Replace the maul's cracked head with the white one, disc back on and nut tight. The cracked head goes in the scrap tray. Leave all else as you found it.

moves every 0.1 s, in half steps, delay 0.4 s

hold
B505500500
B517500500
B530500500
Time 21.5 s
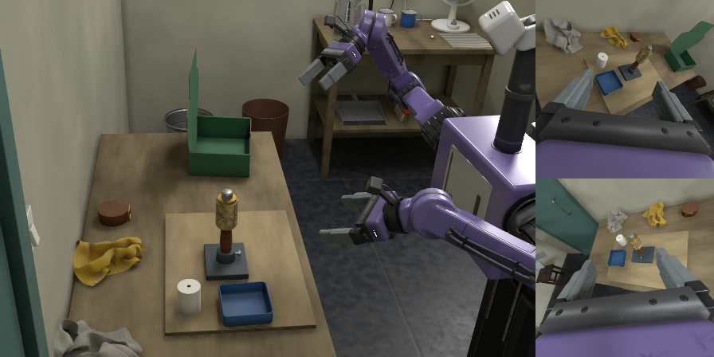C531 R530673645433554450457527586094e608704715 L537697529427544553547476585094e645683452

B533500500
B524500500
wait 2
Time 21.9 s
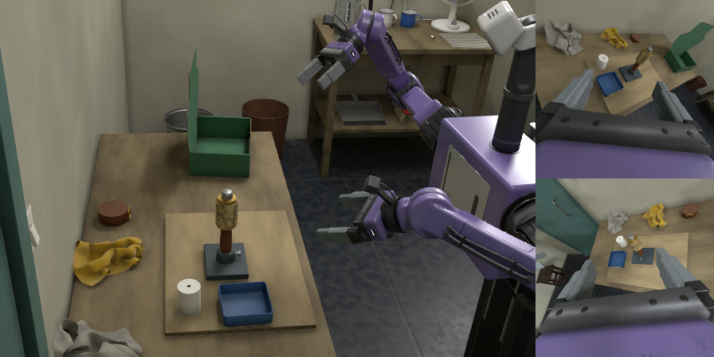C531 R526673644432553450457527586094e602704714 L532696528427544552547476585094e639683451

hold
hold
hold
hold
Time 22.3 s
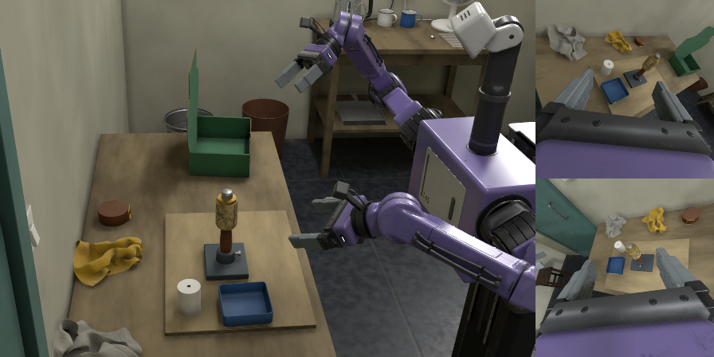C531 R517674642433554450457527586094e596704712 L524697526428545553547476585094e633683450

hold
hold
hold
hold
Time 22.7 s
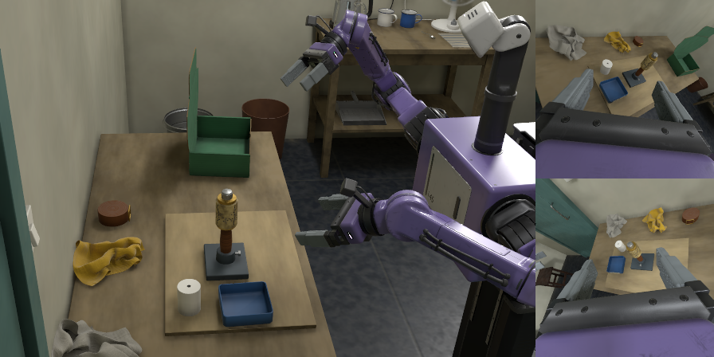C531 R517674643433554450457527586094e596704712 L524697526428545553547476585094e633683450

hold
R486516488506500492497 L498508517496500498500
R474532476510500485492 L502516539493502496500
R457554460518502473500 L503528569487502495500
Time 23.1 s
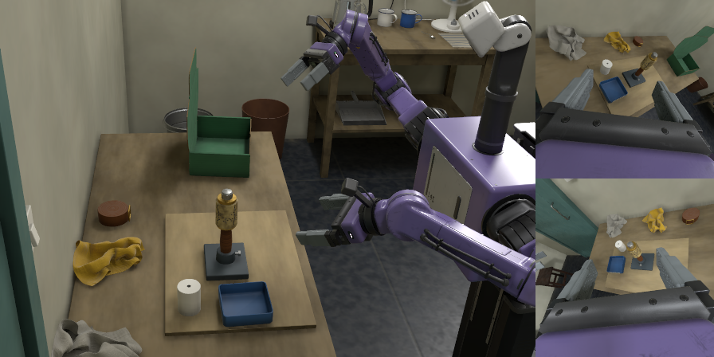C531 R518673643433554450457527586094e596704712 L525697526427544553547476585094e633683450

R442570450524502467494 L499538589483502494496
R434578444527502465500 L498546605481502493500
R434582441528502463495 L499548612480502492500
R438580441528502463500 L502550614480502492500
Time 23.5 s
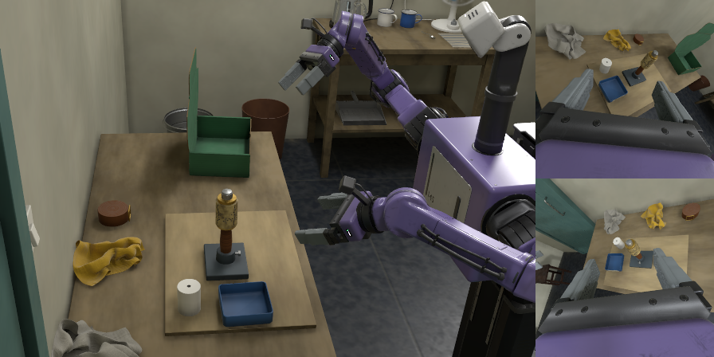C531 R515678639437561453460526588086e592699712 L525699532429547551547478586094e629678451

R438578441526502462494 L504548615480504492496
R438578441526502462500 L502548614480504490500
R436578440526502462495 L501548613480504490500
R438578441528502463500 L501546608480502490500
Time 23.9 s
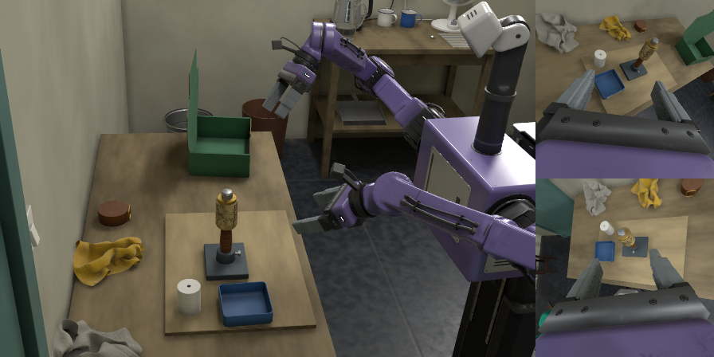C531 R503691629453581465466519592075e576687705 L525707550431557546547487587090e615662461

R438576441528502463495 L502542602481502493500
R438574441528502463500e410478377 L503532582485502494500
R440574442527500465497 L503524560488502496497
R449578451523500469500 L501514532495502497497
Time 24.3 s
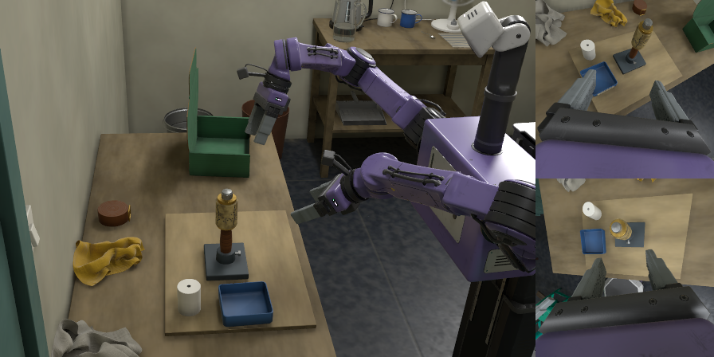C531 R493705619473594480470512595064e560677691 L525715569436566539548494588086e599651479

R461582462516500477500
R478574477509502487500
R491562491
R498538499
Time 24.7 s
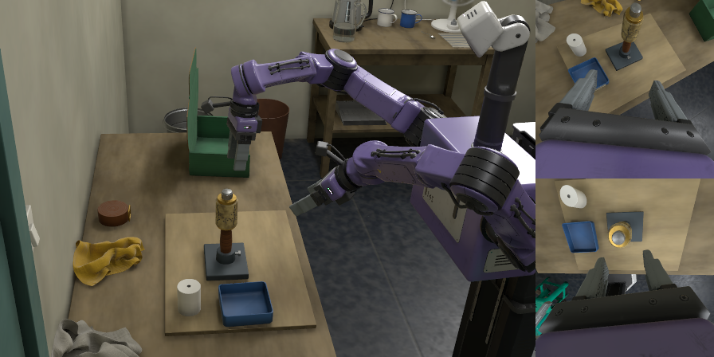C531 R482718610494600496472503596056e545675670 L525720581438571534549500587083e591648492

hold
hold
hold
hold
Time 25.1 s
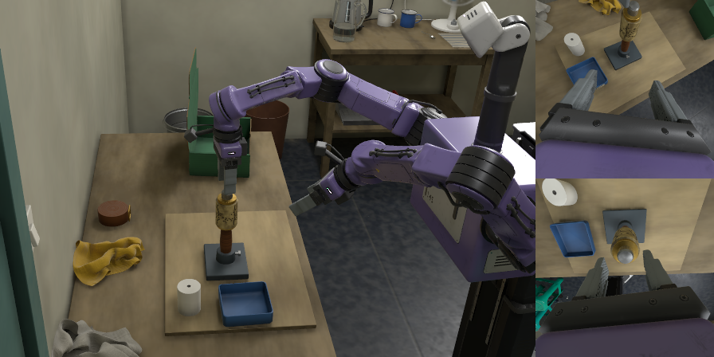C531 R480729607501600500473500596056e542678663 L525720582439571535549500587083e591648492

R500502500500542500486
R500502500500586500500e505486498
R500504500500618500500
R500504500502628501500
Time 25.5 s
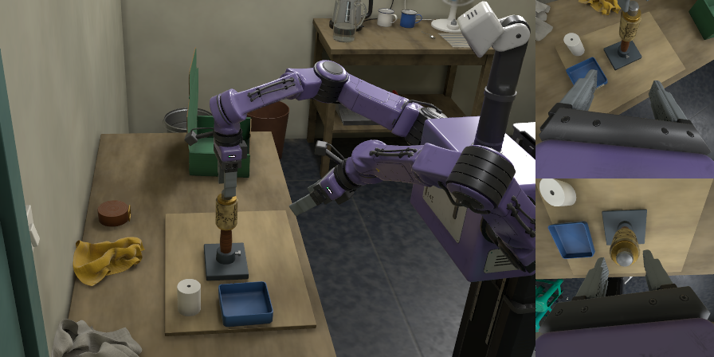C531 R480730607500600500473500596056e542678663 L525720581439571535549500587083e591648492

R500504500500630500500
R500504500500630500500e508472488
R500504500500630500500
R500504500500630500500
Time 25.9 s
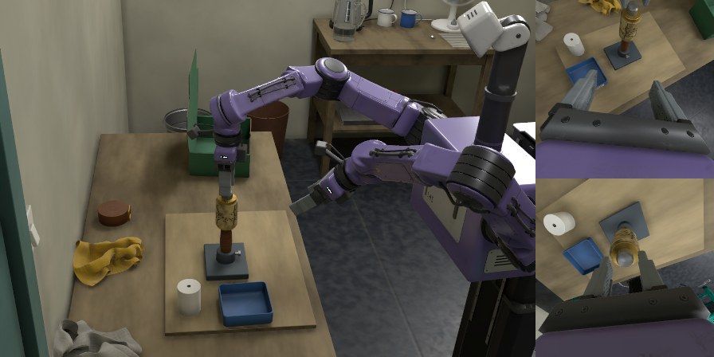C531 R480731607500600500530500595042e542675663 L525720582439571535549500587083e591648492

R500504500500630500500e508472484
R503504499500630500500
R502504501500630500500
R500504500500630500500e509470478
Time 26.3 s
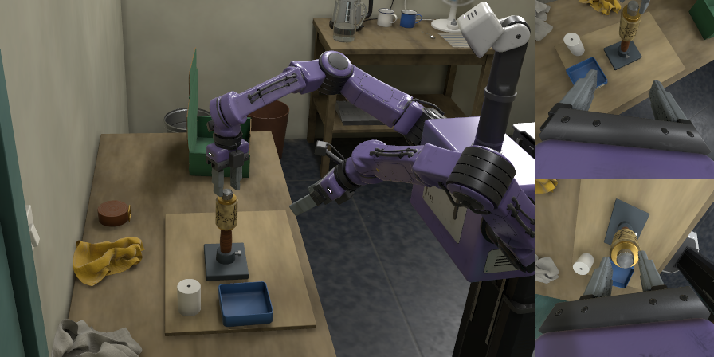C531 R479732607500600500588500547042e544670660 L525721582439571535549500587083e591648492

R500504500500630500500
R500504500500630500500
R500504500500630500500e511474474
R500504500500632500500
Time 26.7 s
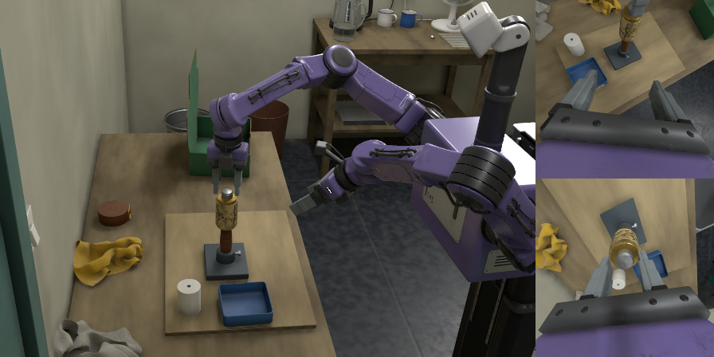C531 R480732607500600500596500472042e546664657 L525720582439571535549500587083e591648492

R500506500500630500500
R500504500500630500500
R502504501500630500500e511476465
R501504498500630500500
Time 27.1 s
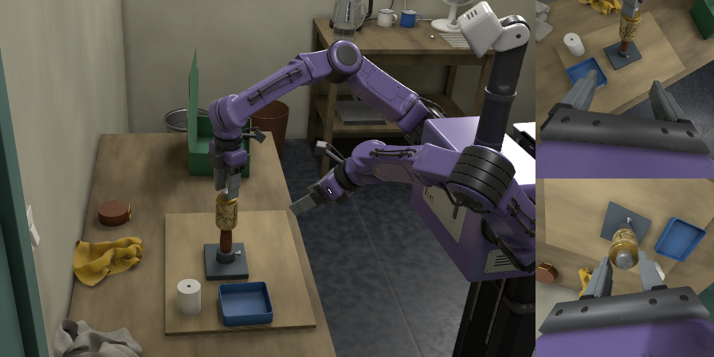C531 R480733607500600500548500412042e548660652 L525721581439571535549500587083e591648492

R502504501500630500500
R500504500500630500500
R500504500500630500500e513484462
R500504500500624500500
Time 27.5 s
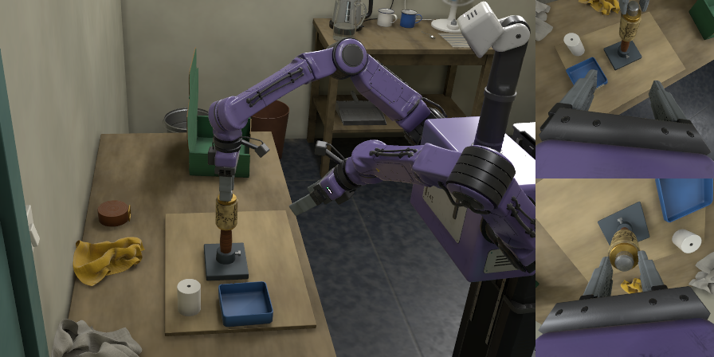C531 R480734607500600500473500404042e550655646 L525720581439571535549500587083e591648492

R500502500500588500500
hold
hold
R500500500500502500460
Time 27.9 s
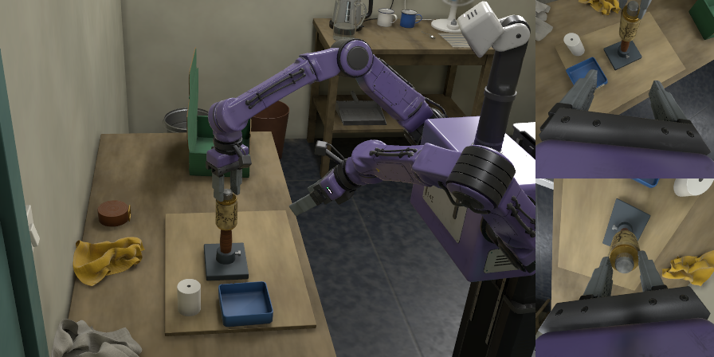C531 R480735607500600500414500450042e552652639 L525720581439571535549500587083e591648492

R500500500500500500460
R500500500500500500469
hold
R500500500500492500500
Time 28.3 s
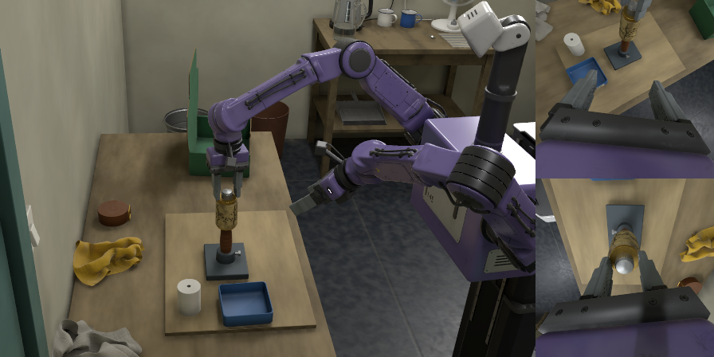C531 R480735607500600500405500468031e553652637 L525720582439571535549500587083e591648492

R500500500500454500500
R500500500500408500500
R500500500500376500500e486516545
R500500500498364499500
R500500500498362499500
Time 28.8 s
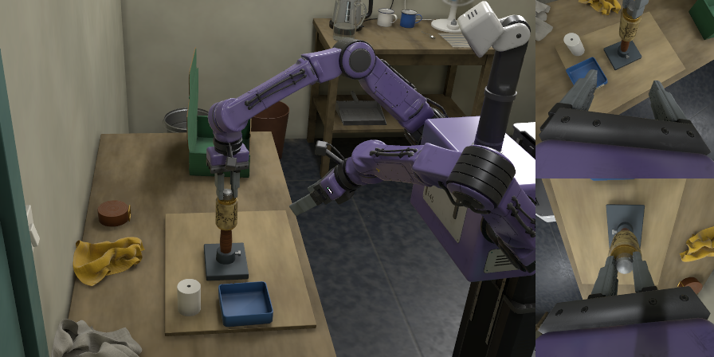C531 R480735607501600500406501466027e552652638 L525720582439571535549500587083e591648492

R500500500498360499500
R500500500500360500500e484530544
R500500500500360500500
R498500499498362499500
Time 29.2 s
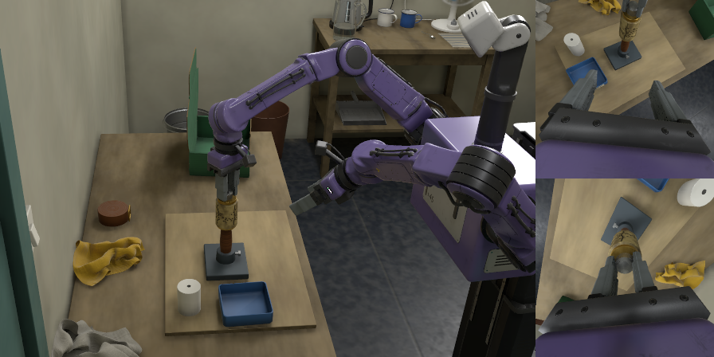C531 R480735607500600500451500413027e550655645 L525720582439571535549500587083e591648492

R499500497498362499500
R499500497498360499500e485534533
R499500497498360499500
R501500498498360499500 L500500500
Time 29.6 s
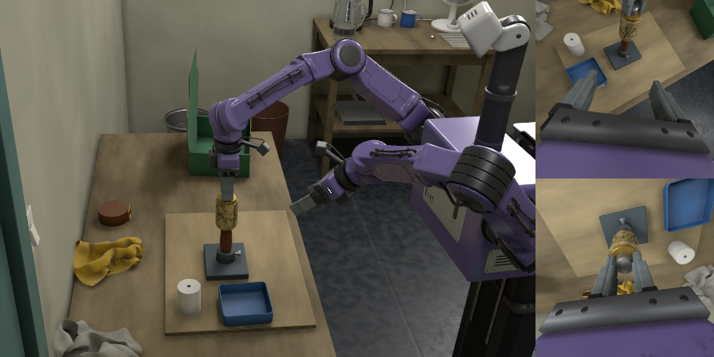C531 R480735607500600501531500405027e548660652 L525721582439571535549500587083e591648492

R501500498498362499500e488536528
R501500498498360499500
R501500498498360499500
R501500498500360500500e488538519
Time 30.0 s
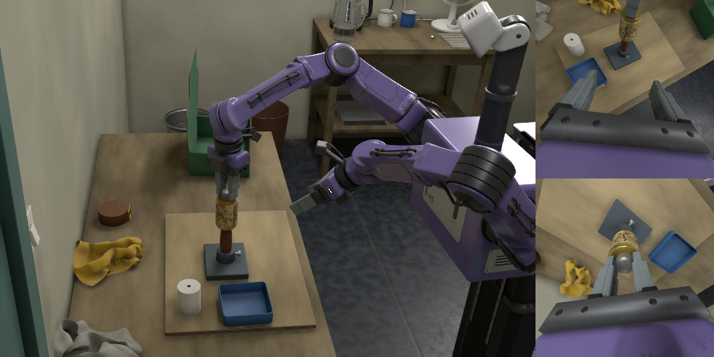C531 R480735607500600501591500459027e545665657 L525720582439571535549500587083e591648492

R501500498500360500500
R501500498500360500500
R501500498498360499500
R501500498500362500500e490536511
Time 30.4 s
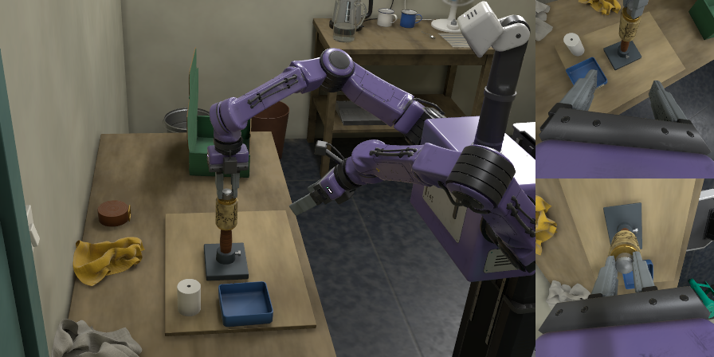C531 R480735607500600500592500540027e544671661 L525720582439571535549500587083e591648492

R501500498500362500500
R501500498500360500500
R501500498500360500500
R501500498500360500500e493532505
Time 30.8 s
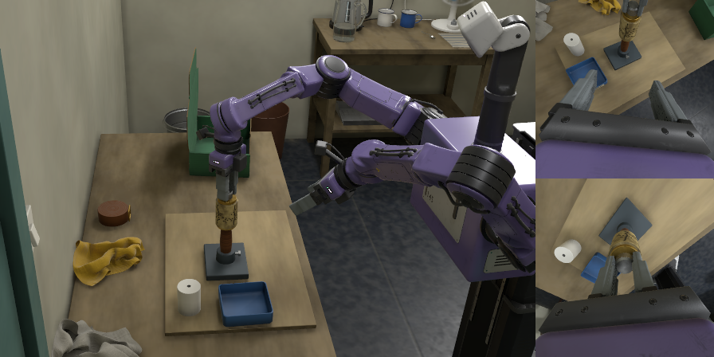C531 R480735607500600500532500595027e542677663 L525720582439571535549500587083e591648492

R500500500500368500500
R500500500500406500500
hold
R500500500500484500500
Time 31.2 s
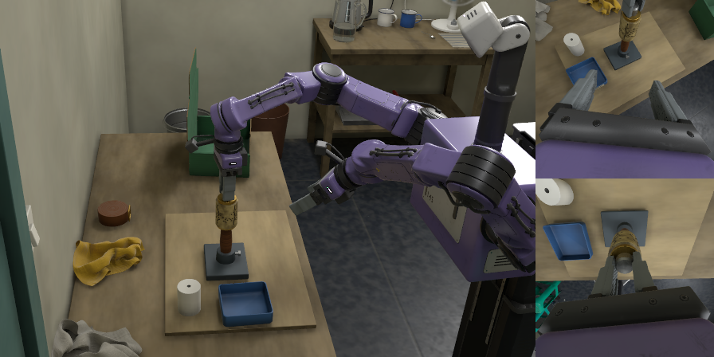C531 R480735607500600500452500588027e541682664 L525720582439571535549500587083e591648492

hold
hold
R500500500500500500510
hold
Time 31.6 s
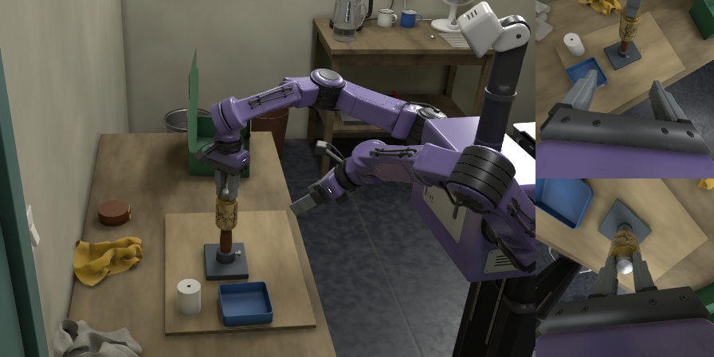C531 R480735607500600500415500553027e540685665 L525720582439571535549500587083e591648492

hold
hold
R501500498500508500500
R501500498500546500500e501494498
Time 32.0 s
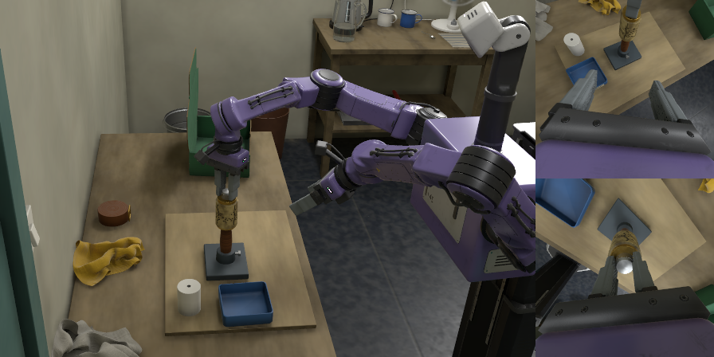C531 R480735607500600500415500552037e540685665 L525720582439571535549500587083e591648492

R501500498500590500500
R500500500500624500500
R500500500500636500500e504472493
R500498500500640500500
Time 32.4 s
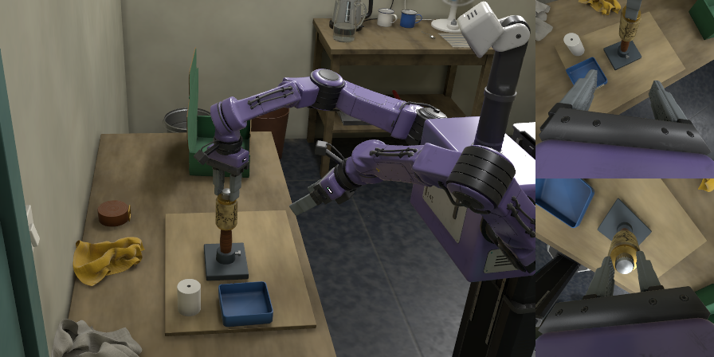C531 R480735607500600500419500558037e540684665 L525720582439571535549500587083e591648492

R500498500500640500500
R500500500500640500500e507468490
R500500500500640500500
R502500501500640500500
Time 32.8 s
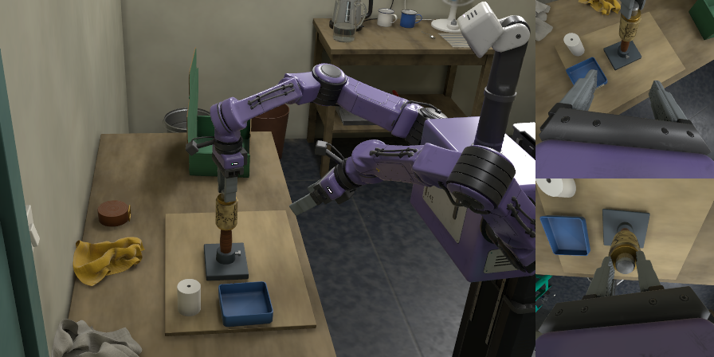C531 R480735607500600500481500598037e541680664 L525720582439571535549500587083e591648492

R500498500500638500500e509468487
R500498500500638500500
R500498500500640500500
R500500500500640500500e510468480
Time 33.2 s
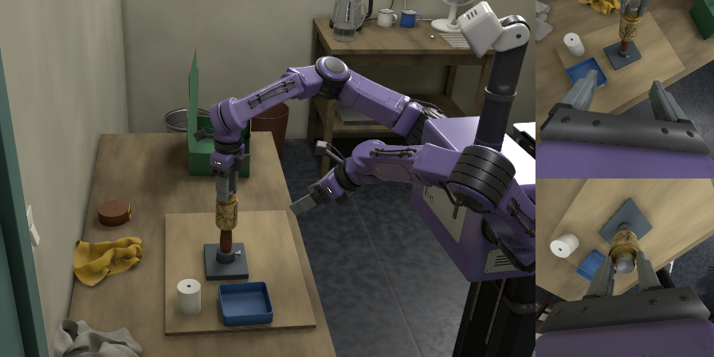C531 R480735607500600500560500580037e543674662 L525720582439571535549500587083e591648492

R500500500500640500500
R502500501500638500500
R500498500500640500500e511468474
R500498500500640500500
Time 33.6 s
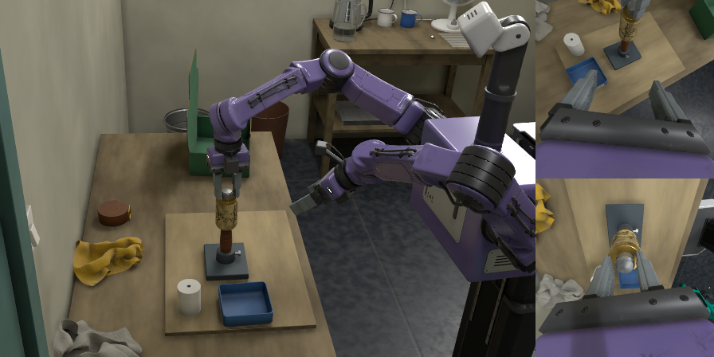C531 R480735607500600500600500509037e545668659 L525720582439571535549500587083e591648492

R500500500500640500500
R500500500500638500500
R500500500500638500500e513472466
R500498500500638500500
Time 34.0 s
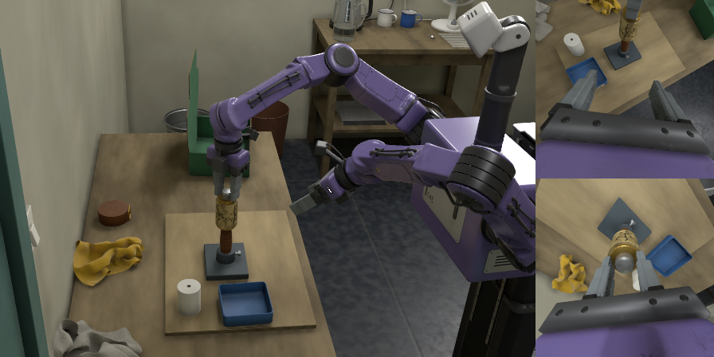C531 R480735607500600500574500433037e546662655 L525720582439571535549500587083e591648492

R502500501500640500500
R500498500500640500500e516476461
R500500500500640500500
R500498500500640500500
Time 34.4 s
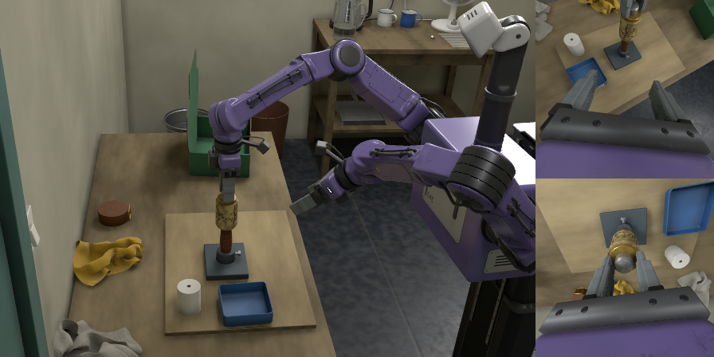C531 R480735607500600500500500400037e549657648 L525720582439571535549500587083e591648492

R500500500500632500500
R500498500500592500500
R500500500500548500500
hold
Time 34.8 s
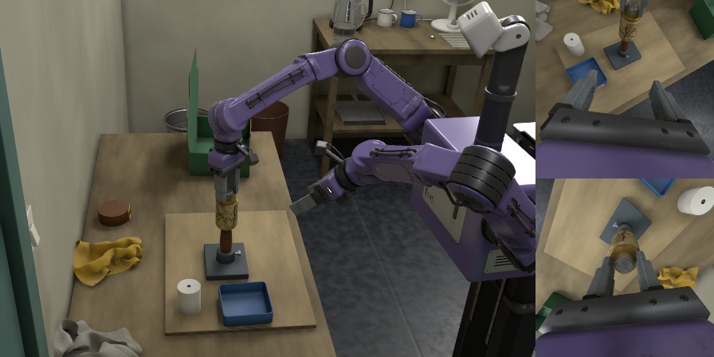C531 R480735607500600500426500433037e551653641 L525720582439571535549500587083e591648492

R500500500500502500463
hold
hold
hold
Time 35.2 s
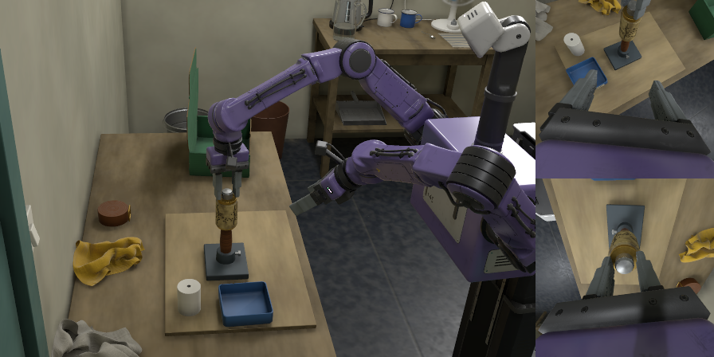C531 R480735607500600500405500468037e553652637 L525720582439571535549500587083e591648492

R500500500500492500500
R500500500500454500500e495504522
R500500500500410500500
R500500500500376500500
R500500500500364500500e484522548
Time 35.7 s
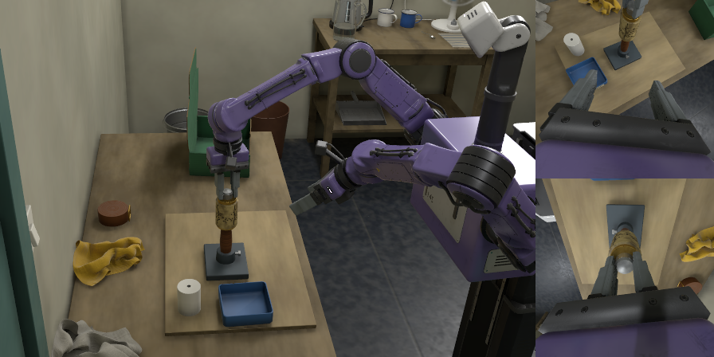C531 R480735607501600500405501468027e553652637 L525720582439571535549500587083e591648492

R500500500498362499500
R501500498498362499500
R501500498498360499500
R501500498498360499500e485530542
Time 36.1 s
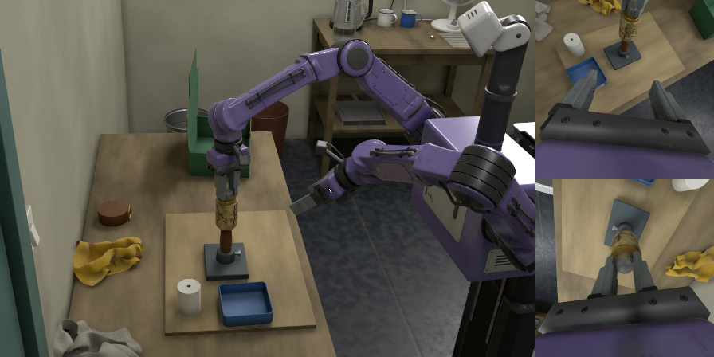C531 R480735607500600501434501425027e551654643 L525720582439571535549500587083e591648492

R501500498498360499500
R501500498498362499500
R501500498498362499500e485534533
R501500498498360499500
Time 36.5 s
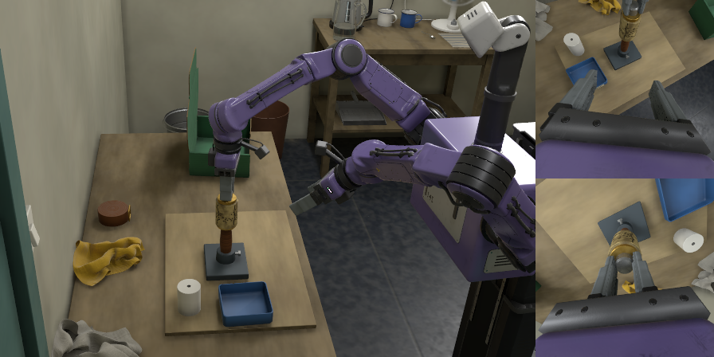C531 R480735607500600501511501401027e548658650 L525720582439571535549500587083e591648492

R501500498498360499500
R501500498500360500500e487538525
R501500498500360500500
R501500498500360500500
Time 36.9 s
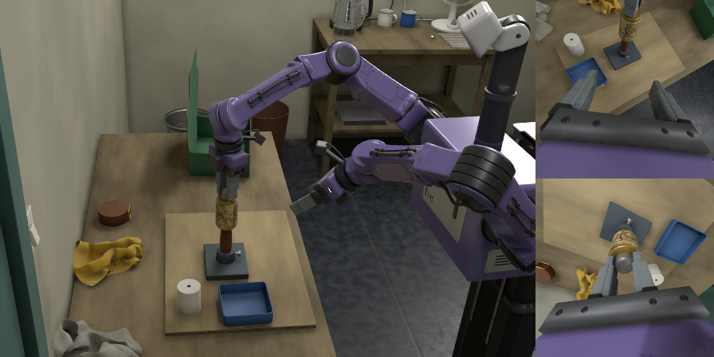C531 R480735607500600500581500441027e546664656 L525720582439571535549500587083e591648492

R501500498498360499500
R501500498500362500500e489536517
R501500498500362500500
R501500498500360500500
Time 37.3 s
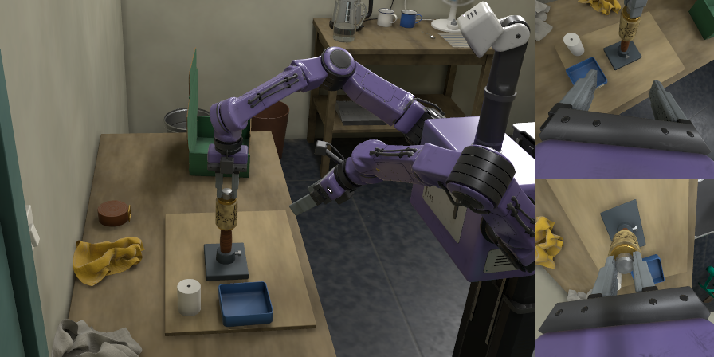C531 R480735607500600500598500520027e544670660 L525721582439571535549500587083e591648492

R501500498501360498500e492536512
R501500498501360498500
R500500500501360498500
R500500500500360500500
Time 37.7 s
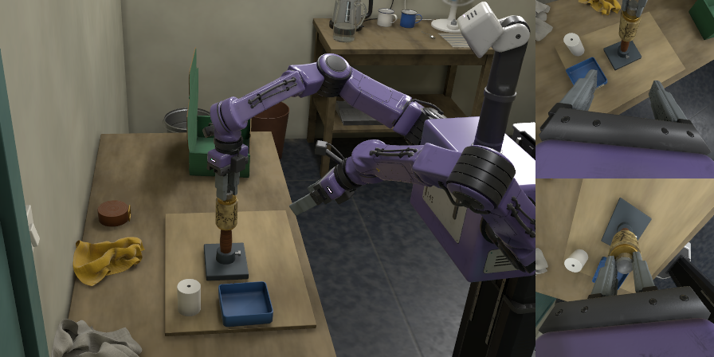C531 R480735607500600500552500586027e542675663 L525720582439571535549500587083e591648492

R500500500500360500500e493534505
R500500500500368500500
R500500500500406500500
hold
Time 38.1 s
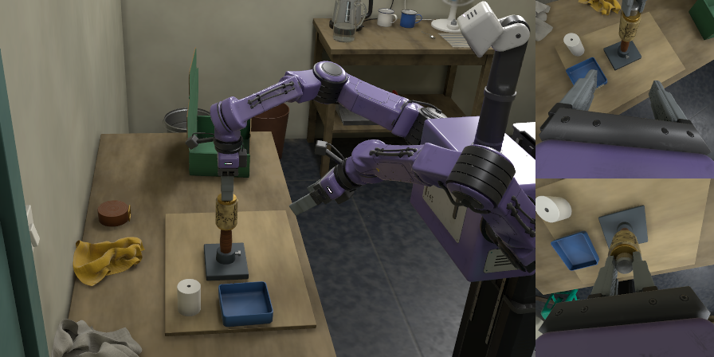C531 R480735607500600500471500596027e541681664 L525720582439571535549500587083e591648492

hold
hold
hold
R500500500500500500510
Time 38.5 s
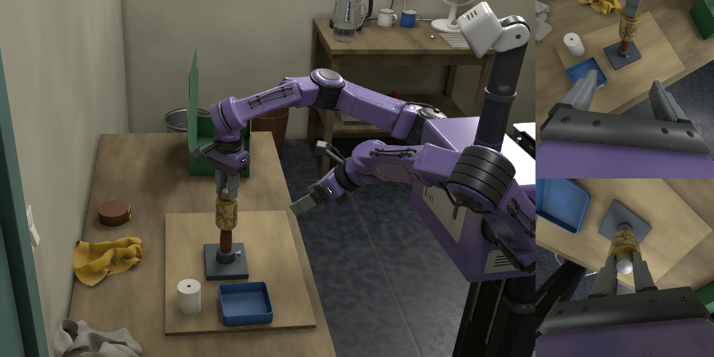C531 R480735607500600500417500555027e540685665 L525720582439571535549500587083e591648492

hold
hold
hold
R501498498500508500500
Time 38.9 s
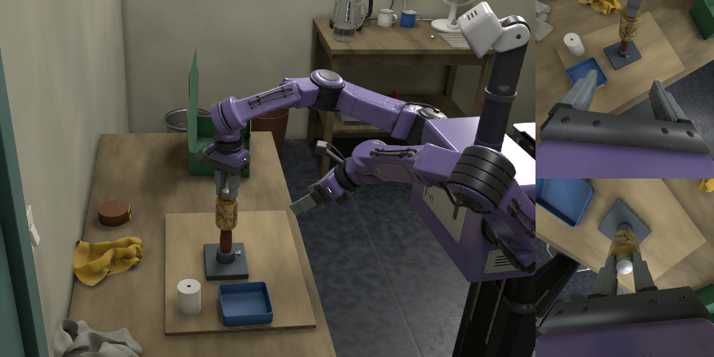C531 R480735607500600500415500553029e540685665 L525720582439571535549500587083e591648492

R501498498500546500500
R501500498500590500500e502484496
R500500500500622500500
R500500500500636500500
R500498500500640500500e507468495
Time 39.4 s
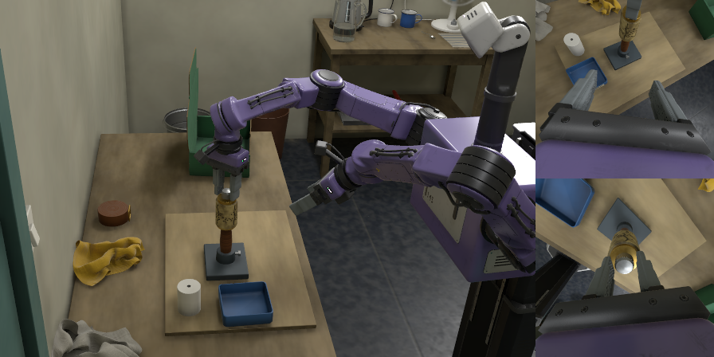C531 R480735607500600500416500555037e540684665 L525720582439571535549500587083e591648492

R500498500500640500500
R500500500500640500500
R500500500500638500500e507470490
R500500500500640500500
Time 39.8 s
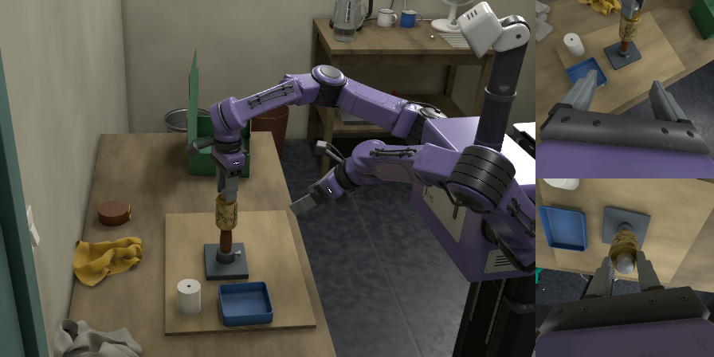C531 R480735607500600500471500596037e541680664 L525720582439571535549500587083e591648492

R500498500500640500500
R500498500500640500500e510468485
R502498501500640500500
R502500501500638500500
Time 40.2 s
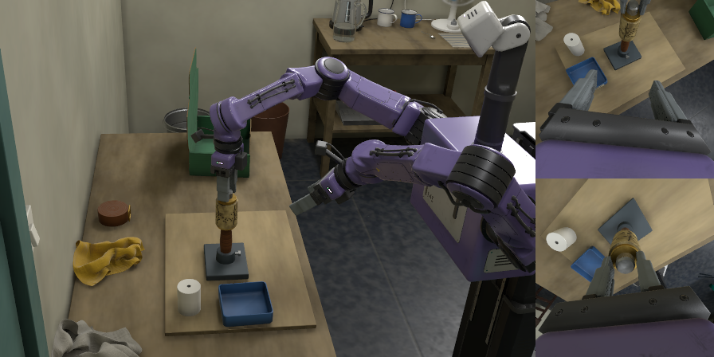C531 R480735607500600500551500586037e543674662 L525720582439571535549500587083e591648492

R500500500501638498500e510466476
R500500500501638498500
R500500500500640500500e510470476
R500500500500640500500
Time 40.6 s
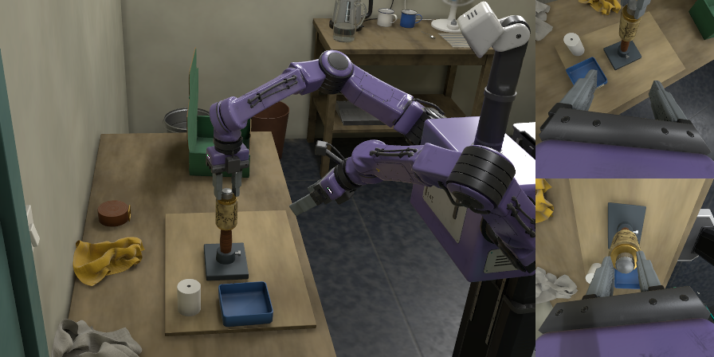C531 R480735607500600500598500519037e545668659 L525720582439571535549500587083e591648492

R500500500500640500500
R500498500500640500500
R500498500500640500500e513470466
R500498500500638500500
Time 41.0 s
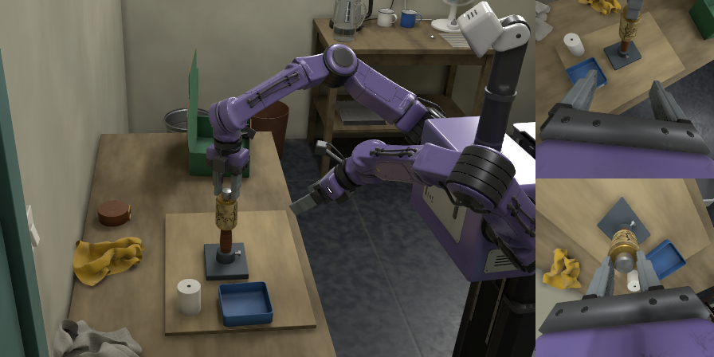C531 R480735607500600500581500441037e546663655 L525720582439571535549500587083e591648492

R500500500500638500500
R500500500500638500500e515476458
R500500500500640500500
R501498498500640500500
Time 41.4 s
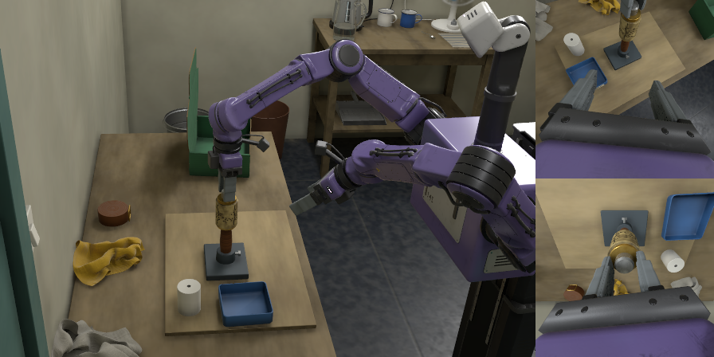C531 R480735607500600500510500401037e549657649 L525720582439571535549500587083e591648492

R502498501500632500500e515482458
R500498500500592500500
R500500500500548500500
R500500500
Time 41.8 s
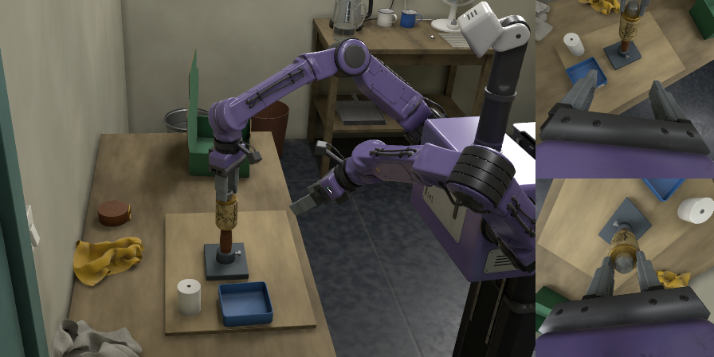C531 R480735607500600500434500425037e552653641 L525720582439571535549500587083e591648492

R500500500500504500463
hold
hold
hold
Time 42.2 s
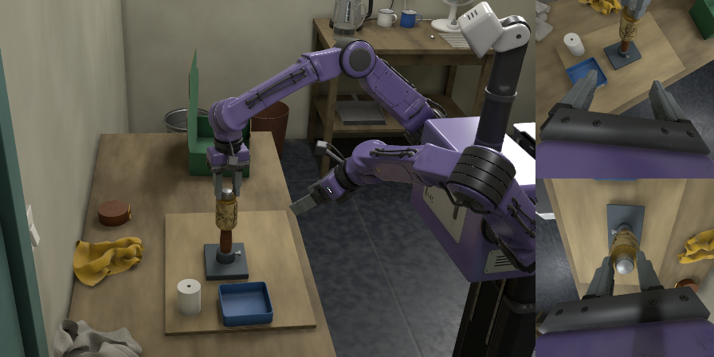C531 R480735607500600500405500467037e553652637 L525720582439571535549500587083e591648492

hold
hold
hold
hold
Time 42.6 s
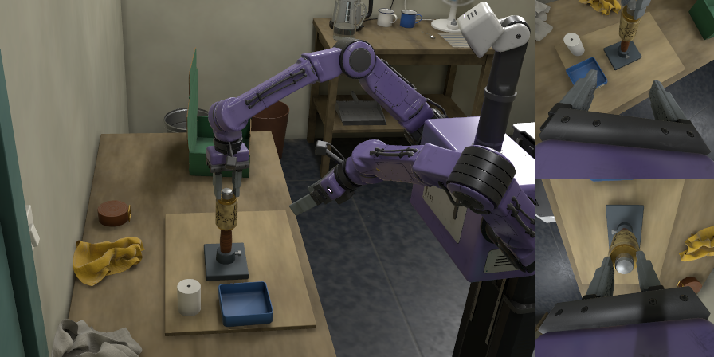C531 R480734607500600500405500468037e553652637 L525720582439571535549500587083e591648492

R500500500500492500500
R500500500500454500500
R500500500500408500500
R500500500500376500500e484518544
R500500500500364500500
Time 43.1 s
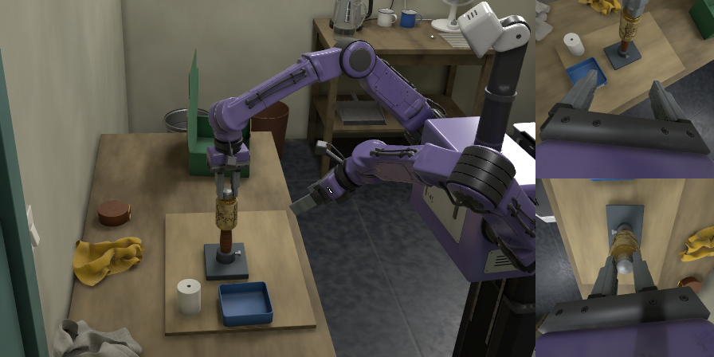C531 R480734607500600500405500467027e553652637 L525720582439571535549500587083e591648492

R500500500500362500500
R500498500500360500500
R498498499500360500500e483530543
R498498499500360500500
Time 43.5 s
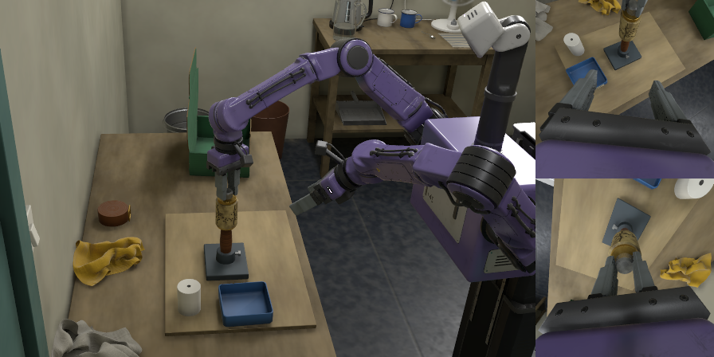C531 R480734607500600500442500418027e551654643 L525720582439571535549500587083e591648492

R498498499500362500500
R498498499500362500500
R498498499500362500500e485534533
R499498497500360500500
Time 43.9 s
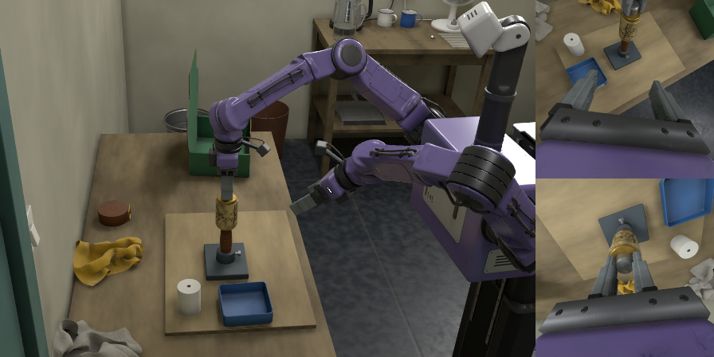C531 R480734607500600500522500402027e548658651 L525720582439571535549500587083e591648492

R499498497500360500500
R499496497500360500500e487536525
R499496497500360500500
R501496498500360500500
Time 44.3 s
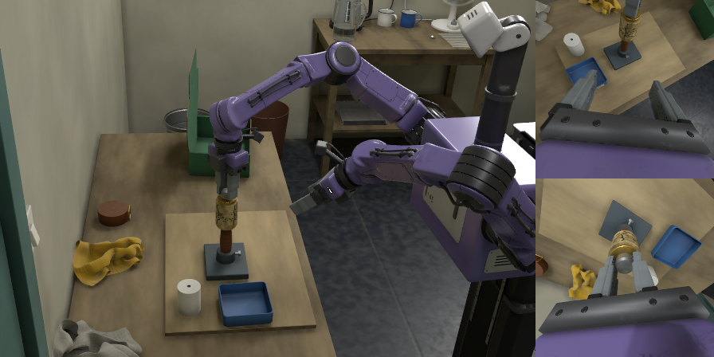C531 R480734607500600500586500450027e546664656 L525720582439571535549500587083e591648492

R501496498500360500500
R501496498500360500500e490536515
R501496498500360500500
R501496498498362499500
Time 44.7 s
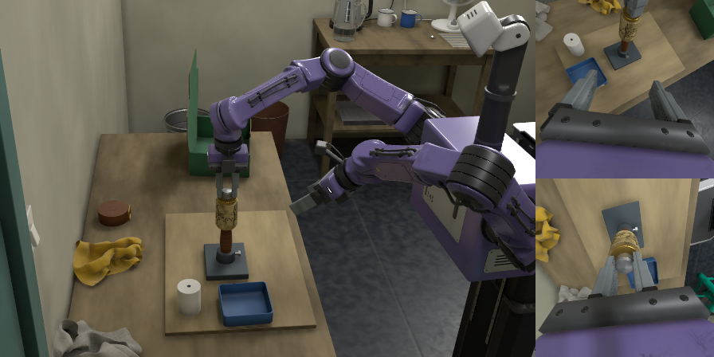C531 R480734607500600500595500530027e544670660 L525720582439571535549500587083e591648492

R501496498500362500500e490536511
R501494498500360500500
R501494498500360500500
R501494498500360500500
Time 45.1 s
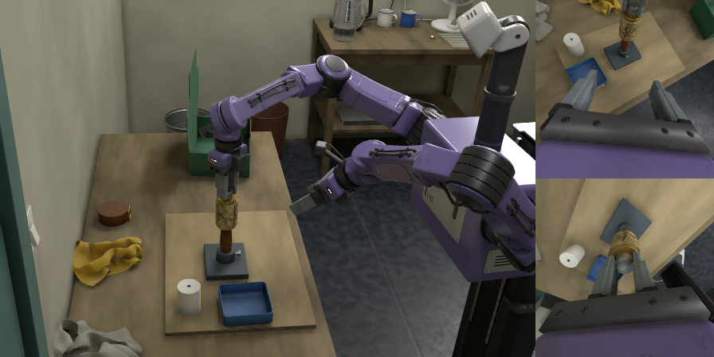C531 R480734607500600500542500591027e542676663 L525720582439571535549500587083e591648492

R501494498500360500500e494530504
R501494498500368500500
R500494500500406500500
hold
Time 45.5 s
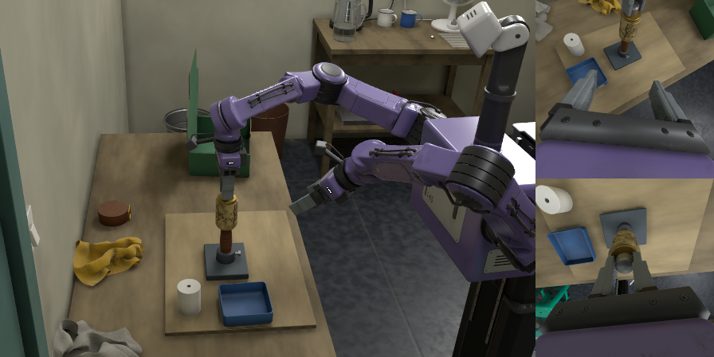C531 R480734607500600500461500592027e541681664 L525720582439571535549500587083e591648492

hold
hold
hold
R500500500500500500500
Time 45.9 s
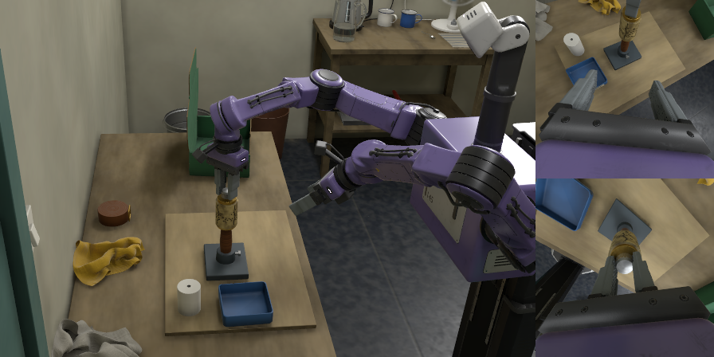C531 R480734607500600500415500553027e540685665 L525720582439571535549500587083e591648492

hold
hold
hold
R500500500500500500500
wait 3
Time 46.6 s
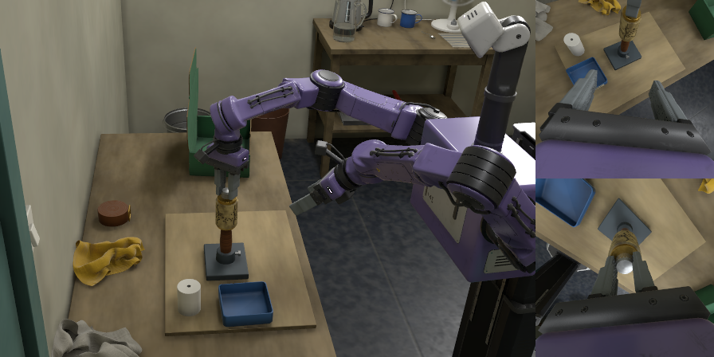C531 R480734607500600500415500552027e540685665 L525720582439571535549500587083e591648492

R500500500500500500510
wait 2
R500498500500530500500
R502496501500574500500
R503494499500614500500
R502496501500634500500e504470493
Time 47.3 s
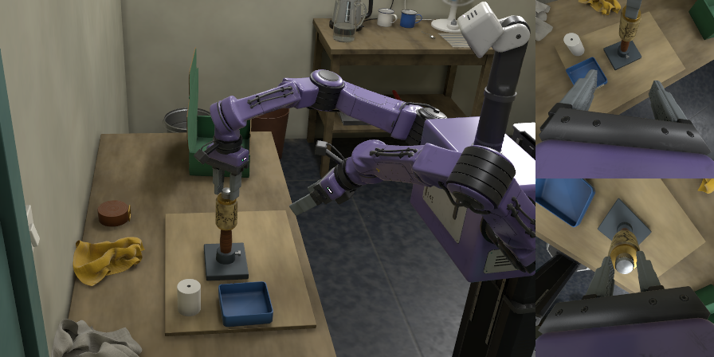C531 R480734607500600500415500552037e540685665 L525720582439571535549500587083e591648492

R500498500500638500500
R500500500500640500500
R500500500500640500500e507468490
R500500500500640500500
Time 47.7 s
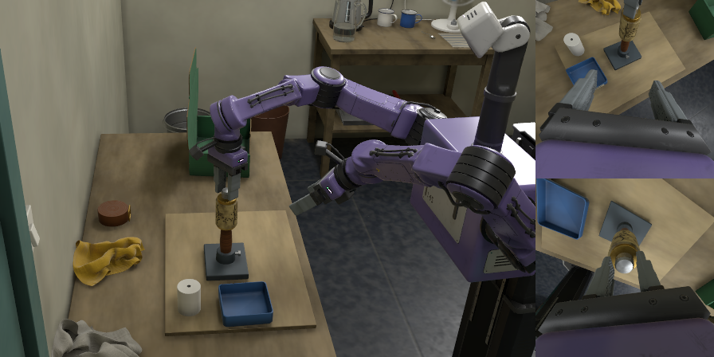C531 R480734607500600500445500584037e541681664 L525720582439571535549500587083e591648492

R500500500500640500500
R500500500500640500500e507468486
R500500500500638500500
R500500500500638500500
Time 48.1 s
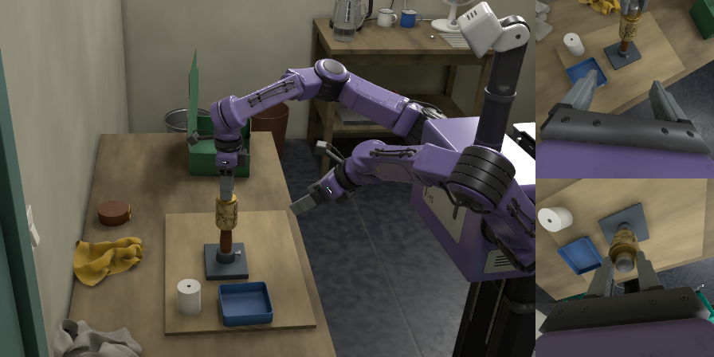C531 R480734607500600500525500597037e542675663 L525720582439571535549500587083e591648492

R500500500500640500500e510468480
R500498500500640500500
R500500500500640500500
R500500500500640500500e511468474
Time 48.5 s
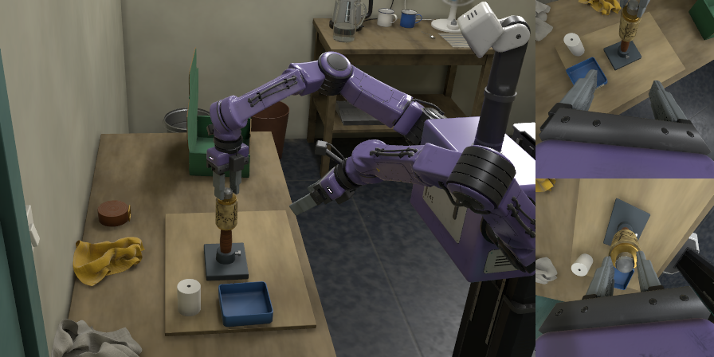C531 R480734607500600500588500547037e544670660 L525720582439571535549500587083e591648492

R500500500500640500500
R502500501500638500500
R502500501500638500500e514470469
R501500498500638500500
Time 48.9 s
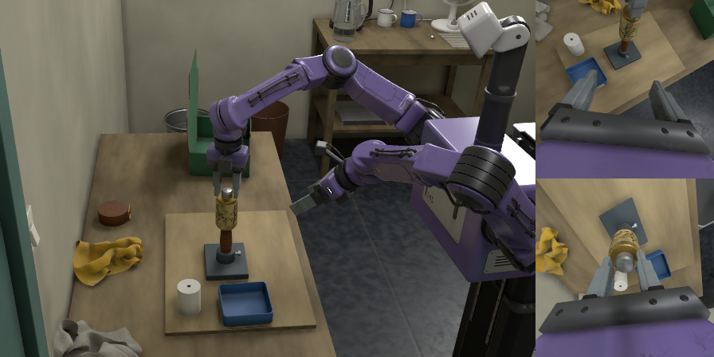C531 R480734607500600500594500466037e546664656 L525720582439571535549500587083e591648492

R501498498500640500500
R500500500500640500500
R500498500500640500500e513476462
R500500500500640500500
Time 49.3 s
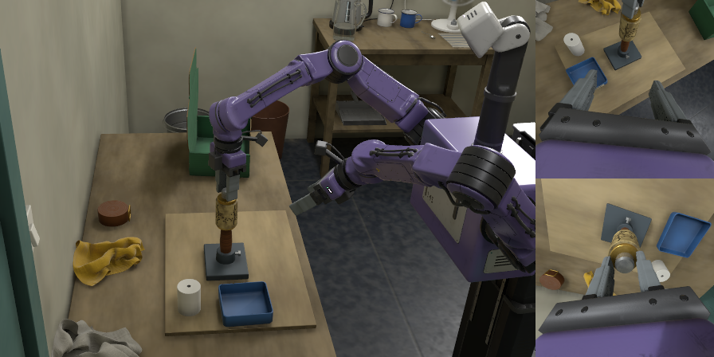C531 R480734607500600500539500408037e548658651 L525720582439571535549500587083e591648492

R500500500500638500500
R500502500500638500500
R500500500500610500500
R500498500500566500500
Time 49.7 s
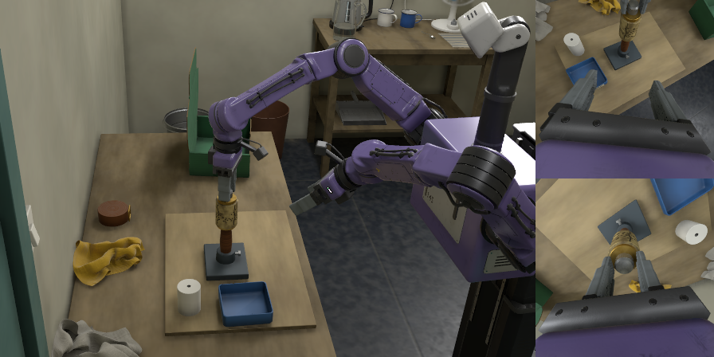C531 R480734607500600500458500409037e551654643 L525720582439571535549500587083e591648492

hold
R500500500499506502463
hold
R500500500
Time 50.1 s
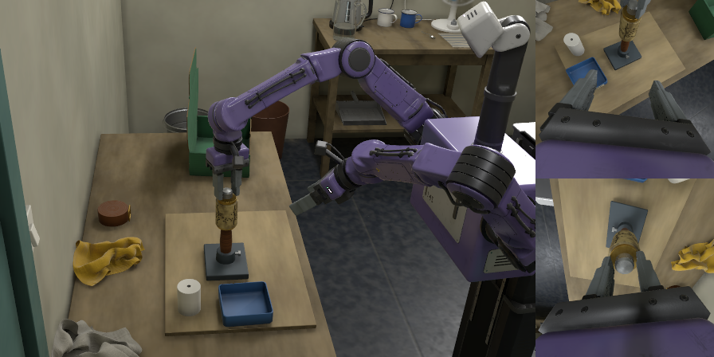C531 R480734607501600500407501462037e553652636 L525720582439571535549500587083e591648492

hold
hold
R500500500500470500500e494506515
R500500500500426500500
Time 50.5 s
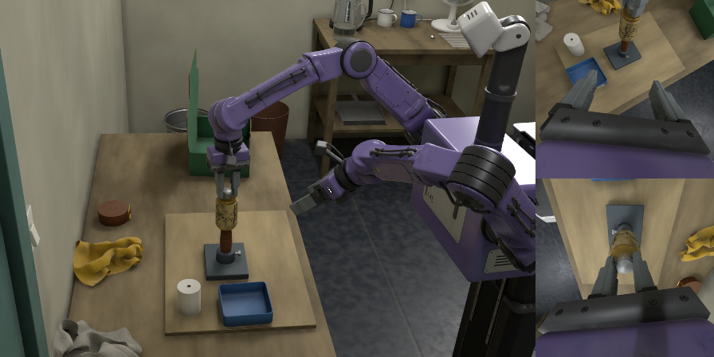C531 R480734607500600500405500468027e553651636 L525720582439571535549500587083e591648492

R500500500500386500500
R500500500500368500500
R500500500500362500500e484522548
R500498500500362500500
R500498500500360500500
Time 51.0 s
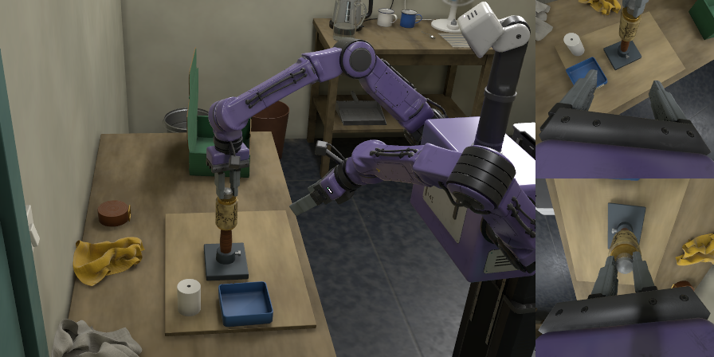C531 R480734607500600500416500446027e552652640 L525720582439571535549500587083e591648492

R500498500500360500500
R500498500500360500500e483532541
R500498500500360500500
R500498500500362500500
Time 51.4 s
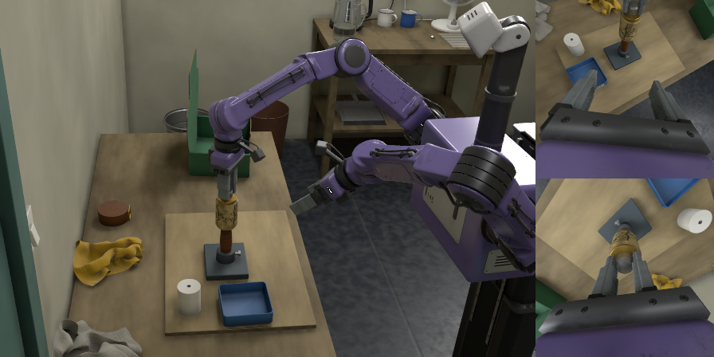C531 R480734607500600500482500402027e550656648 L525720582439571535549500587083e591648492

R501498498500362500500
R501498498500362500500e485536528
R501496498500360500500
R501496498500360500500
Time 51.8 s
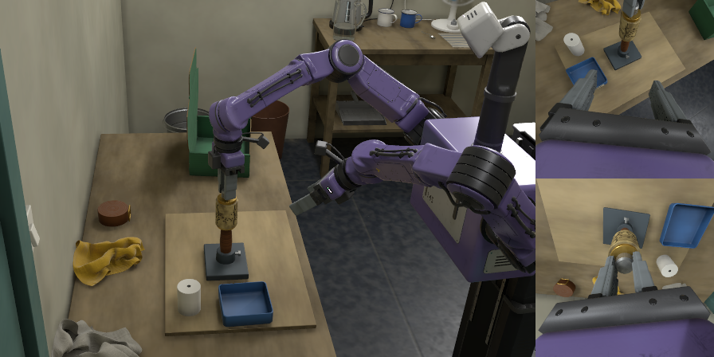C531 R480734607500600500561500421027e547661654 L525720582439571535549500587083e591648492

R501496498500360500500
R501496498500360500500e488534519
R501496498500360500500
R501496498498360499500
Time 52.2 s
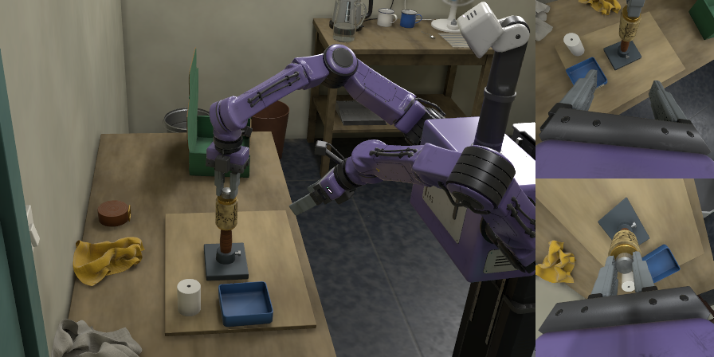C531 R480734607500600500600500491027e545667659 L525720582439571535549500587083e591648492

R501496498498360499500e489536512
R501496498500362500500
R501494498500362500500
R501494498500360500500e491534509
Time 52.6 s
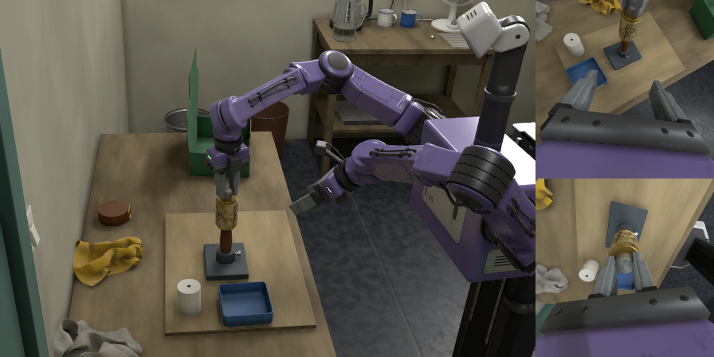C531 R480734607500600500574500568027e543673662 L525720582439571535549500587083e591648492

R501494498500360500500
R501494498500360500500
R501494498500362500500
R500494500500390500500e497526505
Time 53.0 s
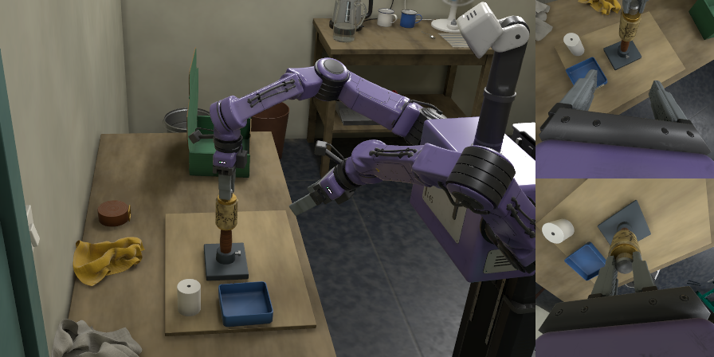C531 R480734607500600500500500600027e542679664 L525720582439571535549500587083e591648492

R500494500500434500500
hold
hold
hold
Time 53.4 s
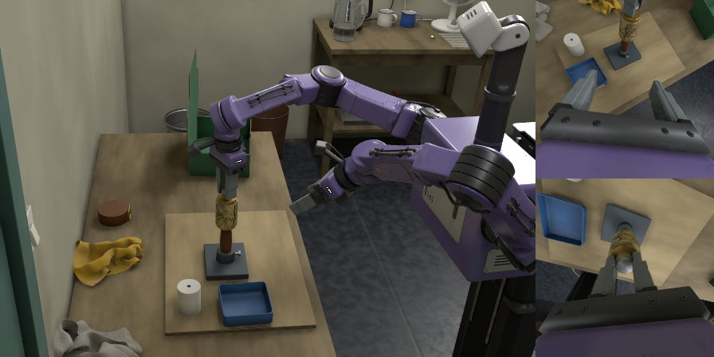C531 R480734607500600500427500568027e540684665 L525720582439571535549500587083e591648492

R500500500500500500500
hold
hold
hold
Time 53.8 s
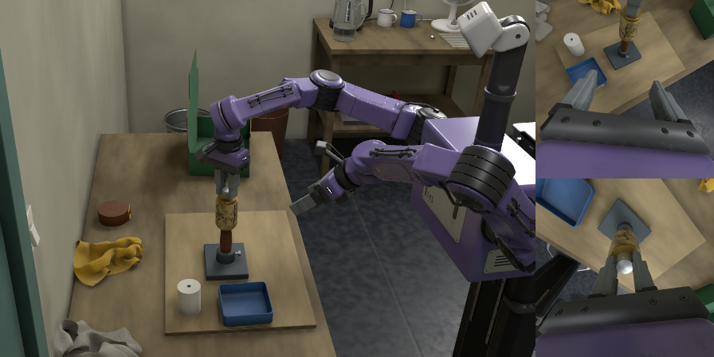C531 R480734607500600500415500552027e540685665 L525720582439571535549500587083e591648492

hold
R500500500500500500500
hold
hold
hold
R500500500500500500510
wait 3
R500498500500514500500
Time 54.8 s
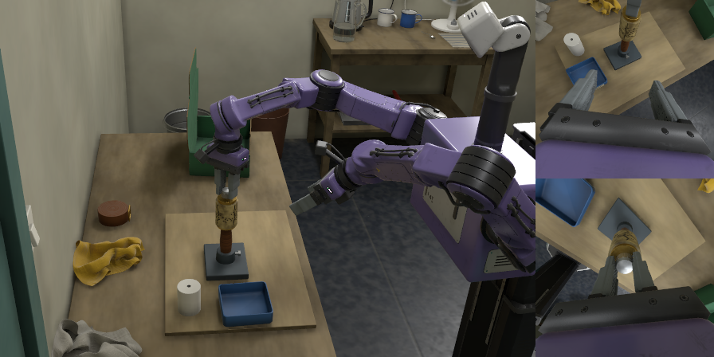C531 R480734607500600500415500552029e540685665 L525720582439571535549500587083e591648492

R500496500500556500500
R501494498500600500500
R501496498500628500500e508470497
R503498499500636500500
R502500501500638500500
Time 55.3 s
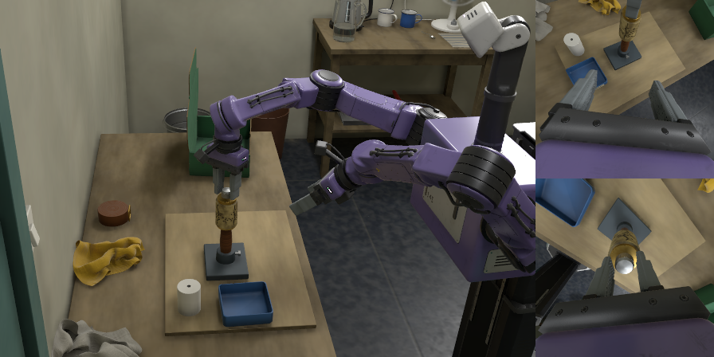C531 R480734607500600500417500556037e540684664 L525720582439571535549500587083e591648492

R500500500500640500500e508470493
R500500500500640500500
R500500500500640500500
R500498500500640500500e508468488
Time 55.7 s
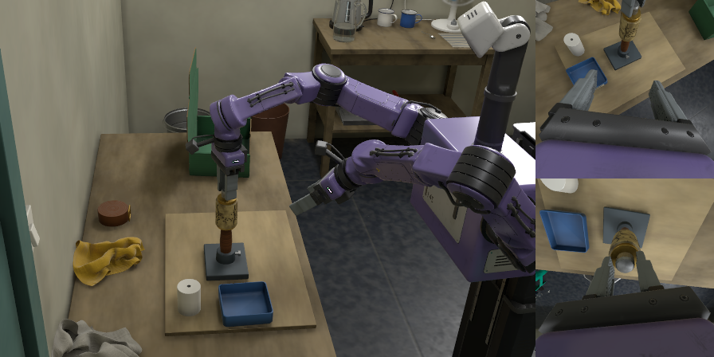C531 R480733607500600500475500597037e542679664 L525720582439571535549500587083e591648492

R500498500500640500500
R500500500500640500500
R500500500500638500500e509468482
R500500500500638500500
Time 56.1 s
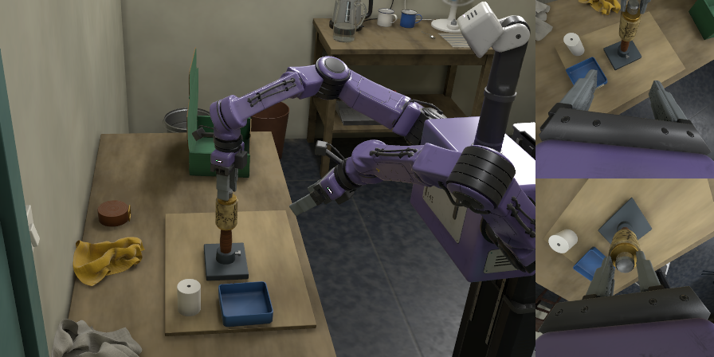C531 R480734607500600500555500583037e543673662 L525720582439571535549500587083e591648492

R500500500500638500500
R500500500501640498500e511468474
R500500500501640498500
R500500500500640500500
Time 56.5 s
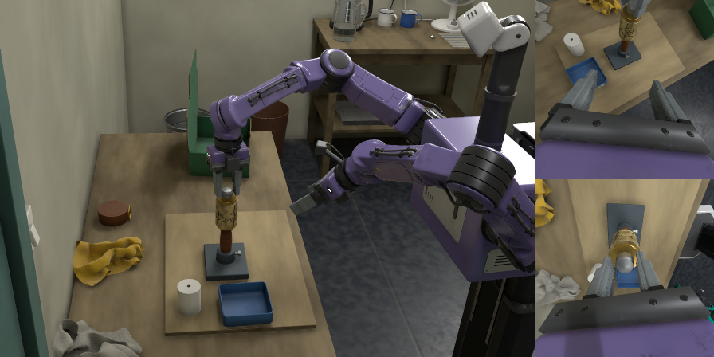C531 R480734607500600500599500516037e545667659 L525720582439571535549500587083e591648492

R500500500500640500500e514468469
R502500501500640500500
R502500501500640500500
R500500500500638500500e515474463
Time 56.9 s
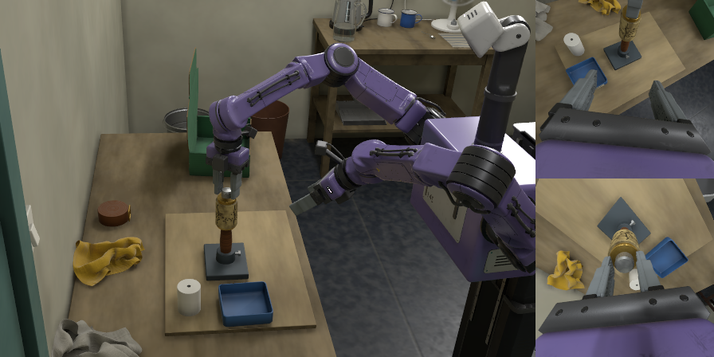C531 R480734607500600500578500437037e547662654 L525720582439571535549500587083e591648492

R500500500500638500500
R500500500500638500500
R500498500500640500500e515478458
R500500500500640500500
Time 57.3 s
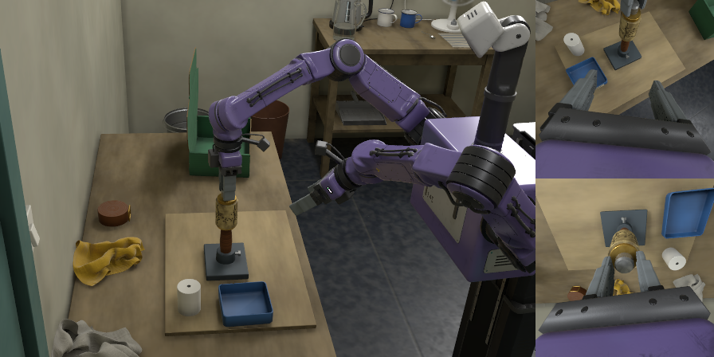C531 R480734607500600500506500400037e550656648 L525720582439571535549500587083e591648492

R500500500500626500500
R500500500500584500500
hold
hold
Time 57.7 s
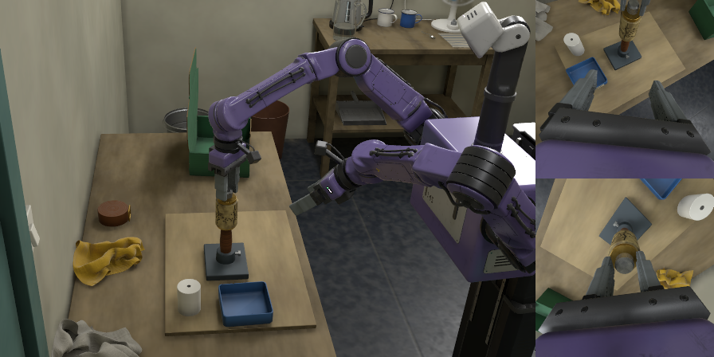C531 R480734607500600500430500428037e552653641 L525720582439571535549500587083e591648492

R500500500500502500463
hold
R500500500
hold
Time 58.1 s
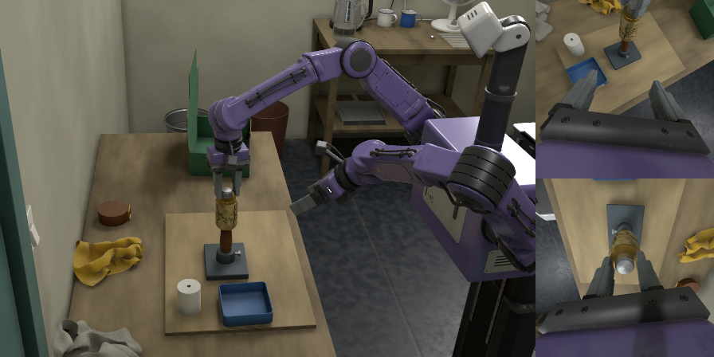C531 R480734607500600500405500468037e553651637 L525720582439571535549500587083e591648492

R500500500500486500500
R500500500500444500500
R500500500500402500500e487512538
R500498500500372500500
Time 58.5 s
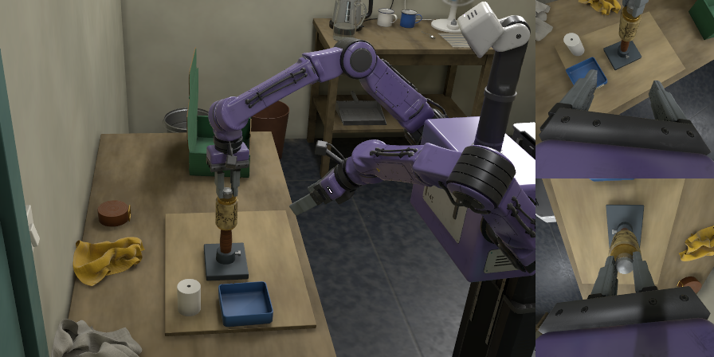C531 R480734607500600500405500468027e553651637 L525720582439571535549500587083e591648492

R500498500500364500500
R500498500500360500500
R500498500500360500500e483528545
R500498500500360500500
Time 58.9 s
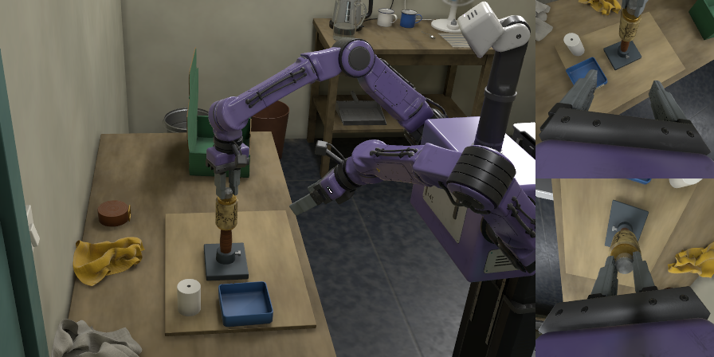C531 R480734607500600500429500429027e552653642 L525720582439571535549500587083e591648492

R500498500500362500500
R500498500500362500500
R500498500500360500500e484534535
R501496498500360500500
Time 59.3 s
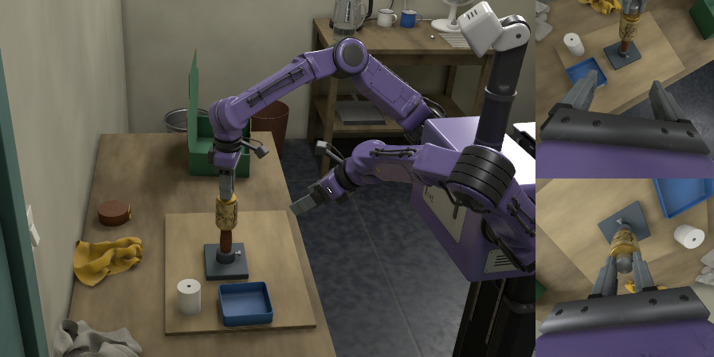C531 R480734607500600500505500400027e549657649 L525720582439571535549500587083e591648492

R501496498500360500500
R501496498500360500500e486536527
R501496498500360500500
R501496498500362500500
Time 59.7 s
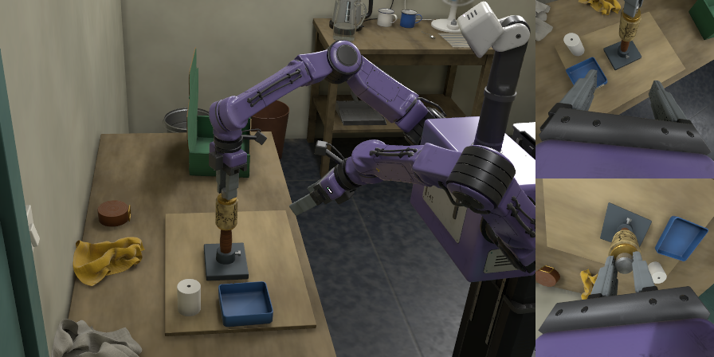C531 R480734607500600500577500436027e547662655 L525720582439571535549500587083e591648492

R501496498498362499500
R501496498500360500500e489534517
R501496498500360500500
R501496498500360500500
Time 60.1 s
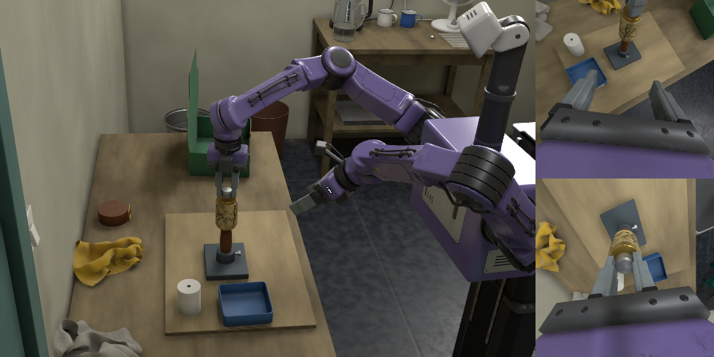C531 R480734607500600500599500514027e545668659 L525720582439571535549500587083e591648492

R501496498500362500500e489536512
R500498500500360500500
R500500500500360500500
R500500500498360499500
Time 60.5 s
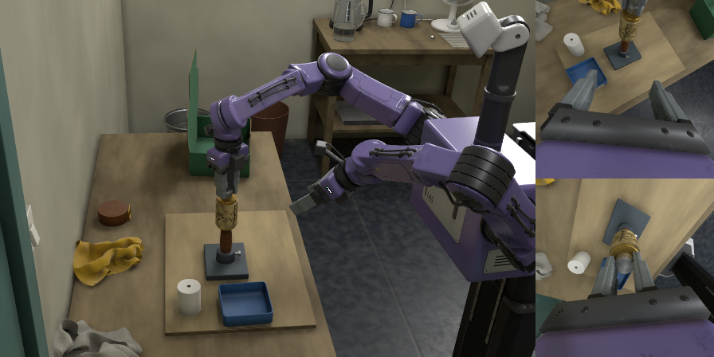C531 R480733607500600500556500583027e543674662 L525720582439571535549500587083e591648492

R503500499500362500500e492534507
R503498499500362500500
R502498501500374500500
R500498500500416500500
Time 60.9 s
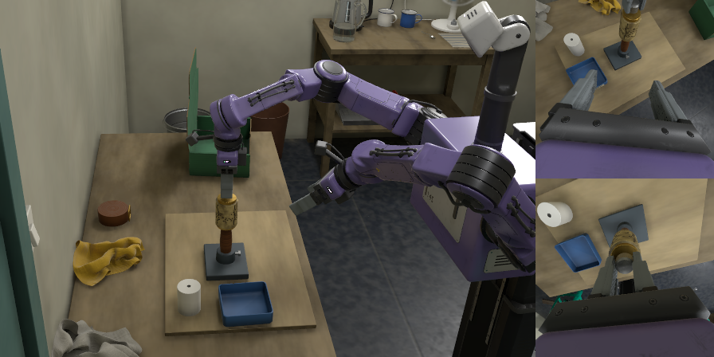C531 R480733607500600500477500597027e541679664 L525720582439571535549500587083e591648492

R500500500500458500500
hold
hold
R500498500
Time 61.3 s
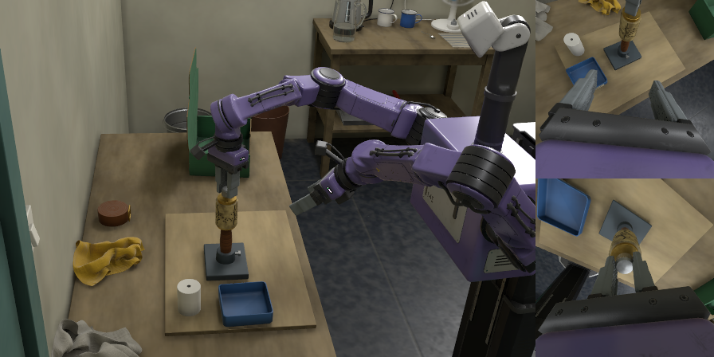C531 R480733607500600500418500557027e540684665 L525720582439571535549500587083e591648492

R500492500 L495500502
R500476500 L478502511501500503500
R500458504 L456504525503500504497
R495448518 L430508540504500506500
R486452540e506490510 L411510551504500506500
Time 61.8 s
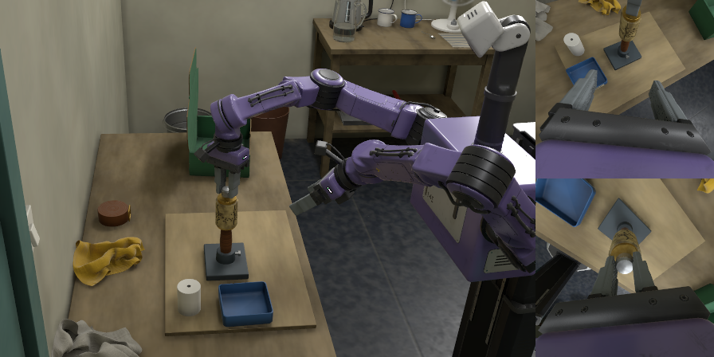C531 R480733607500600500415500552027e540684665 L525720582439571535549500587083e591648492

R475470575 L397512560504500509500
R466488606 L391510563504500509495
R461498624 L388512564506500510500
R461500628 L389510562506500510500
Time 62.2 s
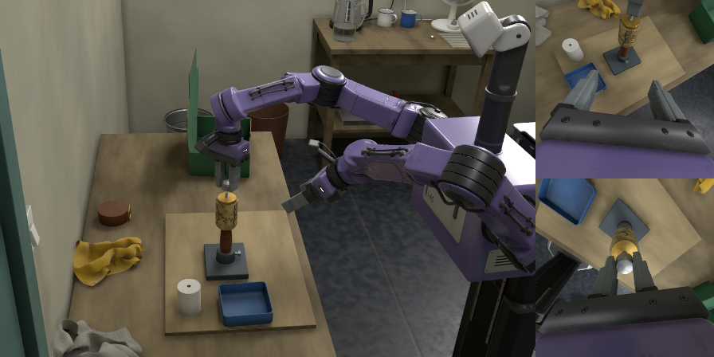C531 R479726608500600500415500552027e541681665 L517721586437569536549500587080e585651499

R463502625 L394510558506500510500
R466502615e505514521 L404508552504500509497
R471502591e504516513 L424506542504500506500
R481500564 L446504531502500505500
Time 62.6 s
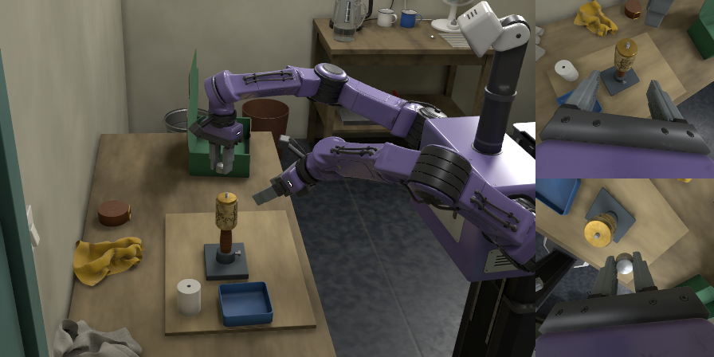C531 R473724626500600500415500552027e544683672 L498724597434565537549500587075e574659510

L471500517
R498498513
hold
L501498498502500501500
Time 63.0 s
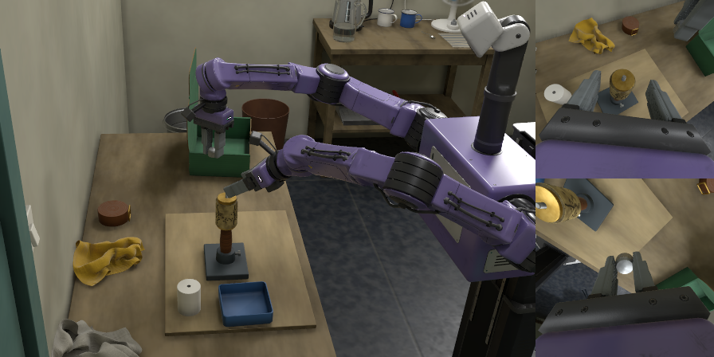C531 R468724645500600500415500552027e545685675 L483725605432562539549500587072e569668520

hold
hold
L494512504500500500497
L490522506500500500493
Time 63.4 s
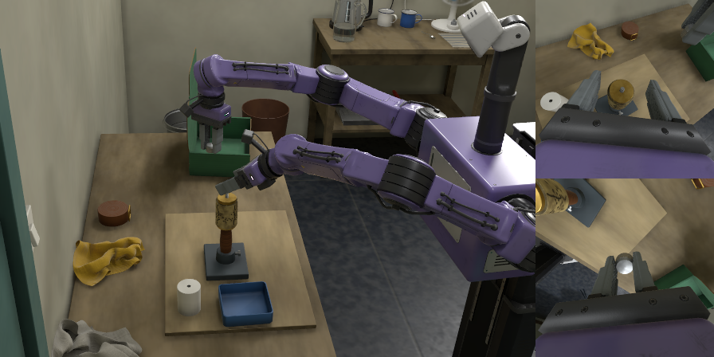C531 R467724647500600500415500552027e545685675 L480725607431561539549500587072e568669522

L487536507
L488542505500500500497
L492538503
L498532504
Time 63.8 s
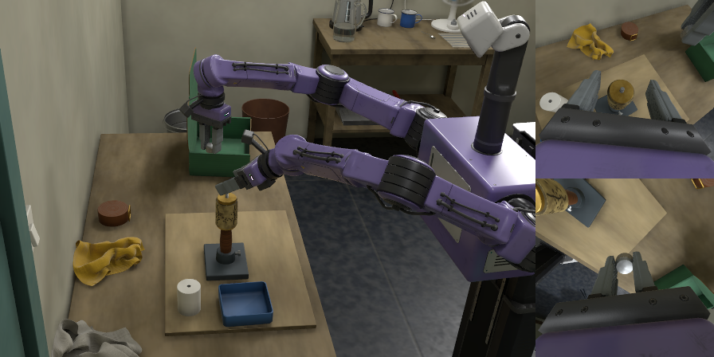C531 R467724648500600500415500552027e545685675 L480726607431561539549500587065e567671522

L500520500
hold
hold
L500500500500500500460
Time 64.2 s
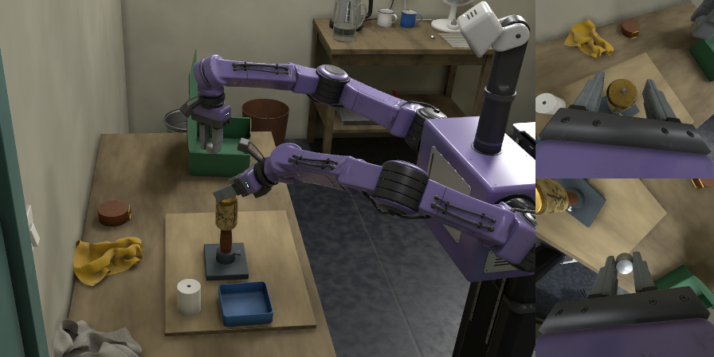C531 R467724648500600500415500552027e545685675 L478733608431561539549500587062e566674524

L500498500500500500460
L500498500500500500460
L501498498500500500490
L501494498500500500490
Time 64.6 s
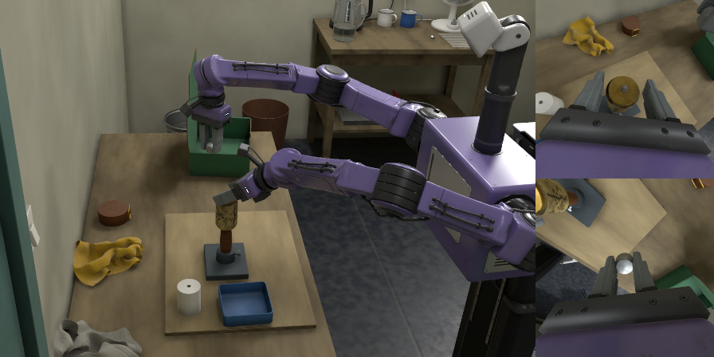C531 R467724647500600500415500552027e545685675 L478735608431561539549500587062e566675524

L501478498500500500490
L503456499
L504436500
L513432497e517460493
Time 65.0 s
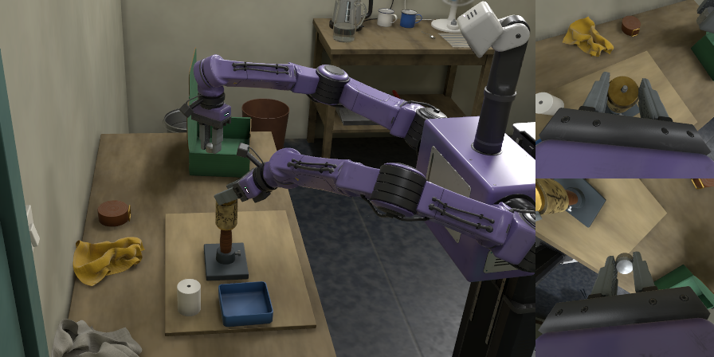C531 R467724648500600500415500552027e545685675 L478735608431561539549500587047e566675524

L541450494e523448481
L573482488500502500500
L590528486500504500500
L590566486
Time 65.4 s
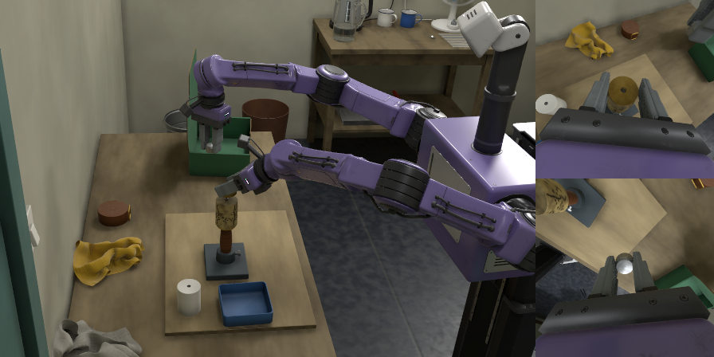C531 R467724647500600500415500552027e545685675 L478726608431561539549500587047e567671523

L575600489500504500500
L557620493500504500500
L545630496500506500500
L541630494
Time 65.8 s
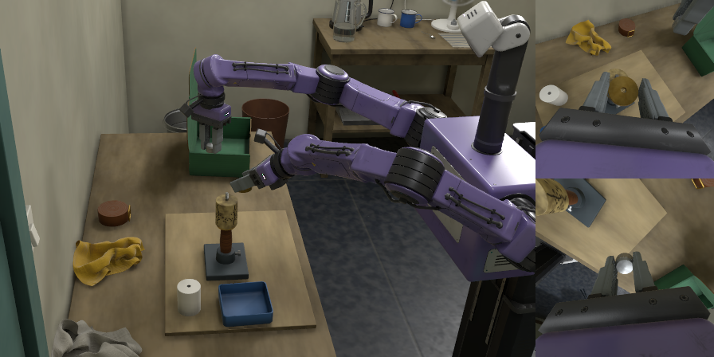C531 R467724647500600500415500552027e545685675 L491728606431560540551500586047e571664518

L542628492500506500500
L544626493
L537622494500504500500
L533616497
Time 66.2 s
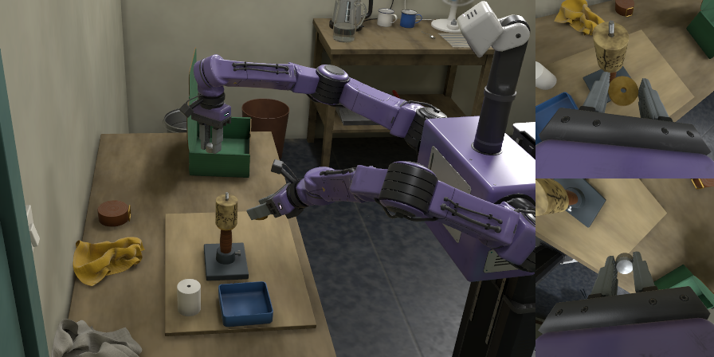C531 R467724648500600500415500552027e545685675 L500749605432561542553500585047e567673515

L521596498500502500500
L513570497
L505540498
hold
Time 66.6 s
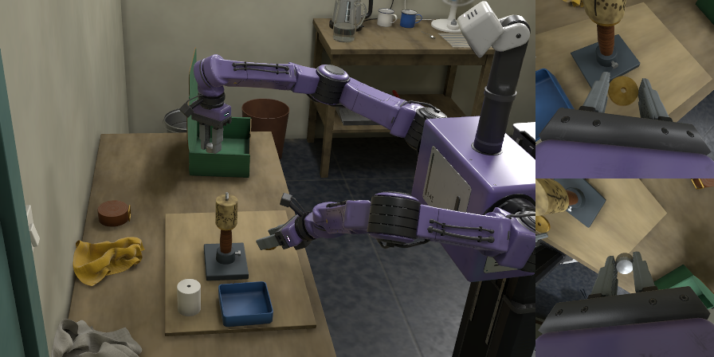C531 R467724647500600500415500552027e545685675 L507770604433561543555500584047e562689514

hold
hold
L500510500
L500522500e499514506
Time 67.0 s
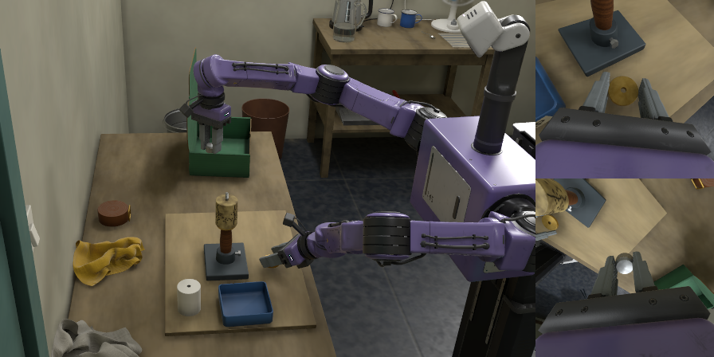C531 R467724647500600500415500552027e545685675 L508780604434561544555500583047e562696514

L500528500e499520506
L500524500e499518506
L500516500e498512504
L503512499500500500515
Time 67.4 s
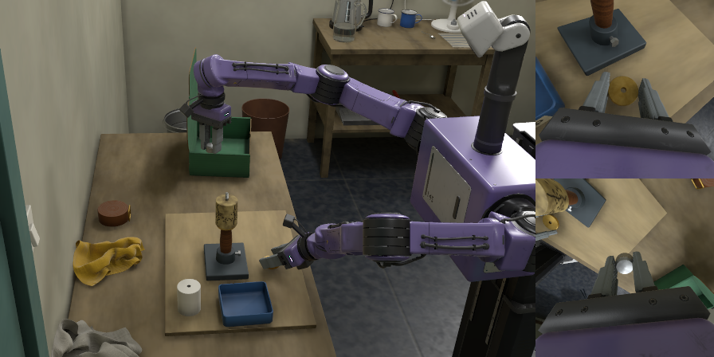C531 R467724647500600500415500552027e545685675 L508781604434561544555500583047e562697515

hold
L501504498
hold
L500496500
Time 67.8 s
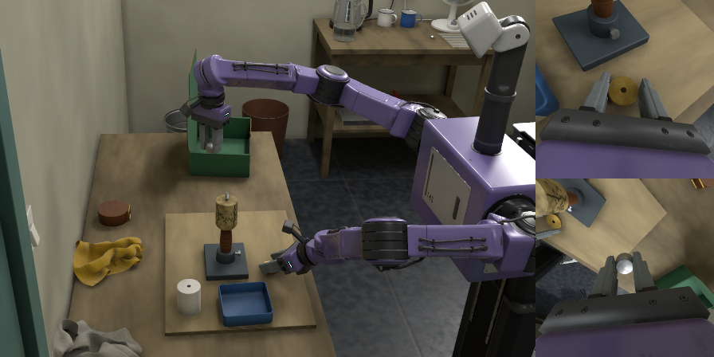C531 R467724647500600500415500552027e545685675 L508785604434561544555500583062e561700516

L500476500
L498450499500500500503
L496422495
L491402491500498500504
L485384486
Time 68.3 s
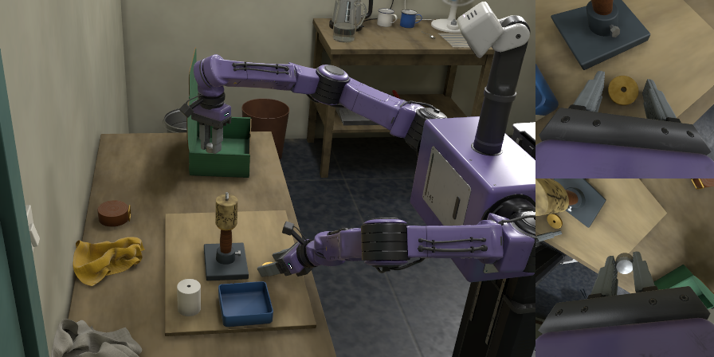C531 R467724647500600500415500552027e545685675 L508785604434561544555500583062e561700516

L476376481500496500504e523400482
L459372488502496501500e525404495
L445378499500494500504e526414511
L426388514500494500500e522432532
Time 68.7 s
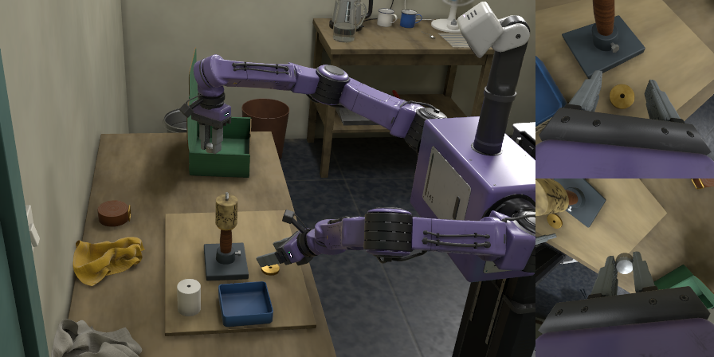C531 R467724647500600500415500552027e545685675 L507772603433561543555500584069e563688513

L414398523500494500504e517450549
L408406529
L411414529502496501500
L427428523
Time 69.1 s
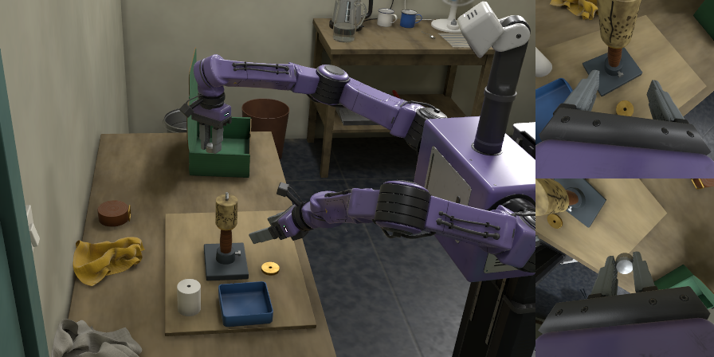C531 R467724647500600500415500552027e545685675 L500751601432560542552500585077e567673514

L446448517
L470470510500498500500
hold
hold
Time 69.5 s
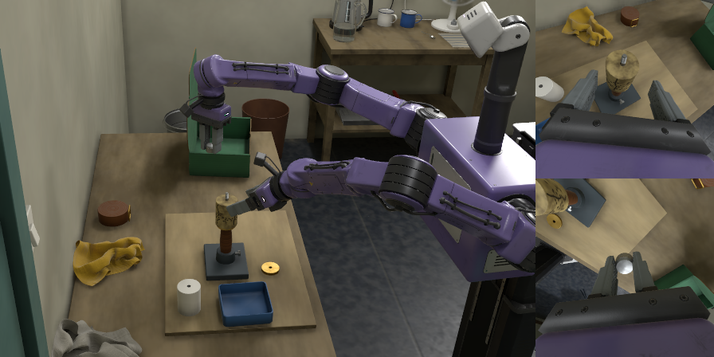C531 R467724648500600500415500552027e545685675 L484735606431560540550500587081e569668523

hold
hold
L496516500
L491534504500500500494
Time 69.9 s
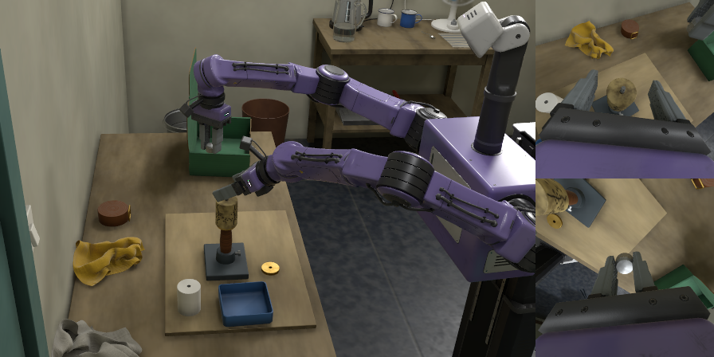C531 R467724647500600500415500552027e545685675 L479730608431560539549500587081e568669525

L488552505
L489558508500500500496
L493554505
L496544503
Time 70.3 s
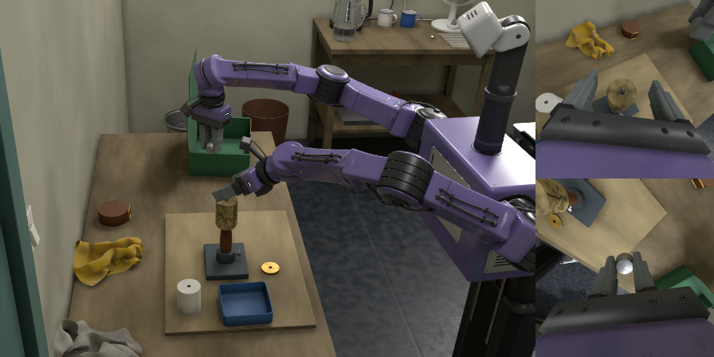C531 R467724647500600500415500552027e545685675 L478732608431560539549500587074e568671526

L500526500
L501512498
hold
L501500498500500500460
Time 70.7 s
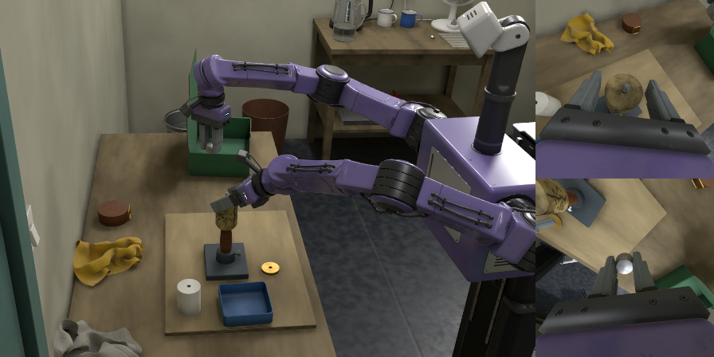C531 R467724648500600500415500552027e545685675 L477741609431560539549500587070e566676528

L500500500500500500460
L500498500500500500460
L500498500500500500490
L500496500500500500490
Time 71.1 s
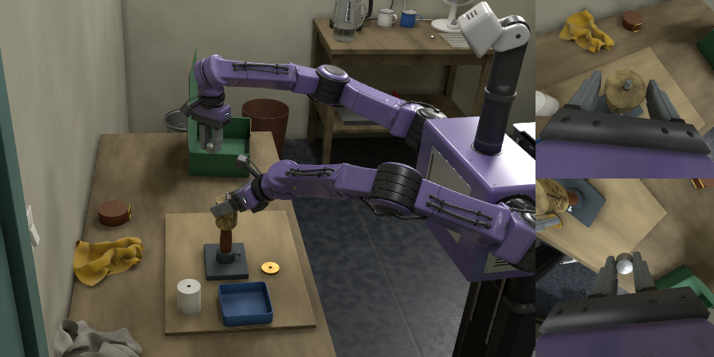C531 R467724647500600500415500552027e545685675 L477743609431560539549500587062e565677528

L500476500500500500490
L501454498
L501426498
L501412498
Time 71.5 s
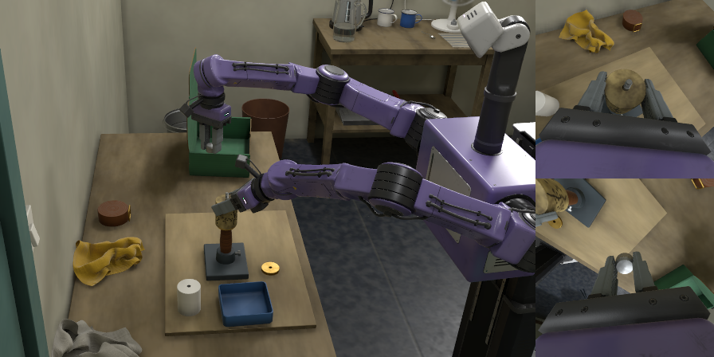C531 R467724647500600500415500552027e545685675 L477743609431560539549500587055e565677528

L500404500
L501404498e515462492
L502404496e516462490
L505414487502498501500
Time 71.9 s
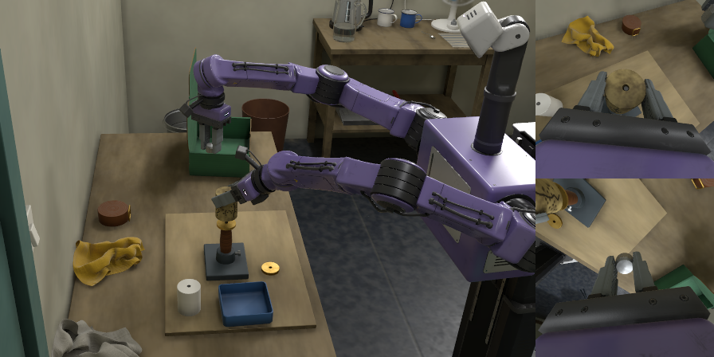C531 R467724648500600500415500552027e545685675 L477733609431561539549500587055e567673527

L515452458502494501500
L524494427500492500500
L531534404500490500500
L534558394500488500500
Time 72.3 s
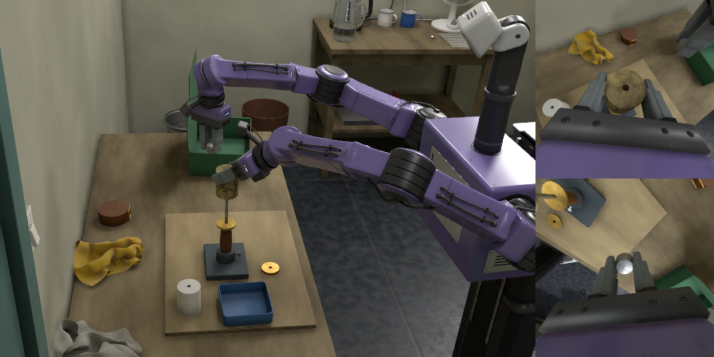C531 R467724648500600500415500552027e545685675 L477717608431560539549500587055e569666525

L534578394500488500500
L532590402500488500500
L530600412501488498500
L528606420501486498500
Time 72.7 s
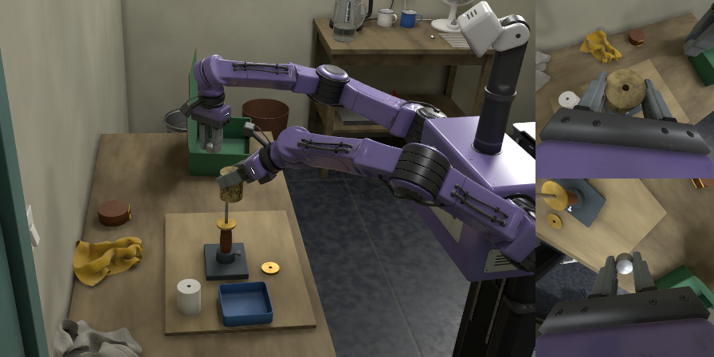C531 R467724647500600500415500552027e545685675 L481719594428560535544500590055e573660514

L526610423498486499500
L525610425498486499500
L522608430500488500500
L520602443500490500500
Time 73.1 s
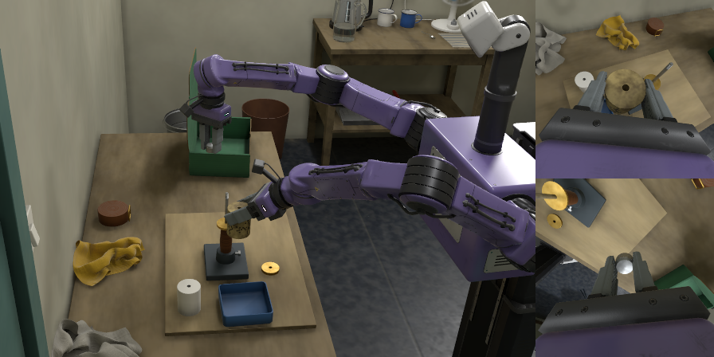C531 R467724648500600500415500552027e545685675 L486736578426560530537499593055e574663504

L516588461
L508566480
L504538493e492522503
Le495508504
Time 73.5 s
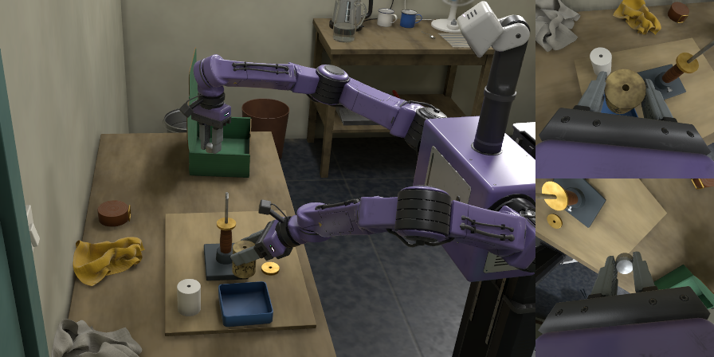C531 R467724647500600500415500552027e545685675 L490754566424560524530500595055e571674495

hold
hold
hold
L501520498
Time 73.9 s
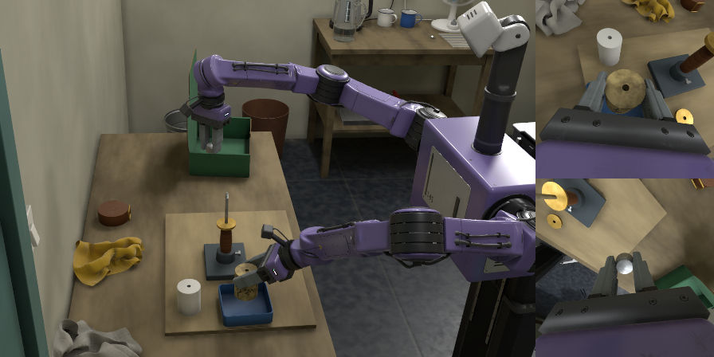C531 R467724647500600500415500552027e545685675 L491763564424560523529500596055e569680494

L501540498
L501556498
L500556500
L502544501
L502528501500500500517
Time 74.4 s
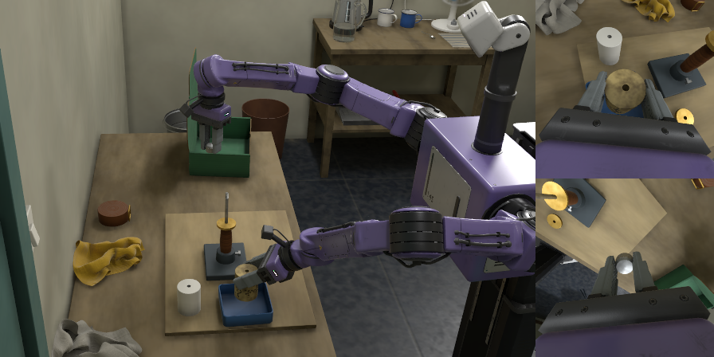C531 R467724647500600500415500552027e545685675 L491765563424560523529500596055e569682494

L502512501
hold
hold
L501498498
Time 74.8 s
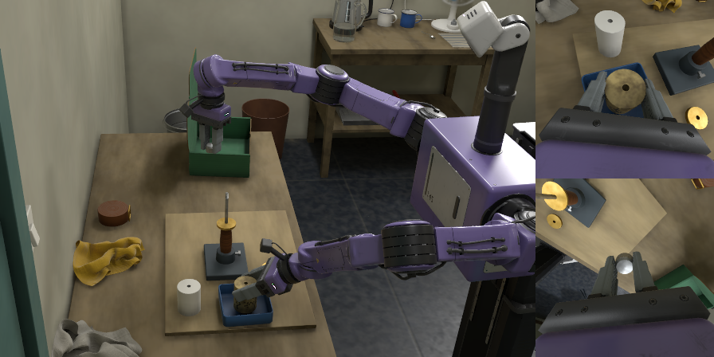C531 R467724647500600500415500552027e545685675 L491774564424560523529500596057e567688495

L501482498
L500460500
L500438500
L494428499500502500503
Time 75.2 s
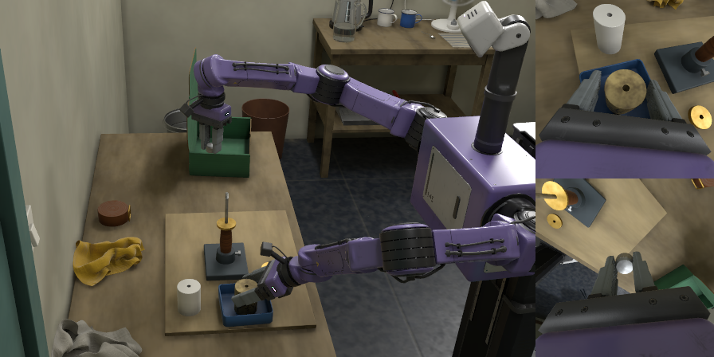C531 R467724647500600500415500552027e545685675 L491775564424560523529500596072e567689495

L474438498500512500500e513458496
L452456498502524501500e508478497
L429482497502534501500
L420498495502538501505
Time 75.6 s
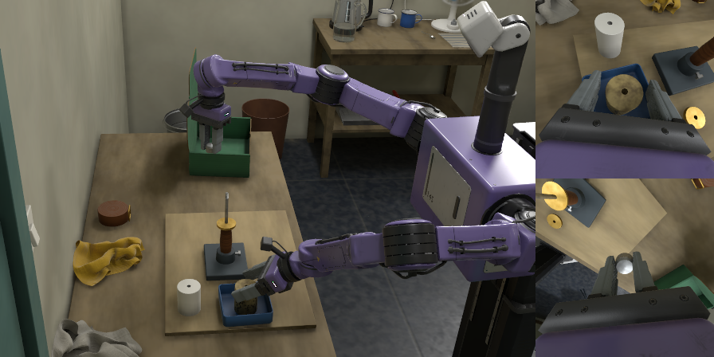C531 R467724647500600500415500552027e545685675 L491768564424560523529500596074e569683494

L415508495502540501500
L415510495501542503503
L417508496501542503500
L421508496501540503500
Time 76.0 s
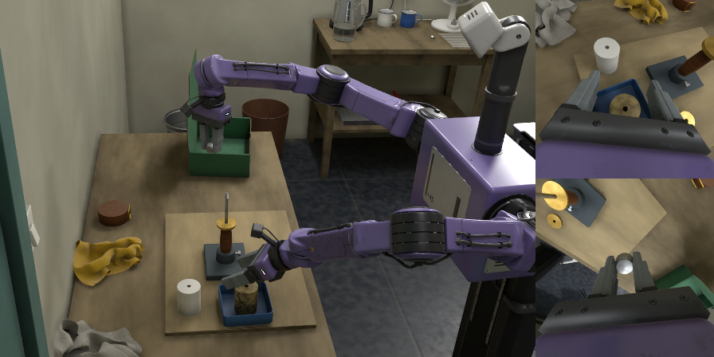C531 R467724647500600500415500552027e545685675 L482761563428560534542500591080e569681495

L434506498499534502500
L450506497500526500500
L471504499500516500500
hold
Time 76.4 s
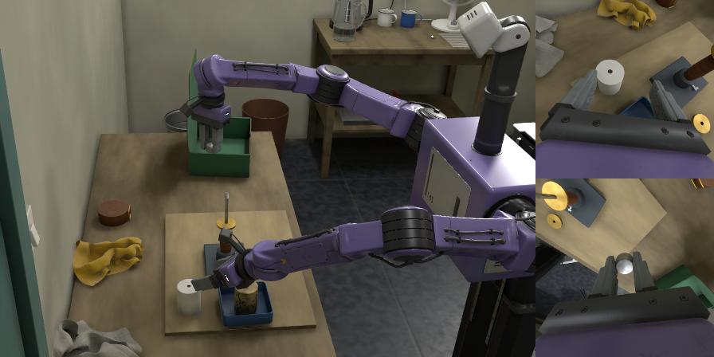C531 R467724647500600500415500552027e545685675 L468763562437559551563500578083e565686504

hold
hold
hold
L497514505500500500497
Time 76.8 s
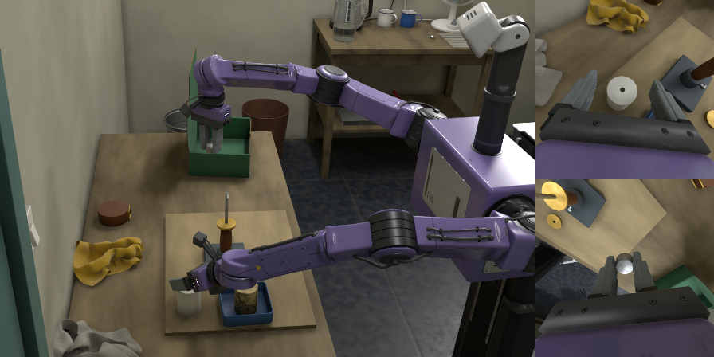C531 R467724647500600500415500552027e545685675 L459764562446559560574499567083e562694511

L494530508500500500493
L494546512
L492552512500500500496
L495548509
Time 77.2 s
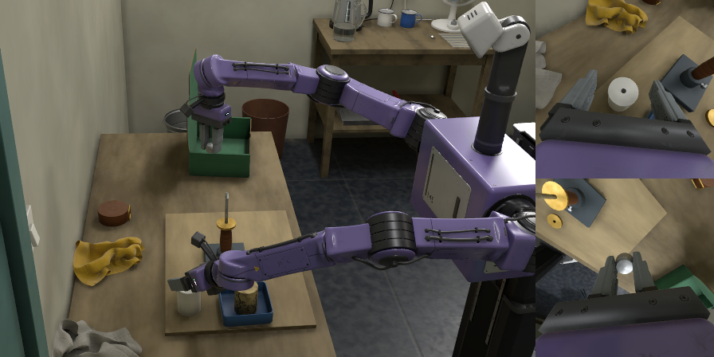C531 R467724647500600500415500552027e545685675 L459764562446559560574500567083e562695511

L498540504
L500524500
hold
L500502500
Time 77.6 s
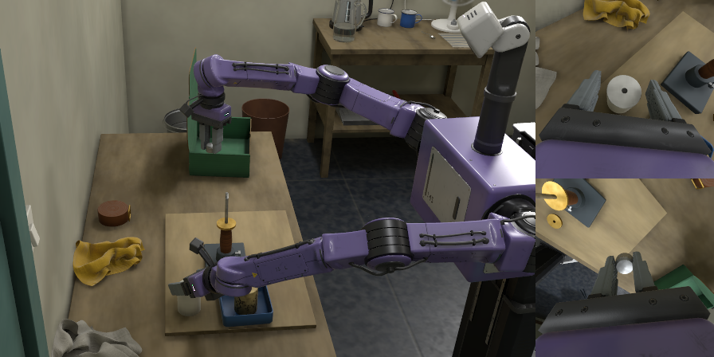C531 R467724647500600500415500552027e545685675 L458771564446559560574499567072e562704515

L500500500499500502460
L500500500500500500460
L500500500500500500460
L498498499500500500490
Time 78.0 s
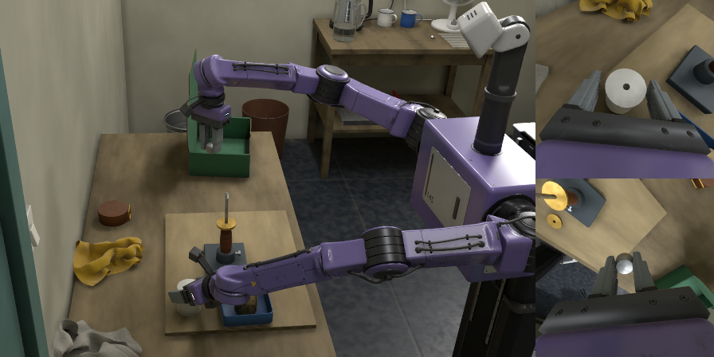C531 R467724647500600500415500552027e545685675 L458776564446559560574499567072e562707516

L500498500500500500490
L500498500500500500490
Le499492511
Le499488520
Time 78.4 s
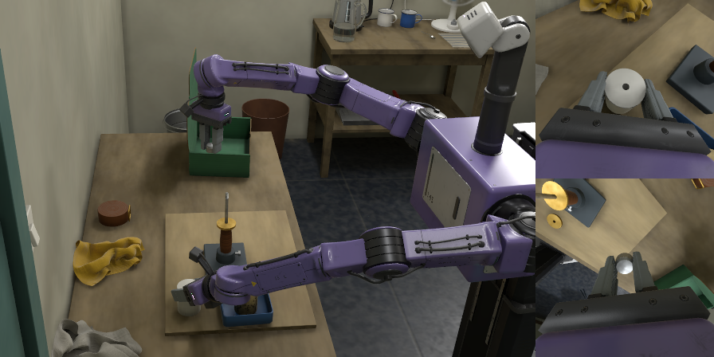C531 R467724648500600500415500552027e545685675 L458776564446559560574500567055e562707516

Le500486522
Le500488522
Le499492524
L500484500
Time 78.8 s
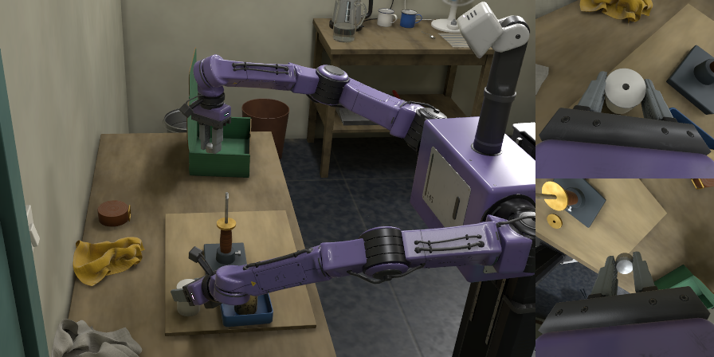C531 R467724647500600500415500552027e545685675 L458776564446559560574500567055e562706518

L500464500
L505440503500494500500
L514420507500486500500e506388496
L528408515502474501500e515364492
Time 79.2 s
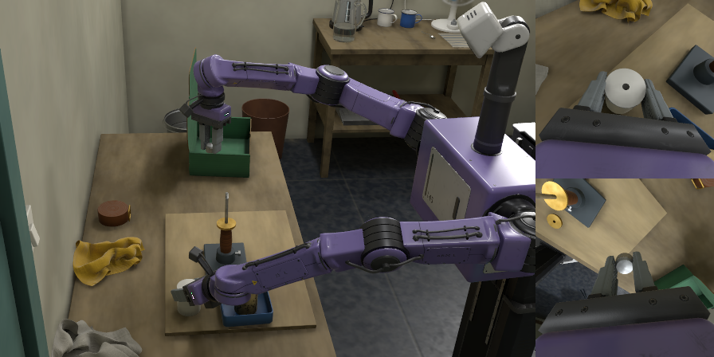C531 R467724647500600500415500552027e545685675 L458776564446559560574499567055e561704521

L540406518500466500500e528362485
L546412524500462500500e533384472
L548422529499466497500e530430437
L547422535499470497500e521466414
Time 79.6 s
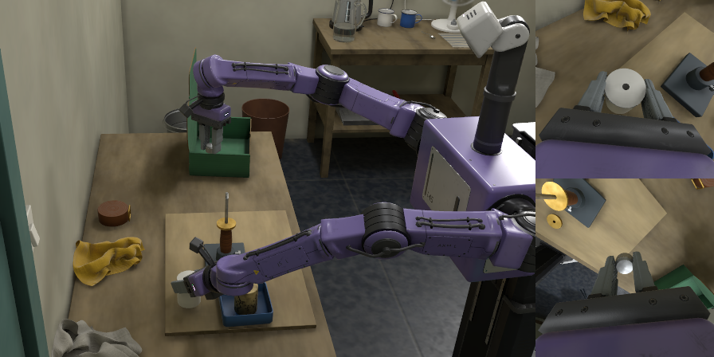C531 R467725647500600500415500552027e545685675 L458766565443559557571500571055e562688521

L542414544500474500500e518476435
L538402558502478501500e518462482
L531402575501486503500e518452527
L526410590
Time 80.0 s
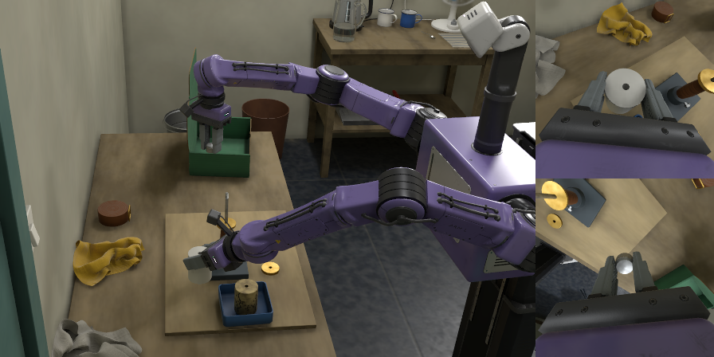C531 R467724648500600500415500552027e545685675 L466751569432559543554500584055e567673512

L520418596500500500500
L515420598500506500500
L514420599500508500500
L515424598502510501500
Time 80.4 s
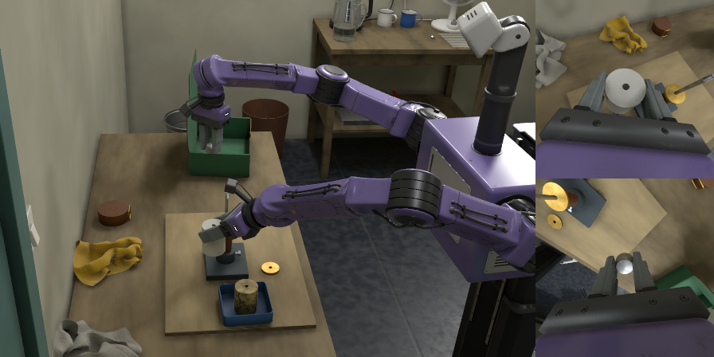C531 R467724647500600500415500552027e545685675 L472736579427559535543500590055e570666512

L514438590502508501500
L511460575502506501500
L507490548
L504512522
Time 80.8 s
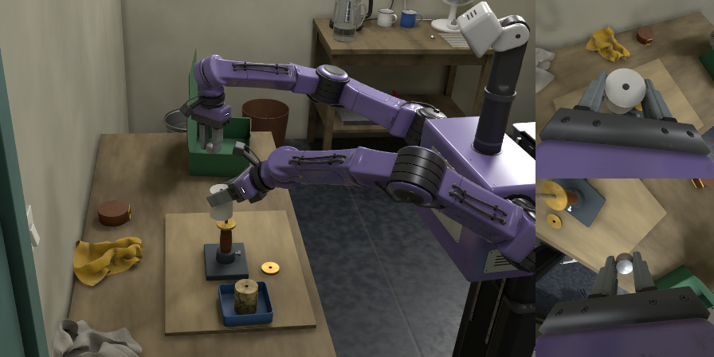C531 R467724647500600500415500552027e545685675 L475722596428559537546500589055e571663521

L502516505500502500500
hold
hold
hold
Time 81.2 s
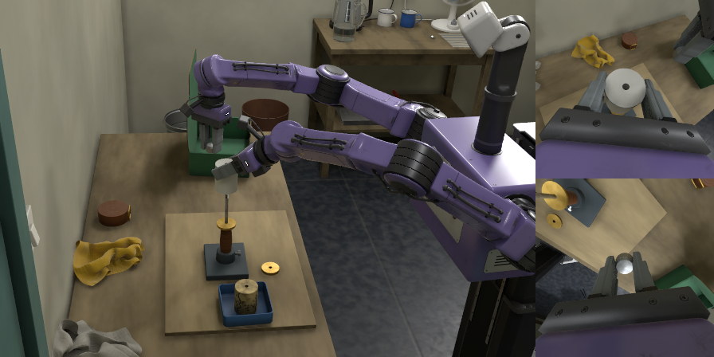C531 R467724648500600500415500552027e545685675 L477716608430559539549500587055e571664527

hold
L501502498
L501506498
L501512498
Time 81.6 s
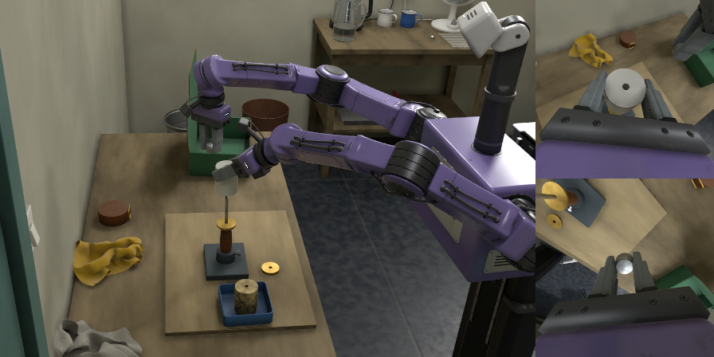C531 R467724648500600500415500552027e545685675 L477718609430559540549500587055e571665527

L502512501
L502514501
L502512501
L501510498
hold
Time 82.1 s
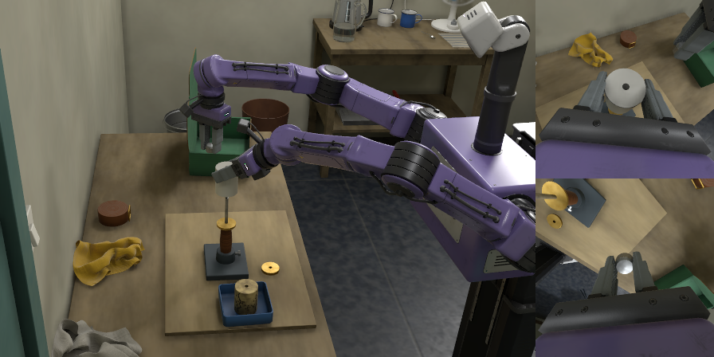C531 R467724647500600500415500552027e545685675 L477720609430559540549500587055e570666527

hold
hold
hold
hold
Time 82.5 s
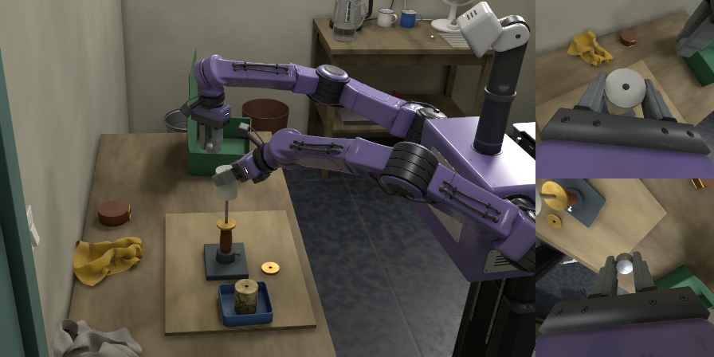C531 R467724648500600500415500552027e545685675 L477722609430559540549500587055e570666527

hold
L503496499
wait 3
L501516498
L501534498
L503554499
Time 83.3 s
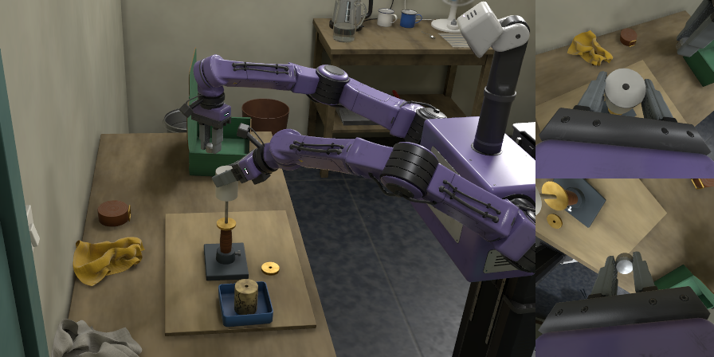C531 R467724647500600500415500552027e545685675 L477722609430559540549500587055e570666527

L502562501
L502570501
L502568501e486534506
L501558498
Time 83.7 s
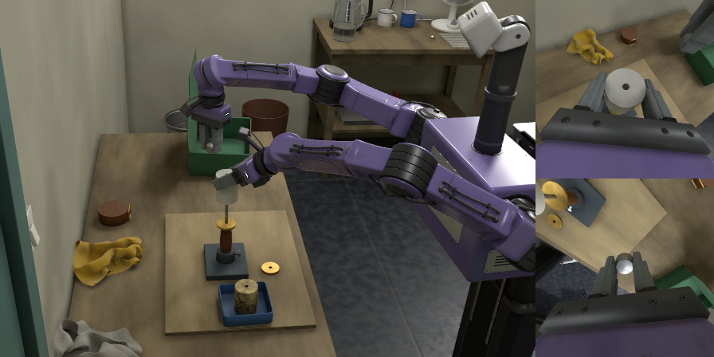C531 R467724647500600500415500552027e545685675 L477726609430559540549500587055e569667528

L501546498
L501530498
L501520498500500500517
hold
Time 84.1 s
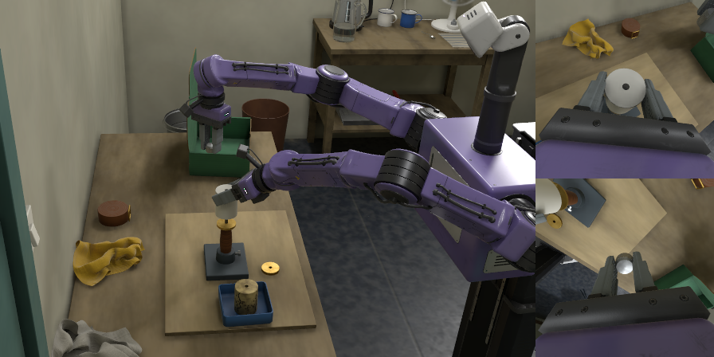C531 R467724648500600500415500552027e545685675 L477738609430559540549500587055e567673529

L502506501
hold
L502498501
L503480499
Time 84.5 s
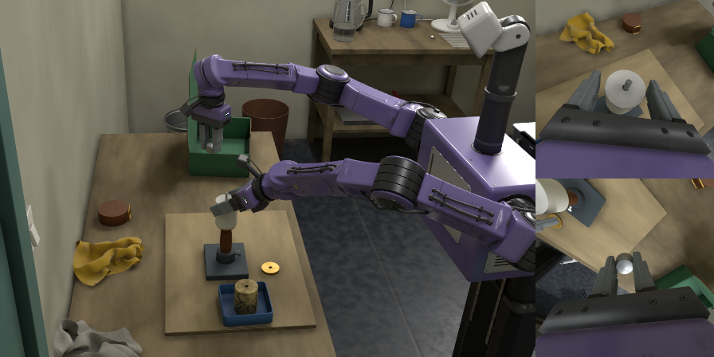C531 R467724648500600500415500552027e545685675 L477743609430559540549500587072e566675530

L506464496
L523452490
L547456479
L575472469500502500500
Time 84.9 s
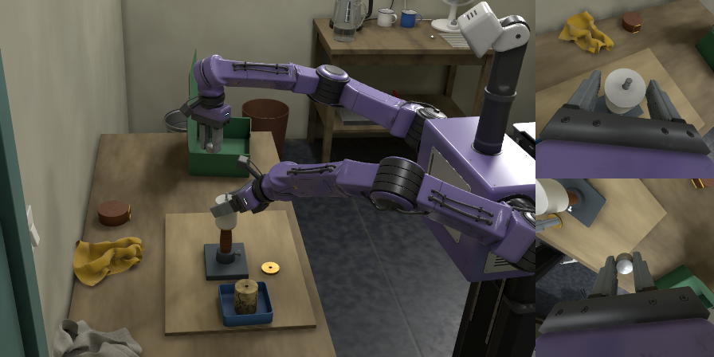C531 R467724648500600500415500552027e545685675 L477742609430559540549500587072e566675530

L595498463500504500500
L598534467500506500500
L587566475
L569594488499504497500
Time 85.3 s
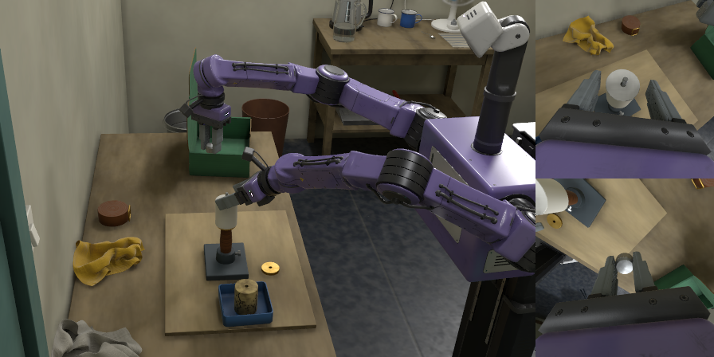C531 R467724648500600500415500552027e545685675 L483735606430559540549500587072e569667524

L553610498499504497500
L543614504499504497500
L542614506498504499500
L540610505500504500500
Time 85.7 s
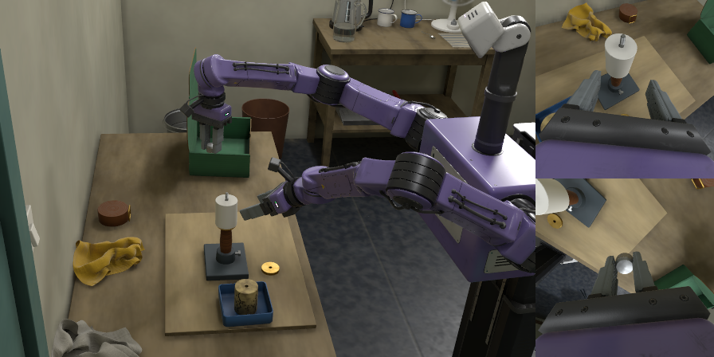C531 R467724647500600500415500552027e545685675 L499744601431559542552500586072e569667515

L538602504500504500500e480572508
L530582502
L521558502
L513532502500502500500
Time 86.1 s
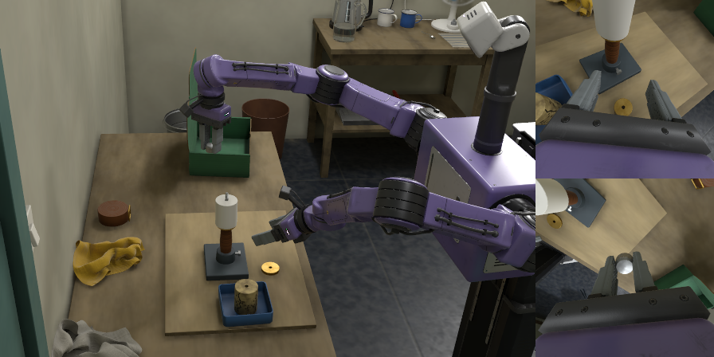C531 R467724647500600500415500552027e545685675 L506763602433560543554500584072e564680514

L506514501
L503504499
hold
hold
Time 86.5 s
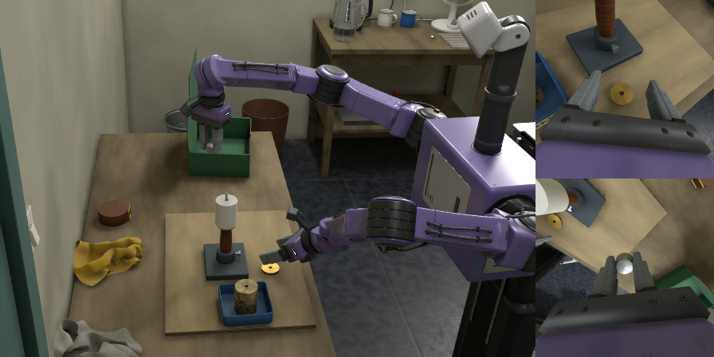C531 R467724648500600500415500552027e545685675 L510775602433560544555500584072e562689515

L495510502500500500497
L491522504
L487536507500500500496
L490542506501500498493
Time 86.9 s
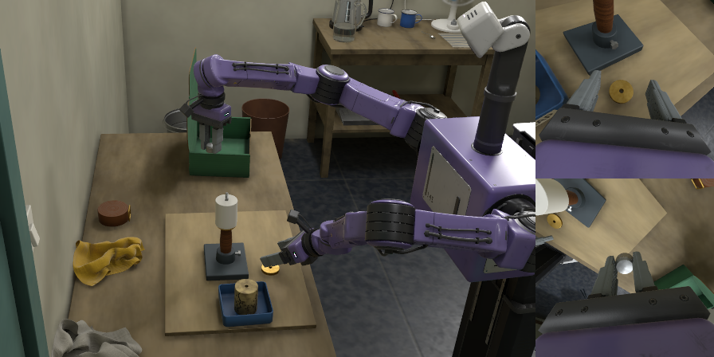C531 R467724647500600500415500552027e545685675 L510776602433560544555500583072e562689515

L494540504
L497532501500500500500
L502520501
hold
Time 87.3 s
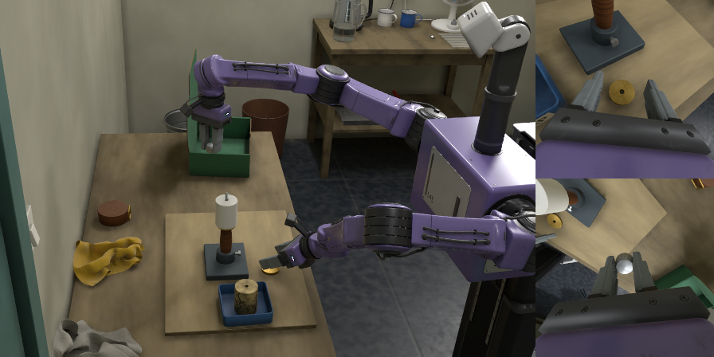C531 R467724647500600500415500552027e545685675 L508781603434560544555500583062e562694516

hold
L501500498500500500460
L501500498500500500460
L501500498500500500460
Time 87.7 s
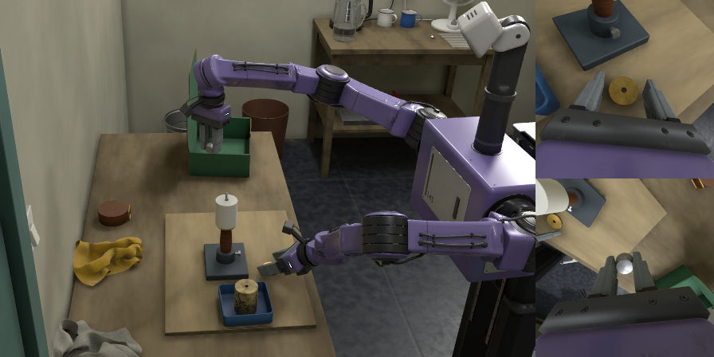C531 R467724647500600500415500552027e545685675 L508785604434560544555500583062e561698517

L500500500500500500490
L500496500500500500490
L500480500500500500490
L498458499
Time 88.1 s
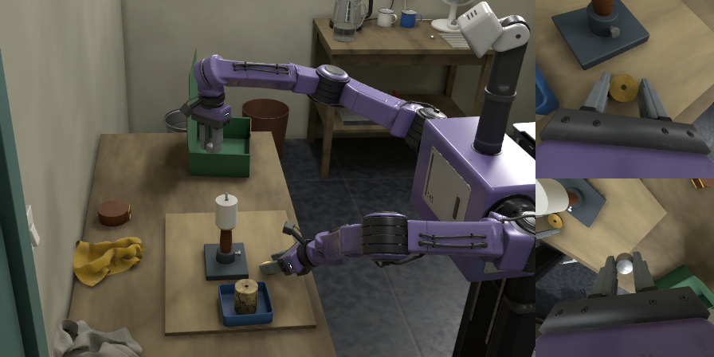C531 R467724648500600500415500552027e545685675 L508785604434560544556500583046e561698517

L494432499
L488414501500498500500
L480396503e513416505
L472386506500496500500
L466380505500496500500
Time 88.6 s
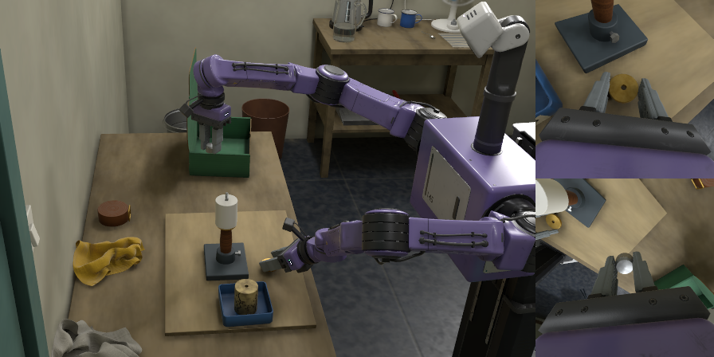C531 R467724647500600500415500552027e545685675 L508779603434560544556500583046e562693516

L465378507500496500500
L463378506500496500500
L463378506500496500500
L461380505500496500500e538424522
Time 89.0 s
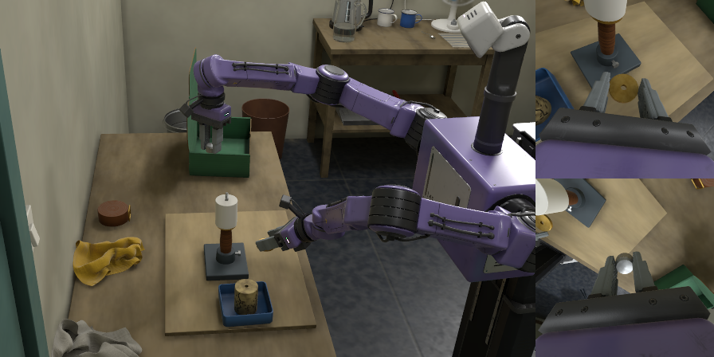C531 R467724647500600500415500552027e545685675 L504761604433561543554500584046e565679517

L459382506e536434525
L442396508500496500500
L424414513502496501500
L415446513502496501500
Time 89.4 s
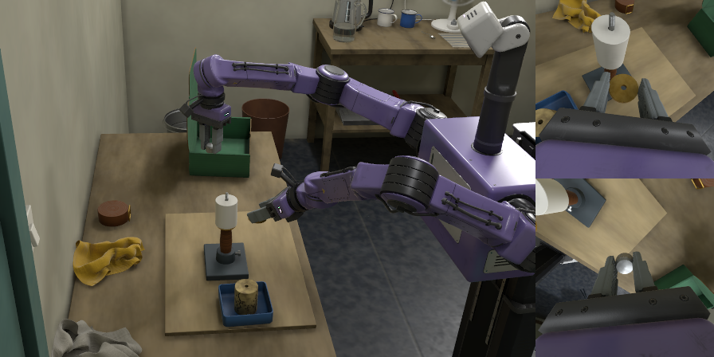C531 R467724647500600500415500552027e545685675 L497740605432561541552500585046e570665519

L419476513502496501500
L443506507
L469524504
L491524500
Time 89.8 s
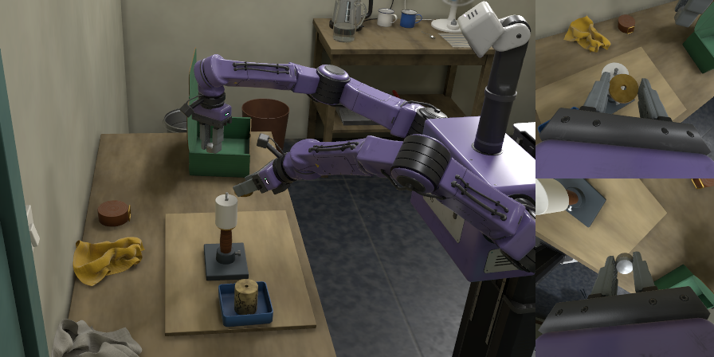C531 R467724648500600500415500552027e545685675 L485725607431561540550500587046e573661524

hold
hold
hold
hold
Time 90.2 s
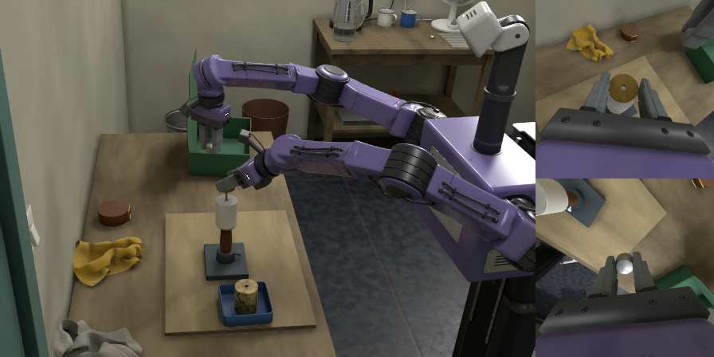C531 R467724648500600500415500552027e545685675 L478727608431560539549500587046e569667527

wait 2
L504502500
L505506498
L505510498
L505512498
L503514499
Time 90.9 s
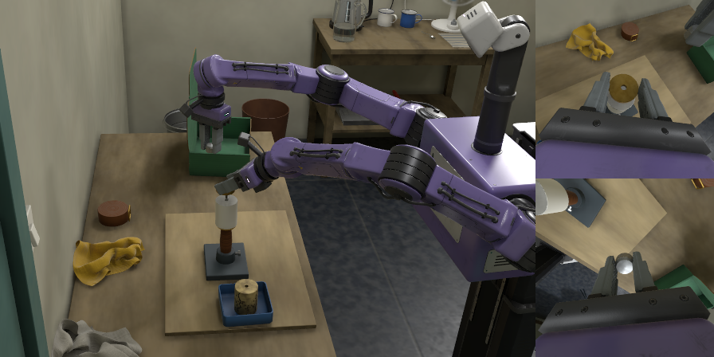C531 R467724648500600500415500552027e545685675 L478728608431560539549500587046e569667527

L502514501
L500512500
L500512500
L500512500
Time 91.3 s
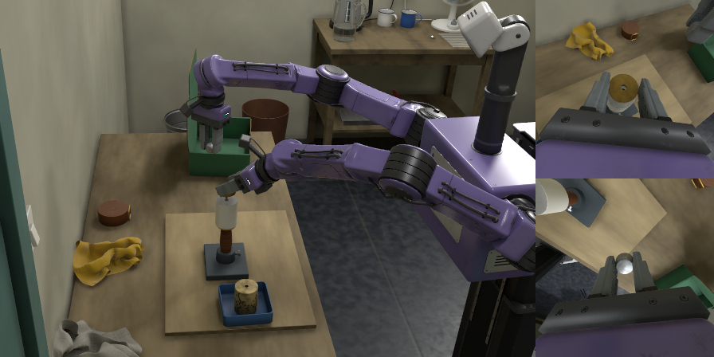C531 R467724647500600500415500552027e545685675 L479729608431560539549500587046e569667527

L500514500
L500514500
L500514500
L500510500
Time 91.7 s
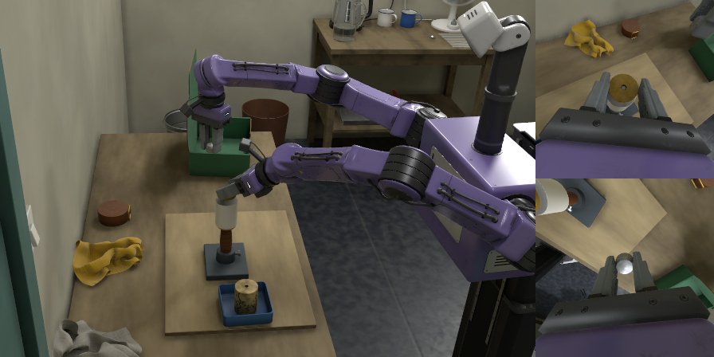C531 R467724647500600500415500552027e545685675 L479732608431560539549500587046e569668528

L500506500
hold
hold
L500502500500500500516
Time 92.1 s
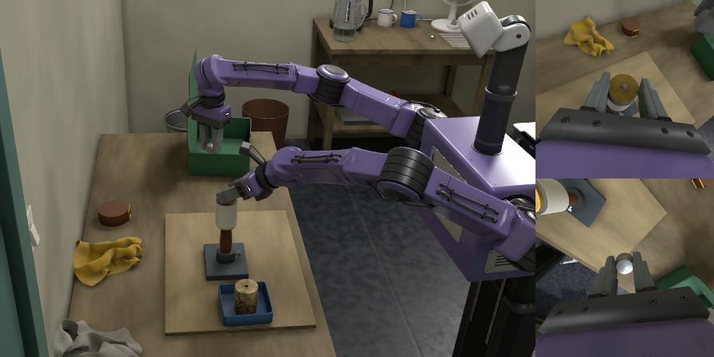C531 R467724647500600500415500552027e545685675 L479734608431560539549500587046e568669528

hold
hold
R504498488 L503488499
R510498471 L503468499500500500504
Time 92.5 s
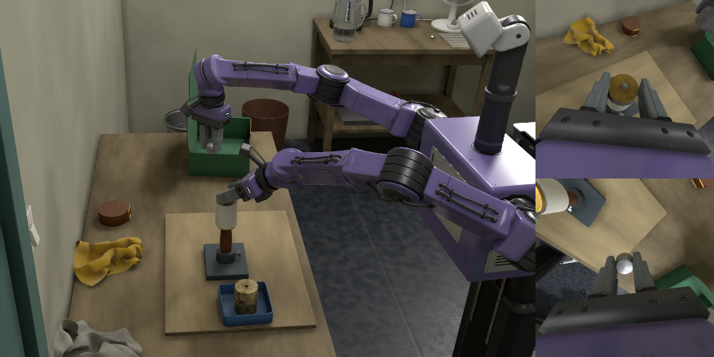C531 R467724648500600500415500552027e545685675 L479735608430560539549500587046e568669528

R518498444 L519454489498500499500
R526498419 L541448476497500496504e528446472
R531498399 L570456460496500494500e540430457
R535498388 L590466447496500494504
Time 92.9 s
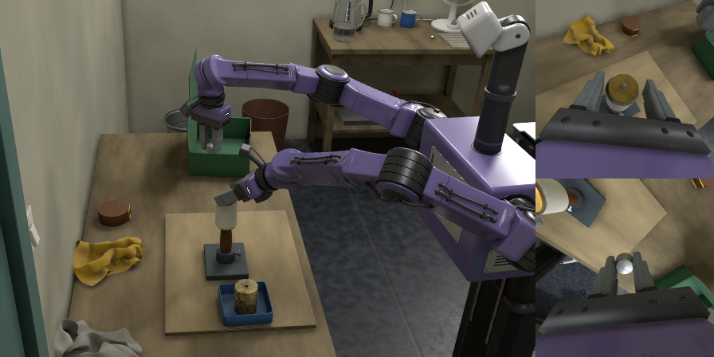C531 R467724647500600500415500552027e545685675 L479734608431560539549500587066e569669528

R537498384 L604478441497500492500
R536498381 L611482438496500491505
R533504391 L611484438496500491500
R531514406e483498462 L612486436494500490504
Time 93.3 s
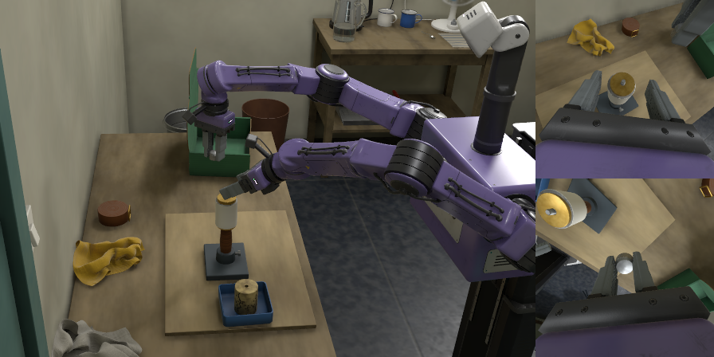C531 R471724633500600500415500552027e544683672 L486726604432562538549500587074e575658521

R522524435e486508475 L608486439496500491500
R513532462e490516488 L604488441496500491500
R505528487 L588490451495500493500
L568492463
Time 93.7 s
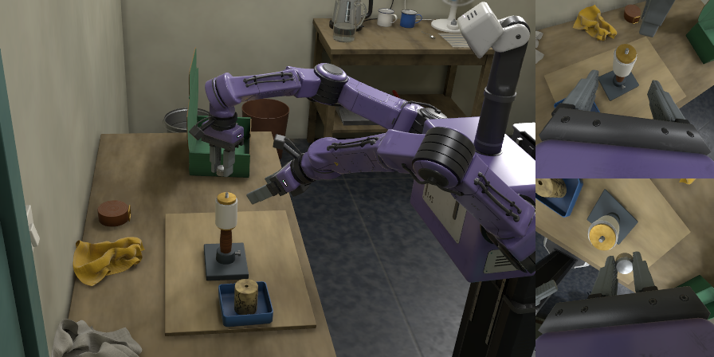C531 R477725613500600500415500552027e541681665 L504723593434566537549500587083e585647510

R500506500 L543496477497500496500
L523498490
L509500496499500497500
hold
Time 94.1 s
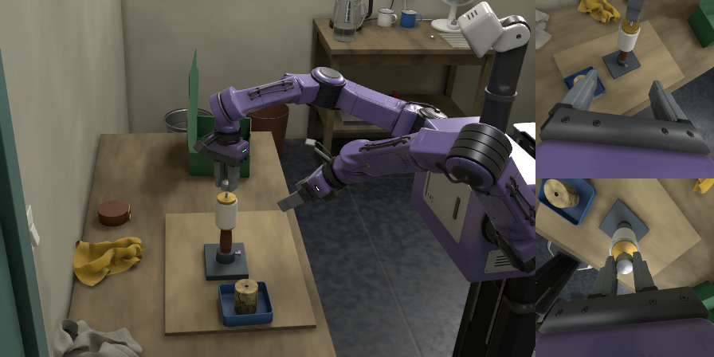C531 R479729607500600500415500552027e540683664 L521720583437569535549500587083e595642500

hold
hold
R502502501
R502506501
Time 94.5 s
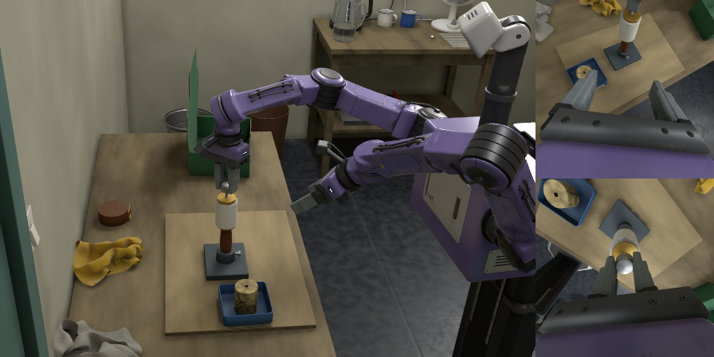C531 R479730607500600500415500552027e540684664 L525720581438571535549500587083e597641499

R502510501
R502510501
R502510501
R500510500
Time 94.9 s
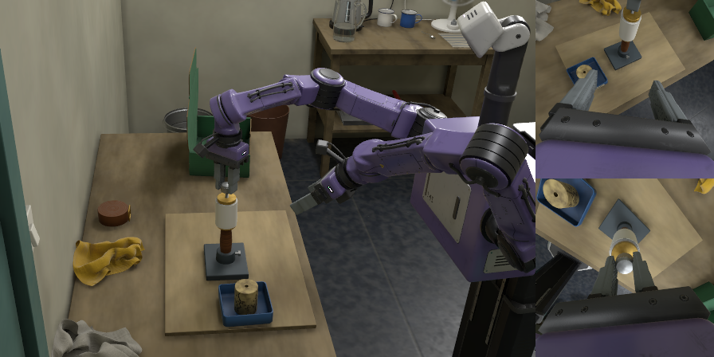C531 R479730607500600500415500552027e540684664 L525720581438571535549500587083e597641499

R500510500
R500510500
R500508500
hold
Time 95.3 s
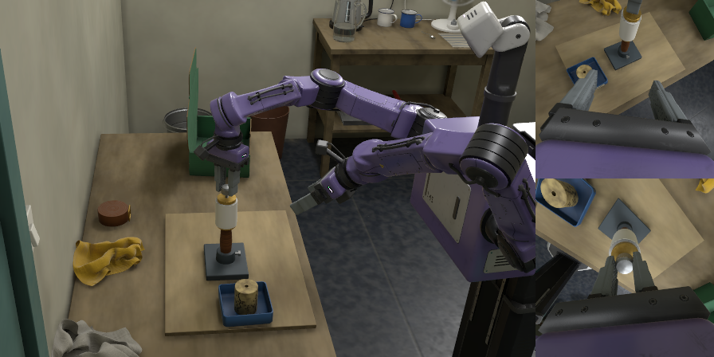C531 R480732607500600500415500552027e540685665 L525720581438571535549500587083e597641499

R500502500
hold
hold
R500502500500546500500
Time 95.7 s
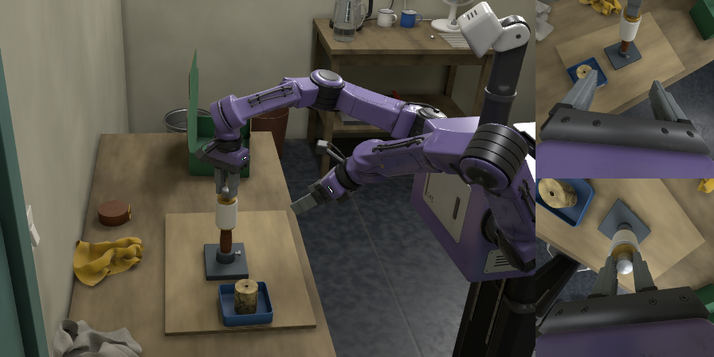C531 R480734607500600500415500552027e540685665 L525720581438571535549500587083e597641499

R500502500500592500500e504480497
R500504500500628500500
R500504500500638500500e505474496
R502504501500640500500
R502504501500640500500
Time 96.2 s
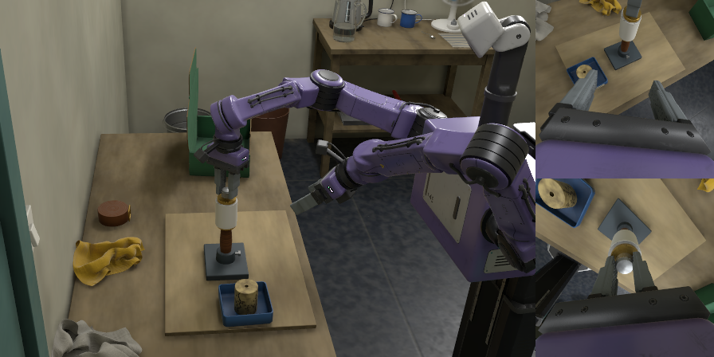C531 R480734607500600500422500563027e541683665 L525720581438571535549500587083e597641499

R502504501500640500500e508470493
R503504499500640500500
R503504499500640500500
R503504499500640500500e507468486
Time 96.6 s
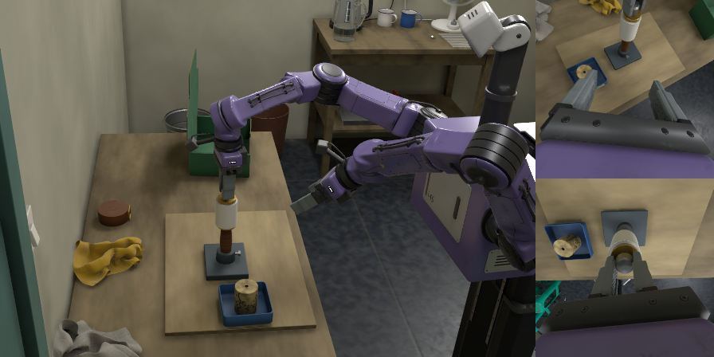C531 R480734607500600500492500600027e542678664 L525720581438571535549500587083e597641499

R501504498500638500500
R501504498498638499500
R501504498500640500500e510468480
R501504498500640500500
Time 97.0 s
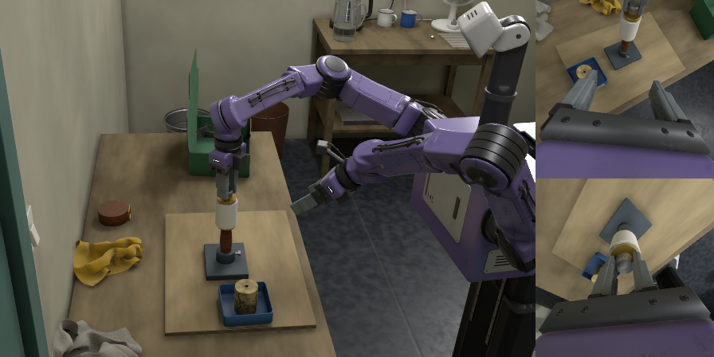C531 R480734607500600500568500573027e543672662 L525720581438571535549500587083e597641499

R501504498500640500500
R501504498500640500500e511468474
R501504498500640500500
R501504498500640500500
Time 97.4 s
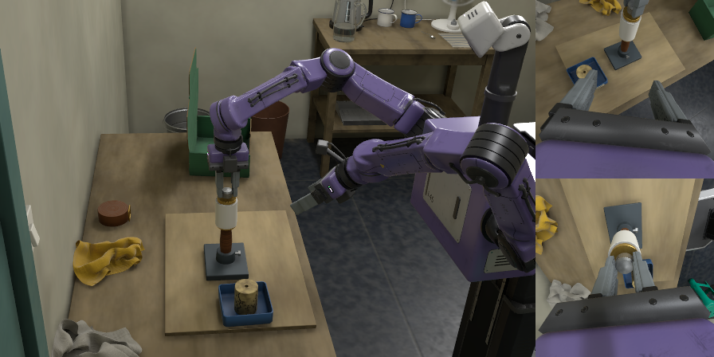C531 R480734607500600500600500499027e545667658 L525720581438571535549500587083e597641499

R501504498500640500500e513470466
R499504497500640500500
R499504497500640500500
R499504497500640500500e514474460
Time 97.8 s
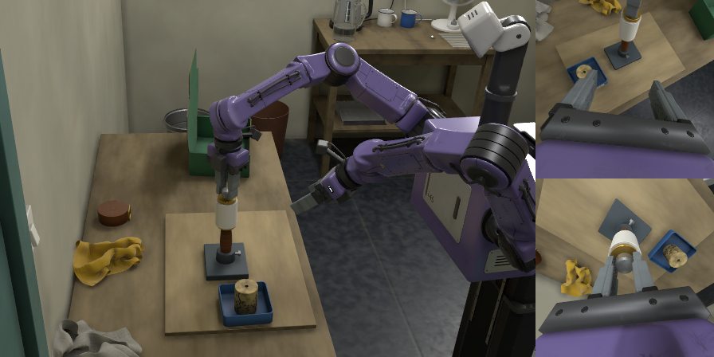C531 R480734607500600500567500425027e547661654 L525720581438571535549500587083e597641499

R499504497500640500500
R498504499500638500500
R498504499500638500500
R498504499500632500500e513484457
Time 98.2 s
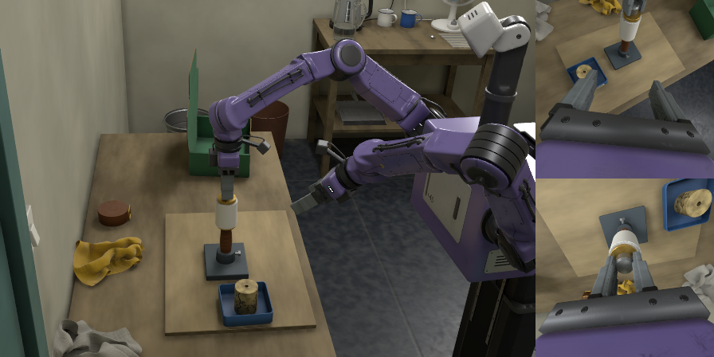C531 R480734607500600500490500401027e550656647 L526720581438571535549500587083e597641499

R498504499500594500500
R498504499500550500500
hold
hold
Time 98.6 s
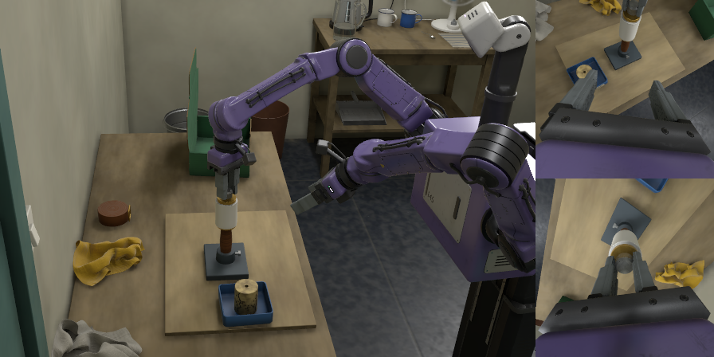C531 R480734607500600500420500440027e552652639 L526720581438571535549500587083e597641499

hold
R498500499500500500500
hold
hold
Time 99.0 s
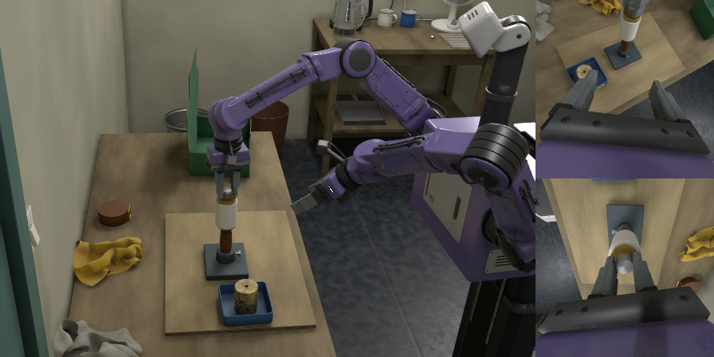C531 R480734607500600500405500468027e553652638 L526720581438571535549500587083e597641499

hold
R500500500500500500500
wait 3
R500500500500500500510
hold
hold
R500502500500468500500
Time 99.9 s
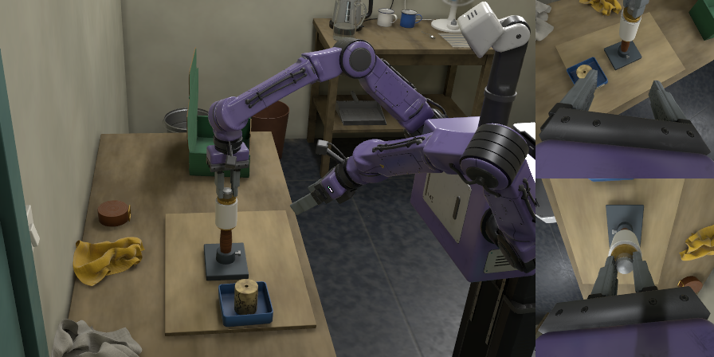C531 R480734607500600500405500469027e553652638 L525720581438571535549500587083e597641499

R501502498500424500500
R500502500500384500500
R500502500500366500500e483520545
R500502500500362500500
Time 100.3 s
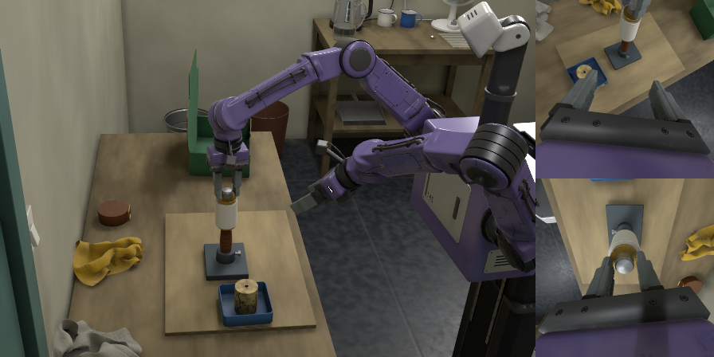C531 R480734607500600500406500466037e553652638 L525720581438571535549500587083e597641499

R500500500500362500500
R500500500500360500500e484528544
R500498500500360500500
R500498500500360500500
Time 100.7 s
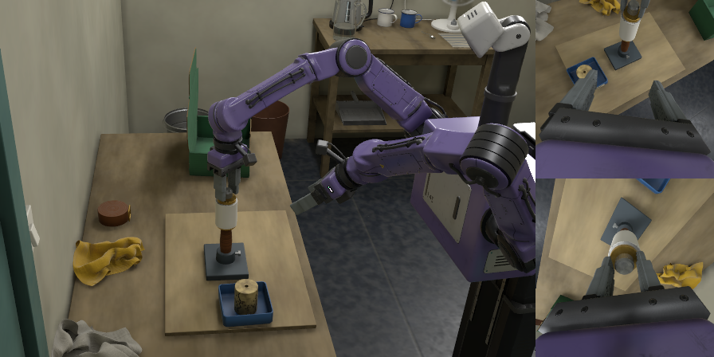C531 R480735607500600500453500412037e550655645 L525720581438571535549500587083e597641499

R500498500500362500500
R500500500500362500500e485536533
R500500500500362500500
R500500500500360500500
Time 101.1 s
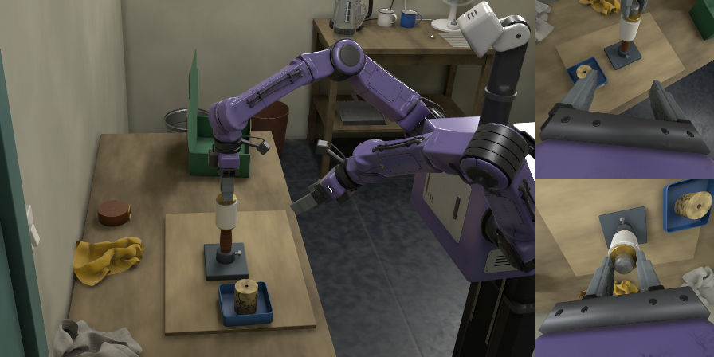C531 R480734607500600500533500406037e548659651 L525720581438571535549500587083e597641499

R500500500500360500500
R501500498500360500500e487536525 L500500500
R500498500500362500500
R500500500500362500500
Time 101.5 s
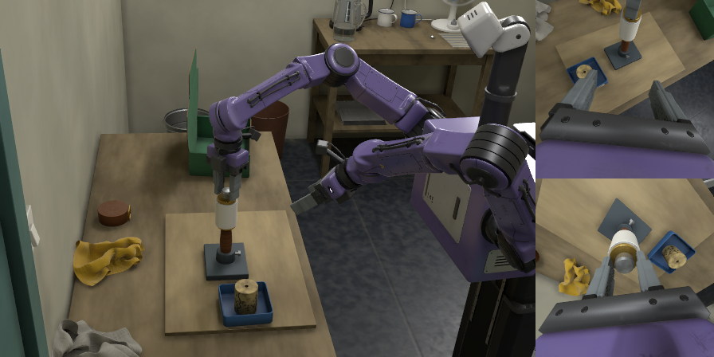C531 R480734607500600500592500461037e546665657 L525720581438571535549500587083e597641499

R500500500500360500500
R502500501500360500500e490536515
R500498500500360500500
R500500500500362500500
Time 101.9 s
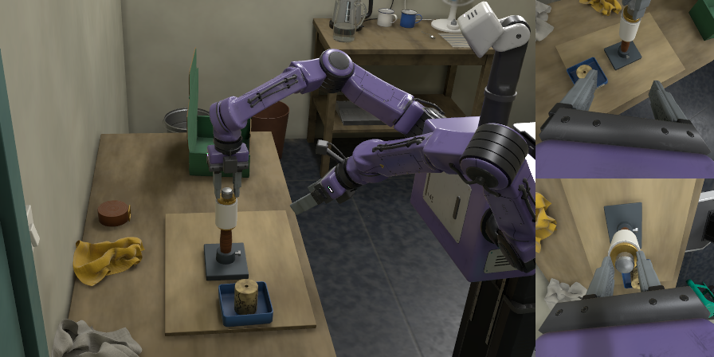C531 R480734607500600500591500541037e544671660 L525720581438571535549500587083e597641499

R500500500500362500500e492534512
R500500500500360500500
R502500501500360500500
R500500500500360500500e495534509
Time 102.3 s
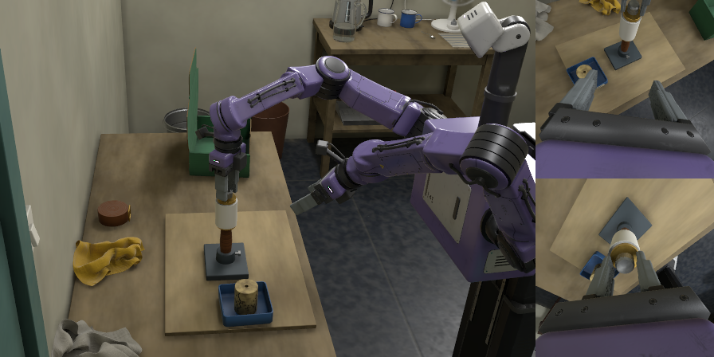C531 R480734607500600500530500595037e542676663 L525720581438571535549500587083e597641499

R500500500500362500500
R500498500500390500500
R500500500500434500500
hold
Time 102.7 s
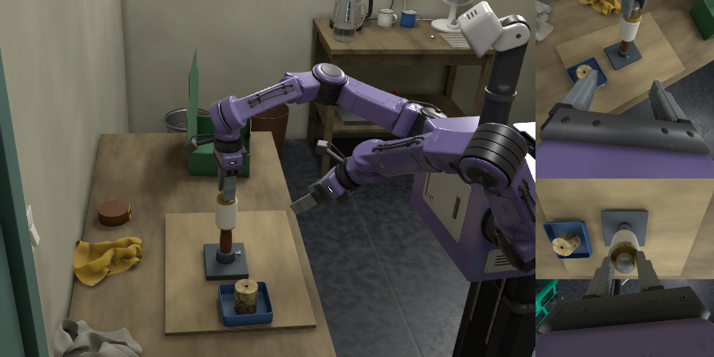C531 R480734607500600500450500587037e541682664 L525720581438571535549500587083e597641499

R501500498500494500463
hold
hold
hold
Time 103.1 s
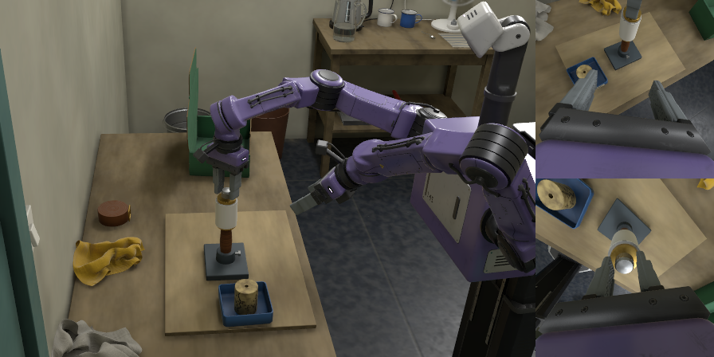C531 R480734607500600500415500553037e540685665 L525720581438571535549500587083e597641499

hold
R500500500500530500500
R500500500500574500500e503488499
R500500500500612500500
R500500500500632500500
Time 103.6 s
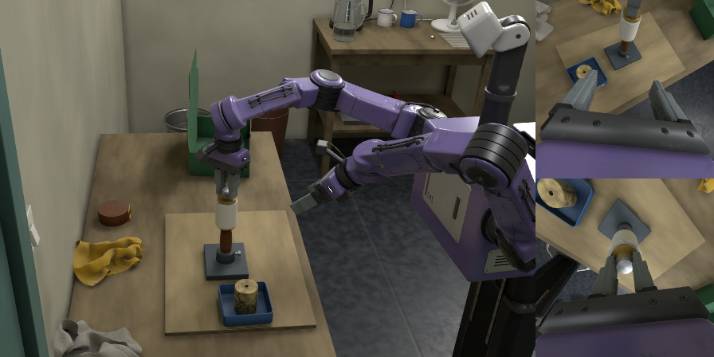C531 R480734607500600500415500552027e540685665 L525720581438571535549500587083e597641499

R500500500500638500500e507470495
R501500498500640500500
R501500498500640500500
R501500498500640500500e507468490
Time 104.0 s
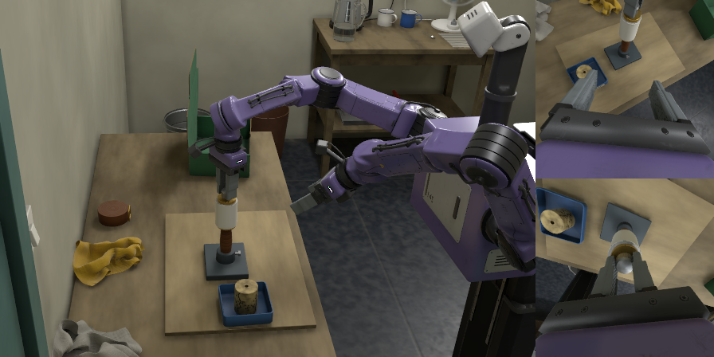C531 R480734607500600500454500589027e541682664 L525720581438571535549500587083e597641499

R501500498500640500500
R501500498500640500500
R501500498500640500500e509468487
R501500498500638500500
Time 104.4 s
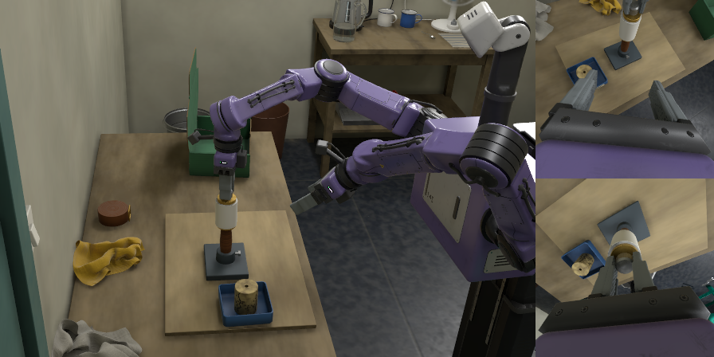C531 R480734607500600500535500594027e542676663 L525720582438571535549500587083e597641499

R501500498500638500500
R501500498500640500500e512468481
R501500498500640500500
R501500498500640500500
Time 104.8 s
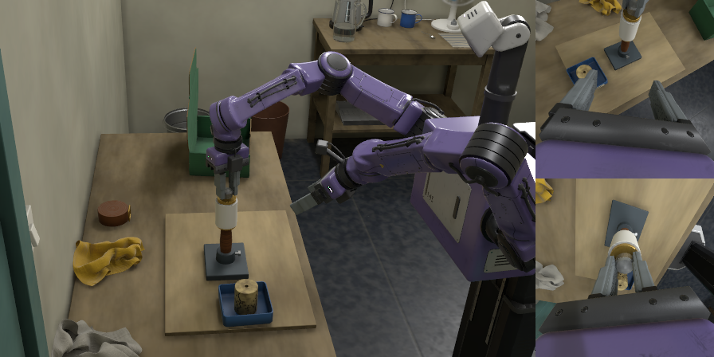C531 R480734607500600500593500537027e544670660 L525720581438571535549500587083e597641499

R501500498500640500500e512468472
R501500498500640500500
R501500498500640500500
R501500498500638500500e513470466
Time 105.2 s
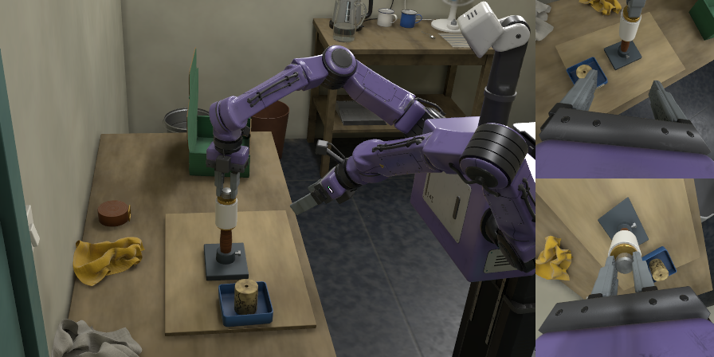C531 R480734607500600500590500457027e546665657 L525720581438571535549500587083e597641499

R501500498500638500500
R500500500500640500500
R500500500500640500500e512476459
R500500500500640500500
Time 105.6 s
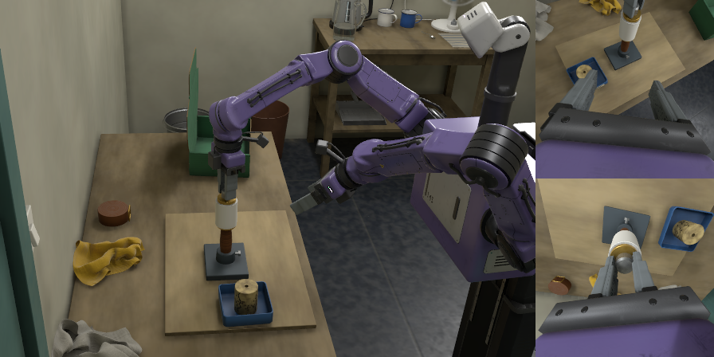C531 R480734607500600500529500404027e548659651 L525720581438571535549500587083e597641499

R500500500500640500500
R500500500500638500500
R500500500500610500500e509488464
R500500500500566500500
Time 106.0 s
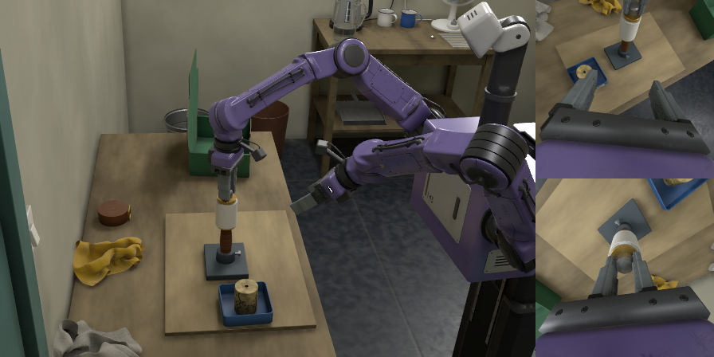C531 R480734607500600500449500414027e551654645 L525720581438571535549500587083e597641499

hold
hold
hold
R500500500500500500510
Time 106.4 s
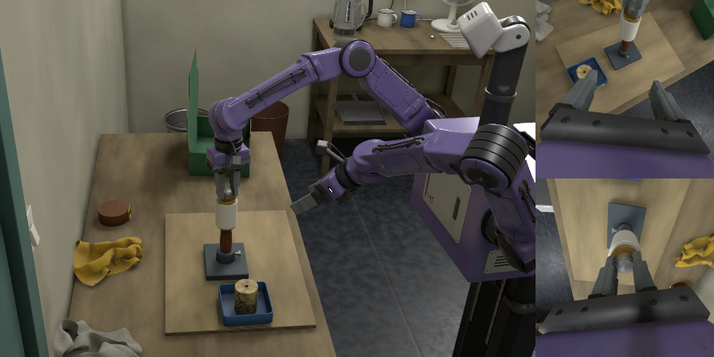C531 R480734607500600500406500465027e553652638 L525720581438571535549500587083e597641499

hold
hold
R500500500500470500500
R500500500500426500500
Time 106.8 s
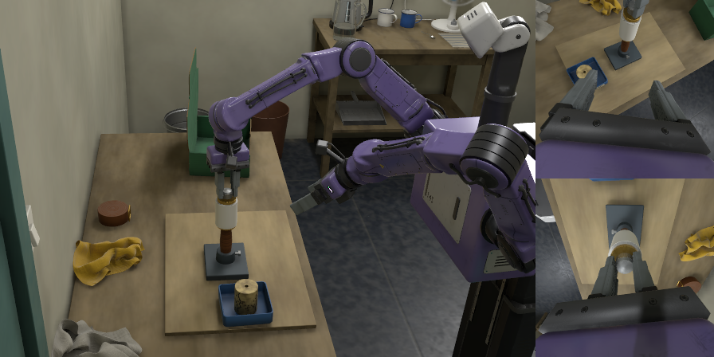C531 R480734607500600500405500468035e553652638 L525720581438571535549500587083e597641499

R500500500500386500500
R500500500500368500500e483520545
R500500500500362500500
R500500500500360500500
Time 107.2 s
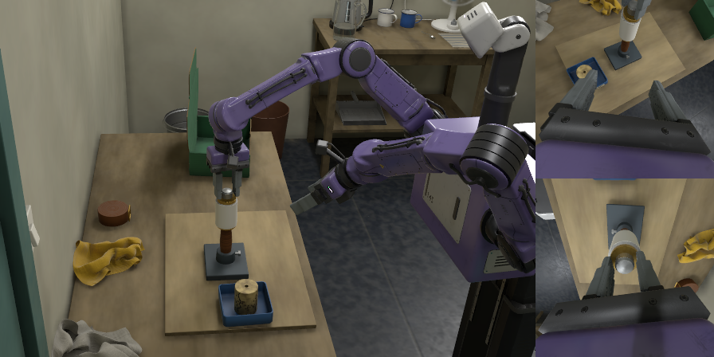C531 R480734607500600500411500454037e552652639 L525720581438571535549500587083e597641499

R500500500500360500500e483528543
R500500500500360500500
R500500500500362500500
R500500500500362500500e486532536
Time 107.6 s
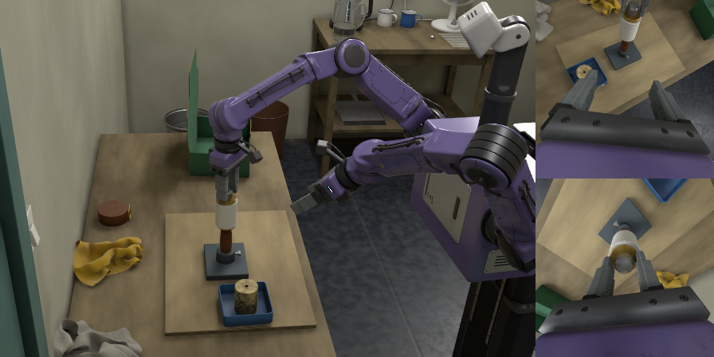C531 R480734607500600500472500404037e550656647 L525720581438571535549500587083e597641499

R500500500500362500500
R500498500500360500500
R500498500500360500500e488536528
R500500500500360500500
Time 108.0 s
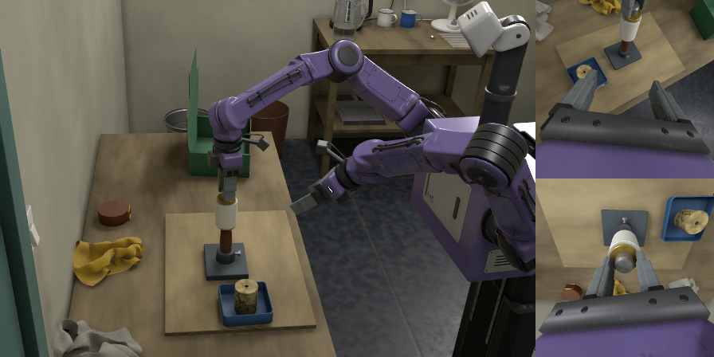C531 R480734607500600500552500415037e547661653 L525720581438571535549500587083e597641499

R500500500500362500500
R500500500500362500500
R501500498500362500500e490536520
R503500499500360500500
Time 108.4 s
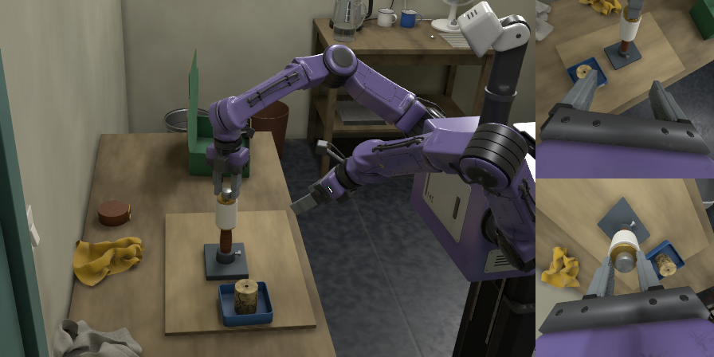C531 R480734607500600500598500481037e545667658 L525720581438571535549500587083e597641499

R500500500500360500500
R500500500500360500500
R500500500500360500500e493536514
R500500500498360499500
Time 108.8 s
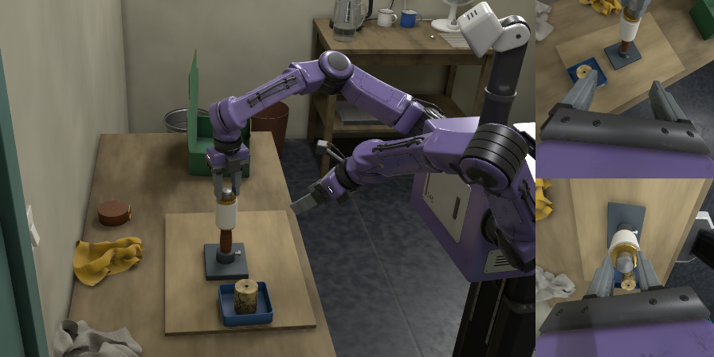C531 R480734607500600500580499559037e543673661 L525720581438571535549500587083e597641499

R500500500498362499500
R500500500500362500500
R500500500499362502500e494532508
R502500501500360500500
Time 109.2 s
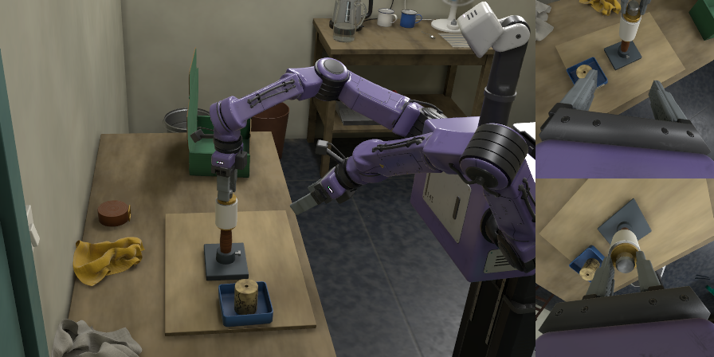C531 R480734607500600500510500600037e542678663 L525720581438571535549500587083e597641499

R500500500500390500500
R500500500500434500500
hold
R500500500500494500463
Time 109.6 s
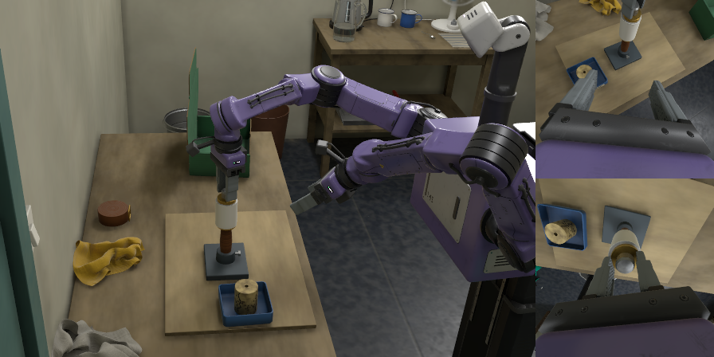C531 R480734607500600500434500575037e541684664 L525720581438571535549500587083e597641499

hold
hold
hold
hold
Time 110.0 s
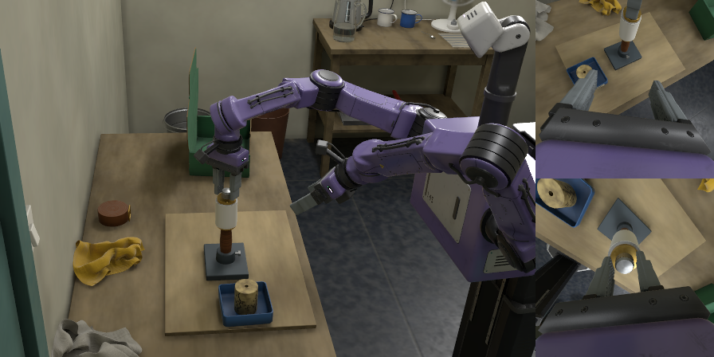C531 R480734607500600500415500552027e540685665 L525720581438571535549500587083e597641499

R500500500500528500500
R500500500500574500500e503490499
R500500500500614500500
R500500500500632500500
R500500500500638500500
R501500498500638500500e507470495
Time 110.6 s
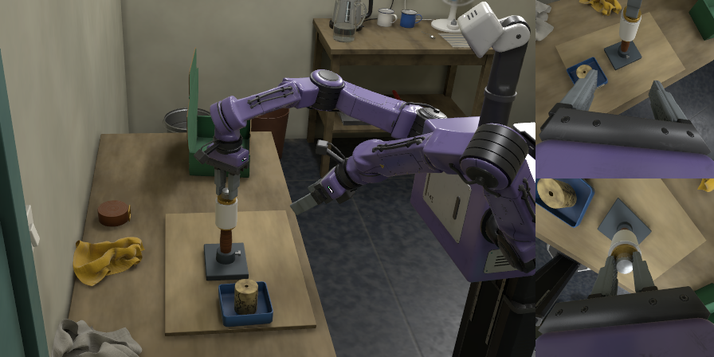C531 R480734607500600500419500559027e540684665 L525720581438571535549500587083e597641499

R501500498500640500500
R501500498500640500500
R501500498500640500500e507470490
R501500498500640500500
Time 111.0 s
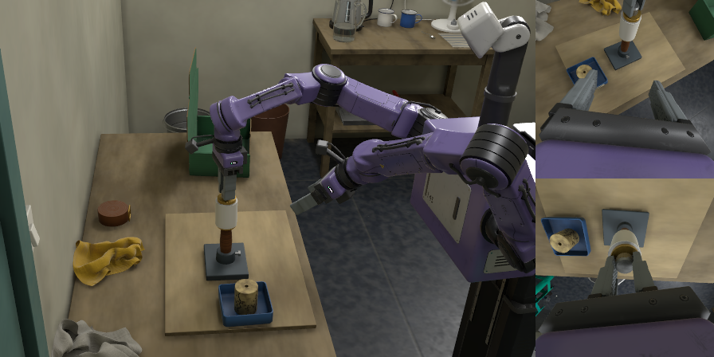C531 R480734607500600500484500599027e542679663 L525720581438571535549500587083e597641499

R501500498500640500500
R501500498500640500500
R501500498500640500500e509468482
R501500498500638500500
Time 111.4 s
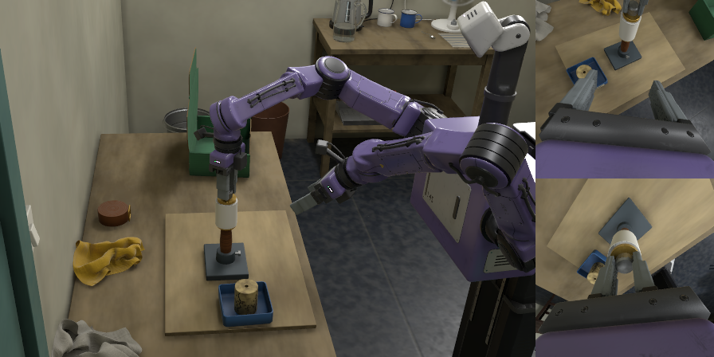C531 R480734607500600500562500579027e543674662 L525720581438571535549500587083e597641499

R501500498500638500500
R501500498500638500500e510468476
R501502498500640500500
R501502498500640500500
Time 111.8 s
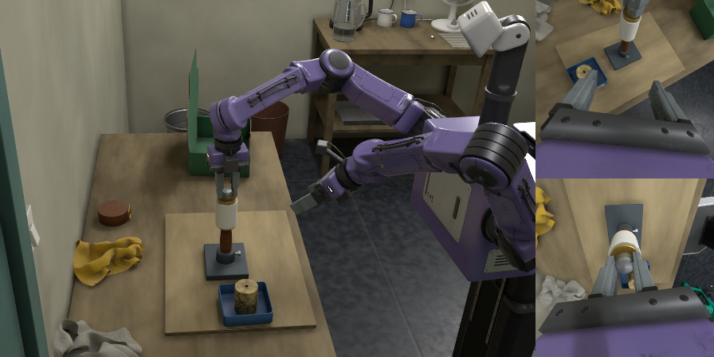C531 R480734607500600500600500507027e545668659 L525720581438571535549500587083e597641499

R501502498500640500500e512470468
R499502497500640500500
R499502497500640500500
R498502499500640500500e513474462
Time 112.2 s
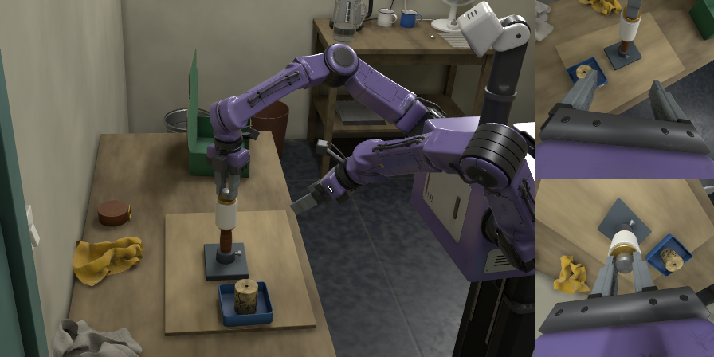C531 R480734607500600500573500431027e547662654 L525720581438571534549500587083e597641499

R500502500501640498500
R500502500501640498500
R500502500500638500500
R500502500500638500500e514482455
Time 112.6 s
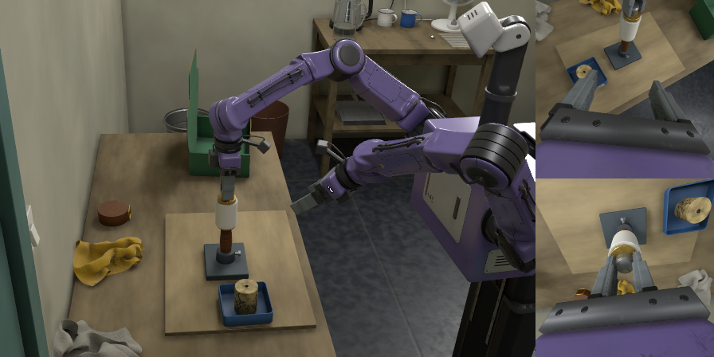C531 R480734607500600500498500400027e549657648 L525720582438571534549500587083e597641499

R500502500502610501500
R500500500502566501500
hold
R500500500500506500500
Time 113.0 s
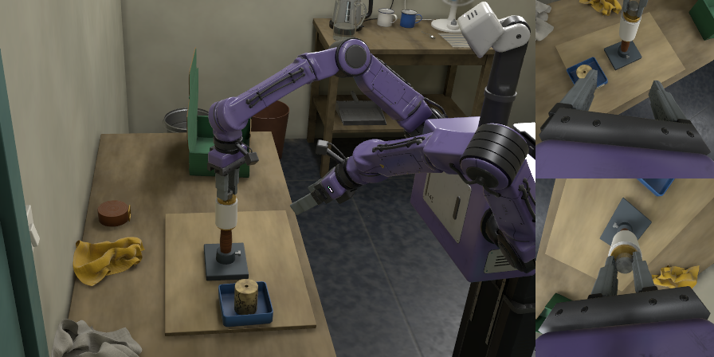C531 R480734607500600499425500434027e552653641 L525720581438571535549500587083e597641499

hold
R500500500500500500510
hold
hold
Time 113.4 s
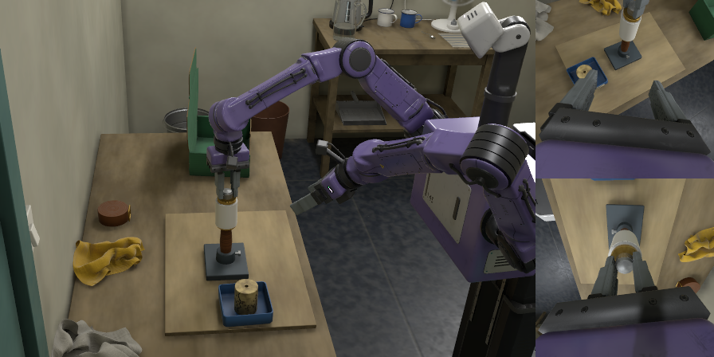C531 R480734607500600500405500468027e553652638 L525720581438571535549500587083e597641499

R500500500500472500500
R500500500500426500500
R500500500500386500500e486516540
R500500500500366500500
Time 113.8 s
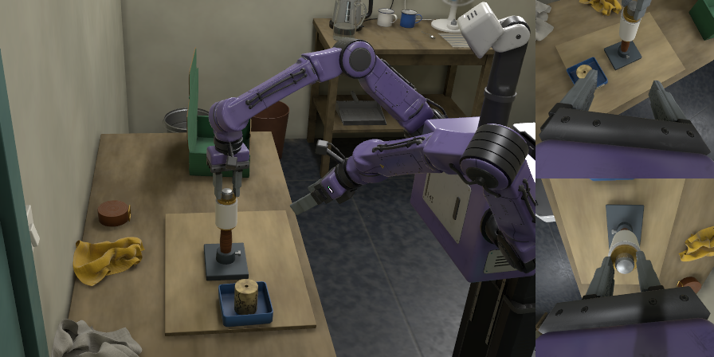C531 R480735607500600500405500468037e553652638 L525720581438571535549500587083e597641499

R500500500500362500500
R500500500500362500500e483526545
R500500500500362500500
R500500500500360500500
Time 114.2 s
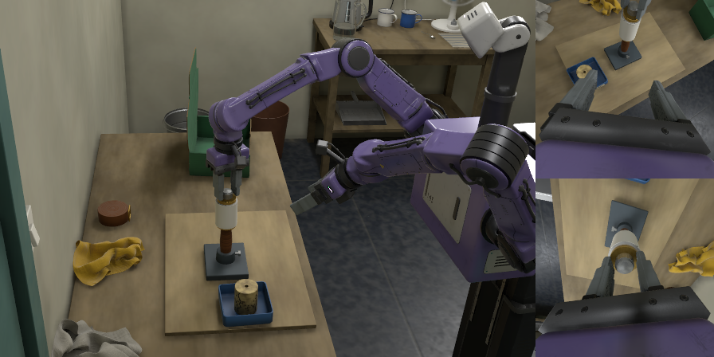C531 R480735607500600500428500430037e551654643 L525720581438571535549500587083e597641499

R500500500500360500500
R500500500500360500500e484534535
R500500500500362500500
R500500500500362500500
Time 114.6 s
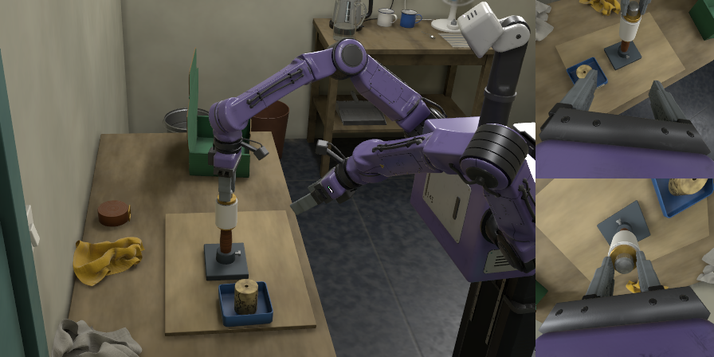C531 R480735607500600500502500400037e548658650 L525720581438571535549500587083e597641499

R500500500500362500500e486534527
R500500500500360500500
R500500500500360500500
R500500500500360500500e489538521
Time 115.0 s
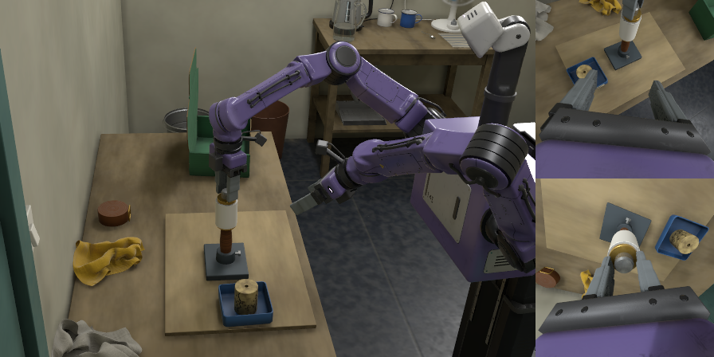C531 R480735607500600500576500435037e546664656 L525720581438571535549500587083e597641499

R500500500500362500500
R500500500500362500500
R500500500500360500500
R502500501500360500500e491534513
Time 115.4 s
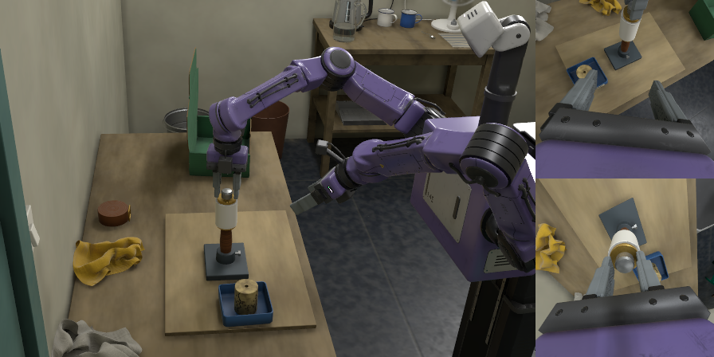C531 R480735607500600500599500512037e544670660 L525720581438571535549500587083e597641499

R502500501500360500500
R500500500499362502500
R500500500497362501500e494534512
R500500500500360500500
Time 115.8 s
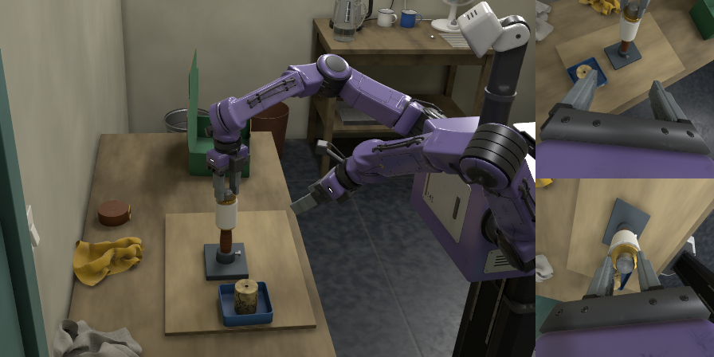C531 R480735607501600500558500581037e542675662 L525720581438571535549500587083e597641499

R501500498500360500500
R500500500500360500500e495534506
R500500500500390500500
R500500500500434500500
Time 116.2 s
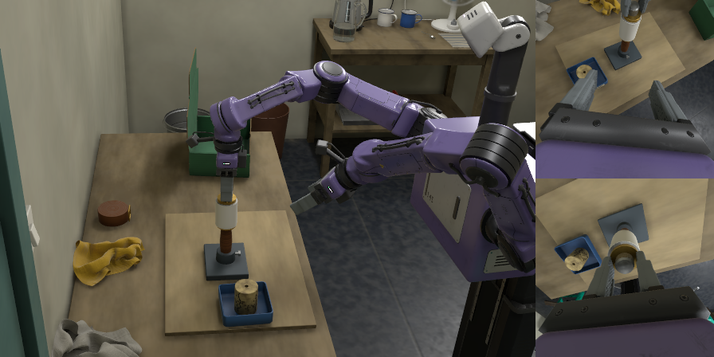C531 R480735607500600500479500598037e541681664 L525720581438571535549500587083e597641499

hold
R501500498500494500463
hold
hold
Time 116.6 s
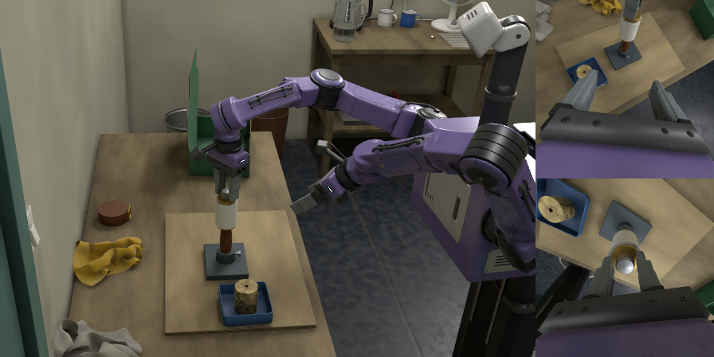C531 R480735607500600500418500557037e540686665 L525720581438571535549500587083e597641499

hold
hold
R500498500500530500500
R500500500500574500500
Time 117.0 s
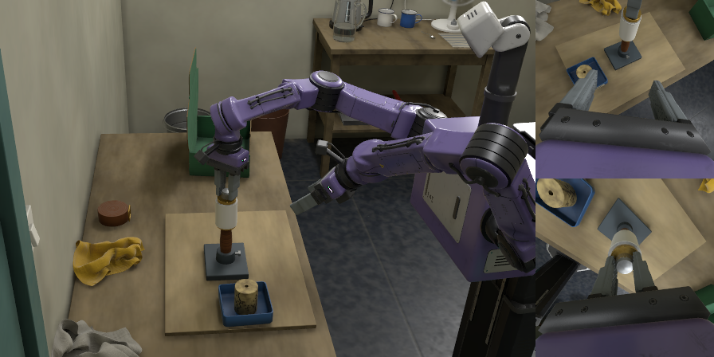C531 R480735607500600500415500552027e540686665 L525720581438571535549500587083e597641499

R500500500500614500500e503476495
R500500500500632500500
R500500500500638500500
R500500500500640500500e507470495
R501500498500640500500
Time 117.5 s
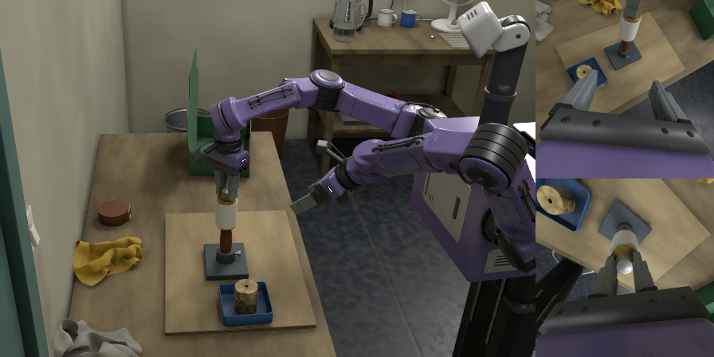C531 R480735607500600500430500572027e541683664 L525720581438571535549500587083e597641499

R501500498500640500500
R501500498500638500500e508468488
R501500498500640500500
R501500498500640500500
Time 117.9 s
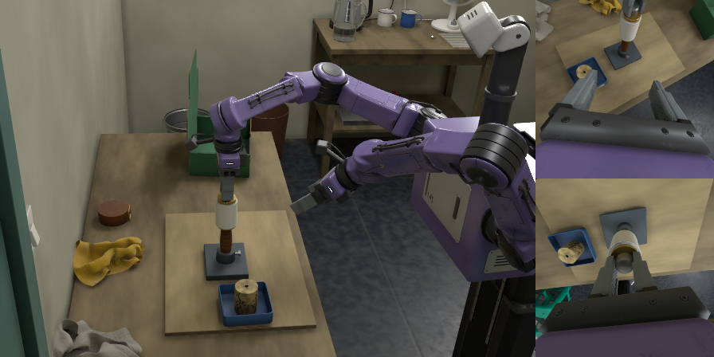C531 R480735607500600500504500600027e542678663 L525720581438571535549500587083e597641499

R501500498500640500500e508468484
R501500498500640500500
R501500498500640500500
R501500498500638500500e511468479
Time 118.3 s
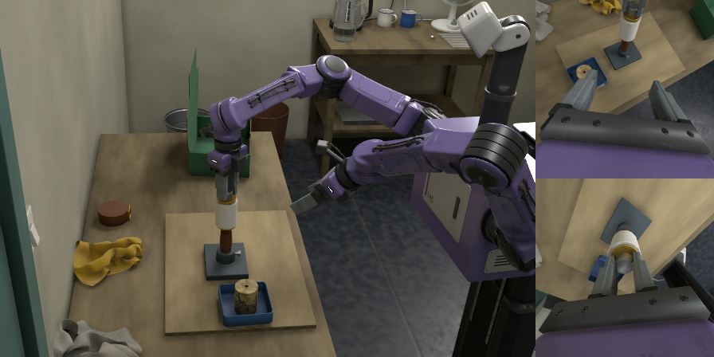C531 R480735607500600500577500564027e543672661 L525720581438571535549500587083e597641499

R501500498500638500500
R501500498500638500500
R501500498500640500500e510468471
R501500498500640500500
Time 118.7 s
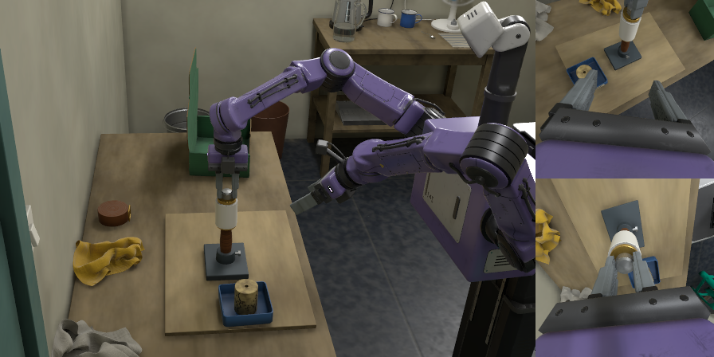C531 R480735607500600500599500486027e545666658 L525720582438571534549500587083e597641499

R501500498500640500500
R501500498500640500500e513470462
R500500500500640500500
R500500500500640500500
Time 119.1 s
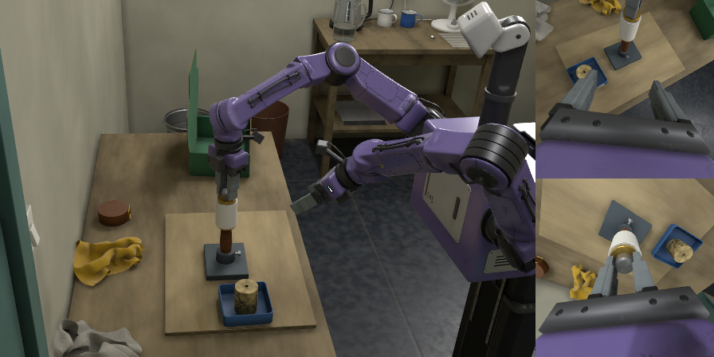C531 R480735607500600500557500418027e547661653 L525720581438571535549500587083e597641499

R500500500500640500500e513478457
R500500500500638500500
R500500500500638500500
R500500500500610500500
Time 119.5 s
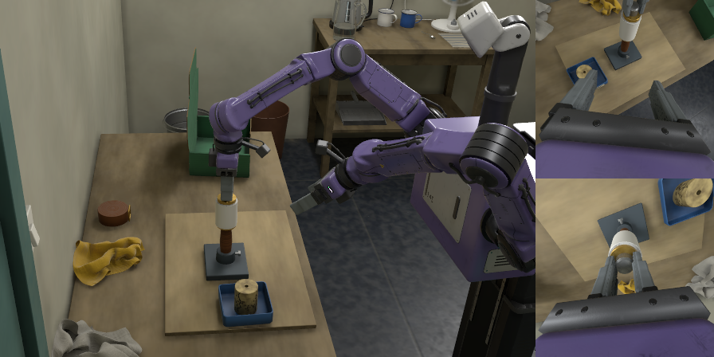C531 R480735607500600500477500403027e550656647 L525720581438571534549500587083e597641499

R500500500500566500500
hold
hold
hold
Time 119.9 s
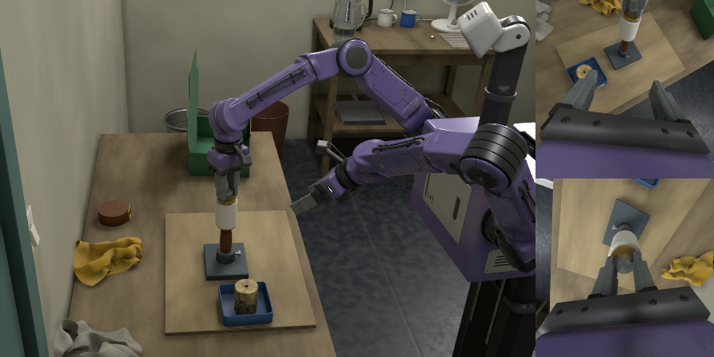C531 R480735607500600500413500450027e552652639 L525720581438571535549500587083e597641499

R500500500500500500510
hold
hold
R500500500500472500500
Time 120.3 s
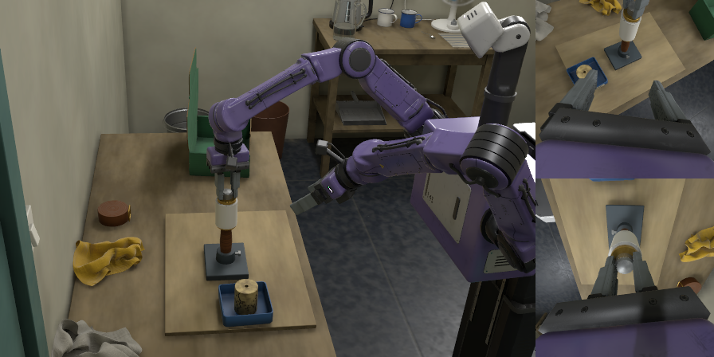C531 R480735607500600500405500468027e553652638 L525720581438571535549500587083e597641499

R500500500500426500500e490510529
R500500500500388500500
R500500500500368500500
R500500500500362500500e483524545
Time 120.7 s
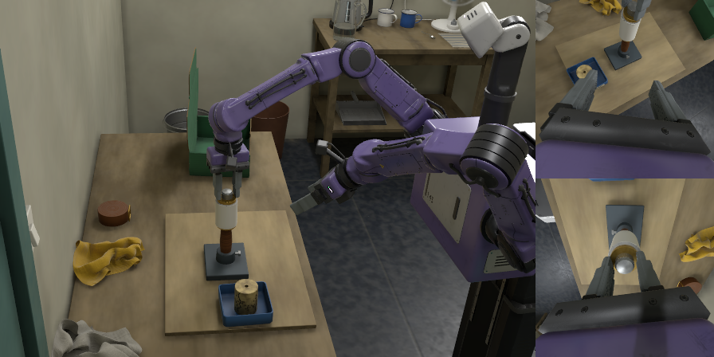C531 R480735607500600500405500467037e553652638 L525720581438571535549500587083e597641499

R500498500500360500500
R500500500500360500500
R500498500500362500500e486530540
R500500500500362500500
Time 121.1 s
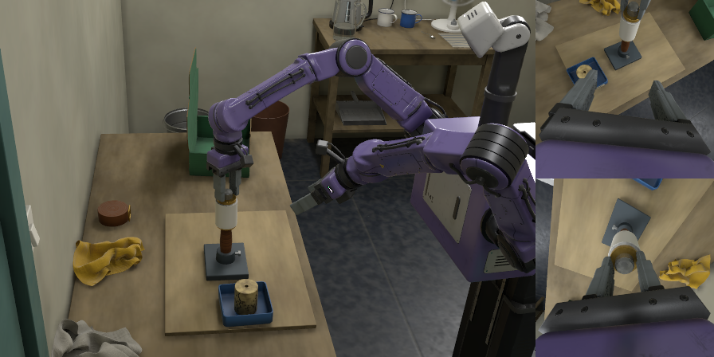C531 R480735607500600500443500418037e550655645 L525720581438571535549500587083e597641499

R500500500500362500500
R500500500500362500500e487534534
R500500500500362500500
R500500500500362500500
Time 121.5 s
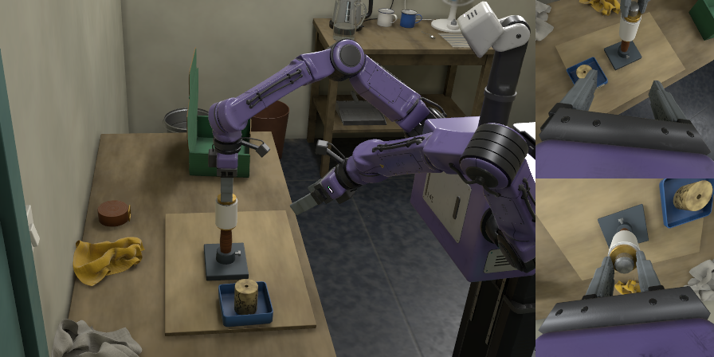C531 R480735607500600500523500403037e547660652 L525720581438571535549500587083e597641499

R500500500500362500500
R500500500500360500500e490536524
R500500500500360500500
R500500500500360500500
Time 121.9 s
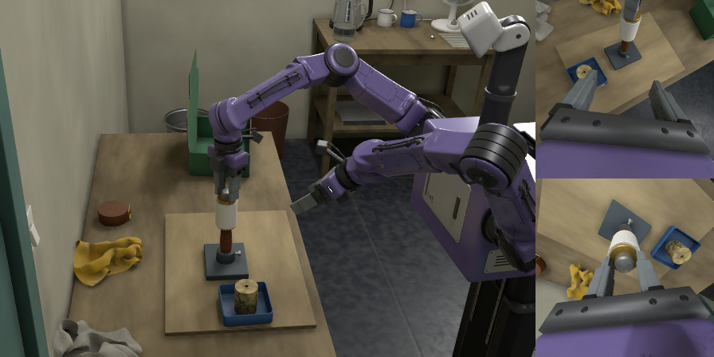C531 R480735607500600500587500451037e545666657 L525720581438571535549500587083e597641499

R500500500500362500500e491534518
R502500501500362500500
R502500501500362500500
R500500500500362500500e494534512
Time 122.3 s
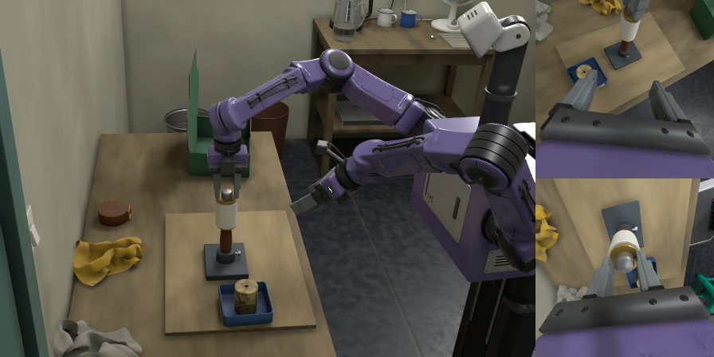C531 R480735607500600500595500531037e543671660 L525720581438571535549500587083e597641499

R500500500498362499500
R500500500498390499500
R500500500500434500500
hold
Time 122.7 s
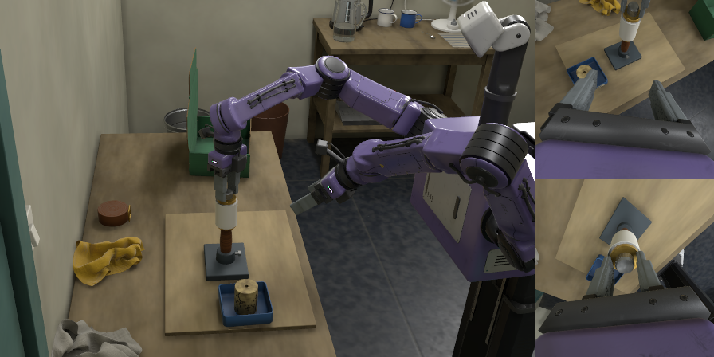C531 R480735607500600500542500591037e542677663 L525720581438571535549500587083e597641499

R501498498500494500463
hold
R500500500
hold
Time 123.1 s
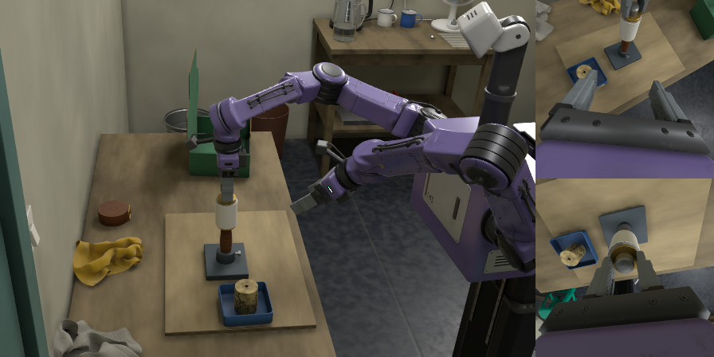C531 R480735607500600500484500599037e541680664 L525720581438571535549500587083e597641499

hold
R500500500500528500500
R500500500500574500500e504486497
R500500500500612500500
R500500500500632500500
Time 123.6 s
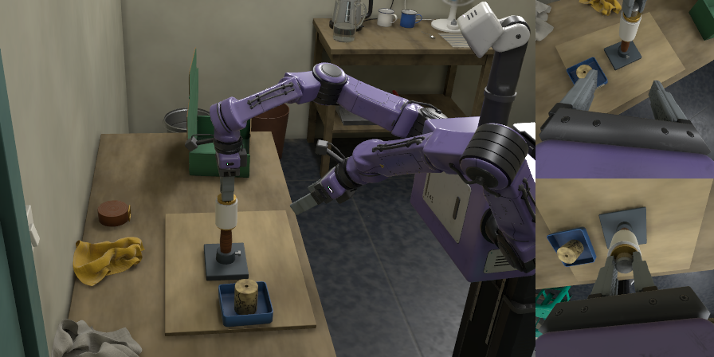C531 R480735607500600500483500599027e541680664 L525720581438571535549500587083e597641499

R500500500500638500500e507470490
R501500498500640500500
R501500498500640500500
R501500498500638500500e509468487
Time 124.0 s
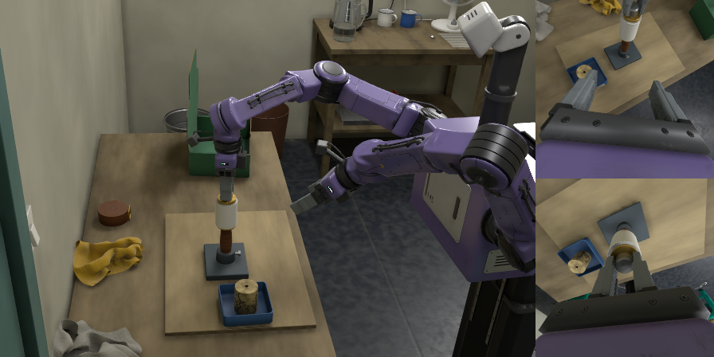C531 R480735607500600500526500596027e542677663 L525720581438571535549500587083e597641499

R500500500502638501500
R500500500502638501500
R500500500502640501500e511468479
R500500500500640500500
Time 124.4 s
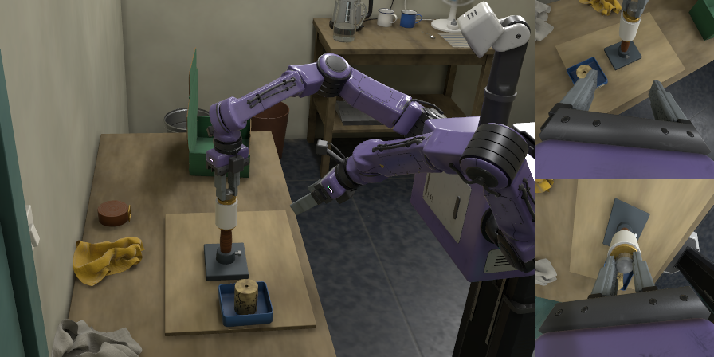C531 R480735607500600500589500546027e544671661 L525720581438571534549500587083e597641499

R500500500500640500500
R501500498500638500500
R501500498500638500500e511470470
R501500498500638500500
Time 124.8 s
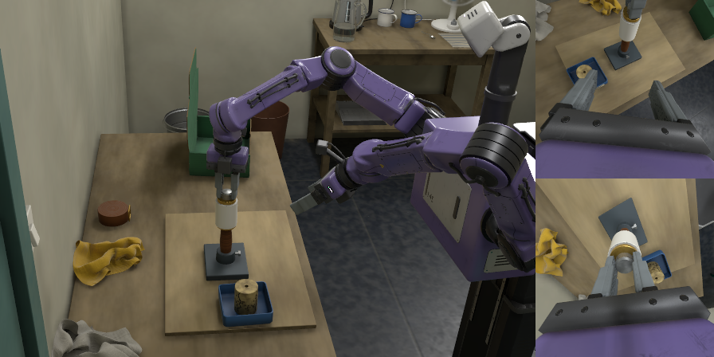C531 R480735607500600500594500466027e545665657 L525720581438571535549500587083e597641499

R500500500500640500500
R500500500501640498500
R500500500501640498500e514476460
R500500500501638498500
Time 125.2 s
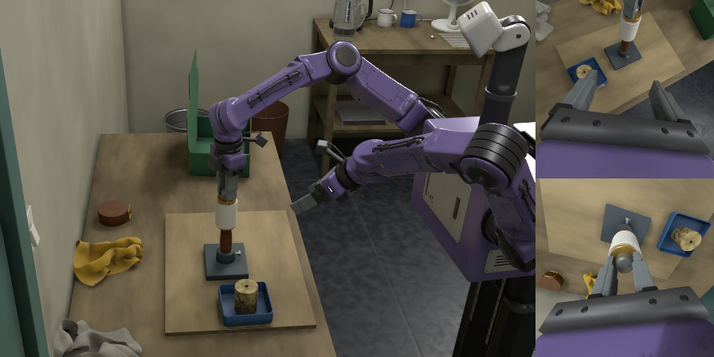C531 R480735607500600500538500408027e548660652 L525720581438571535549500587083e597641499

R500500500502638501500
R500500500502640501500e514480455
R500500500502614501500
R500500500500570500500
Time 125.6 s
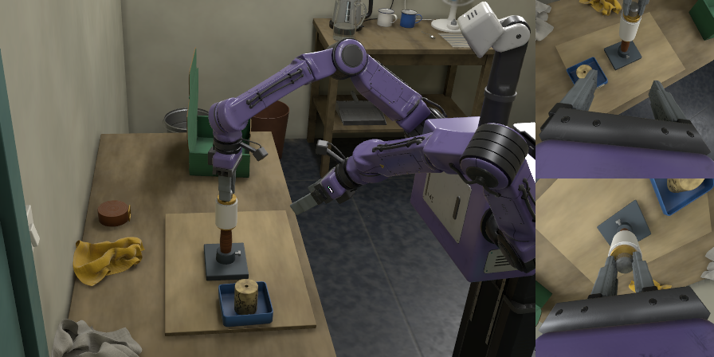C531 R480735607501600500458500409027e550655645 L525720581438571535549500587083e597641499

R500500500500528500500
hold
hold
R500500500500502500529
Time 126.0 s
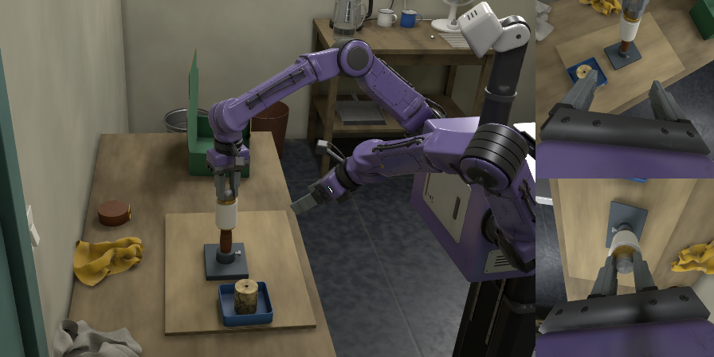C531 R480735607500600500408500462027e552652639 L525720581438571535549500587083e597641499

hold
hold
R500500500
R500500500500502500507
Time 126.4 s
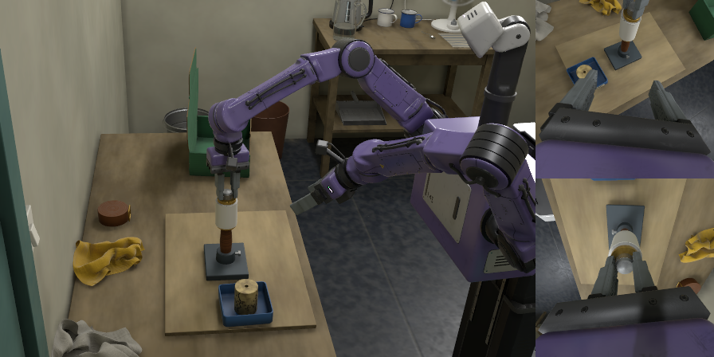C531 R480735607500600500406500467027e552652639 L525720581438571535549500587083e597641499

R500486500
R500462500500500500510
R509438505497500505500
R523424512494500512505
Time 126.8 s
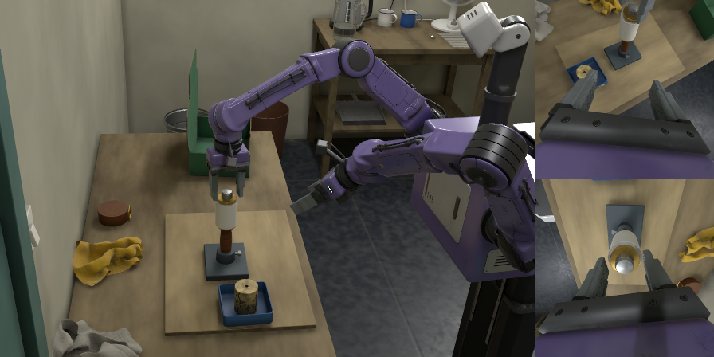C531 R480735607500600500405500468063e552652639 L525720581438571535549500587083e597641499

R540430523488500523500
R554448530483500534505
R564466537478500538500e612436589
R568476537477500540504e618450594
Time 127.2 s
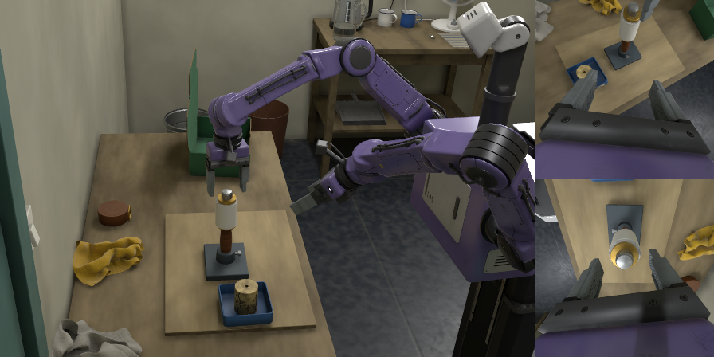C531 R480729607499600499405498468078e556648640 L525720581438571535549500587083e597641499

R568486535481498533500e590490632
R557490525484498528500e546548677
R543490517486498522500e510606703
R531488518486500522503e496638687
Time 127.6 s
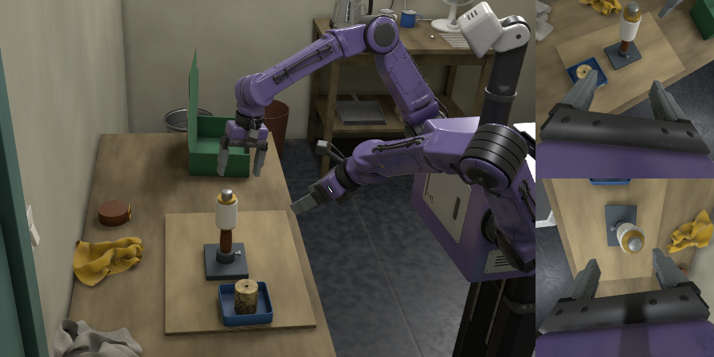C531 R489720613479597489408477470087e575636654 L525720581438571535549500587083e597641499

R527486523488502523500e500654657
R533484524487502525500e506662629
R529486517489502521500e508636590
R517490511e507582548
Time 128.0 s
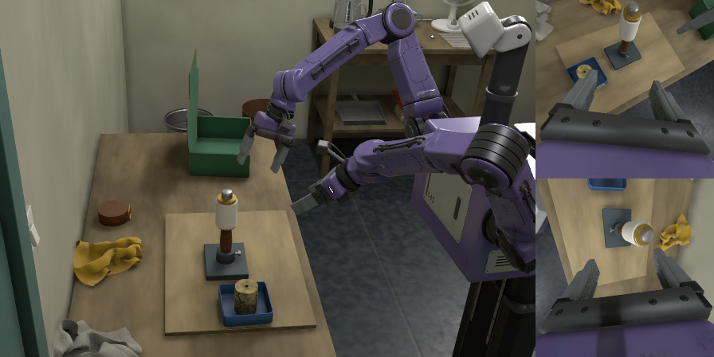C531 R499718617464591479413459472090e580649685 L526720581438571535549500587083e597641499

hold
hold
hold
hold
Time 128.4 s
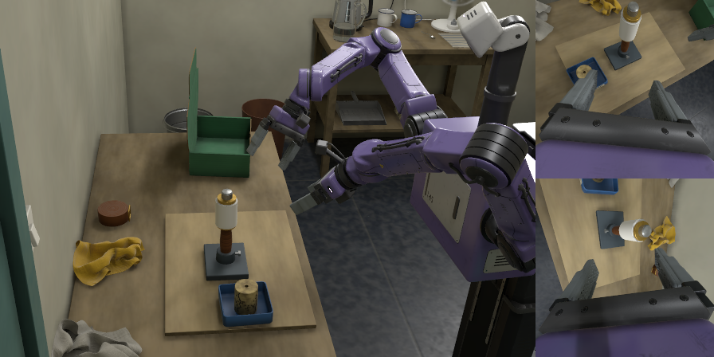C531 R504715620451583473420445476090e581672703 L525720581438571535549500587083e597641499

hold
hold
hold
hold
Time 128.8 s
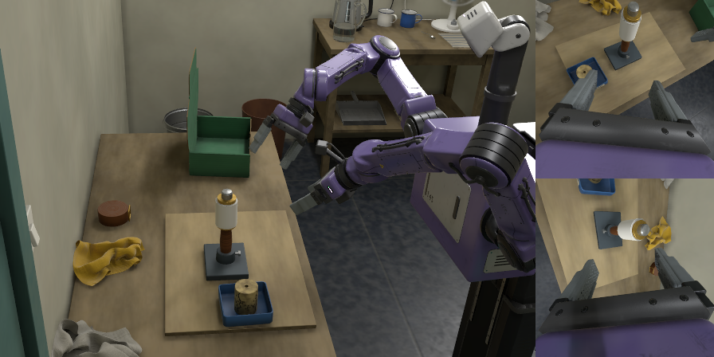C531 R504715621451583472420445476090e581673703 L525720581438571535549500587083e597641499

hold
hold
hold
hold
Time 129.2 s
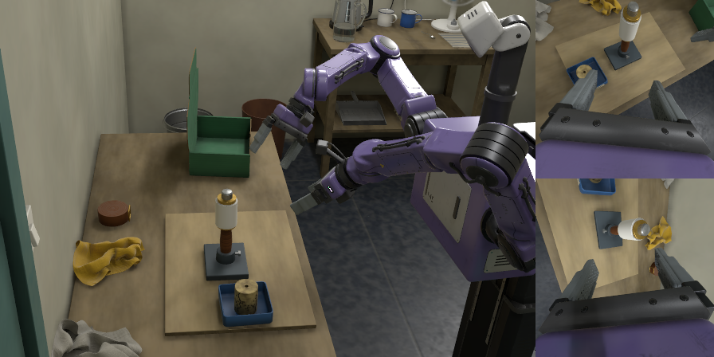C531 R504715621451583473420445476090e581673703 L525720581438571535549500587083e597641499

hold
hold
hold
hold
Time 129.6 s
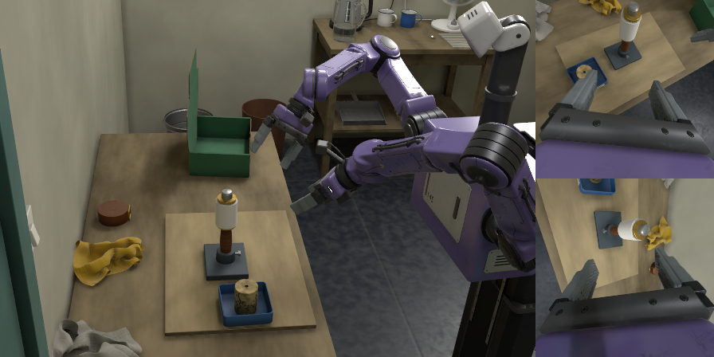C531 R504715621451583473420445476090e581673703 L525720581438571535549500587083e597641499

hold
hold
hold
hold
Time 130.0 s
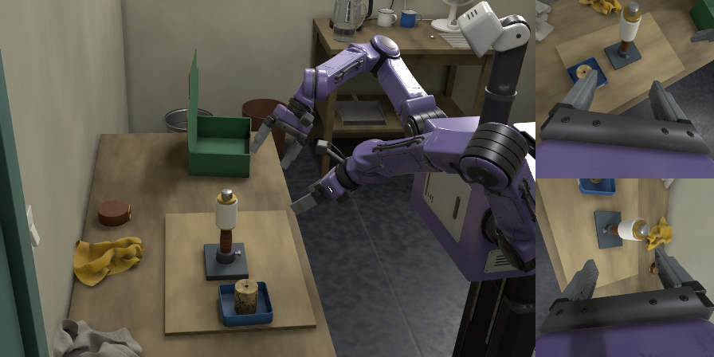C531 R504715621451583473420445476090e581673703 L525720581438571535549500587083e597641499

done
